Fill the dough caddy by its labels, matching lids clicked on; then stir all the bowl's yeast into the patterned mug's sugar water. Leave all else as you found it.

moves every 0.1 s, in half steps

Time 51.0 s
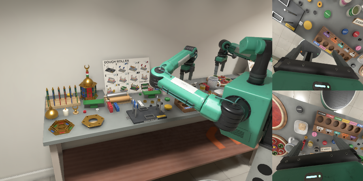C525 R670634621500600500432500427110e758606614 L596639579501600499568500573110e539604508

R499498496 L499498496
R499492496 L499494496
R502480498e498482500 L500482498e502484502
R502464498e498468500 L502464498e502468502
R501452496e496456501 L501450496e502458502
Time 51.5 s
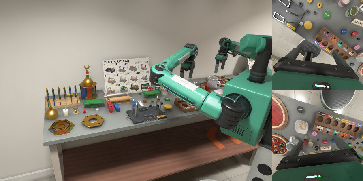C525 R670629622500600500432500427110e758603614 L596634579501600499568500573110e539600508

R499454494e496456503 L501454496e502462502
R499454496e498456502 L499456496e500460502
R500454498e498456500 L500456498e500458502
R502458498e500458500 L500456498e500460502
R501456496e498456500 L501456496e500460502
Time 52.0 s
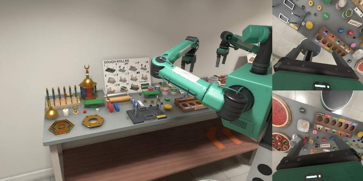C525 R670618621500600500432500427110e757592614 L596622579501600499568501573110e539589508

R501456496e498456500 L501456496e500460502
R499458496e498456500 L499458496e500460502
R499468496e500460500 L499468496e500464502
R500482498e500474500 L500482498
hold
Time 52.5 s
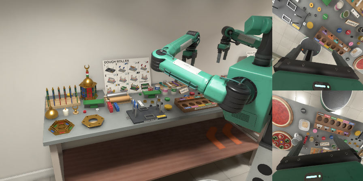C525 R669610621500600500432500427110e758582614 L596615579501600499568501573110e539579508

hold
hold
hold
R497488482502508500460 L488492488502504500460e494484489
R492482467502518502460e491494506 L468486480502510502460e482470471
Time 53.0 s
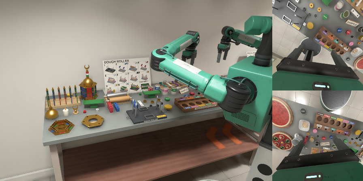C525 R669609620500600500429500430093e757581614 L594614578500600499570500572091e538578507

R482468444505532503460e481488510 L439476468502518502460e470456447
R476462427505542503478 L417470458502524502480e463458430
R473456422505546503500 L404464453504526501500e457474422
R477460429503544504500 L399464449504528501500
R487472450502532502500 L400462451503530504500
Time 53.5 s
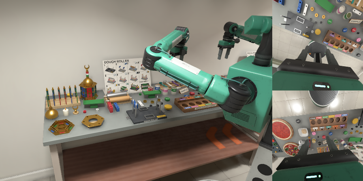C525 R663600603498600505409501459060e752573615 L571606568500600503584499554060e528571489

R493484471500518502500 L402464455503530504500e471478422
R497492484500508502500 L411466457503526504500e478472427
R500494490 L422468462503522504500e482486438
R501496494500502500500 L444478470500516502500
L464488482500510502500
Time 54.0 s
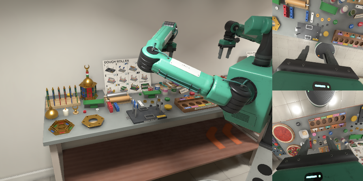C525 R663599601498600505406500465060e751570615 L551599559498600505593500536060e522568472

L484494491500506500500
L495496495
hold
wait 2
R499498496 L499498496
hold
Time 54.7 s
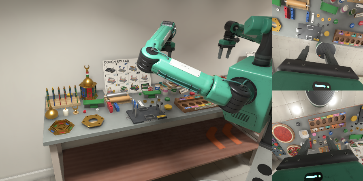C525 R662599601498600505406500465060e751570615 L550599559499600505594500535060e522568471

R499498494 L499498494
R501496494
R501496494 L501496494
hold
hold
hold
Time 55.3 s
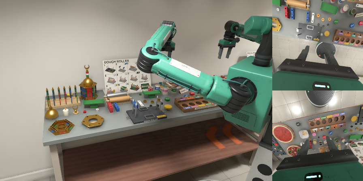C525 R662598600498600505406500465060e751570615 L550599558499600505594500535060e521568471

R502498487499500508500 L500498498510500498500
R502498479497500519500 L502498500519500494500
R499496482493500530500 L502498502529500491500
R492496491492500536500 L505496505535500490500
R489496504494500532500 L503496506531500490500
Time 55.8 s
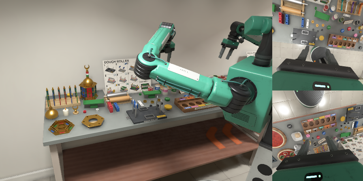C525 R662598598476597501409478466060e757580614 L551598560505596526593486534060e518572463

R490496512496500521500 L501498504521500492500
R494498509498500511500 L500498500511500496500
R496498501501500504500
R499498496
hold
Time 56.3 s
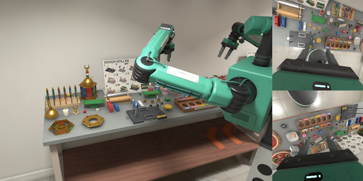C525 R660598600469595500411471466060e760585613 L551598560507594533593482532060e517576459

B500499499
B500492493
L500498498 B500479481
B500463468
B500451457
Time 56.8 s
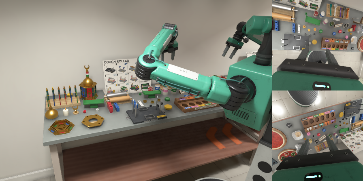C525 R674598606470595503408472472060e772585614 L562598574510594533595481526060e521576473

B500443450
B499440447
B499441448
B499447453
B500457461
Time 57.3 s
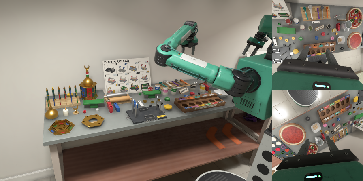C525 R721598625470595507405471489060e816585613 L605598613515594530598482509060e544576520

B500471473
B500487487
hold
hold
hold
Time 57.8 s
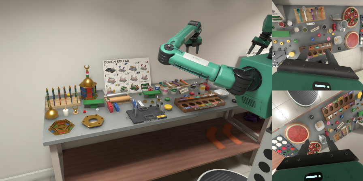C525 R727598626471595509404472492060e827584612 L610598618516594530598481506060e551576530

hold
hold
hold
hold
hold
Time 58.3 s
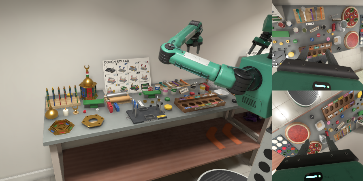C525 R729598627471595508405471492060e828585611 L612598619516594529598482506060e552576531

hold
hold
L497512507502498502470
L491528518503496504500
L482552536505492505500
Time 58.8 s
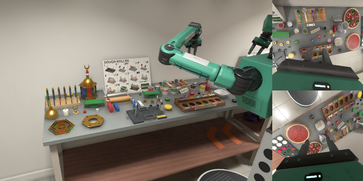C525 R729598627471595508405471492060e828585612 L611602622514594531598483507030e552577532

L475572551507488507500
L472586560510486508500
L471590564510486508500
L471590564510488508500
L471590564510486508500
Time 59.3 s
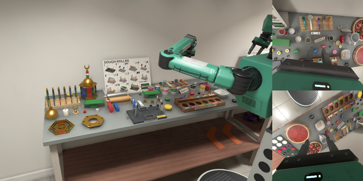C525 R728598627471595508405471492060e828585612 L604625639503592539598489518030e553586538

L471590564512486508500
L471590564512486510500e516538532
L471590562510486510500e521538537
L471590562510486510500e524542540
Re498500502 L471590564510486508500e528546542
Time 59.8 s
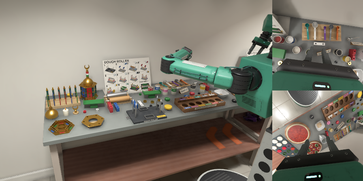C525 R728598627471595508405471492060e828585611 L597647654492589545596495528030e558597547

L469590565512486508500
L469588565512486508500
L470590560510486510500
L476582555510488508500
L480572546509490506500
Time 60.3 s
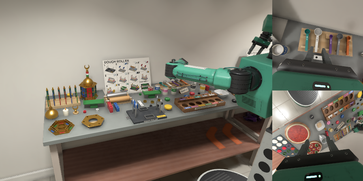C525 R728598627471595508405471492060e828585612 L590673672479583551592499540030e567609557

L485550529507492505500
L490530514
L495512505
L498504500
hold
L500498498
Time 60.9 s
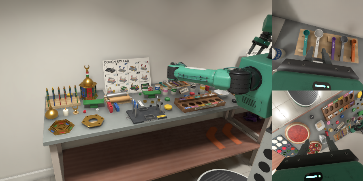C525 R728598627471595508405471492060e828585612 L588679676476582552591500542030e571614561

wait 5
L500498498
hold
hold
hold
L496512501500498500500
L493528505
L492540510
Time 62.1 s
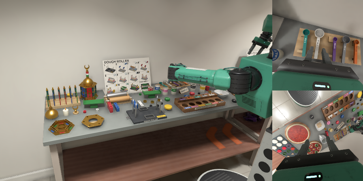C525 R728598627471595508405471492060e828585612 L587683677476582552590500543030e573615562

L492542510
L495534505
L496518501
hold
L502500498
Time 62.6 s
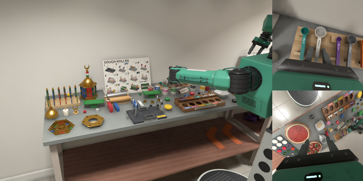C525 R728598627471595508405471492060e828585612 L586689679476582552590500543030e576619563

L500498498500500500470
hold
hold
hold
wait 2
R491500498500508498470 L501484496
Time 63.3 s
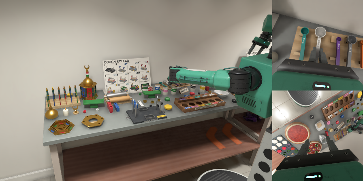C525 R728598627471595508405471492060e828585612 L586689679476582552590500543012e576619563

R480502502497520496500 L501466496502502502500
R462506505497538492500 L505436493505514507500
R448508507496550491500 L510414486507528515500
R441508509494558489500 L523408471512540522500
R439508509492562491500 L537418457517548525500
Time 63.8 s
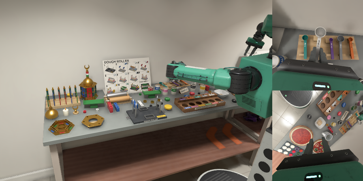C525 R719600629481597513406478526030e818570618 L589673676478577560596507527012e568610558

R441510509492564491500 L549428448521552525500
R441510509492564491500 L555432445523552524500
R441510509492564491500 L559436442524552522500
R438510507490564492500 L558436440526554520500
R438510505491564494500 L558436438526554520500
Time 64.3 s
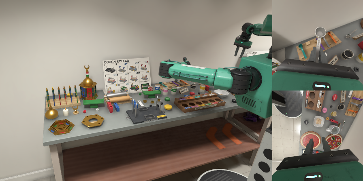C525 R703603632498599511435490575030e797551627 L603656662497559581595527484012e555603542

R438510505489562496500e416452518 L558438438528552517500
R438510505489562498500e419458513 L553444445525548514500
R438508505487564498500e421468515 L546452453523542512500
R436510506486564501500e425476514 L536464465518530509500
R436510508486562503500 L524476477511518504500
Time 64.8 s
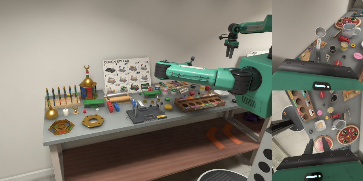C525 R687606635504600499487501599030e777541630 L615643649524542588579544457012e548600528

R436510508488562502500 L512486488504510501500
R436510506489564504500
R434510506489564506500e445492508
R434510508489564508500e448492505
R432508508490562510500e452494505
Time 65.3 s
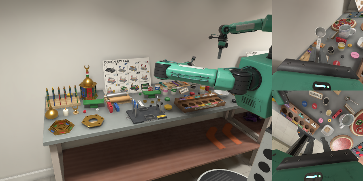C525 R669609637497599488542512590030e762538633 L617641648528540587577545455012e547599527

R432508508492562510500
R432508508492562510500
R433510510492564512500
R433510512494564513500e464502503
R433508512496562513500e465506507
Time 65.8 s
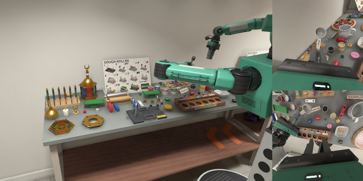C525 R651612641480597487582524552030e752537633 L616641648527540587577545455012e547599527

R433508512499562514500
R433508514499564514500e457496498
R433510514501564514500e452496495
R436512516501564514500e450498495
R442520515501564514500e448498491
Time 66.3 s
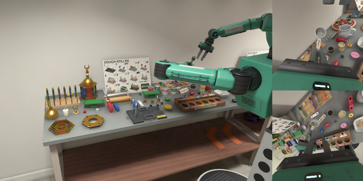C525 R634615645465594503594535500030e741536632 L616641648527540587577545455012e547599527

R452528515503562514500e448502495
R465540510502558512500e451508499
R477546508504552511500e456512502
R489540506504538509500e468512502
R498528502503522506500e478512504
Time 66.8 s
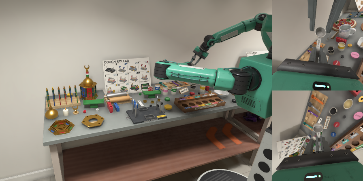C525 R625625648462590523580544459030e730536631 L616641648528540587577545455012e547599527

R502514500500512502500e489514508
R502506500e496516511
R502500500e498512511
Re499508506
hold
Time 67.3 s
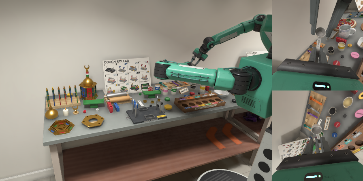C525 R624628649462589525577545455030e729538632 L616641648528540587577545455012e547599527

hold
hold
hold
R504498499 L502500500
R506498501 L504500501
hold
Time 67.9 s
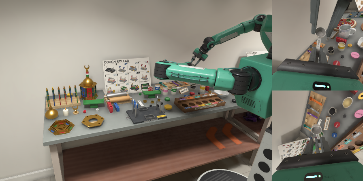C525 R625628649462589525577545455030e730538632 L617641648528540587577545455012e547599527

hold
hold
R500508500500502502488e496516511
R495518505e493528520
R490532510e487542527
R486538513e480542524
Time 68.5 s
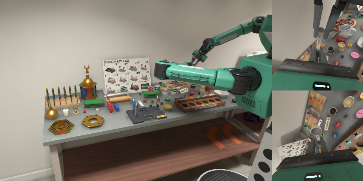C525 R624631650462589525577546455018e729542635 L617641648527540587577545455012e547599527

R488538510
R491528506
R494516501
R498508500
R500502500
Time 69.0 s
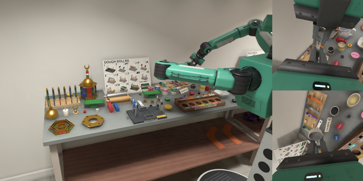C525 R621638652462589525577546455018e725547637 L617641648528540587577545455012e547599527

hold
hold
R502498498500500502482
hold
hold
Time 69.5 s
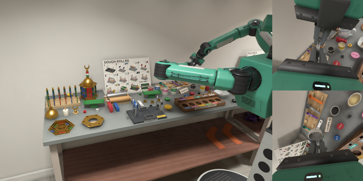C525 R621639652461589525576546455012e725547637 L617641648527540587577545455012e547599527

hold
hold
hold
L502498498502500500518
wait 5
R512490508 L500492488
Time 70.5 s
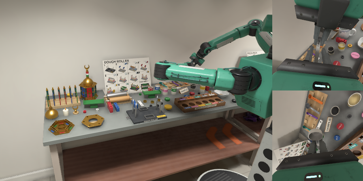C525 R621639652461589525576546455012e725547637 L617641648528540588577545455030e547600527

R526486518502500498500 L496488476498498500500
R546486520509494494500e539510515 L492490477496492499500
R563494511518488489500e543510514 L490500492491484496500
R571516487531482478500e531512513 L493520528482470491500
R572536458541474470500e508522513 L496538564473458487500
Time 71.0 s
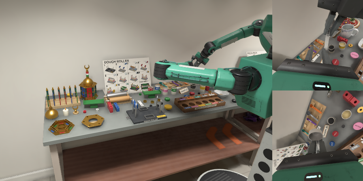C525 R633638654467588533583544466012e735548639 L614641647519545587583540462030e547599527

R567546445549472469500e495536519 L499552582470452483500
R567546443552472472500e488548525 L499552584470450483500
R566544441552472474500e478560526 L501550581472448481500
R566542439552472474500e468564524 L502550579474448480500
R564542439552472474500e453570519 L504552577476450478500
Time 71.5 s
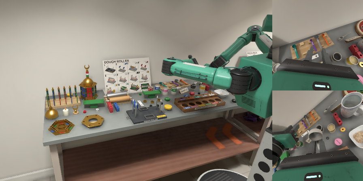C525 R648648641475576560596529503012e731560645 L614654666493564577597521491030e563602554

R560540440553472478500e436562508 L502552577477450476500
R553536444549474481500 L502558575481452475500
R546530451544478484500 L504566566483456477500
R534520463530484488500 L503568548489468482500
R522512476519490494500 L501566528492480489500
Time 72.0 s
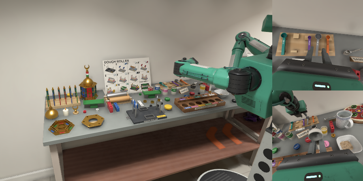C525 R663658627469549582594503534012e713572644 L615671686480581556595501531030e586611573

R510504488510496498500 L500550512497490494500
R505502493 L501530504
R501500496502500498500 L500514498
hold
L502500498
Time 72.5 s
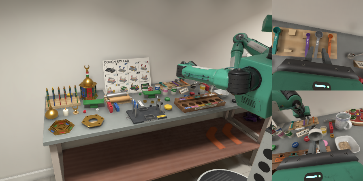C525 R664659625468545583593499536012e709574643 L615680688480582554593500536030e590616575

hold
L500498498
hold
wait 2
R499498496
L499496496
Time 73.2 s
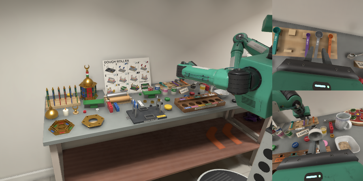C525 R664659625468545583593500536012e709574643 L615680688480582554593500536030e590616575

hold
hold
hold
R500508498
R500520498500498502500
R500524498e492516503
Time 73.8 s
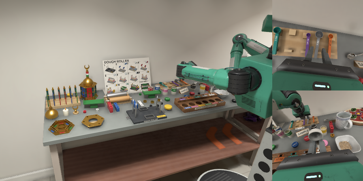C525 R664661625468545583593500536012e709576643 L615679688480582554593500536030e590616574

R500520498e492512501
R499516496e492512499
R501514496
hold
R500502498498500500500
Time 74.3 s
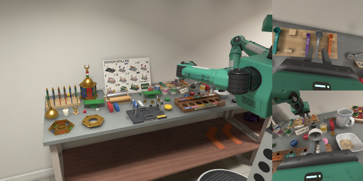C525 R664665625467545583593500537012e706579643 L615680688480582554593500536030e590615574

hold
hold
L496512503
L493530507500502500500
L494544509
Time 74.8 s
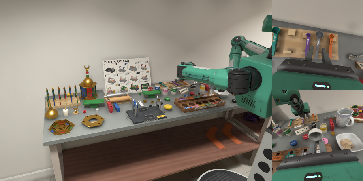C525 R664666625467546583593500537012e707579643 L614683689480582554594500535030e591617575

L496544509500502500500
L497532507
L498518502
L500506500
hold
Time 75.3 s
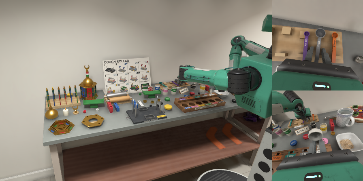C525 R664666625467546583593500537012e707579643 L613690691481582554594500534030e595621576

hold
L499496496500500500470
hold
hold
hold
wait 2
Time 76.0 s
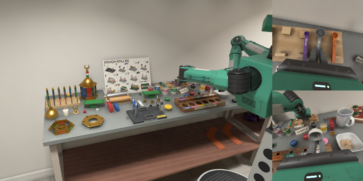C525 R664666625467546583593500537012e707579643 L613690691481582554594500534012e595621576

R500508498
R500518498
R499528496
R499532496
R500528498
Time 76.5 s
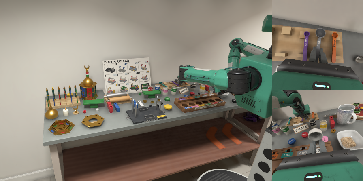C525 R664672625467546583593500537012e705584643 L613690691481582554594500534012e595621576

R500522498500500500515e491516498
hold
hold
R502498498
R501498496
R506492487
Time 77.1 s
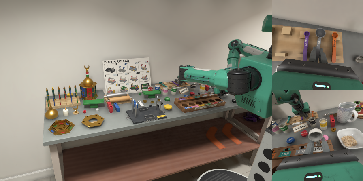C525 R664674625467546583593500537027e704586643 L613690691481582554594500534012e595621576

R509482474
R514460465
R514434467500500500503e508460499
R509416494494502499500e541424503
R501412526487506496500 L502494498
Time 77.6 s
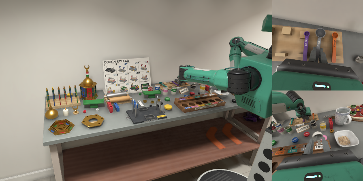C525 R666662619468547582593501536030e706578643 L613690691481582554594500534012e595621576

R497426560479510494500 L502482498
R496446580472512491500e644420518 L502462498
R493466595466512492500e643442512 L499432496
R487480596464514490500 L494408491502502502500
R476488592459516489500 L479396475507506503500
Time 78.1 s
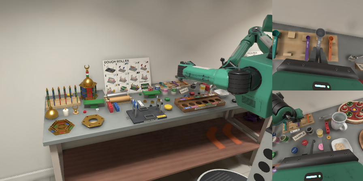C525 R665650640480569570597502526030e738560646 L613678691480581555594500534012e591614575

R461490585455516490500e543500504 L464406458511510502500e421462456
R439488568452518493500 L444434439515516503500e401482427
R421488547450518493500 L438462420521520504500
R406488521450518493500 L456482404525526505500
R397486505452518495500 L487486397527528505500
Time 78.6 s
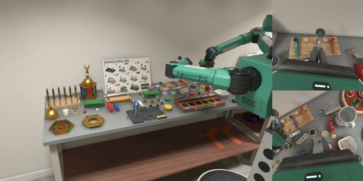C525 R648647657495593536600502509030e737563647 L601662675487571569598499519012e565609555

R397488491457516498500 L528488397529528503500
R399488484461514499500 L555488402529528503500
R409488480465514500500 L568490416525524502500
R421490482471512499500 L565492433518520501500
R445494488480508500500 L552496454513514502500
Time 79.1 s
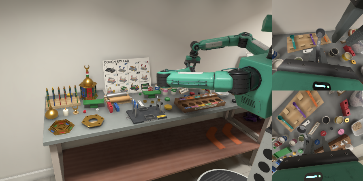C525 R623644654500600503600500495030e715573645 L612660652503554584600499497012e552617534

R468496494488504500500 L535496471508508501500
R487496498 L520496486506504499500
R498498498 L509498494502502500500
hold
R502498498
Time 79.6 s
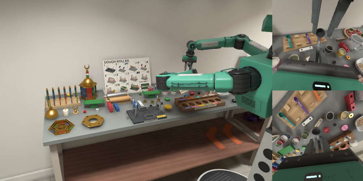C525 R618644653500600497600500493030e710575644 L617659648506550586600500493012e552620532

hold
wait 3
R504498499 L504500499
R506498501
hold
hold
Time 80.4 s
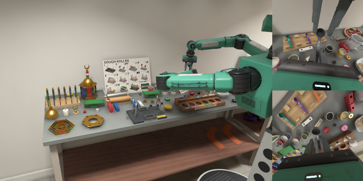C525 R618644654500600497600500493030e710575644 L617660648506550586600500493012e552620532

R502498498
R502498498498500500489
R501508496
R501520496500502500500 L502498500
R501534496
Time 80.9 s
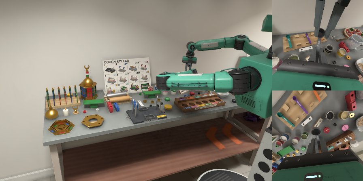C525 R618646653500600497600500492019e710576644 L617660648506550586600500493012e552620532

R499544496
R501542496
R502532498
R502518498
R502512498
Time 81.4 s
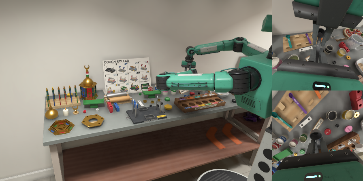C525 R618656653500600497600500492019e709581644 L617660648506550586600500493012e552620532

hold
hold
R502496498500500500481
hold
hold
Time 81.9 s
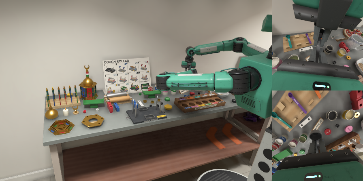C525 R618656653500600497600500492012e709581644 L617660648506550586600500493012e552620532

R502498500
hold
hold
L504498497500500500518
hold
hold
R504498497
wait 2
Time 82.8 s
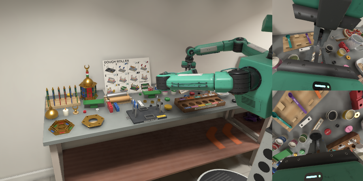C525 R618656653500600497600500492012e709581645 L617660648506550586600500493030e552620532

hold
R502492512 L500490488
R505484526 L498484476
R512478534506498501500 L482484477494492499500
R521480527516494501500e516476501 L461494489487482498500
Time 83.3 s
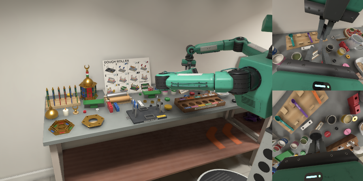C525 R618654657500600498600500493012e709581645 L615658645504551586600499495030e550618530

R535494492535488502500e529454501 L436508516479470496500
R559508455551480499500e532436496 L406526542473458495500
R560512426557474502500 L407534556468456494500
R557514422558478506500 L412538555468456492500
R555514421558478508500 L416544552470458493500
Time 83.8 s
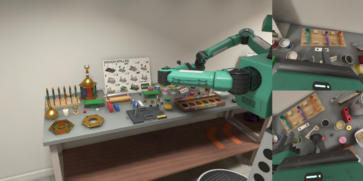C525 R631656644492590543599504511012e716565643 L593665656480572567595497531030e554613539

R554516419560476507500 L420550549470460493500
R552510417559478510500 L439560536477470494500
R552508419557480510500e429506468 L460560524485478495500
R547506424553482511500e427536479 L480550512491488498500
R541504434545484512500 L492532503
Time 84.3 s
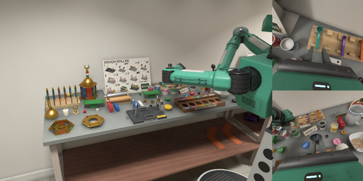C525 R644658624474558578595501531012e702561635 L581679663471582550586500550030e563616551

R530504452532488508500 L500514500
R517500470521492504500 L502506498
R509498484511496502500
hold
R504500497
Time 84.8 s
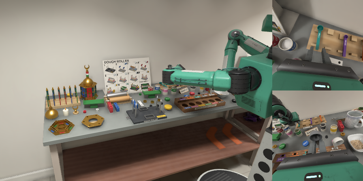C525 R647658619468546583593500536012e692566631 L581681663471582550586500550030e563617551

R504500499
hold
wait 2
R502508500496502499500
R502518502493502497500
R504522501491502498500 L502498500
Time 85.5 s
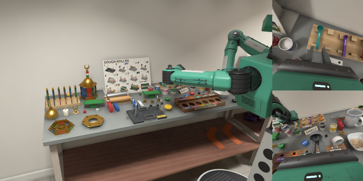C525 R647660619469548582594500535012e692567632 L581681663471582550586500550030e563617551

R504520501493502497500
R502516500
R502516500e494508499
R502514498
R502510498
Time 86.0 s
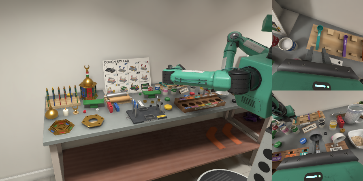C525 R647665619470551581594500535012e691570632 L581681663471582550586500550030e563617551

hold
hold
hold
hold
hold
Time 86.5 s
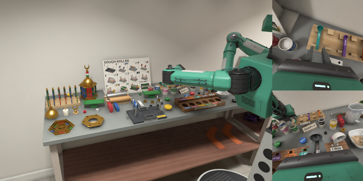C525 R647666619470551581594500535012e691571632 L581681664471582550587500550030e563617551

hold
hold
hold
hold
hold
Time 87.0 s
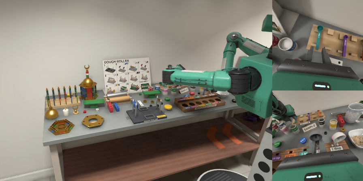C525 R647666619470551581594500535012e691571632 L581681664471582550586500550030e563617551

hold
hold
hold
hold
hold
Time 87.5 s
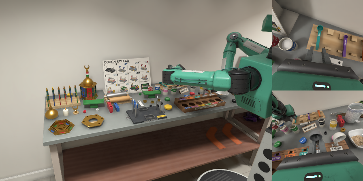C525 R647666619470551581594500535012e691571632 L581681664471582550586500550030e563617551

hold
L497510507
L490526514
L488540514
L492542514500502500500
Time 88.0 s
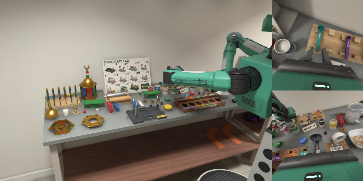C525 R647666619470551581594500535012e691571632 L579686666471582550586500550030e565620552

L498532509
L498518502
L502510498
L500510500498500500470
hold
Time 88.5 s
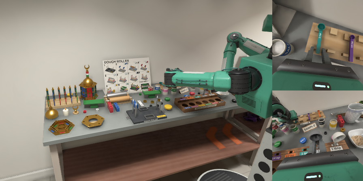C525 R648666619470551581594500535012e691571632 L578690667471582550587500550017e567622554

L502506500
L504504497
hold
hold
hold
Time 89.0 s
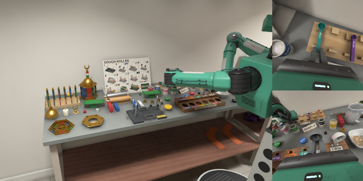C525 R647666619470551581594500534012e691571632 L578690667471582550587500550012e567622554

R502508500 L504488497
R502520500 L504470497
R502528498 L503434493502502500500
R502530498 L507410482506506501500
R502528498 L510404457513516504500
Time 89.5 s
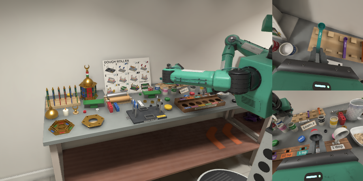C525 R647672619470551581594500534012e689576632 L579677665473580553588499547012e563616551

R504522497500500500515 L516420434517526505500
R502512498 L519444413523534506500
R501502496 L523462404530538507500
R505490485e495490495 L526478398532542506500
R511478473 L528484397530542507500
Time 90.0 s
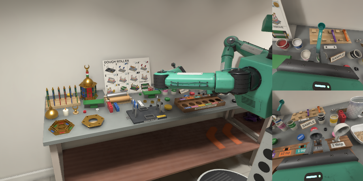C525 R648673617470551581594500535027e688578632 L583665642490564576599497516012e547613523

R517454460 L527488402528538507500
R518430456498500500503 L527488414523534506500
R504410465489504498500e531434500 L521490439517524505500
R483406485481508495500e553424511 L515494463511516502500
R453428509466512490500e569442524 L509498484
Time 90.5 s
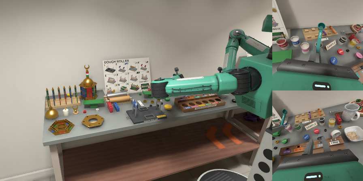C525 R647654610475559576595501531030e693566631 L588663625506550586600500493012e542616499

R427456526455516488500
R411474537447518489500
R408486539445518490500
R408490539445518490500 L502498498502500502500
R405490538446518492500
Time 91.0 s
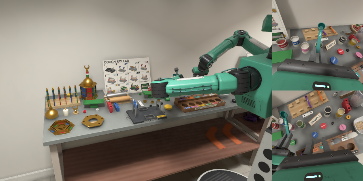C525 R626649618491588547599501516030e704567639 L588663625506550586600500493012e542616497

R405488538446518494500 L504498497500500500500
R405488538446518496500
R406488540445518498500
R408488539447518500500
R419488543457516500500 L502498500
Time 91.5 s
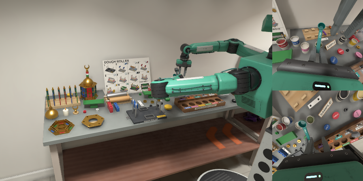C525 R598645630499600496600501497030e694583637 L588663625506550586600500493012e542616497

R435492543467512500500
R461496534482506499500
R484500521
R496500513500500500500
R501500506
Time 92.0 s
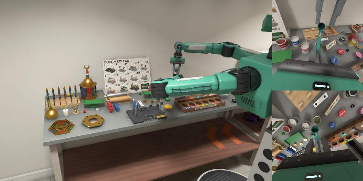C525 R590644637499599484600500493030e683589630 L588663625506550586600500493012e542616498

hold
hold
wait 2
R500508502500502500489
R499518504
R498536500500502498500
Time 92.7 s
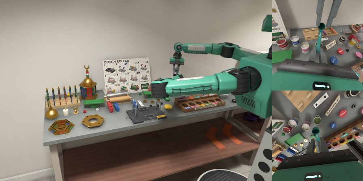C525 R589646638499599484600500492020e682590629 L588663625506550586600500493012e542616497

R499544496
R501544494
R503532493
R505520495
R506510497
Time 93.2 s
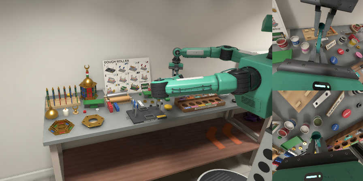C525 R589656637500599484600499492019e681595629 L588663625506550586600500493012e542616498

hold
hold
R502498498500500500481
hold
hold
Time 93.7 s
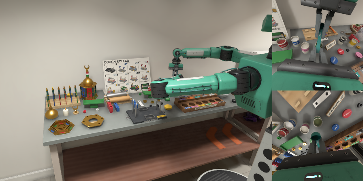C525 R589657637500599484600499492012e681596629 L588663625506550586600500493012e542616497

R504498499
hold
hold
L504498499500500500518
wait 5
R506490511 L502494489
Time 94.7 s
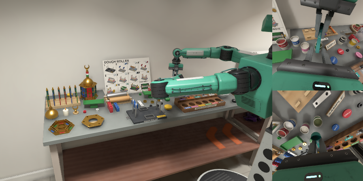C525 R589657637500599484600499492012e681596629 L588663625506550586600500493030e542616498

R509484527502500502500 L501488482
R517480536507498503500 L500480469
R526480532514494501500 L501476463
R540490507527490501500 L502478469
R553502476539486501500 L502484479
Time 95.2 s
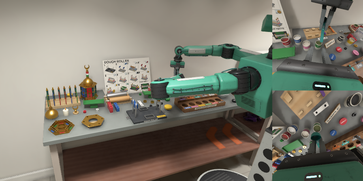C525 R593654643499600495600500496012e686591633 L587659618506550586600500493030e541613491

R563510456545484504500 L502490489
R572512448550482505500 L501494496
R577512443556478506500
R578514439558476508500 L504498499
R578512437558478508500
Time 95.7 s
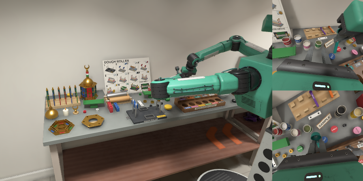C525 R611657630491591540599503514012e699576638 L587658617506550586600500493030e541612489

R577510435557478510500
R574508438555480510500e463460462
R565506443551482511500e452476458
R552504452542484508500e450492460
R537502467528490507500e462502472
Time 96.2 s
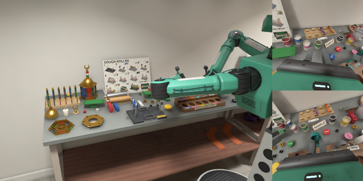C525 R628660615473562573594501533012e690567630 L587658617506550586600500493030e541613489

R523500482517494505500
R513500492
R509502496
hold
hold
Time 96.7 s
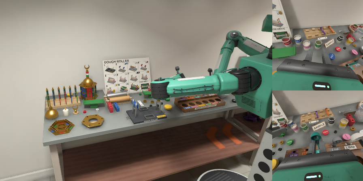C525 R631660613470556577593500536012e687568628 L587658617506550586600500493030e541612489

hold
R502506500502500500500
R504514499
R504520499
R502520500500502500500
R502518500
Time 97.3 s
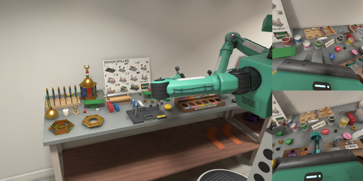C525 R631664613471556578593500535012e685571627 L587658617506550586600500493030e541612489

R504514499
R504512499
R504510499
hold
R502500498
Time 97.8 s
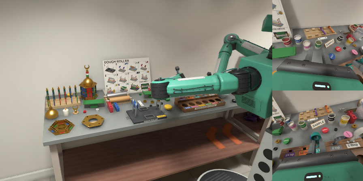C525 R631667613471556578594500535012e684574627 L587658617506550586600500493030e541612489

hold
hold
R502508500
R502520500
R504528499e498536509
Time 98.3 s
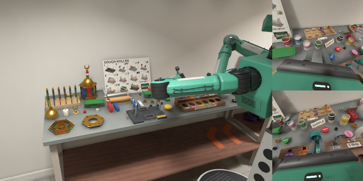C525 R631669613471556578594500535012e683575627 L587658617506550586600500493030e541612489

R504530499e505550517
R504528501e507544517
R504522501500500500515e499528504
R502512500
hold
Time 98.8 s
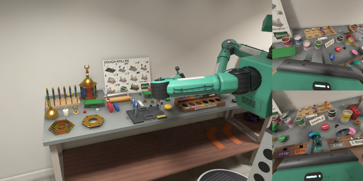C525 R631676613471556578594499535027e683584629 L587658617506550586600500493030e541612489

hold
R504496497
R508490488 L505500505498492498500
R512478475 L507502515493482497500
R517454462 L511508526485466495500
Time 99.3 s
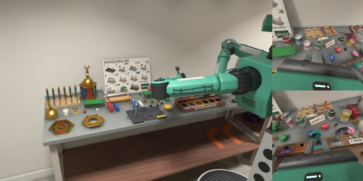C525 R632674610471556578594499535027e683583629 L588658618501552585600499499030e541614492

R525430459 L513510536478452492500
R536414477e523442506 L515512540475442488500e519514625
R546410506e548430518 L517512539473440489500
R560428538e574434535 L519512539475440486500
R570452562e592448544 L521512539475440484500
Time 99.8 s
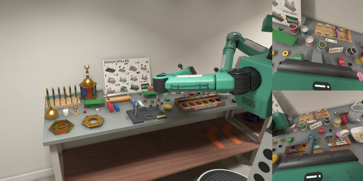C525 R640656607471556578594500535027e692569632 L590662627473568568591495541030e547618522

R575476578e602460548 L521514539477440484500
R574490584e608470547 L523512536478440482500
R572498584e609478541 L523514536482440479500
R571500585e614482536 L525512536483440477500
R567508587e625508540 L527512536485440476500
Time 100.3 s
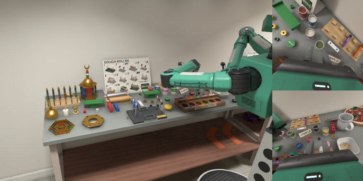C525 R660652629471556578594500535027e720561642 L596666638459586529550495586030e562621549

R561518586e641548549 L529510537489442476500
R547532579e622568543 L530512539493442473500
R530540566e589568528 L530512539497442472500
R512534543e552556517 L528512540499442472500
R500526520e527544511 L528512540503440471500
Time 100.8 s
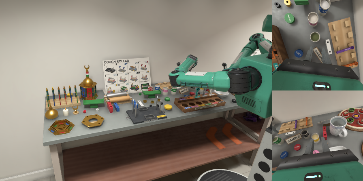C525 R671660648471556577594500535027e746575651 L604670649472596503497496600030e579626564

R495512507 L528510544507440472500
L529510546509442474500
L531508545512442475500
L529508548516442475500
L527508548518442476500
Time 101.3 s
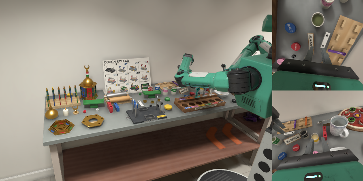C525 R671662649471556578594500535027e747578652 L611672660493600501450496586030e590629571

L527508550520442478500
L527508550523440482500
L526508552523440483500e531524504
L524506553526440487500
L522506553526442489500
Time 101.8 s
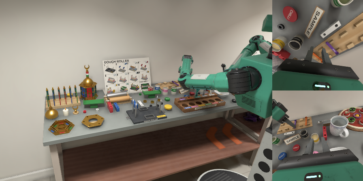C525 R670661649471556578594500535027e747578652 L619675676506597522410496542030e598634573

L520504553529442493500
L520506551530440495500
L518506552530440497500
L517506550530442498500e533498516
L516508544528446499500e528482519
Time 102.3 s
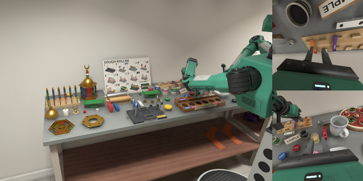C525 R670661649471556578594500535027e747578652 L624678690492589545401496489030e605637575

L513510538524452500500e530474521
L507512525518466499500e526478520
L505514513510480498500e523488512
L499508504e512488508
L500502500502498500500e505490505
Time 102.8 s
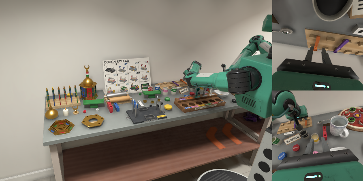C525 R670662649471556578594500535027e747578652 L626681697479582553407500463030e610632579

hold
hold
hold
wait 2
R497498496 L499498494
hold
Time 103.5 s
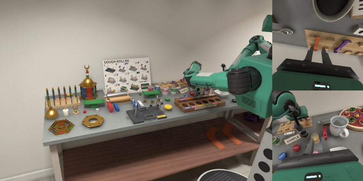C525 R670661649471556578594500535027e747578652 L626681697479582553407500463030e609632579

R497498496 L497498494
hold
hold
R499498496 L504510501e513492506
L507524505500502500500e518488507
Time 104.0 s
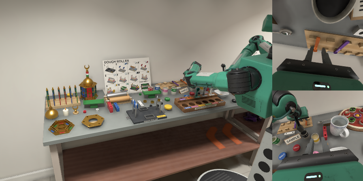C525 R670661649471556578594500535027e747578652 L627683697479582553407500463030e609631579

L503532508
L499534508
L499528504
L500514500
L499504496
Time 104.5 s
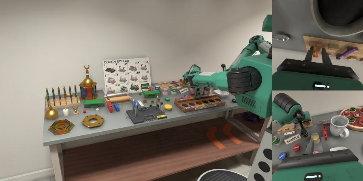C525 R670662649471556578594500535027e747578652 L627690699479582553407500464030e614631580

hold
hold
L499496496502502500470
hold
L497498496500500500500
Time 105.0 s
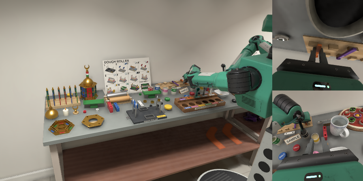C525 R670661649471556578594500535027e747578652 L627690699480582554407500464012e614632580

hold
hold
hold
L499482496
L499462496
L499430494
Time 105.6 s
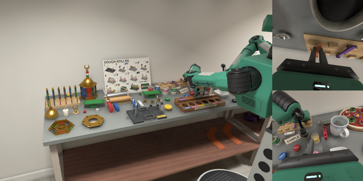C525 R670662649471556578594500535027e747578652 L627687699479582553407500464012e613631580

L500406488502502502500
L495394470508506501500
R499496496 L489400449513512502500
R500486490 L482422426517518503500
R499472484498502500503 L481444408521522504500
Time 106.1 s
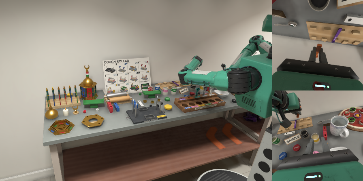C525 R670661649471556578594500535027e747577652 L625664690483577562404501471012e592626573

R485454476487506496500 L481470396525526504500
R465446474474510493500e488452488 L480486392527528503500
R436456485462516491500e467454486 L480494390527528503500
R416474497453522488500 L480496390525526504500
R403484504447522487500 L483498399523524504500
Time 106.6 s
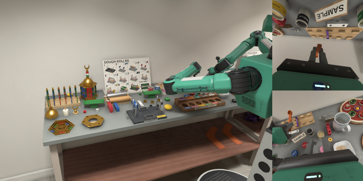C525 R658651645483575564597501524030e741568649 L619659663497560580400502495012e565634545

R403488506445522490500 L486500413521522504500
R403488506444522492500 L492502436515516503500
R403488504444522494500 L497502460510510500500
R403488506445522498500 L501502482
R406488511447522500500 L501502494
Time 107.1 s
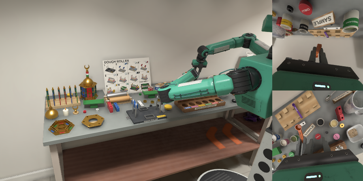C525 R632648647498598521600501503030e724575648 L617659648506550586400500507012e557638528

R418488519457518500500
R436488526469512500500
R460492526484508501500
R483496519494504501500
R496498511 L504498499500500502500
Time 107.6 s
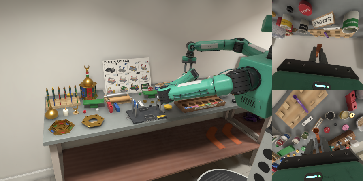C525 R617646653500600497600500493030e710582645 L617659648506550586400501507012e557638528

R501498506500500500500
L502498500
R502498500
hold
hold
hold
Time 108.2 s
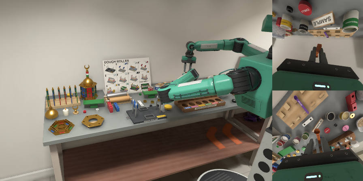C525 R617646654500600497600500493030e709582645 L617659648506550586400500507012e557638528

hold
R504498501
R506498501 L502500502
hold
L504498499
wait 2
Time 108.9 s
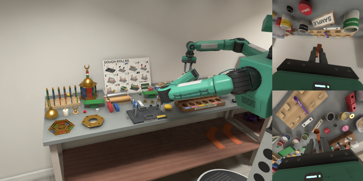C525 R617646655500600497600500493030e710582645 L617659649506550586400500507012e557638528

R502514500500500502489
R502530500
R502544500
R502544500
R502532498
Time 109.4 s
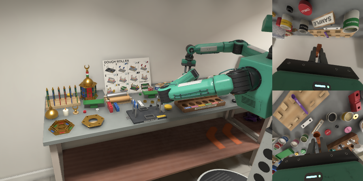C525 R617653655499600497600501493019e710586646 L617659649506550586400500507012e557638528

R502518498
R502506498
hold
hold
R502498500500500500481
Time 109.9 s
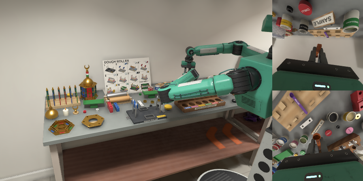C525 R617656655499600497600501493019e710588646 L617659649506550586400500507012e557638528

hold
hold
hold
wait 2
L504498499500502500518
hold
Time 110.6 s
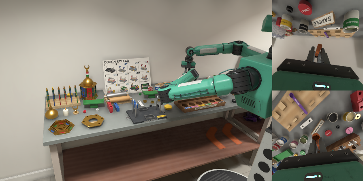C525 R617657655499600497600501493012e710588646 L617659649506550586400500507029e557638528

hold
hold
L502498498
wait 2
R505490513 L501490486
R505484528 L497482472
R505478530509498502500 L483466462494510503500e469452473
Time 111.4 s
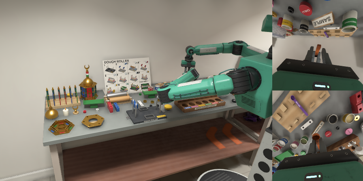C525 R618655658499600497600501493012e710588646 L616658646506550586400500507030e555637526

R505482513519494503500 L463458464487522508500
R503492473535488502500e503462495 L433466478478534514500
R501508429547484501500e490452488 L413486492474542515500
R497512405554480504500 L398492498475544517500
R498512401556480504500 L394496499475544519500
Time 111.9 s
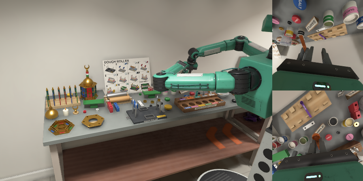C525 R617655648495596529600503505012e709577644 L598652642523566572407493537030e545612519

R498510401556480506500 L397498503473546521500e501466518
R498512399556478508500 L399500504472550524500
R497510397557478510500 L410500508472554525500
R497508395557480512500 L423498512475554529500
R496506401553482513500 L440500515479554530500
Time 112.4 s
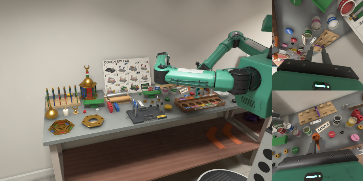C525 R616658622480569570597503526012e689569630 L572652644533585541435489575030e548605528

R498506411547484510500e415532438 L453500521484554533500
R500502433534488508500e442542460 L470500526486554537500
R501502459521492506500 L486500533489552539500
R503500481511496504500 L503500540493552540500
R502498489504498501500 L519500545497552539500
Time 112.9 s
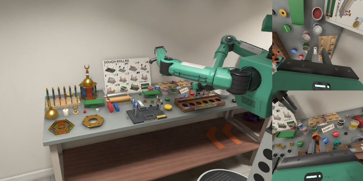C525 R615659607468546583593500536012e675575619 L565653652519596519481485597030e559599548

R503498495 L538498550501554538500
L553496555505554538500
L570496560507552537500
L581496564511550537500
L592498566514548534500
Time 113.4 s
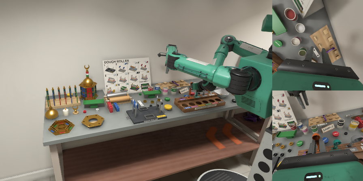C525 R615659607468546583593500536012e674575619 L579652667495598520534483593030e572595563

L593502564516548532500
R502498498 L593518562518550529500
L586538557520550529500
L568564547521548527500
L547584534523546524500
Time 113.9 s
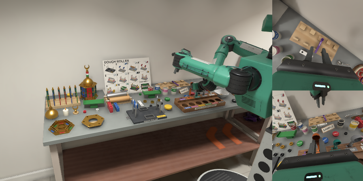C525 R615659606468546583593500536012e674575618 L601660682483590541574484565030e582598571

L526592520520538519500
R502498498502500500500 L512588508517530513500
L504566501512520508500
L504540499507512505500
R502498500 L504516499504506501500
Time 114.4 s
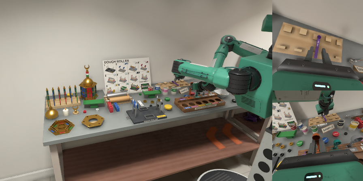C525 R615659606468545583593500536012e674575618 L604680685485581556589486543030e582608570

L502508498
hold
hold
hold
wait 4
R502510500 L504496497
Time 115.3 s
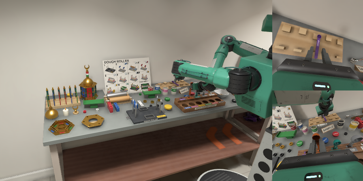C525 R615659606468545583593500536012e674575618 L604681685486581557589486542030e581609570

R500520500500498500500
R500524500
R502522500
R504518499
R502514500e504524511
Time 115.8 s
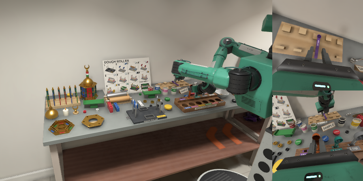C525 R615665607467545583593500537012e673579618 L604681685486581557589486542030e581609570

R502508498e507524515
Re503514508
hold
hold
L501512504
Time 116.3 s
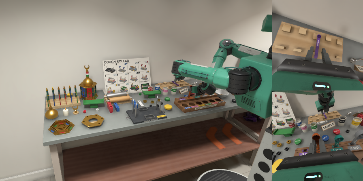C525 R615666607467545583593500537012e673582619 L604681685486581557589486542030e581609570

L501528508500502500500
L504542511
L502542512
L501532508
L502516502500500502500
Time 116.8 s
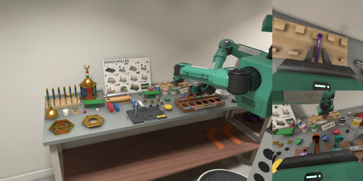C525 R615666607467545583593500537012e673582619 L604690688487581557590486542030e586615572

L502506500
hold
R502498500
L502496498500500500470
hold
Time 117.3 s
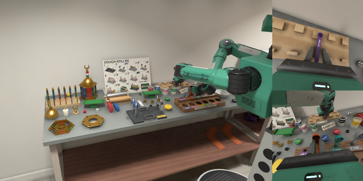C525 R615666607467545583593500537012e673582619 L604691688486581557590486542023e587616572

hold
hold
hold
hold
hold
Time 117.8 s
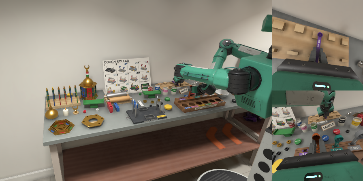C525 R615666607467545583593500537012e673582619 L604691688486581557590486542012e587616572

hold
R502500498 L504494497
R502508498 L504482497
R502518500 L502464498
R502526500 L499434496
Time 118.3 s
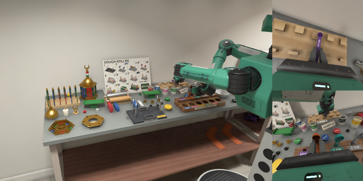C525 R615667607467545583593500537012e673583619 L604689688486581557590486541012e586614572

R502530498e502538510 L500408490502502502500
R502528498e507544515 L498392478505508505500
R504522499500500500515e509538517 L491394461508514511500
R502512500 L485404442511520516500
R503502495 L480418424516526519500
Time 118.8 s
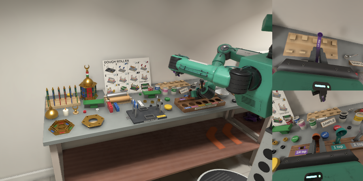C525 R615674607467545583593500537012e673592621 L602663681486576563594491533012e573598564

R507494482 L475440409518532523500
R511480472498500500500 L472452402521536527500
R516454467492502501500 L475460399522538529500
R516428467486504503500 L477464396522538529500
R514406477482504503500 L477466398522538529500
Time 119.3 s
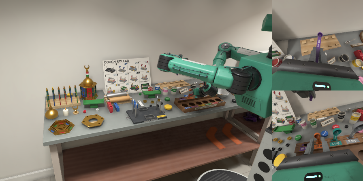C525 R617666600468549581593502536027e675588622 L594650656492560579599510502012e552591537

R508394490479506506500e547440536 L477466398522536529500
R504388497475506507500e553438535 L479470406519534527500
R502388498474506505500 L483474418517530523500
R502386502472506505500 L489480441513522516500e481518420
R499392506470508505503 L495488462508514509500e488520445
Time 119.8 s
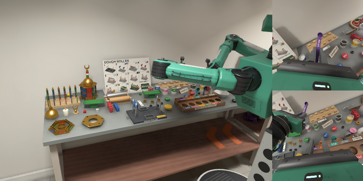C525 R617638599469564570595514529027e688573630 L589642634505546589592532479012e542592508

R490398522467510508500 L499494484
R479410540463510509500 L499496496502502502500
R465442565459510512500 L502500500500500502500
R454470584457510512500
R450488593458510514500
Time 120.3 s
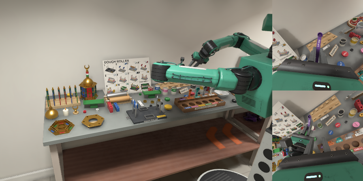C525 R610619611468582547595529513030e702573640 L588642632506545589591534477012e541594505

R448494593460510515500
R448498591460510515500
R449506587460510515500 L504498499
R460530568462510515500
R474552546468508514500
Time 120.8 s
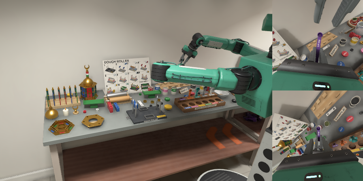C525 R597621634460590519590542491030e708587645 L588642632506545589591534477012e541594505

R488552521479506510500
R496532503489504506500
R501516496
R504506497
hold
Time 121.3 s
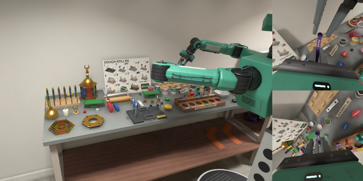C525 R595629636456589511588545484030e709595646 L588642632506545589591534477012e541594505

hold
hold
hold
R497512496500500500489
R489526496498502498500
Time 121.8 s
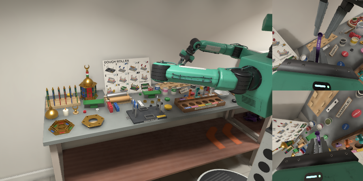C525 R594630637456589511588545484023e709595646 L588642632506545589591534477012e541594505

R485538497
R484538499
R488530502500500500500
R496516501
hold
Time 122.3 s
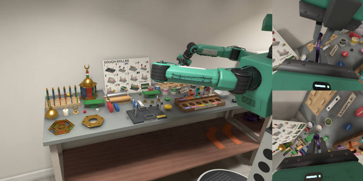C525 R590639637457590510588544482019e706600645 L588642632506545589591534477012e541594505

hold
R502498500
R502498500500500500481
hold
hold
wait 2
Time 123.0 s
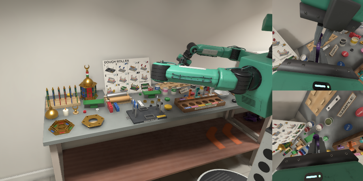C525 R590639637457590510588544482012e705600645 L588642632506545589591534477012e541594505

hold
L504498499500500500518
hold
hold
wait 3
R508492511 L501492486
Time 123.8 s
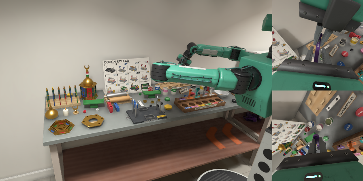C525 R590639637457590510588544482012e705600645 L588642632506545589591534477030e541594505

R515486524 L499482472
R522482533506498499500 L488460457
R527486526513496495500 L473444454
R524508485530492488500 L443446458
R516532444546490483500 L419460466
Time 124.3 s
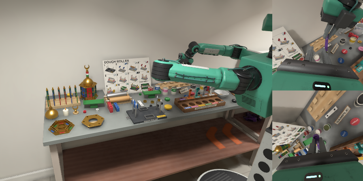C525 R595638639462590521591541492012e708597646 L579631622506545589591534477030e540587491

R509544419556486482500e451468475 L409474472
R509546417558486481500 L418484474
R511544417560486483500 L444490482e508468476
R513542418558486485500 L468492490
R513540416558486485500 L487496496
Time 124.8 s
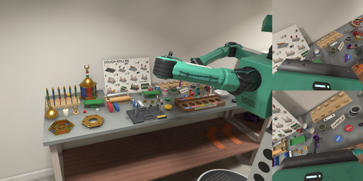C525 R597650618469573561595522522012e692590637 L563629617506544589591534477030e542579480

R511540417556486486500
R506536424553488488500
R506530434545490490500
R507518452531492492500
R507510470520494496500
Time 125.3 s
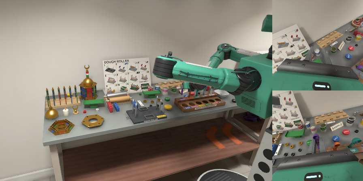C525 R598658602468549581594503535012e672590619 L562629617506545589591534477030e542579480

R506504487510498498500
R503502493
R502500498
hold
hold
R504498499
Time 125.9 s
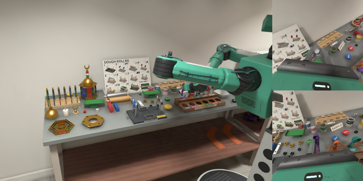C525 R598659600468545583593500536012e670591617 L563629617506545589591534477030e542579480

hold
hold
hold
L504498499
hold
L506500501
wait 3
R502506500500494500500
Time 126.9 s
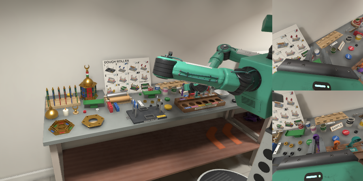C525 R598659600468545583593500536012e670591617 L563629618506545589591534477030e542579481

R502514500500488500500
R502518500500486500500
R502518500500488500500
R502518498
R504516497e495508495
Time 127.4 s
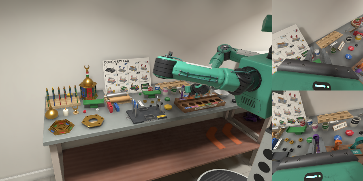C525 R598663600460546580590500544012e671592618 L563629618506545589591534477030e542579481

R502514498e495506495
R502510500
hold
hold
hold
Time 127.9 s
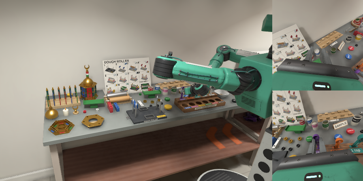C525 R598666600460546580590500544012e670593618 L563629618506545589591534477030e542579481

hold
R502508500
R502518500
R504528499
R504530499
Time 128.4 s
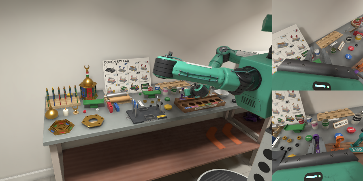C525 R598670600461546580590500544012e670595617 L563629618506545589591534477030e542579481

R504528499
R502522500500500500515
hold
hold
hold
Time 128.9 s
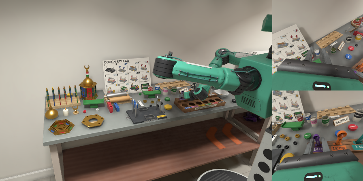C525 R598674600461546580590500544027e669599617 L563629618506545589591534477030e542579481

R506498497
R510492488
R516480475
R521456461
R529432456e497460494
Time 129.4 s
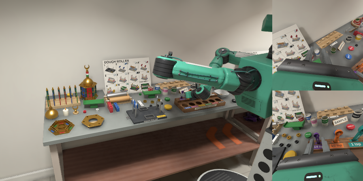C525 R600670596460546580590500545027e669597616 L563629618506545589591534477030e542579481

R540416474
R552412505 L506498499498500500528
R566430539 L517508503492496499500
R577454563500500502500e563434554 L532522508486492499500
R581476577e566428547 L555542514471484497500
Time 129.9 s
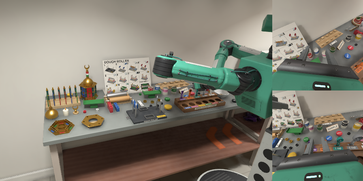C525 R614652599460546579589500545027e678582624 L565631618504549587592532477058e542578484

R582488580502500500500e570446546 L575558519458478495500
R582496580e577466551 L587568521452474493500
R582500582e585476553 L593572519450474491500
R580498583e591478550 L595570517448474491500
R578498581e596478547 L594570515447474489500
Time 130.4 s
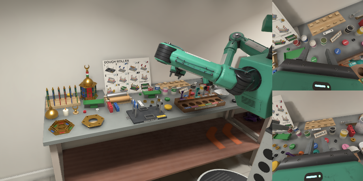C525 R635651620460545580589500545027e699571637 L587649623492581559597519487058e548569516

R576498584e606490547 L596570515449474487500
R572498584e614496546 L596570515450474485500
R562500582e606494535 L594572513454474482500
R546498575e585490519 L588578512458476481500
R522498555e557492510 L565582508469482485500
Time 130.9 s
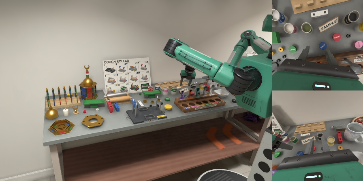C525 R652651641460546579589500545027e726568647 L611668627496598517600503506058e564573549

R506496533e531496504 L542578505480490491500
R499496514e513500502 L518560499491496496500
Re500500500 L506534497498498498500
L500516498
L502506498500500500500
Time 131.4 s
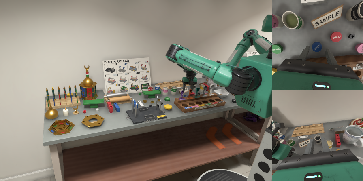C525 R653651646460546580589500545027e730567647 L616682628499600507599500511058e568582558

hold
L500498500
hold
hold
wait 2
R499498496 L499498496
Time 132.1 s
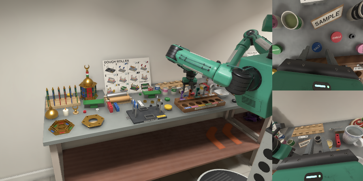C525 R653651646460546580589500545027e730567647 L616682628499600507599500511058e568582558

R497500496
L497498496
hold
hold
hold
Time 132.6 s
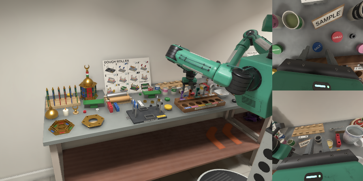C525 R652651646460546580589500545027e729567647 L616682627499600507599500511058e568582557

L501514496
L501528492
L501542492
L501542494
L501534496
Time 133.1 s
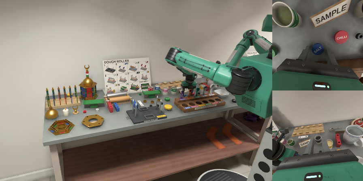C525 R652651646460546580589500545027e729567647 L616691626499600507599500511058e568587559

L500518498
hold
hold
L502498498500500500460
L502498498500500500460
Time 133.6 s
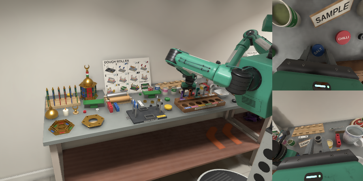C525 R652651646460546580589500545027e729567647 L616692626499600507599500511044e568588559

L502498498500500500460
L500498498500500500490
L500498498500500500490
L500498498500500500490
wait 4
R504504497491500498531 L502482498
R506514497482502491500 L502462498
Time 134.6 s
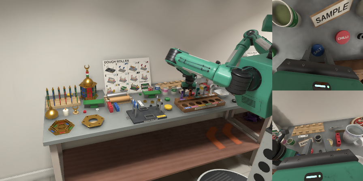C525 R652652646461549578589501545050e730567647 L616690626499600507599500511043e568588559

R511526496466502482500e531490500 L496432501
R517538495453504476500e548504507 L489412504500498500500
R519542492444504474500e559520513 L466406514500494500500
R521544490440504472500e549520511 L442418525500490500500
R520544488438504473500e534510506 L417442538500488500500
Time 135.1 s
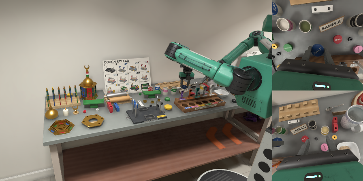C525 R657663645478585548591500541058e741569649 L607670631499600507599500515043e565578553

R518542487438504473500 L404466542500486500500
R518538487438504473500 L398484543500484500500
R520536486438504473500 L399492545500484502500e501518506
R521536484438502475500 L399496545502484502500e507520517
R521534482438502475500 L399496545502484502500
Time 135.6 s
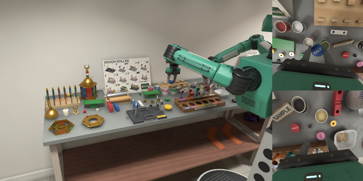C525 R661672642499600501592500538058e745576651 L583667642498600506596500528043e564580552

R519534484443504476500 L399498545500484502500
R516534485451504478500 L400498545500484502500
R512530490467502486500 L408498539500486500500
R507522493482500493500 L421496533500488500500
R503512495493500497500 L447496522502490502500
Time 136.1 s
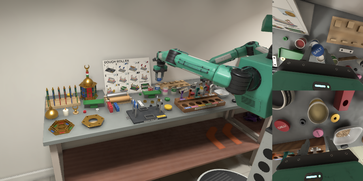C525 R664681640514592464593500536058e741590653 L557667654498600506591499541043e569589559

R503506495 L470496512
R502502498500500500500 L487498505500498502500
L494498501
hold
hold
hold
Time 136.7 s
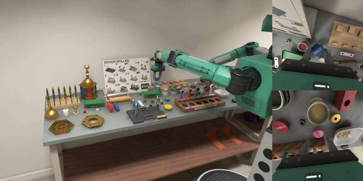C525 R664681639514592464593500536058e741591653 L554667656497600506591500543043e571592562

hold
hold
L504506489
L509518482
L513532471
L517540468
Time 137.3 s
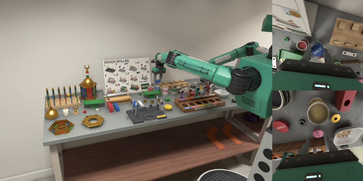C525 R664681639514592464593500536058e741591653 L556672652497600506590501543043e568592559

L512538475
L506532489
L501524496
L502520498
L502516498
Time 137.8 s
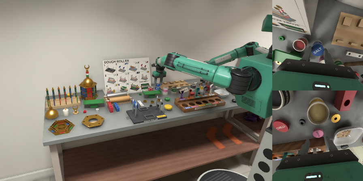C525 R664681639514592464593500536058e741591653 L557678650497600506590500543042e566595557

R502498498 L502520498
L500528498
L500532498
L500534498
L500532498
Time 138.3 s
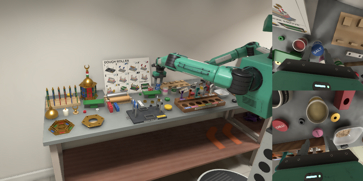C525 R665681639514592464593500536058e741591653 L557679650497600507590500543042e567596558

hold
hold
R500514500
R502530500
R502542500
R500542500
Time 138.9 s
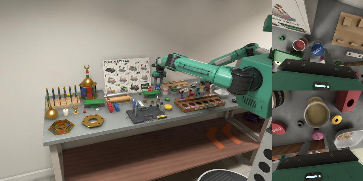C525 R665686639514592464593500536058e740594653 L557679650497600507590500543042e567596558

R500534500
R498520500
hold
R498502500
R498500500500500500460
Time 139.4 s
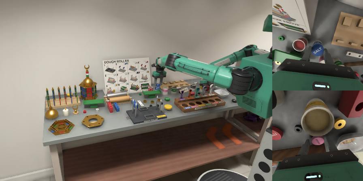C525 R665691639514592464593500536058e739597653 L557679650497600507590500543042e567596558

R498500500500500500460
R498500500500500500460
R498500500500500500490
R498500500500500498490
R498500500500500498490
hold
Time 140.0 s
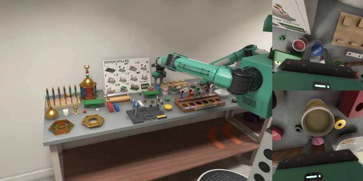C525 R665691639514592464593500536042e739597653 L557679650497600507590500543042e567596558

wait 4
R498500502
R497502505
hold
hold
hold
R498486500 L500518498
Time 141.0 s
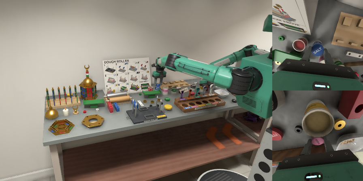C525 R665691639514592464593500536042e739597653 L557679650497600507590500543042e567596558

R496466501500502500500 L500502498
R482436499500508500500e500462498 L502480498e502482500
R461418497500518500500 L502456498
R430424493500532500500 L503424495
R403448491500546500500 L502410491
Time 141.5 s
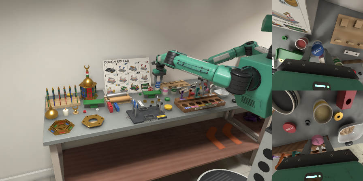C525 R659678640511592463596500527042e737589653 L556674651497600506590500543042e566590557

R385470495500554500500 L503398493
R378482498500556502500 L506392491
R380488498500556502500 L518392476
R380486498500556502500 L529400456e487434462
R380486498500556502500 L543422433500498500500
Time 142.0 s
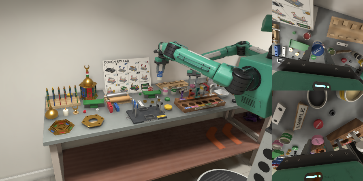C525 R626672640491592462597499475042e718589649 L560645646497600506591500543042e563574549

R380486498500558502500 L552444417
R380488500500558502500e412502463 L561472410500496498500
R380488500500556500500 L562490407
R380486502500556500500 L565500403
R383488503502556502500 L565500401500498500500e478480437
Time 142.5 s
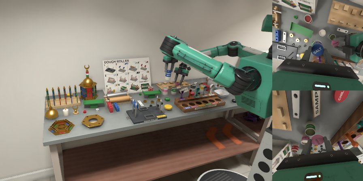C525 R594668640474592471572499431042e696589639 L574637623497600507590500545042e555564530

R393488503502552502500 L565500403500496500500e483482442
R409488503502546502500 L568500404e486484446
R437492501500534502500 L567502402498498498500e488488447
R466496502500520502500 L568502404498496498500
R486498503500510500500 L568512406
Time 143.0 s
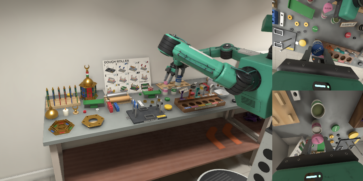C525 R573666641465592482544499410042e680592628 L590638597497600506588500547042e551559514

R494498503 L565526411500498500500e490504465
L555554421500498500500e490514481
L543574435e489524498
L529584458e491534516
L518580478e492536524
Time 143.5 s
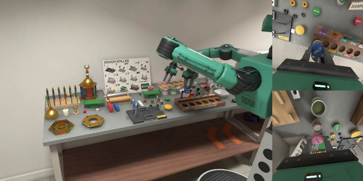C525 R571666641465592483543499409042e678592626 L602652579496600506587500549042e548563510

L511560492e494530523
L506536497e497520515
L504514499e500508510
L502506498
L502500500
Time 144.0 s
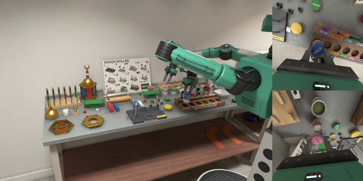C525 R571666641465592483543499410042e678592626 L603662578496600506587500549042e547567513

hold
hold
hold
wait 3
R508496497 L504498499
R509494496 L504498501
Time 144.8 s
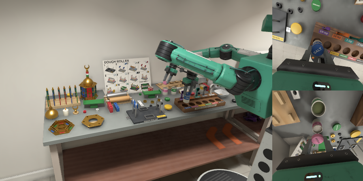C525 R572666641465592483543499410042e679592626 L603662578497600506587500549042e547567513

hold
hold
hold
L502510498
L500522498502500502500e492528503
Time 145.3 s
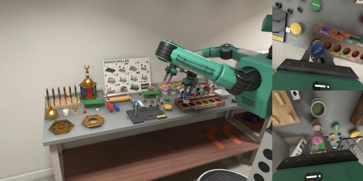C525 R572666641465592483543499410042e679591627 L603663578496600506587500549042e547568514

L500528500e488540502
L500526500502500502500e491540504
L502522500
L504520499
L504520499
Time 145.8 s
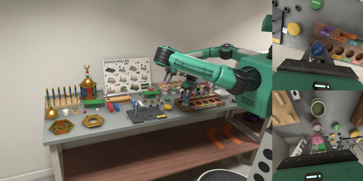C525 R572666641465592483543499410042e679591627 L602670578496600508587500548042e546575515

L502524500
L502524500
L504520499
L504510497
hold
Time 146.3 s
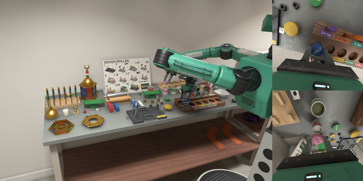C525 R572666641465592483543499410042e679591627 L602675579496600508587500549042e545579517

hold
hold
R506512497
R505530495
R506542497
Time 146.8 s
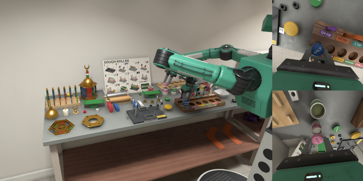C525 R572670641465592483543499410042e679593627 L602675578496600508587500548042e545579516

R506542497
R506534499
R504524499502500502500
R504520499
R504518497
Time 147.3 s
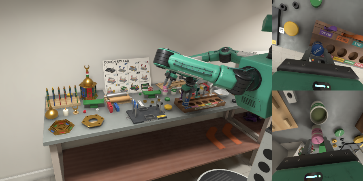C525 R573677641464592484543501410042e679598627 L602675578496600508587500549042e545579516

R506524497
R504528497500500498500
R504530497
hold
hold
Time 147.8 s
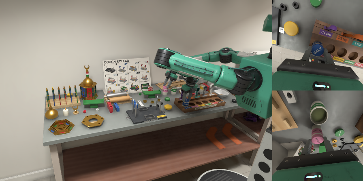C525 R573677641463591483542501409042e678599626 L603675578495600508587500548042e545579517

R506516497 L500500502500498500512
R506502497 L500498502
R506480497 L502484502
R506456497 L504464499
R504426497 L501436496e502466477
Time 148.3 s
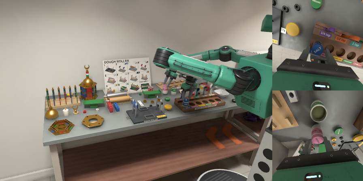C525 R573672641465592484542500409042e679595627 L602671579495600508587500549054e545577515

R505412495 L493414493500502500503e501458463
R507400495 L466412494e497464442
R509392492 L439426491498504498500e492482426
R517392481500496500500 L414452487496504499500e490502423
R528398464500494500500 L400476488496506499500e489514429
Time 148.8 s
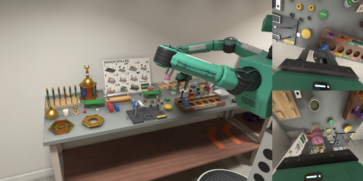C525 R575646638465592484544501410042e683579628 L587654577497600506589500547057e544571499

R547418445500490500500 L396494499496506499500e491522449
R560440430500488500500 L404496518496506499500e497512482
R570468418498486500500 L428498552494508499500
R574486415498484500500 L458498581496508501500
R573496413498484500500 L490500601496508501500
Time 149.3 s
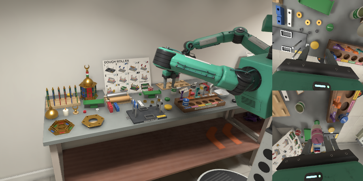C525 R590636618467592480554501416042e698562633 L568653588499600503591500541057e543573498

R573498411500484498500 L513504605496508501500
R575500409500484498500 L526524597498506498500e523506612
R575502409500484500500 L527546582500504498500e525516605
R571514412500484500500 L521574561500502500500
R568530416500484500500 L515590540500502502500
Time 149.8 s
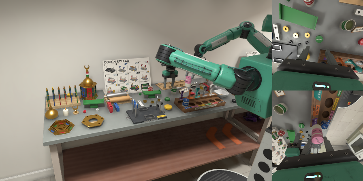C525 R608638595470592475565501424042e707551633 L573665610500600500593500537057e549575524

R558556428498488500500 L508594519
R546574443498490500500 L505582507500500500500
R530582464 L504558501
R517578481500496500500 L504532499
R509558492 L504514499
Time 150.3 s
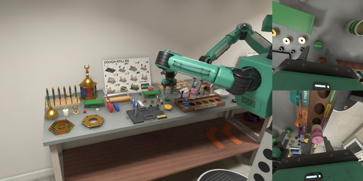C525 R616657585472592473570500428042e703554632 L573681612500600500593500536057e550585531

R506534497
R504514499 L504500499
R504504499
R502500500
hold
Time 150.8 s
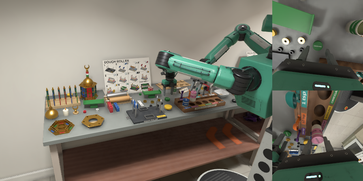C525 R616660585472592473570500428042e701556632 L574682612500600500593500536057e550585531

hold
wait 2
R504510499
R506524499
R506530499
R504528499
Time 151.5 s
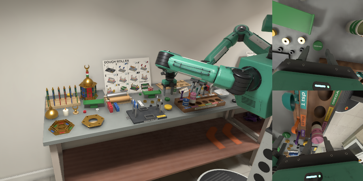C525 R617664585472592473570500428042e699558632 L574682612500600500593500536057e550585531

R504524499
R504520499
R504522499
R502524500
R502524500
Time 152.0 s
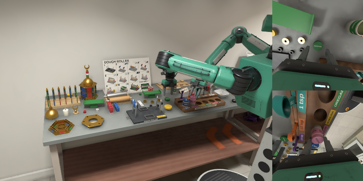C525 R617671585472592473570500428042e697561632 L574682612500600500593500536057e550585531

R502520500
R504512499
hold
hold
R504502497500500500500
hold
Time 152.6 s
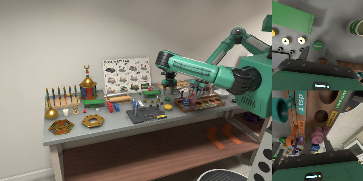C525 R617674585471592472570500428042e696563632 L574682612500600500593500536057e550585531

hold
L502512498
L504528497
L504542497e505520515
L504544499e505522515
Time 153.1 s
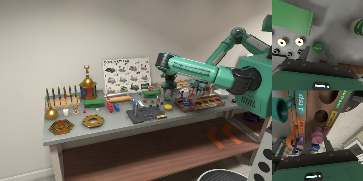C525 R617674585471592473570500428042e696562632 L574688611500600500593500536057e550588533

L502532500e505520513
L502518500e504512509
hold
hold
hold
L502498500500500500460
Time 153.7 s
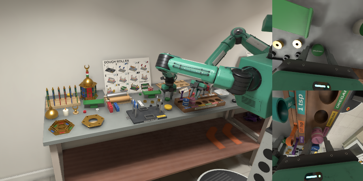C525 R617674585471592472570500428042e696562632 L574692611500600500593500536057e551590534

L502498500500500500460
L502498500500500500460
L504498497500500500490
L502498498500500500490
L502498500500500502490
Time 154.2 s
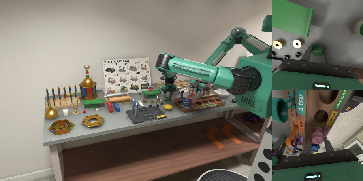C525 R617674585471592472570500428042e696562632 L574692611500600500593500536043e550590534

hold
hold
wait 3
R502498500
hold
hold
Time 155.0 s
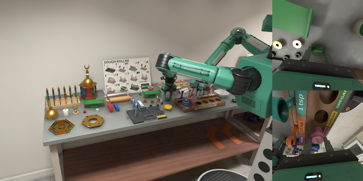C525 R617674585471592472570500428042e696563632 L574692612500600500593500536043e551590534

hold
R504498497500500502513 L504486499
R504496497 L504470499
R504486497500500500500 L505444507
R508474501500500498516 L510426519
R537476512504500497500 L519422545500498500500
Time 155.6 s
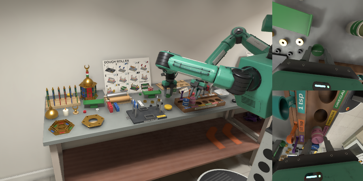C525 R617671585471592472570500428053e697561632 L574682613500600500593500536043e551585533

R571486523507498495500 L528436566500496500500
R595498531509496492500 L536452583500496500500e542492572
R606506535509496492500 L539462590500496500500e549498578
R608510535509496492500 L537470593500496500500e556504581
R608510535510496490500 L537474591500496500500
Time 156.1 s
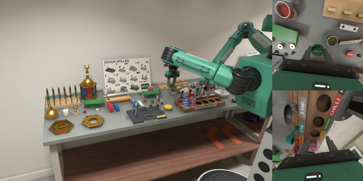C525 R640671593477595478572501430058e709550633 L583670634500600499592500540043e561582550

R608510535510496490500 L533478581502496500500
R608510535510496490500 L528480566502496502500
R608510535510496490500e550478505 L518486543
R608510533510496490500e569498524 L511492526500498500500
R608510533510496490500e600528547 L504496511
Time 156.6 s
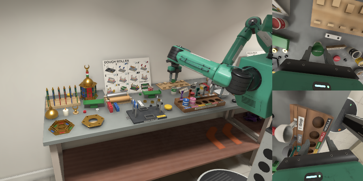C525 R668674602486598486574501433058e722543634 L589666650500600500591500542043e572585562

R610510535510498490500e627550558 L503498506
R610510537510498490500e640562553
R608510537510496490500e648566542
R608510535510496490500e651572525
R606512533510496490500e652574511
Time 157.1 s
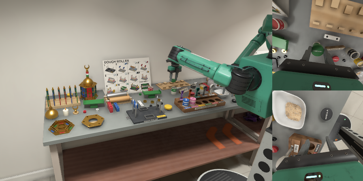C525 R696676611494600494576501435058e760558645 L589666651500600500591500542043e573585562

R597514531510496490500e636574497
R582516528509498492500e614568487
R554516517505498495500e573552489
R526514507e538536495 L499498496
R509508502502500498500e512526500
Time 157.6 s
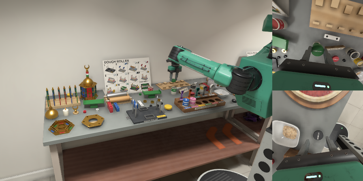C525 R714681616499600499578500437058e786573642 L589666651500600500591500542043e573585562

R504504501e510520500
Re504514499
R500498498502500500500
hold
hold
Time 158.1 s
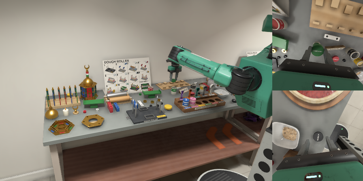C525 R714681617500600500578500437058e788576642 L589666651500600500591500542043e573585562

hold
hold
L499498496
R495500497 L497500494
hold
hold
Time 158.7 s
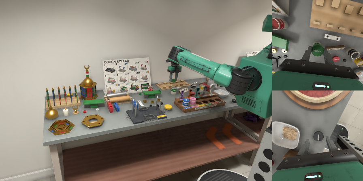C525 R714681617500600500578500437058e787576643 L589666651500600500591500542043e572585562

hold
hold
L504506489
L509518480
L513532471502500500500
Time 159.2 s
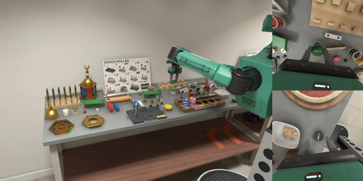C525 R714681617500600500578500437058e787576643 L590669648500600500591500542043e571586561

L514540467
L509538474
L506532487
L501526496
L502520498
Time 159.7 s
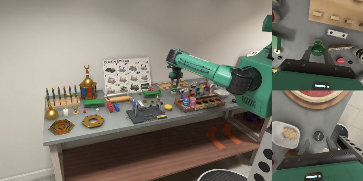C525 R714681617500600500578500437058e787576643 L592678645500600500591500542043e569589560

L500516498
L499516496
L499524496
L499528496
L499530496
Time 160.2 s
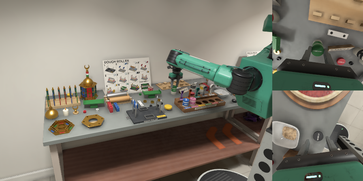C525 R714681616500600500578500437058e787576643 L592679645500600501591500542043e569590560

Le508510511
hold
hold
R498514498e501524504
R497528496e505544507
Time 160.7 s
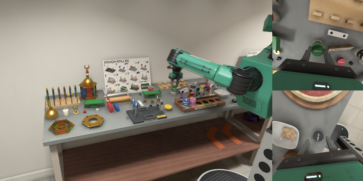C525 R714683616500600500578500437058e787577643 L592679645500600501591500542043e570589561

R499540496e508554509
R500542498e505552507
R498532498e503546504
R498518498e506530501
Re506514499
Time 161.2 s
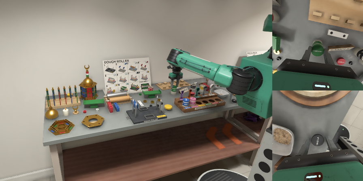C525 R714691616500600500578500437058e788589645 L592679645500600501591500542043e570589561

R498500500
hold
R498500500500500500460
R498500500500500500460
R498498500500500500460
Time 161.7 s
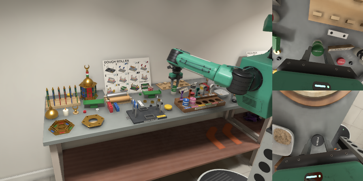C525 R714691616500600500578501437042e789590644 L592679645500600501591500542043e570589561

R498498500500500500490
R498500498500500500490
R498500498500500498490
hold
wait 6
R498500502
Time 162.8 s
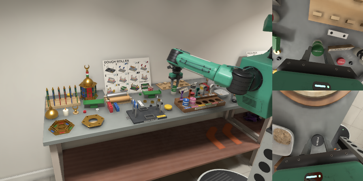C525 R714691616500600500578500437042e788590645 L592679645500600501591500542043e570589561

hold
hold
hold
R498484500e517504495 L500514498
R494464501e528510489 L499498496
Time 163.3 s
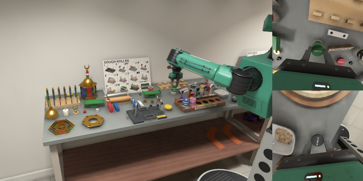C525 R714689616500600500578500437042e789590644 L592679645500600500591500542043e570589561

R483438507e528510489 L501476496500500500500
R464420517500498500500e509506496 L501452496
R438428530e470492516 L501426496
R416450542500498500500e428484530 L501416494
R400468551500498500500e407478535 L499402496
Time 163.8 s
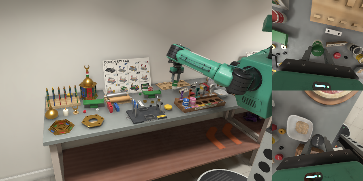C525 R699674625501600500578499438042e787590645 L592664644500600501591500542043e569582558

R394480556500498502500e406482532 L504394491
R396486556500498502500e409488527 L519392480
R400486553500496502500e408494521 L536400465500498500500
R400484553e408496517 L555420447
R400486553e409500513 L569446434500498500500
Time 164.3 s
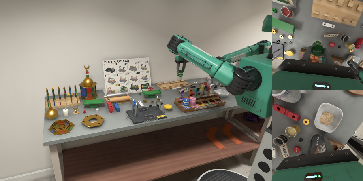C525 R673670640500600499580499440042e763586652 L600640636500600501590500543043e568566551

R398488555502498500500e406504509 L580470426500496500500
R398488555502496500500e401504504 L584488424
R398488555 L585498423500496498500
R400486555500498502500 L585502421
R409488549500498502500 L587500421498496498500
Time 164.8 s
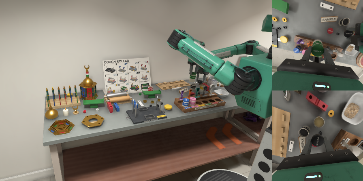C525 R646667655500600499581499442042e738587653 L622637617500600501589500546043e567558545

R421488543 L587502421
R445494531 L585512423500498500500e516484509
R469496518502498502500 L582528426500498500500e521486516
R487498508 L572552436500496498500e522502529
R495498505 L560574448e519522537
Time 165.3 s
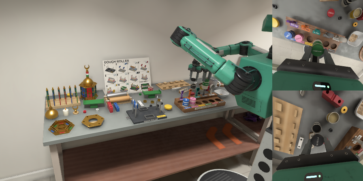C525 R636666661500600500582500443042e726589651 L641645599500600501587500549043e571554548

L539584466e516536542
L519580482e511540537
L509558492
L503536495
L501514496
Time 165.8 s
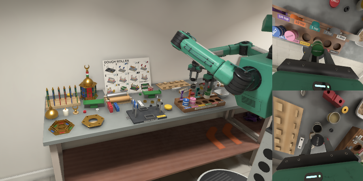C525 R635666662500600500582500443042e725589651 L645661595500600500587500549043e574561555

L500506498
hold
hold
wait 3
L502498498
R503496495
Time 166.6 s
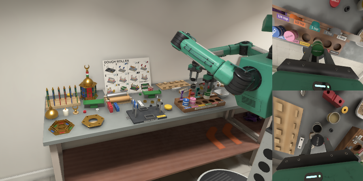C525 R635666662500600500582500443042e726589651 L645662595500600500587500549043e574562556

hold
hold
hold
L502510498502500502500
L502524498
L499530496502500502500
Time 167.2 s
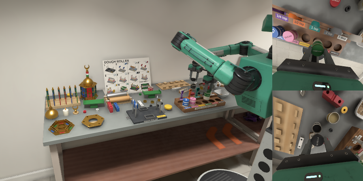C525 R636666661500600500582500443042e726589651 L646664595499600501587500549043e575563557

L499528496
L499524496
L502520498
L502522500
L502526498
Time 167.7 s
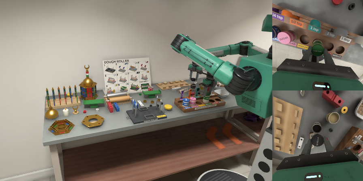C525 R636666661500600500582500443042e726589651 L645671595499600502587500549043e575567559

L500524498e504512509
L500518498
L502510498
hold
hold
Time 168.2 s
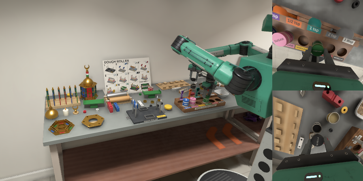C525 R636666661500600500582500443042e726589651 L645675595499600502587500549043e576569561

hold
R505508505
R512518512
R518532521 L500498498
R521540525
R515540517
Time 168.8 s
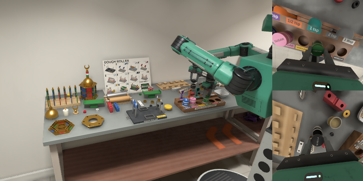C525 R638671665500600500582500443042e728592652 L645675595499600502587500549043e576569561

R507532507
R502524500
R502518498
R502518498
R502518498
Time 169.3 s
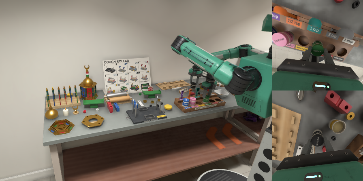C525 R639678667500600500582501443042e728596652 L645675595499600502587500549043e576569561

R502522498
R502528498
L500500500500500500500
hold
hold
hold
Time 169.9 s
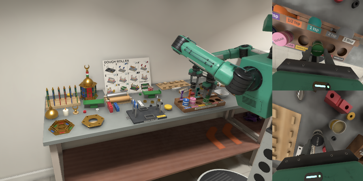C525 R639678667499600501582501443042e727596652 L646675595499600502587500549043e576569561

R502514498 L500498500500500500512
R502498498 L500496500
R502478498 L500482500
R501452496 L500464498
R504428489 L493434495
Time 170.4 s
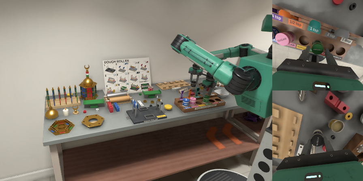C525 R639673667500600500582500443042e728594652 L645671596499600502587500549055e576567560

R507414484 L481412495500496500503
R509402480e510450498 L452414503500492500500
R508396476e511446496 L422434508500488500500
R514396465e519444494 L401458512502484500500
R523404451e528450495 L391478514502482502500
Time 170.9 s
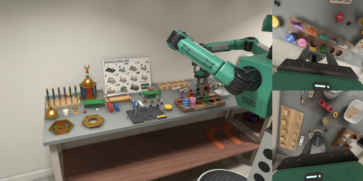C525 R642648660500600500582501443042e734581651 L628654598499600503582499557058e565559544

R536420432500498498500e536456495 L388490512500482502500
R548440420e542464496 L389496516500482502500
R555464411498496500500e546476498 L393498528500478502500
R556480406498496500500e544484498 L406498544501474504500
R560494404e538488497 L450498568503470504500
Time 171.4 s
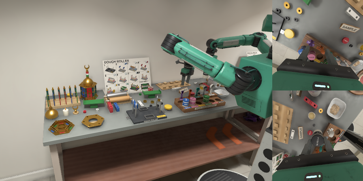C525 R655637639500600500583500445042e746571650 L601653606497600503569500572058e557562532

R561498403500498498500 L498498590503468504500
R561500403500496500500 L545498591502470502500e556502591
R562504405498496500500 L574500584502476502500e566500596
R560514404498496500500 L587500575502480502500e572504592
R556528408 L588506571502482502500e573514588
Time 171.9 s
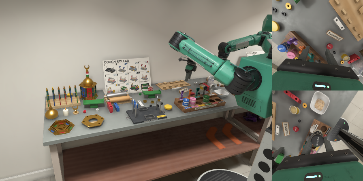C525 R670639614499600500585501447042e754568649 L615653628495600503551500586058e570562552

R545556427500496498500 L584522568502484502500e572524584
R531580449 L579540563502486500500e572536580
R514590479 L562568550502488500500
R504582497 L543588535502492500500
R497558505 L524594518502496500500
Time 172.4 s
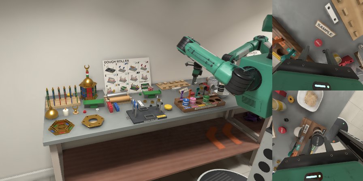C525 R675658607500600500586499448042e752577651 L631669642494600503541500591058e586572570

R496532503 L509584504
R498512498 L502558498
R498504498 L499534496
L500516498
L500506498
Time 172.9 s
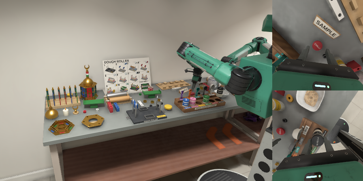C525 R675662607500600500586500449042e751580652 L632681643494600503541500591058e589581574

hold
L499500496
hold
hold
R499512496
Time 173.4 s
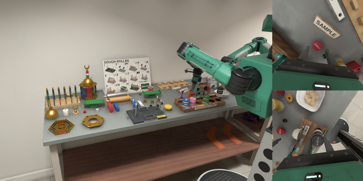C525 R675662607500600500586500449042e751580652 L632682642494600503541500591058e589581574

R499524494
R499530494498500502500
R499526496e498514502
R501522496
R499520496
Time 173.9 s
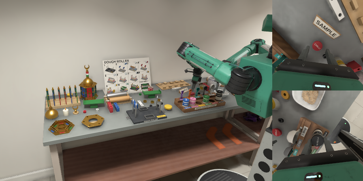C525 R675669607499600499586500449042e750584653 L632682642494600503541500591058e589581574

R499522496
R500524498
R500524498
R500520498
R499510496
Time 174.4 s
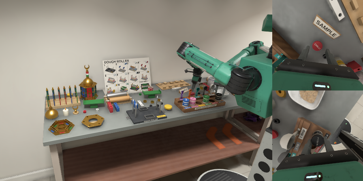C525 R675675607499600499586500449042e749588653 L632682642494600503541500591058e589581574

hold
hold
L500512498
L498528498
L498542498
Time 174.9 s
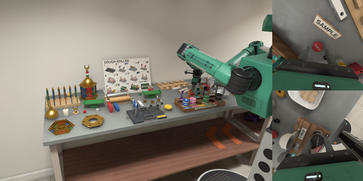C525 R675675607499600499586500449042e749589653 L632686642494600503541500591058e589583574

L500544498500498500500e515528514
L501534496e512520510
L500518498e507516507
Le500512502
hold
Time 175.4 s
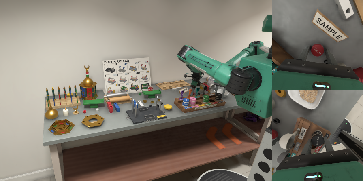C525 R675675607499600499586500449042e749589653 L632692643494600503540500592058e591587576

hold
L499498496500500500460
L499498496500500500460
L500498498500500500460
L500498498500500500490
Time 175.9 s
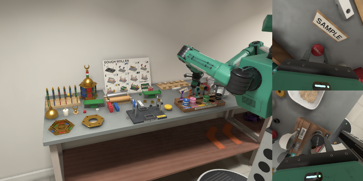C525 R675675607499600499586500449042e749589653 L632692642494600503540500592042e590587576

L502498498500500500490
L501498496500500500490
hold
hold
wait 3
R500500498500500500513 L500484498
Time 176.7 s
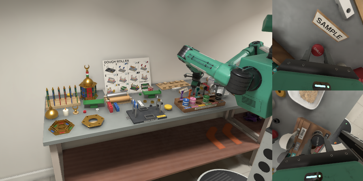C525 R675675607499600499586500449042e749589653 L632692642494600502540500592042e590587576

R500498498 L498466498
R500488498 L486438499
R500476498 L469422498
R499472496 L440424497
R499474496 L414440496500498500500
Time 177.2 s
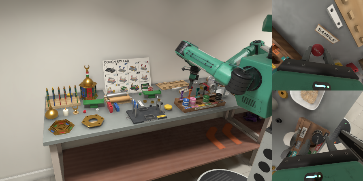C525 R675672607499600499586500449055e750587653 L625678643494600503540500592042e585579571

R499484496e500486498 L398458496
R500494498 L394470497500498500500
L390476498500498502500e461498466
R500498498 L392478498500496502500e466498468
L392478498
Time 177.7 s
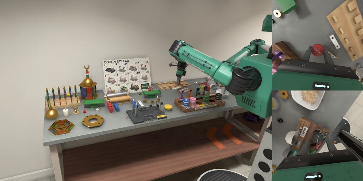C525 R675670607499600499586500449055e750585653 L595669643494600503538500593042e573576561

L392478498500498500500
L392478498500498500500
L392478498
L394478497500498502500
L392478498500496502500
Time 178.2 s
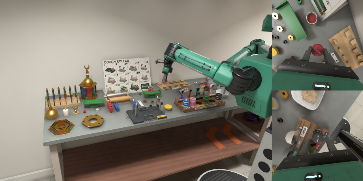C525 R675670607499600499586500449055e750585653 L567664643494600502536500593042e565578553

L394478499e493516497
L394478499500498500500e498518502
L404480497500498500500
L418484497
L445488498500498502500
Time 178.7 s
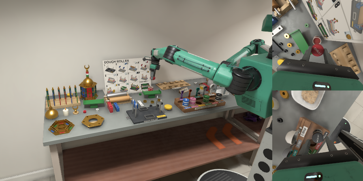C525 R675670607499600499586500449055e750585653 L542660643494600502534500594042e563582552

L469490498
L486492499
hold
L500498498
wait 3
L504512497
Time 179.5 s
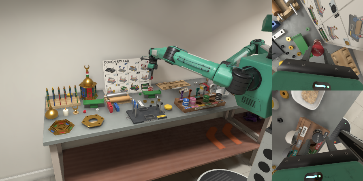C525 R675670607499600499586500449055e750585653 L539659644493600502534500594042e564583553

L508532497
L509558496
L511574496
L509570496
L506552497
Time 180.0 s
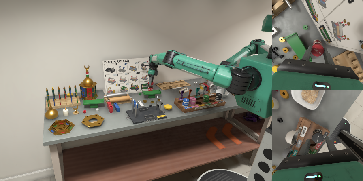C525 R675670607499600499586500449055e750585653 L541674643493600502534500594042e564591554

L504534497502500500500
L504524497
L501518496
L501518496
L501526496
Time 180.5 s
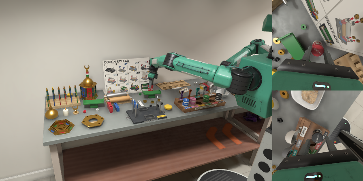C525 R675670606499600499586500449055e750585653 L541679643493600503534499594042e564594555

L502532498
hold
hold
hold
R498488502 L501516496
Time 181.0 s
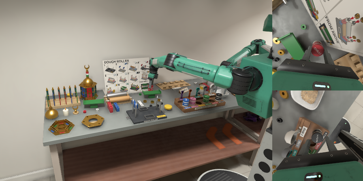C525 R675670606499600499586500449055e750585653 L541679643493600503534499594042e565595555

R501472504 L501500496
R509448515 L501478496e501484504
R522430522 L501452496
R535418534 L503420495
R542420541 L505404495
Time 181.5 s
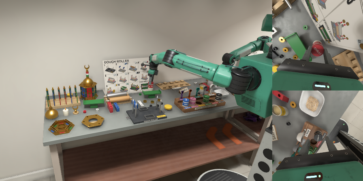C525 R679654613499600499586501448055e760578651 L541669643493600503534500594042e563589553

R544422549 L507392495
R542428553 L513386494
R539436548500500498500 L530390488
R534448539 L551402480e502436479
R523462526e532490486 L576426472500498500500e501438473
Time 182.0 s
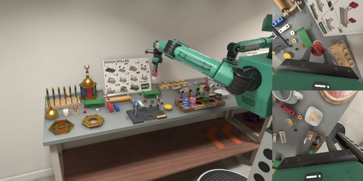C525 R689638625499600499586500449055e779573645 L549642640493600503534499594042e562573547

R515478516e517492491 L595450464e499448472
R507490505 L607474460e500460476
R502496500 L610490459500498498500e501468482
L611500461e504474489
L611500461500498500500e509474496
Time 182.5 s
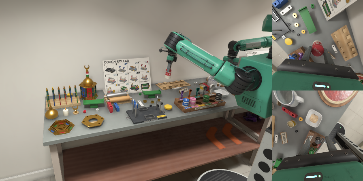C525 R691636627500600499586500449055e782572644 L576637631493600503532500595042e562561540

L613500461500498500500e513476502
L612498459e515476505
L612500459500498498500e520478511
L613500461500498498500e523478516
L613500461500498498500e528478521
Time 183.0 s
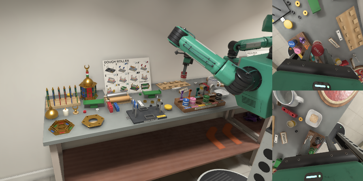C525 R691636627500600499586500449055e782572644 L605638620493600502530500595042e566553541

L611496461
L612498459500498500500
L612498459
L610500459500498498500e545478534
L610502459500498498500e549478536
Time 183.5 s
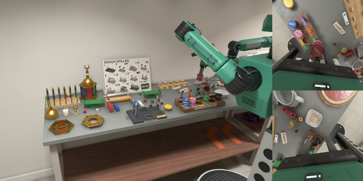C525 R691636627500600499586500449055e782572644 L634638610493600502529500596042e576546547

L608508460e554482541
L605520460e559490546
L593546465500498498500e556506553
L576570472e553522557
L549584481
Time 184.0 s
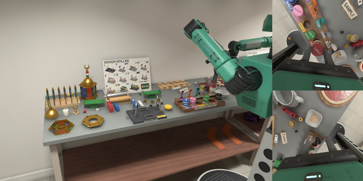C525 R691636627500600499586500449055e782572644 L656647602493600502527500596042e591545559

L526582487
R497498496 L509560492
L503536495
L500516498
L500506498
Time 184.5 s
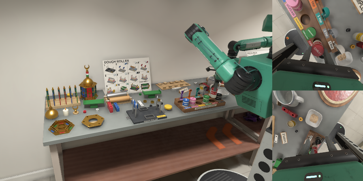C525 R691636627500600499586500449055e781572644 L660661601493600502527500596042e596552567

L500500498
hold
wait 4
R497498496 L497498496
hold
hold
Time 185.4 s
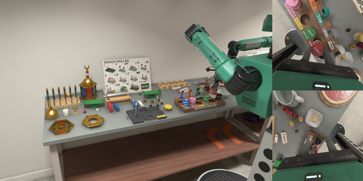C525 R690636627500600499586500449055e781572644 L660661601493600502527500596042e595552567

hold
hold
L499512496
L499524496500500502500
L499530496e513514514
L499526496e510512512
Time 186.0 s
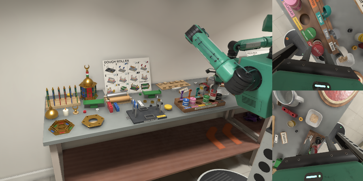C525 R690636627500600499586500449055e781572644 L660666601492600502527500596042e597554568

L499522496
L499520496
L500522498
L500526498
L499526496
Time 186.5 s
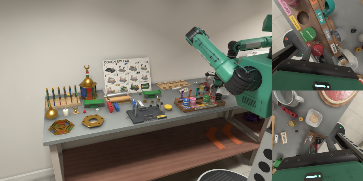C525 R690636627500600499586500449055e781572644 L660672601492600502527500596042e598557571

L499520496
L499510496
hold
hold
hold
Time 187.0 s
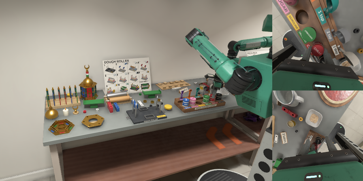C525 R690636627500600499586500449055e781572644 L659675601492600502527500596042e599559572

R499496506500490500500 L500498498500500500513
R498492521498478500500 L500496498
R493488540496462501500 L500486498
R492484556496448501500 L500472498
R492482565496440501500 L499446496
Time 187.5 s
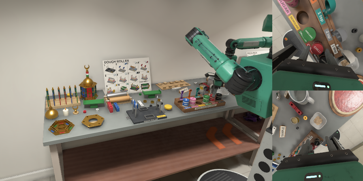C525 R689634637500600496597499477055e782574644 L660672601492600502527500596055e598558571

R494480566496436501500 L499426496e489458472
R496480564496436499500 L499420496
R499480561496434499500e483500505 L499428496
R501482563496434499500 L499448496
R505482562496434499500 L500468498
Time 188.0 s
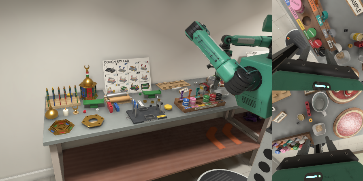C525 R689630652504600492596499529055e779575646 L659655601492600502527500596055e595548564

R511480559496436499500 L500486498
R516480554495434497500 L500494498
R522482551497434496500
R525480548497434496500e494496501
R533480545499436496500
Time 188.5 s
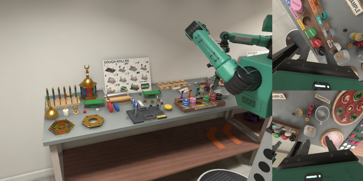C525 R695625669512599492559500581055e777576647 L660654601492600502527500596055e595547563

R536480542499436496500
R542480541499434494500
R548480538499434494500
R552480537501434494500
R555480535501436494500
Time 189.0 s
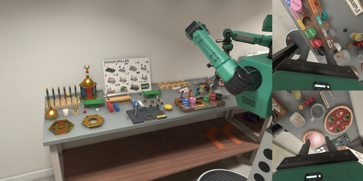C525 R707620680519598500504499600055e782576645 L660654601492600502527500596055e595547563

R560480530501434494500e534496486
R562480527501434494500
R564480527503434493500
R566480525503436495500
R563480523501440496500
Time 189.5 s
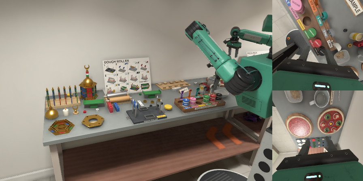C525 R724616687519597513448499585055e794577640 L660654601492600502527500596055e595547563

R555482520501448496500
R539488513501462496500
R523492506501476496500
R510494500502488498500
hold
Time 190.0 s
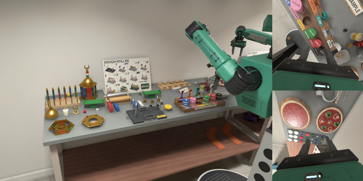C525 R731614690518597519428500570055e801579636 L659654601492600502527500596055e595547563

hold
hold
B501502501
B503510503
L497498496 B505520507
B508532511
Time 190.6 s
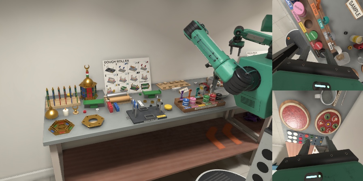C525 R724614690517597519427500569055e796579636 L654654599492600502526500597055e590547561

B511541515
B514550517
B515557519
B516562521
B517565523
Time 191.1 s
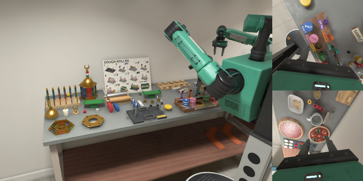C525 R683614682516597520423500564055e761579633 L619654586492600501519500598055e561547546

R501496496 B518567524
B518567524
B517565523
B516561521
B514555519
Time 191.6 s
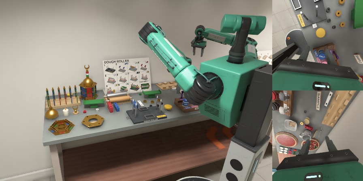C525 R635614669515597521418500557055e717579627 L579654569492600501511500599055e525547524

B512547517
B510538514
B508529510
B505518506
B502508503
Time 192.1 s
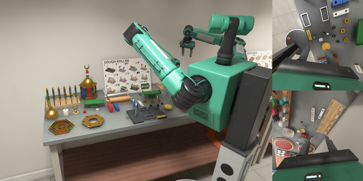C525 R613614661514597522416500554055e694579622 L561654559492600501508500600055e506547510

B503506503
B507514505
B513525509
B517535513
B521543517
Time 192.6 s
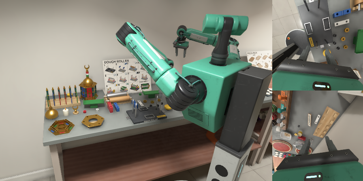C525 R595614658513597522414500551055e679579621 L546654554492600500504500600055e494547503

B525550519
B527555521
B529559522
B530562524
B531563524
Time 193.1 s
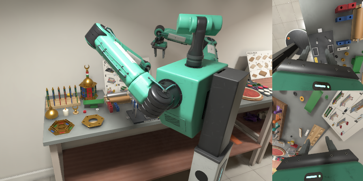C525 R555614647511597523411500545055e637579616 L513654540492600500497500600055e462547484

B530563524
B529560523
B526555522
B523548519
B520541516
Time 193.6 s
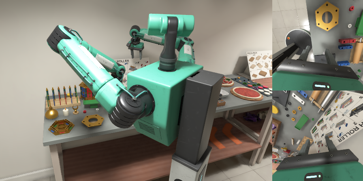C525 R509614630510597524407500538055e595579606 L476654520492600499489500599055e431547461

B516533513
B512523509
B507513505
B504506502
B505507503
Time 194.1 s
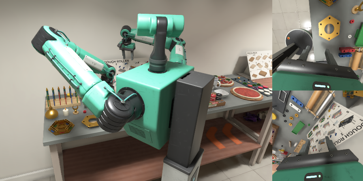C525 R493614624509597524406500535055e579579602 L463654512492600499486500599055e419547452

B512514507
B519524511
B526533514
B532540517
B536545520
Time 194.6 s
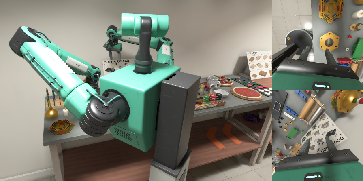C525 R464614615508597525405500530055e555579599 L440654503492600498481500598055e402548442

B539550522
B541553524
B543554525
B543554525
B542553524
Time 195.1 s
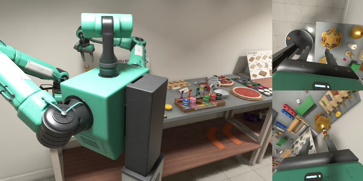C525 R416614598506597525402500522055e509579589 L402654484493600498473500596055e370547420

B540551523
B537546521
B532540518
B526533515
B520525512
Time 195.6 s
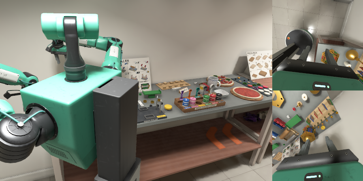C525 R380614581504597526401500515055e472579578 L374654466493600497467500594055e345547400

B513516508
B507508504
hold
hold
hold
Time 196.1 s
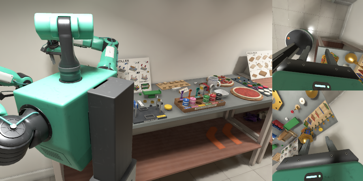C525 R376614579503597525401500514055e464579575 L371653464492600497466500594055e340547395

hold
hold
R499508506500496500503
R502522520498490500500
R501546540498480500500 L504498499
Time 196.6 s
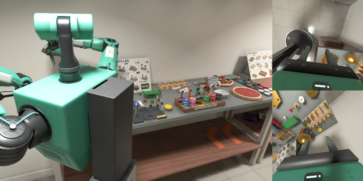C525 R375617581502597525400500509058e465580575 L370654463493600497466500594055e340547395

R498564555496472501500
R496576566496468499500
R494578568496466499500
R494580566496466501500
R496580566496466501500
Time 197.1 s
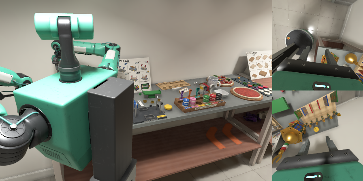C525 R374638599496598520402501480058e468588576 L370654464493600497466500594055e340547395

R497584562498470500500e492518501
R500586555498474500500
R502584542498480500500
R504582532498488500500
R504584524500492500500
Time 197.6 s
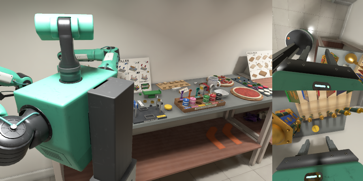C525 R374661612493598517407500462058e467594577 L370654464493600497466500594055e340548395

R505584517
R506580513
R508572509
R507552505
R505530503
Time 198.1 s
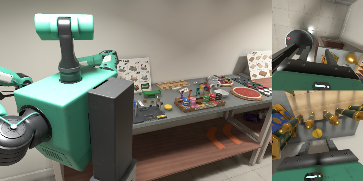C525 R376679615493598517408500461058e465600577 L370654464493600497466500594055e340548395

R502512500
R502504498
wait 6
R502496498
hold
hold
R500512498
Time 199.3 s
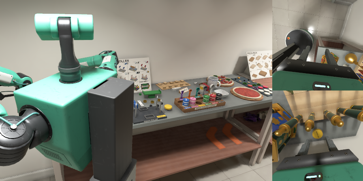C525 R376681616493598517408500461058e464600577 L370654464493600497466500594055e340548395

R500528498
R502542498e483508497
R502544498
R500534498
R502520498
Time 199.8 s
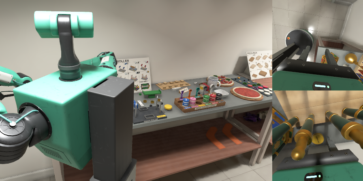C525 R375691616493598517408500461058e461603577 L370654464493600497466500594055e340547396

R501504496
hold
hold
R502496498500500500460
R502496498500500500460
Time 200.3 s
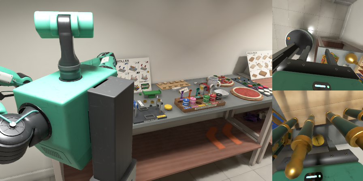C525 R376692616493598517408500461045e461603577 L370654464493600497466500594055e340547396

R500496498500500502460
R500496498500500502490
R502498498500500500490
R502498498500500500490
hold
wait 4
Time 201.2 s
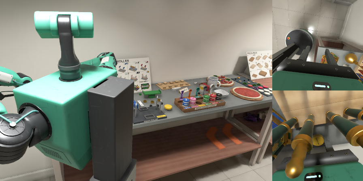C525 R375692616493598517408500461042e461603577 L370654464493600497466500594055e340547396

R501482496
R501466496
R502446498
R501432496
R499416492
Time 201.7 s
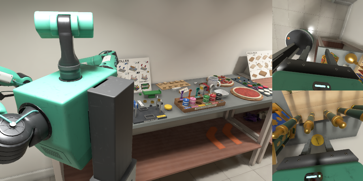C525 R375680615492598517408499461042e464600577 L370654464493600497466500594055e340547396

R495404487
R493394485
R492392479
R495398462
R500412443e508470499
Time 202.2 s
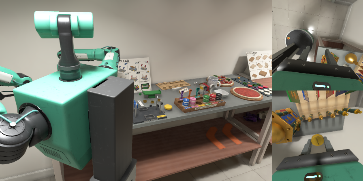C525 R374654609492598517408499461042e468594577 L370654464493600497466500594055e340547396

R507442419
R514474398
R516496387
R516502389
R516502397
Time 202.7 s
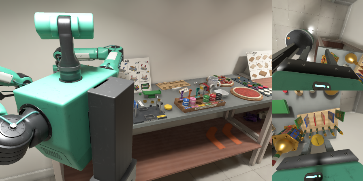C525 R377650584492598517408500461042e474591577 L370654464493600497466500594055e340547395

R514502410
R510502433
R507500458
R502500479
hold
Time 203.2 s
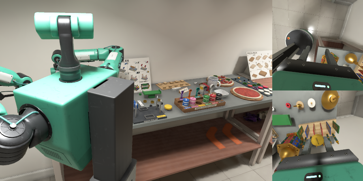C525 R378650571492598517408500461042e474592577 L370654464493600497466500594055e340547395

hold
hold
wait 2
B499499500
B496495499
R504496497 B491490498
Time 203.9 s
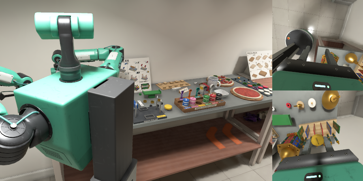C525 R379650572493598517408500461042e475592577 L371654464493600497466500594055e341547396

B485484498
B480478497
B476473496
B472469495
B467464494
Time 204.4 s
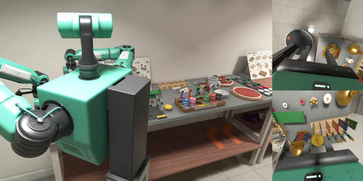C525 R396650580493598517407499463042e492592583 L386654472493600497467500594055e355547404

B463460493
B460456493
B457453492
B454450492
B452448491
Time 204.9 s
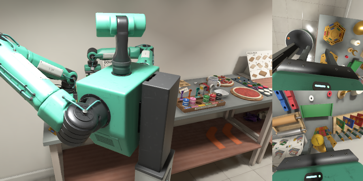C525 R429650594493598517406500465042e525592595 L417654487493600497470500595055e384547420

B451446491
B450445491
B449444491
R502498498 B449445491
B450445491
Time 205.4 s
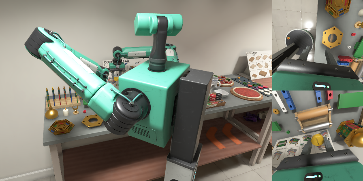C525 R475650612494598517405499468042e567592609 L458654505492600498473500596055e419547438

B451446492
B452447492
B454450492
B456452492
B460456492
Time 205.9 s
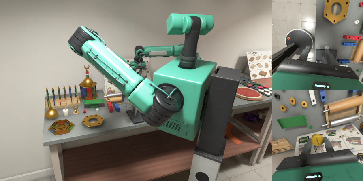C525 R513650627494598517404499471042e605592621 L494654520492600498476500597055e453547454

B463460493
B467464494
B471468495
B476473496
B480478496
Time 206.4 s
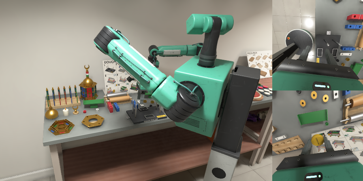C525 R538650635494598517404499473042e632592628 L517654529492600498478500597055e476547464

B485483497
B490489498
B495495500
B497497500
B496494499
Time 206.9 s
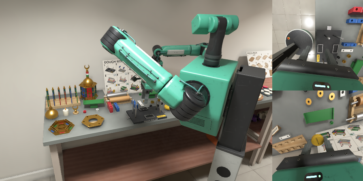C525 R544650637495598518404500473042e640592630 L522654531492600498478500598055e483547467

B492487498
R508498501500500500500 B487480497
B483474496
B479469495
B475464494
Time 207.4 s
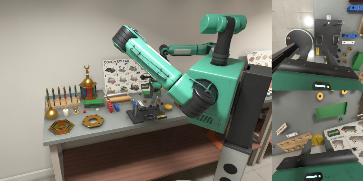C525 R560650644495598518403500475042e654592635 L537654539492600498480500598055e495547475

B471459493
B469454492
B466450492
B464447491
B461444491
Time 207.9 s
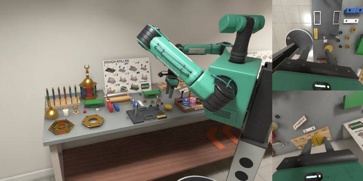C525 R590650657496598518403500477042e685592646 L564654552492600498482500598055e522547490

B460441490
B458439490
B458439490
B457438490
B457438490
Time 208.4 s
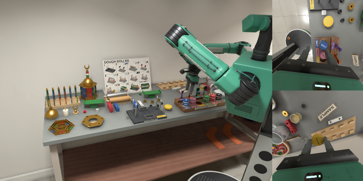C525 R635650674497598518402500481042e726592658 L605654571492600499486500599055e558547508

B457438490
B459440490
B461442490
B462445491
B464448491
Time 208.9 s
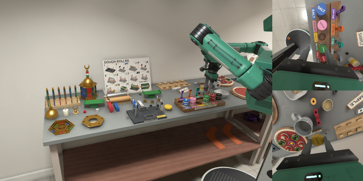C525 R676650689497598518401500485042e767592670 L642654586492600499489500599055e593547525

B467452492
B470456493
B473461494
B477466494
B481472495
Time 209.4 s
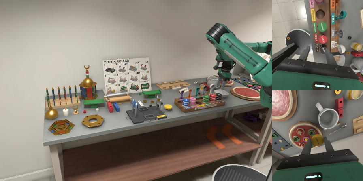C525 R705650697497598518401500487042e796592677 L668654596492600499492500600055e619547537

B485477496
B488483497
B493489498
hold
hold
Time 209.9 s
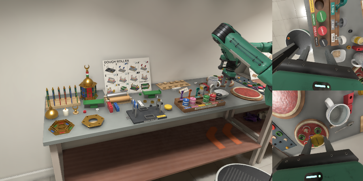C525 R713650700498598518401500488042e806592679 L676654598492600499493500600055e628547541

hold
R490498490
R478502482
R453506466500498500500
R430508454500496500500
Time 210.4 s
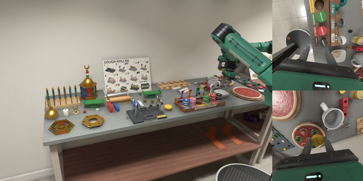C525 R706651696498598518401500487042e801592680 L676654598492600499493500600055e628547541

R414510443500494500500
R411512439
R411512439500496502500e406496511
R412512441500496502500e401492506
R411512439500496502500
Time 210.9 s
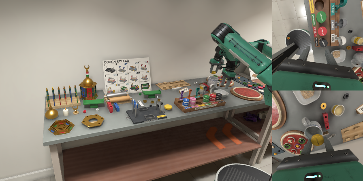C525 R683655681497598518401500483042e778590684 L676654598492600499493500600055e628547541

R411512439500496500500
R410516439500496500500
R414522443500496500500
R425528449500496502500
R444532460500496502500
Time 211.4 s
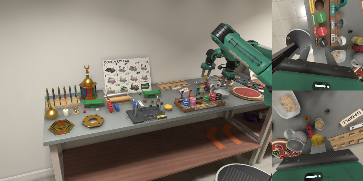C525 R661661668497598518402500480042e753592682 L676654598492600499493500600055e628547541

R467528474
R486520488
R497510494
R499506496
hold
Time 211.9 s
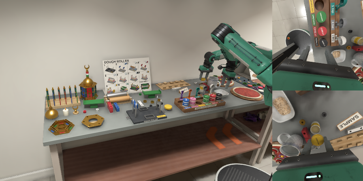C525 R658666665496598518402500479042e748595681 L676654598492600499493500600055e628547541

hold
hold
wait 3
R502498498
R504498499
hold
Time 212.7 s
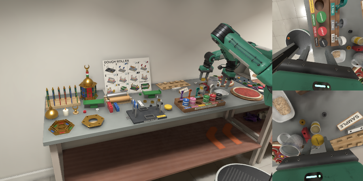C525 R658666666496598518402500479042e748595681 L676654598492600499493500600055e628547541

R502498498
hold
hold
R502508491
R506520487
R509536482e496512499
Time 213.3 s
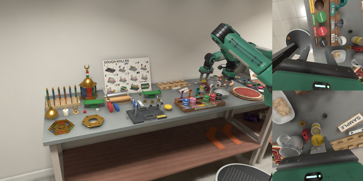C525 R659669664496598518402500479042e748596681 L676654598492600499493500600055e628547541

R509544482
R506540487
R503530493
R502522498
R500516498
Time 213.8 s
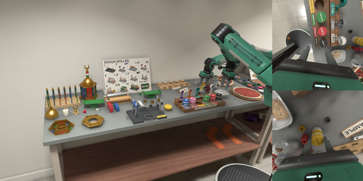C525 R660678662496598518402500479042e747600681 L676654598492600499493500600055e628547541

R500514498
R500520498
R502526498
R502530498
R500530498
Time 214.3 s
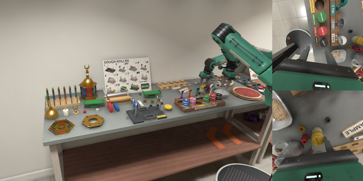C525 R660678662496598519402500479042e747601681 L676653598492600499493500600055e628547541

hold
hold
R500516498 L492490489502500498500
R500500498 L483480475504500497500
R500478498 L471464452507500495500
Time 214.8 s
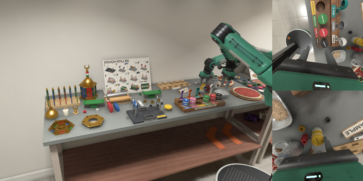C525 R659678663496598518402500479042e747601681 L674651595493600501493499600055e626546538

R501452496 L463448434509500492500
R503420493 L459438420510500490500e449478369
R503402493 L458436414512500490500e455484356
R501392492 L456438415512500490500
R495388487500502500500 L452440417510500490500
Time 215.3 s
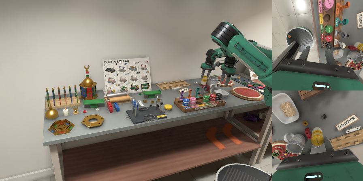C525 R660656662496598518402499479042e749592681 L662636575503599512492489599055e614542503

R488392468500508500500e480446489 L451440420510500490500
R480404445500514498500 L453440421510500490500
R471426420500522498500 L458444424509500492500
R464452403500526500500 L465452433507500493500e506536379
R460476395500530500500 L475464454505500495500
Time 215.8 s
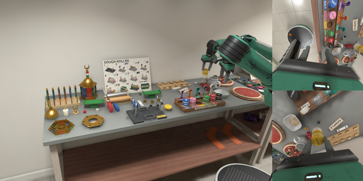C525 R652637644499598518400500497042e738581676 L651622557511597520491480598055e611550464

R462492393500530500500 L485478472504500497500
R462498391500532500500 L494490489
R461500389498532502500e412488443
R460498392498532502500e415488438
R462500391500530500500e417498434 L504498499
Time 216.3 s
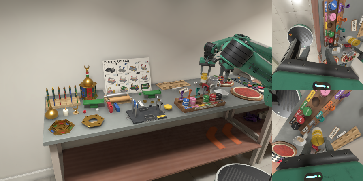C525 R641637616504598518403500525042e715578663 L649620555512597521491480597055e611553456

R462508391500530500500
R464522395500528500500
R467548408500526502500
R474572425498522502500
R485584454498514500500
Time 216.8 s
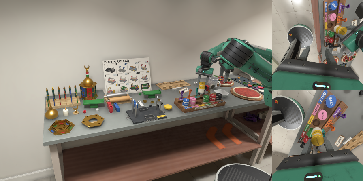C525 R631649592508598516412500547042e697583646 L649620554512597521491480597055e612553457

R494582477498506500500
R501562492500502502500
R504538497
R504516499
R502506500
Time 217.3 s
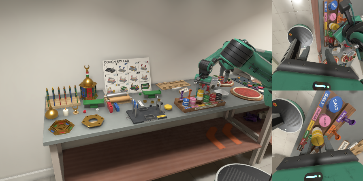C525 R631661590508598516412499548042e694591644 L649620554512597521491480597055e611553457

hold
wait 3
R504498501 L504498501
L507498503
R505498503 L507498505
hold
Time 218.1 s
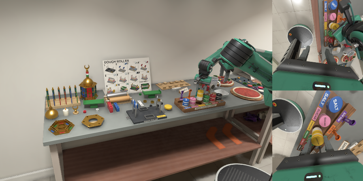C525 R631661590508598516412500548042e694591644 L650620555512597521491480597055e611552457

hold
hold
R504510501
R505524503502500498500
R505532505
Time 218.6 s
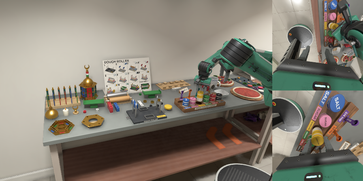C525 R631665591509598517412500548042e694593644 L650620555512597521491480597055e611552457

R505528503
R504522501
R504520499
R502522500
R502524500
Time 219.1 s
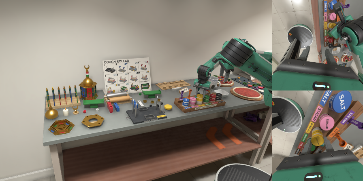C525 R631672591509598517412500548042e693596643 L650620555512597521491480597055e611552457

R502524502
R504520501
R504512499
hold
hold
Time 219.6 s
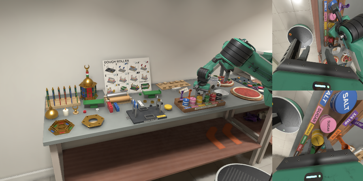C525 R631675591509598517412500548042e693599643 L650620555512597521491480597055e611552457

R502498500500500500500
R502500500500500500512 L502496502
L502484502508500497500
R504496501 L500470502517500493500
R504480499 L496450503529500491500
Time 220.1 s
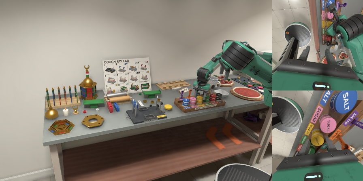C525 R632675591509598517412500548054e693599643 L649616555515595529490472596055e612555453

R508464499500502502473 L492438503534500488500
R536456499501506504500 L494446503531500490500e511540439
R569456499501514508500 L498464502521500492500
R596468501502520512500 L503480504509500496500
R610484502503522514500
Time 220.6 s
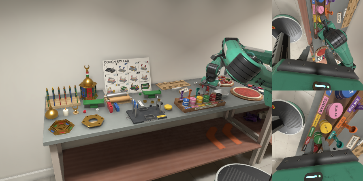C525 R646666591504598518418493557027e699592650 L648606556521586547487455588055e614563441

R617494505503524514500
R616496509503526514500
R612496522503528516500e558484548
R609496539505528515500
R604496558507528515500 L504498501
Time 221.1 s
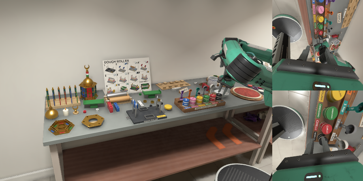C525 R675665596495598521435481574027e714588664 L648606556521586547487455588055e614564440

R595496572506526513500
R583496586506526513500
R574498594506526513500
R569508597506524513500e625504550
R562520594508522511500e619510541
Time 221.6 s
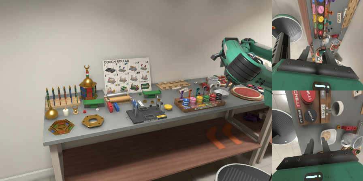C525 R695666619488595528457470585027e743588679 L648606556521586547487455588055e614564440

R549544576506518509500e595524527
R534560551505514505500
R517554525
R506534509
R502516502500500502500
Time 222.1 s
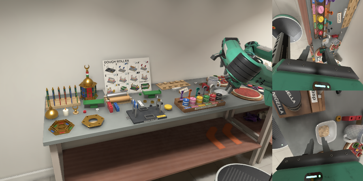C525 R700677628488594532465466587027e757595683 L648606556521586546487455589055e614563440

R502506498
hold
R502500500
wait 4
R502498498
L504500497
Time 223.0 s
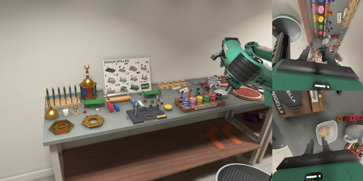C525 R701678628487594532465466587027e757596683 L648606556521586546487455589055e614563440

R500500498
hold
L502498500
hold
R502506502
R501522504
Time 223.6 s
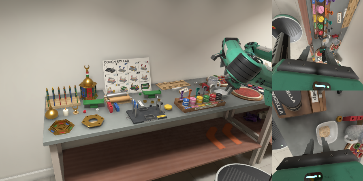C525 R700679628487594532465466587027e757596683 L648606556521586546487455589055e614563440

R498536509
R496546513
R496540513
R499526508
R501510504
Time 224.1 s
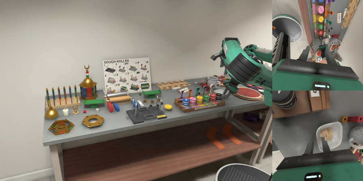C525 R699688631487594532465466587027e757602683 L648606556521586546487455589055e614563440

hold
R500500500
R500500500500502500472
hold
R502498500500500500500
hold
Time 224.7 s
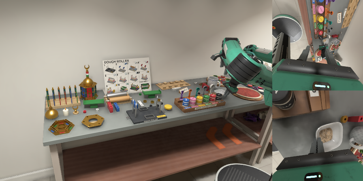C525 R699689631488594532465466587002e757602683 L648606556521586546487455589055e614563440

hold
hold
hold
hold
R502484498e498484502
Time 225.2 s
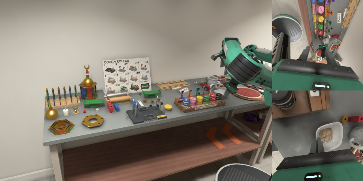C525 R699689631487594531465466587002e757602683 L648606556521586546487455589055e614563440

R502466500
R500448500502496500500
R497434505502492500500
R488420525500484500500
R477412543500476500500e556436504
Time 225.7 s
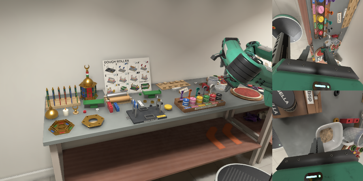C525 R698677632486594531462466586002e762593684 L648606556521586546487455589055e614564440

R471420554500474500500e555442500
R471434552500476502500
R479458540500484502500
R488474525502490500500
R494488513502494500500
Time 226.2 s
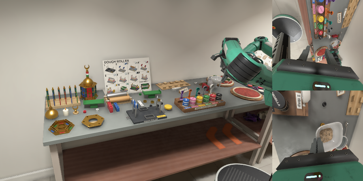C525 R692661645481594528445466577002e773584684 L648606556521586546487455589055e614563440

R497492505
hold
R502498500
hold
hold
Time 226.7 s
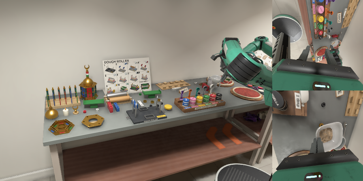C525 R691660645480594528444466576002e774584683 L648606556521586546487455589055e614563440

hold
hold
R503492504492500501500
R504486509482500503500
R506482519470500505500
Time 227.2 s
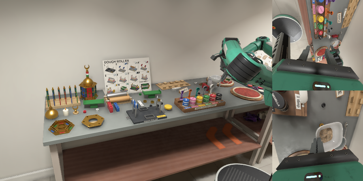C525 R691659646480595522445470578002e778584683 L648606556521586546487455589055e614563440

R508478523465500507500
R507476525461500507500
R506476523461500507500
R504478524461500507500
R504478524461500507500
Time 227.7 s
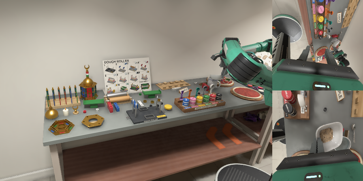C525 R692654653474596488446495584002e796588682 L648606556521586546487455589055e614563440

R507480525461500507500
R507482527461500507500
R507482527461500507500
R505482528462500505500e512510498
R504484524464500505500e502506500
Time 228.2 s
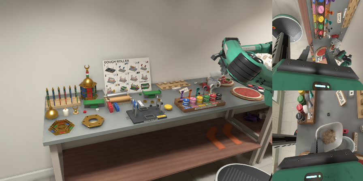C525 R694650660469584456445522581002e803593680 L648606556521586546487455589055e614563440

R504484522469500506500
R506486519472500505500
R505486517472500505500
R505488515472500503500
R503488518472500503500
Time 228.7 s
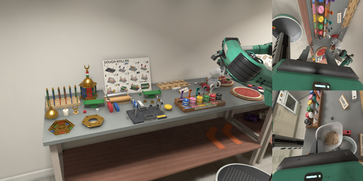C525 R695647666465567435444541572002e803595680 L648606556521586546487455589055e614563440

R503488518474500505500
R503488518474500505500
R503488518474500505500
R504490520472500505500
R506490519472500505500
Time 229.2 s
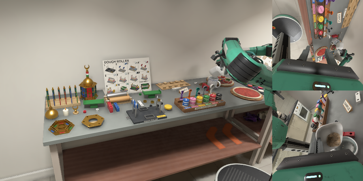C525 R695644671463548421442555560002e801599681 L648606556521586546487455589055e614563440

R506492519472500505500
R504492522474500505500
R504492522474500503500
R504494522472500503500
R506496521472500505500e472514505
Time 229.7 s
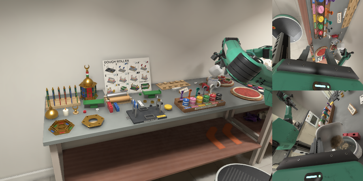C525 R696643677461526412440566546002e796603682 L648606556521586546487455589055e614563440

R506496521472500505500
R504496522474500505500
R504498522472500505500
R504498524474500505500
R506500519476500504500
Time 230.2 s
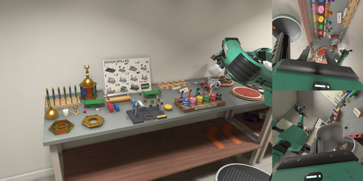C525 R697643684461502408437572529002e790608683 L648606556521586546487455589055e614564440

R505500513482500503500
R503498506490500502500
hold
hold
hold
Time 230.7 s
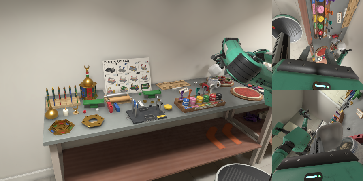C525 R698643686461494408436573523002e787611683 L648606556521586546487455589055e614564440

hold
hold
R500496498
R499496496498500500500
hold
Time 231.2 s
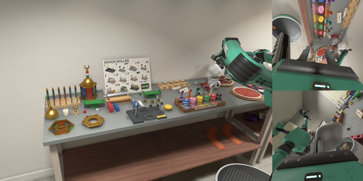C525 R698643686461494408436574523002e787611683 L648606556521586546487455589055e614564440

hold
hold
R500496490510500498500
R498492480520500496500
R496488468528500497500
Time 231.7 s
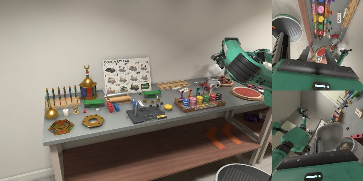C525 R697643685461500408437573527002e789609683 L648606556521586546487455589055e614564440

R497488462534500496500
R497488460538500495500
R495490462540500495500
R495492462538500495500
R495492464538500495500e524468496
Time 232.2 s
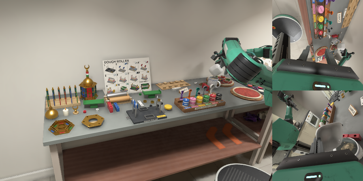C525 R696641675462532413440563550002e798601682 L648606556521586546487455589055e614564440

R495492464538500495500
R497494464540500495500
R500500457537502493500
R501506451537506493500
R504512444537508493500
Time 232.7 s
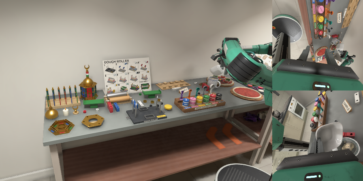C525 R695641666463559428444548568002e805595680 L648606556521586546487455589055e614563440

R506516442537508493500
R505520440537506493500
R505520440537506491500
R505520440535508492500
R505520440535508492500e485482505
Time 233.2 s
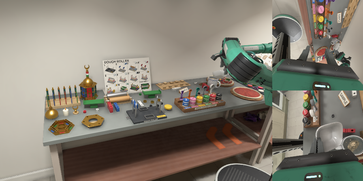C525 R696647650465583457453524585002e808592678 L648606556521586546487455589055e614563440

R508520442537508491500e471478507
R508522444537508491500e457476510
R506526444537508489500
R507530448537508489500
R506540456536508487500
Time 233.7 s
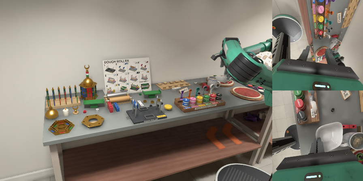C525 R697653635472595490460498592002e795586681 L648606556521586546487455589055e614563440

R506554466534508488500
R506570479534508488500e386500509
R506580487535508490500e378510502
R505582495533506490500e386524499
R504578499529506491500
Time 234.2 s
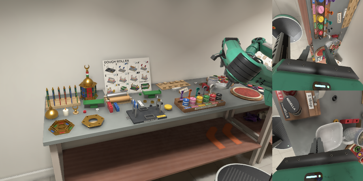C525 R699672630483596521464474590002e767587684 L648606556521586546487455589055e614563440

R504558501521504492500
R504536501513502495500
R504514501
R504504499502500500500
hold
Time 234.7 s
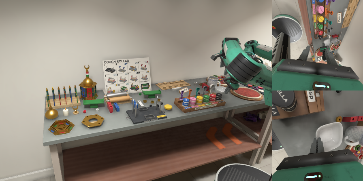C525 R699681631487594531465466587002e756593683 L648606556521586546487455589055e614563440

hold
hold
hold
hold
R502498502
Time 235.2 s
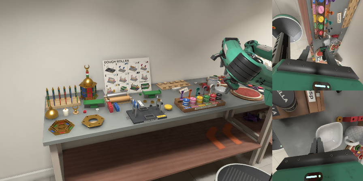C525 R699681631487594531465466587002e756593683 L648606556521586546487455589055e614563440

hold
hold
R502498500502500500500
hold
R502504500
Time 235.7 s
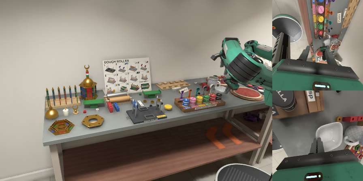C525 R699681631487594532465466587002e756593683 L648606556521586546487455589055e614563440

R502514500
R502522500
R502524500
R502522498
R502516498
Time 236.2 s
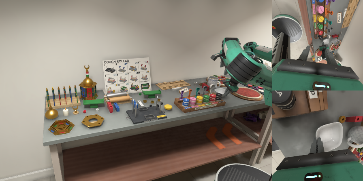C525 R699687631488594532465466587002e755597683 L648606556521586546487455589055e614563440

R502510500
R502506500
R502504500
hold
hold
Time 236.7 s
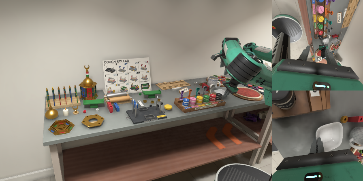C525 R699689631487594532465466587002e754598682 L648606556521586546487455589055e614563440

R502500500500500500519
hold
hold
hold
R502494498
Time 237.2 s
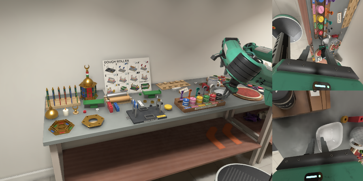C525 R699689631488594532465466587021e754598682 L648606556521586546487455589055e614563440

R503482493e496486499 Le500500502
R504464489e500476502
R508434486e506460501
R507408493498500500503e520440500
R499398514494498503500
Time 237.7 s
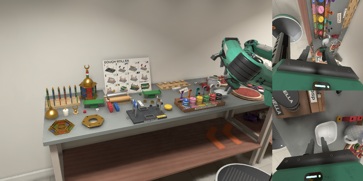C525 R700676629487594531465466587024e756590682 L648606556521586546487455589055e614563440

R490404543491496506500
R483428572487492508500
R477454594482490511500
R473478605480488514500
R469492607480488514500
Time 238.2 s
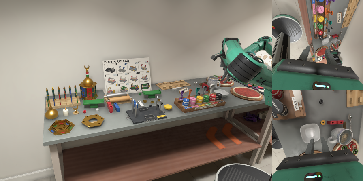C525 R695660648478596518461475589024e785584683 L648606556521586547487455589055e614563440

R469498607480488514500e566516492
R469498605480486514500e548510493
R471498605480486514500
R471498605478488514500
R471498607478488514500
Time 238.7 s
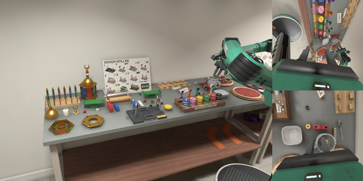C525 R686660676465594496454487588024e796588682 L648606556521586547487455589055e614563440

R471498605480486514500
R470500603480486514500
R470506603480488514500
R471522599480488514500
R476540590482490511500
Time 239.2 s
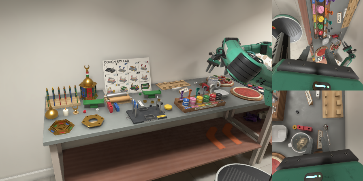C525 R679662704456586474445497583024e787596684 L648606556521586546487455589055e614563440

R482560566487492508500e432538504
R489568541493496507500e447536502
R495556517e467534500
R501534504e484522499
R502516498502500500500
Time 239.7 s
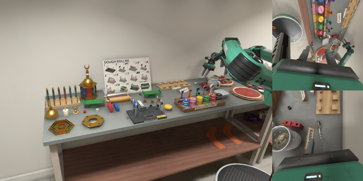C525 R676677715453582466442500581024e777604684 L648606556521586546487455589055e614563440

R502508500
hold
hold
hold
hold
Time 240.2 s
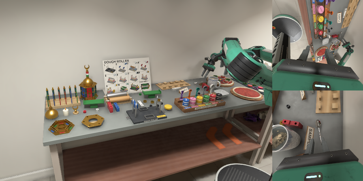C525 R676678715453582467442500581024e776604684 L648606556521586546487455589055e614563440

hold
hold
hold
R501496496
hold
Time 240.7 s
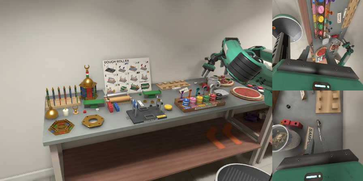C525 R676678715453582467442500581024e776604684 L648606556521586546487455589055e614563440

hold
hold
R495510507500494500500
R490524514500492500500
R490546512500494500500
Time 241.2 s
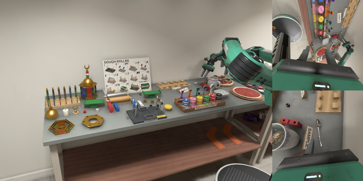C525 R675680716454582465439500579024e773606684 L648606556521586546487455589055e614563440

R496560509
R500556502
R502542500
R502524498
R502512498
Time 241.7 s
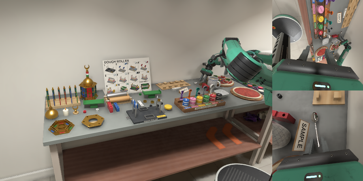C525 R674693717455582465439500579024e768613683 L648606556521586546487455589055e614563440

hold
R502504498
hold
hold
R500502498500500500475
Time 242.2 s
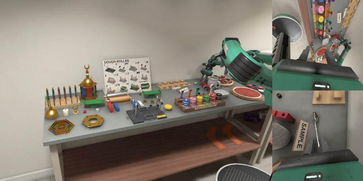C525 R674693717455582465439500579024e767614683 L648606556521586546487455589055e614563440

R500500498
R500498500
hold
hold
hold
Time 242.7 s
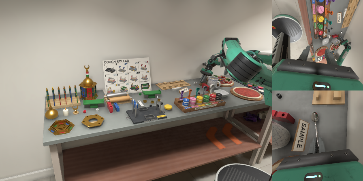C525 R674693718455582465439500579008e767614683 L648606556521586546487455589055e614563440

R502482498
R502462498
R502428498
R501404496
R503386493504498497500e518442507
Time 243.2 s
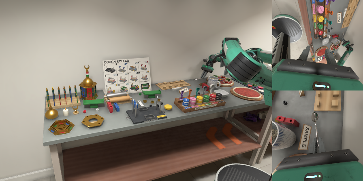C525 R674680718455582465439500579008e771607684 L648606556521586546487455589055e614563440

R506386487507494495500e515436505
R512388475516486489500
R517396462523480482500
R521414449534474473500
R526434442541470468500
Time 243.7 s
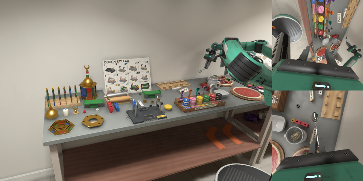C525 R677654711470592475428495570008e777590684 L648606556521586546487455589055e614563440

R527448438545466467500
R527456438545466467500
R525460438547468469500e484446491
R526462440550468473500e484444489
R524464441551466476500
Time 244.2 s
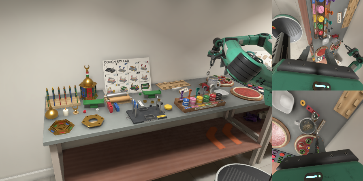C525 R684642695499599512410494543008e777575682 L648606556521586546487455589055e614563440

R524464441553466480500
R522466441554468482500
R518468442554468486500
R516472442553468488500
R514474443553468490500e461462485
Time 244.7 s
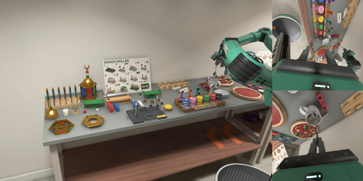C525 R689634680502581558401495511008e772565679 L648606556521586546487455589055e614563440

R512480445550470493500e454464484
R511488451544474494500
R508500466530482497500
R507510482516490497500
R505510493506496499500
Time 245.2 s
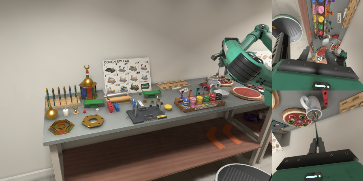C525 R691632670492558581401500490008e762560676 L648606556521586546487455589055e614563440

R504504497
R502502498502500500500
R502500498
hold
hold
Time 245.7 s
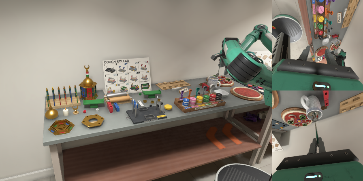C525 R690633669491557582401500489008e760560676 L648606556521586546487455589055e614563440

hold
hold
R504498499
R504500501
hold
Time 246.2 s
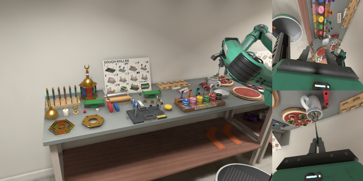C525 R691633670491557582401500489008e761560676 L648606556521586546487455589055e614563440

hold
hold
R501500516
R499502537
R499510561
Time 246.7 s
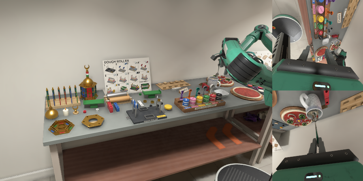C525 R690634673491557582401500489008e763561677 L648606556521586547487455589055e614563440

R497518574
R498536555
R500550524e499552516
R501560504e489556516
R502562500
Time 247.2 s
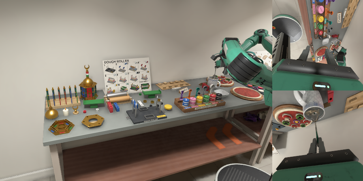C525 R690644684491557582401500489008e767570680 L648606556521586546487455589055e614563440

R502562498
R502560498
R502550498
R500536498
R491518496
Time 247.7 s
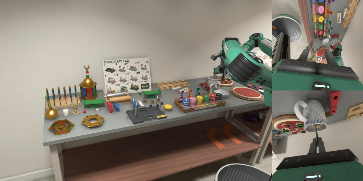C525 R690658684491557582401500489008e761578682 L648606556521586546487455589055e614563440

R486506488
R494498481
R510498476
R528498485
R535498504
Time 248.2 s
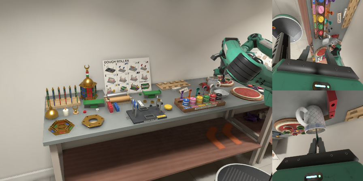C525 R690659681491557582401500489008e759579681 L648606556521586546487455589055e614563440

R531498523
R516498534
R494498534e515510503
R478498526e505522505
R469498510e486520503
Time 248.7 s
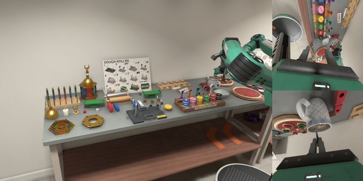C525 R691659688491557582401500489008e766581683 L648606556521586546487455589055e614563440

R466498494e465508496
R475498476
R489498463
R507498462
R523498471
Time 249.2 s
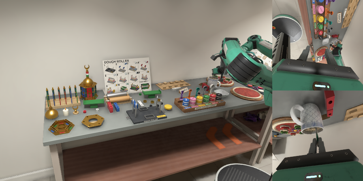C525 R687659682491557582401500489008e759582682 L648606556521586546487455589055e614563440

R537498489
R540498505
R531500523
R514500534
R494498534
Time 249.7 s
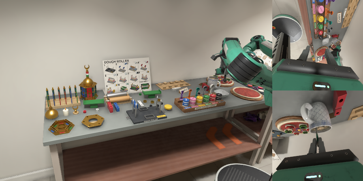C525 R694659685491557582401500489008e767582683 L648606556521586546487455589055e614563440

R478496526
R467498510
R466498492
R475498474
R489498463
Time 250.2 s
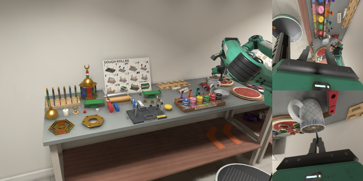C525 R686659686491557582401500489008e761582682 L648606556521586546487455589055e614563440

R508498464
R523498471
R537498489
R540498505
R529498523
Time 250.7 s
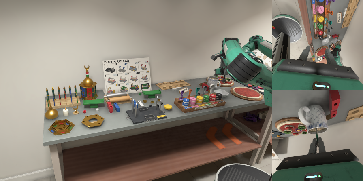C525 R692659681491557582401500489008e764582683 L648606556521586546487455589055e614563440

R514500534
R494498534
R480498526
R469498510e473492497
R467498496
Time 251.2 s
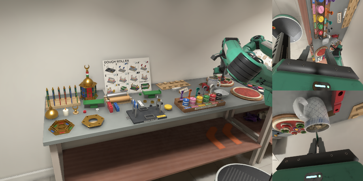C525 R690659688491557581401500489008e765582683 L648606556521586546487455589055e614563440

R476496492
hold
R502498498
hold
hold
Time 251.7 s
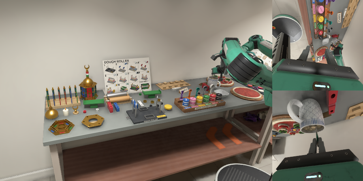C525 R687659687491557582401500489008e762581682 L648606556521586546487455589055e614563440

hold
hold
R499498484
R498498468
R510498464
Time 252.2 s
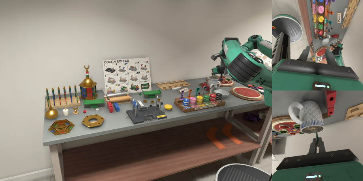C525 R686659684491557582401500489008e760582682 L648606556521586546487455589055e614563440

R523498469
R536498487
R540500505
R531500523
R514498534
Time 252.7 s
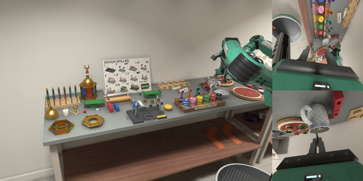C525 R693659682491557582401500489008e765582683 L648606556521586546487455589055e614563440

R494498534
R478498526
R467498510
R466496492
R475496476
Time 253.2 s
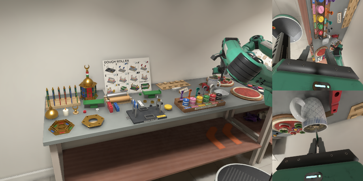C525 R688659688491557582401500489008e763582683 L648606556521586546487455589055e614563440

R489498463
R508500464
R523498471
R535498490
R540498505e529494503
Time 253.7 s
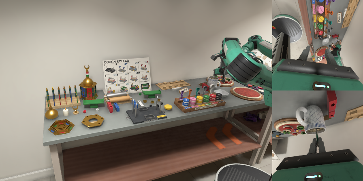C525 R690659681491557582401500489008e761582682 L648606556521586546487455589055e614563440

R531500523
R516500532
R494498534
R479496528
R467498510
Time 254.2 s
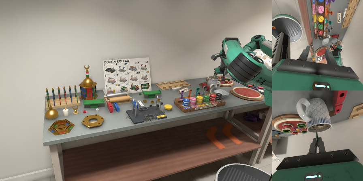C525 R692659688491557582401500489008e766581683 L648606556521586546487455589055e614563440

R466498492
R475498474
R489498463
R508498464
R525498471
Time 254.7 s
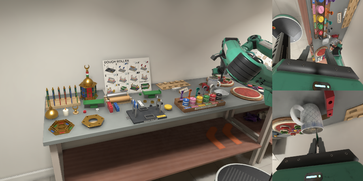C525 R687659682491557582401500489008e759582682 L648606556521586546487455589055e614563440

R537498489
R538500505
R529500523
R516498534
R496496533
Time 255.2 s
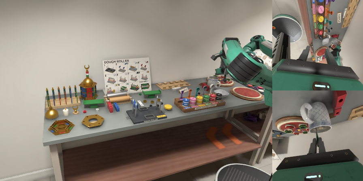C525 R694659685491557582401500489008e767582683 L648606556521586546487455589055e614563440

R478498526
R467498510
R464498492
R475498476
R489498463
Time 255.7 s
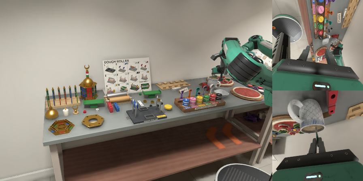C525 R686659686491557582401500489008e761582682 L648606556521586546487455589055e614563440

R510498464e483496497
R523498471
R535498490
R538498505
R531498523
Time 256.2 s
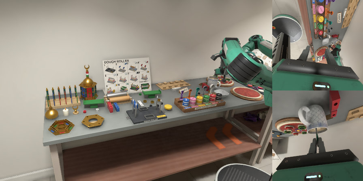C525 R692659681491557582401500489008e763582682 L648606556521586547487455589055e614563440

R516498532
R494498534
R478498526
R467498510
R467498496
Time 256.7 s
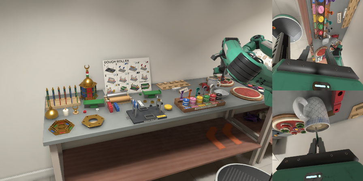C525 R691659688491557582401500489008e765582683 L648606556521586546487455589055e614563440

R478498492
hold
hold
hold
hold
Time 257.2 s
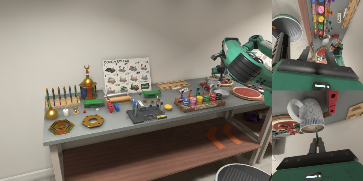C525 R687659687491557582401500489008e762582682 L648606556521586546487455589055e614563440

hold
hold
R499498482
R498498468
R507498462
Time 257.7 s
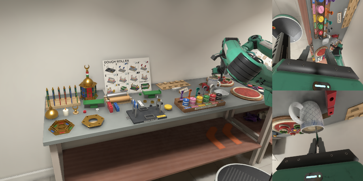C525 R686659684491557582401500489008e760582682 L648606556521586546487455589055e614563440

R523498469
R534498488
R538500505
R531500523
R516498534
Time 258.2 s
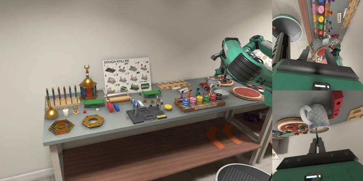C525 R693659682491557582401500489008e765582683 L648606556521586546487455589055e614563440

R494498534e513492502
R478498526e492492499
R467498510e469496496
R466498492
R475498474
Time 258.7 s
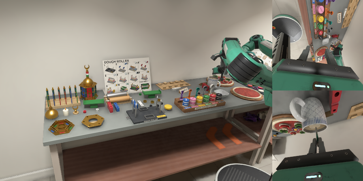C525 R688659688491557582401500489008e762581682 L648606556521586546487455589055e614563440

R490496465
R508496464
R525498471
R536500487
R538500505
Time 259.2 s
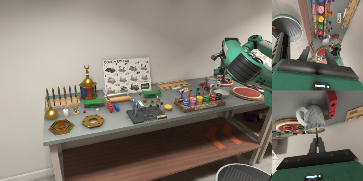C525 R690659680491557582401500489008e761582682 L648606556521586546487455589055e614563440

R529498523
R516498534
R496498533
R479498528
R467498510
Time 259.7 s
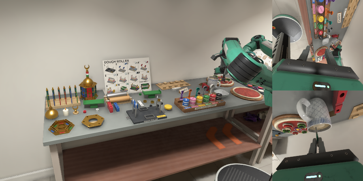C525 R692659688491557582401500489008e766581683 L648606556521586546487455589055e614563440

R466498492
R475498474
R487498464
R508498464
R525498471
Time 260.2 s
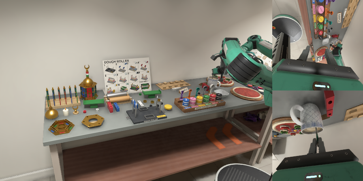C525 R686659682491557582401500489008e759582682 L648606556521586546487455589055e614563440

R537498489
R538498505e531494504
R529500523
R514498534
R496498533
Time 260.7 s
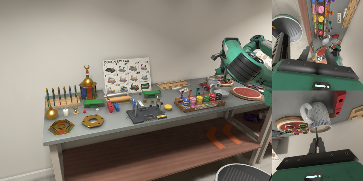C525 R694659685491557582401500489008e766581683 L648606556521586546487455589055e614563440

R480498526
R467498510
R466498492
R475498474
R489498463
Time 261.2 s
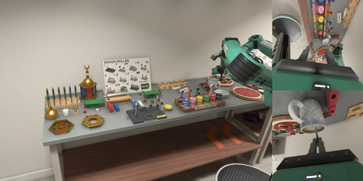C525 R687659686491557582401500489008e761581682 L648606556521586546487455589055e614563440

R508498464
R525498471
R537498489
R538498505
R529500523
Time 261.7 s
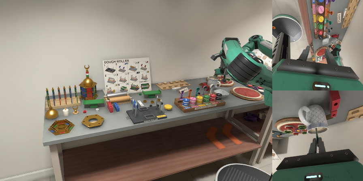C525 R692659681491557582401500489008e763582683 L648606556521586546487455589055e614563440

R514498534
R496498535
R480498526
R467498508e471494497
R464498494e460494495
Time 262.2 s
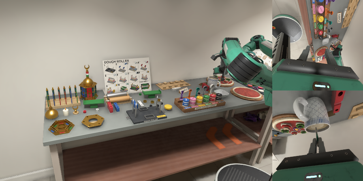C525 R690659688491557581401500489008e765581683 L648606556521586546487455589055e614563440

R478496492e471496495
hold
hold
hold
hold
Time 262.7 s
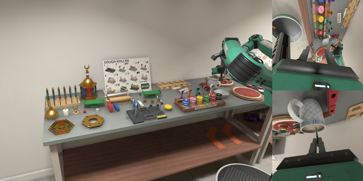C525 R687659687491557582401500489008e761581682 L648606556521586546487455589055e614563440

hold
hold
R497498482
R496498468
R508498464
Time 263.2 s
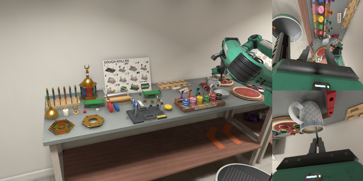C525 R686659684491557582401500489008e759581682 L648606556521586546487455589055e614563440

R523500471
R536500487
R540500505
R531498523
R516498532
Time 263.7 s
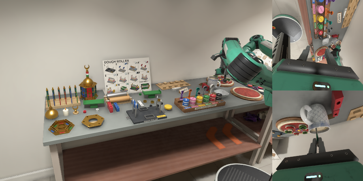C525 R693659683491557582401500489008e765581683 L648606556521586546487455589055e614563440

R494498534
R479498528
R467498510
R466498492
R475498474
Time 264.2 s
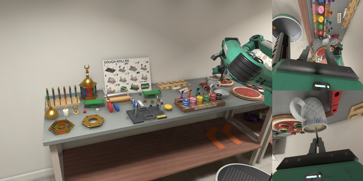C525 R688659688491557582401500489008e763581682 L648606556521586546487455589055e614563440

R489498463
R508498464
R525498471
R537498489
R538498505
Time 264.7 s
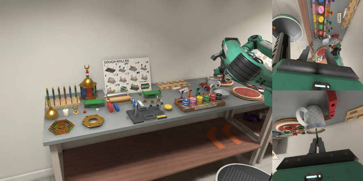C525 R689659680491557582401500489008e761582682 L648606556521586546487455589055e614563440

R529498523e531494502
R516498534
R496498533
R480498526
R470498505
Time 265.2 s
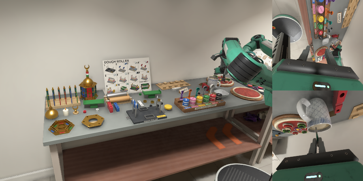C525 R692659688491557582401500489008e766581683 L648606556521586546487455589055e614563440

R473498487
R492498479
R511498482
R514498489
R507498495
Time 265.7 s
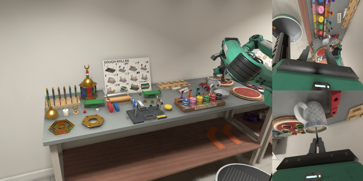C525 R690659684491557582401500489008e763581682 L648606556521586546487455589055e614563440

hold
hold
hold
hold
hold
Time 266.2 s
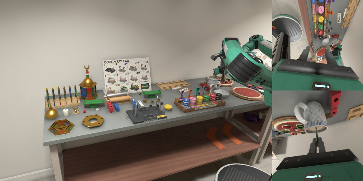C525 R690659684491557582401500489008e763581682 L648606556521586546487455589055e614563440

hold
hold
hold
R502496500
R504484499
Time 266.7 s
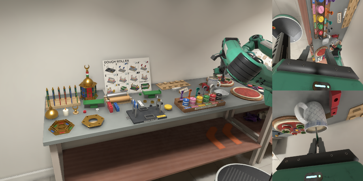C525 R690659684491557582401500489008e763581682 L648606556521586546487455589055e614563440

R504472499
R502458498
R502448498
R502442498
R502444500
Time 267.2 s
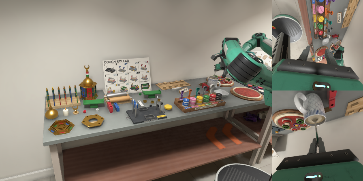C525 R690648684491557582401500489008e767576682 L648606556521586546487455589055e614563440

R502444500
R502444500e513470494
R502442500498502500500
R501442504492504501500
R497460517476514502500
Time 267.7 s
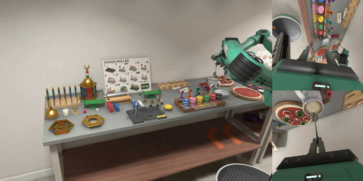C525 R690634685492559580400499490008e772569680 L648606556521586546487455589055e614563440

R494484532460526505500
R491506538450532507500
R491518538447532510500
R490524536447530510500
R488526535449530511500
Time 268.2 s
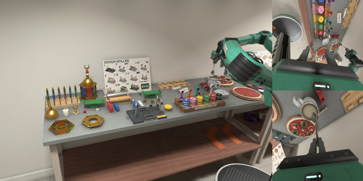C525 R687635694505587549402495518008e776572681 L648606556521586546487455589055e614563440

R486528533450530515500
R484530533450532517500e497530507
R484532535451532521500e497532507
R482532536451530523500e497536507
R481532538454530527500
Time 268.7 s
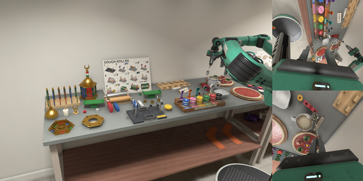C525 R683644703497600505412495548008e776581683 L648606556521586546487455589055e614563440

R478534537454530529500
R478538537457532530500
R478544537459532532500
R478560537461530530500
R481580532466526527500
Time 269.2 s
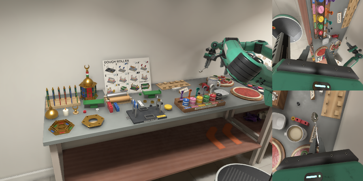C525 R677656714467590472430497572008e776594684 L648606556521586546487455589055e614563440

R486596523475520521500
R492600514486512513500e475560498
R497594505493506507500e475544496
R498582498e477540494
R500558498e479532496
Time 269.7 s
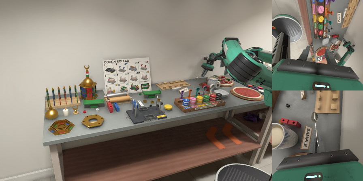C525 R674680718454582465439500579008e772608684 L648606556521586546487455589055e614563440

R501536496
R502516498
hold
R502496498
hold
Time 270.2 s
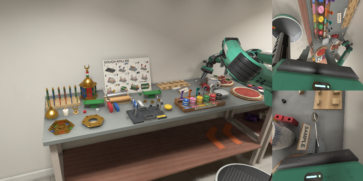C525 R674685717454582465439500579008e770611683 L648606556521586546487455589055e614563440

hold
hold
R500496498
hold
R499496496
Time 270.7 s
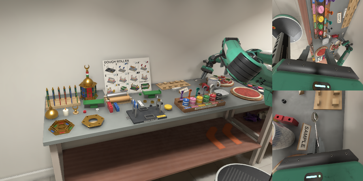C525 R674685718455582465439500579008e770611683 L648606556521586546487455589055e614563440

hold
hold
hold
R502506500
R502516500
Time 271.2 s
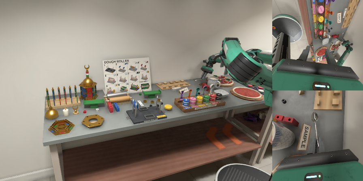C525 R674686717455582465439500579008e770611683 L648606556521586546487455589055e614563440

R502524498
R502526498
R504520499
R502512500
R502506498
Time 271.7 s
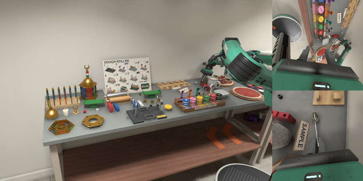C525 R674691718455582465438500579008e769614683 L648606556521586546487455589055e614563440

R501506496
R502502498
hold
R502498500500500498500
hold
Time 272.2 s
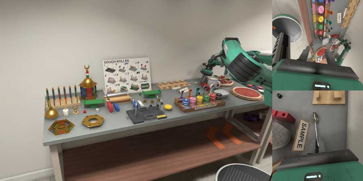C525 R674692718455582465438500579008e768615683 L648606556521586546487455589055e614563440

hold
R502498498500500500513
hold
hold
hold
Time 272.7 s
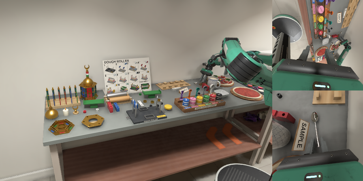C525 R674693718455582464438500579021e768615683 L648606556521586546487455589055e614563440

R500496498
R500486498
R502470498
R503444495
R502420491500500500540
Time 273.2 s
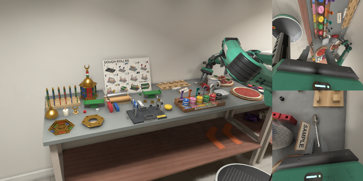C525 R674687718455582464439500579021e770612683 L648606556521586546487455589055e614563440

R503406483500500500540
R504402477500500500534
R505402471e531452502
R506404466e533452500
R506414466
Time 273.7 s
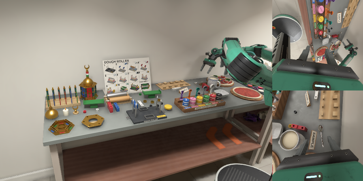C525 R675663712455582465439500579069e779600684 L648606556521586546487455589055e614563440

R505430471
R504452479
R503470485
R502484491
hold
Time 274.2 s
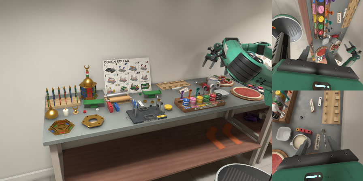C525 R676652707455582465439501579069e783596684 L648606556521586546487455589055e614563440

hold
hold
hold
hold
hold
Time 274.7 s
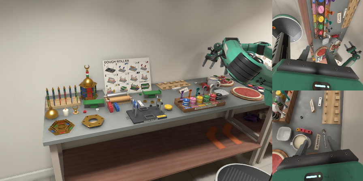C525 R676652707455582464439501579069e783596684 L648606556521586546487455589055e614563440

hold
hold
hold
hold
hold
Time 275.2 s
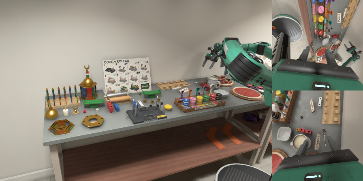C525 R676652707455582464439501579069e783596684 L648606556521586546487455589055e614563440

hold
hold
hold
hold
hold
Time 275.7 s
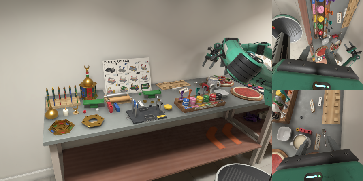C525 R676652707455582464439501579069e783596684 L648606556521586546487455589055e614563440

done
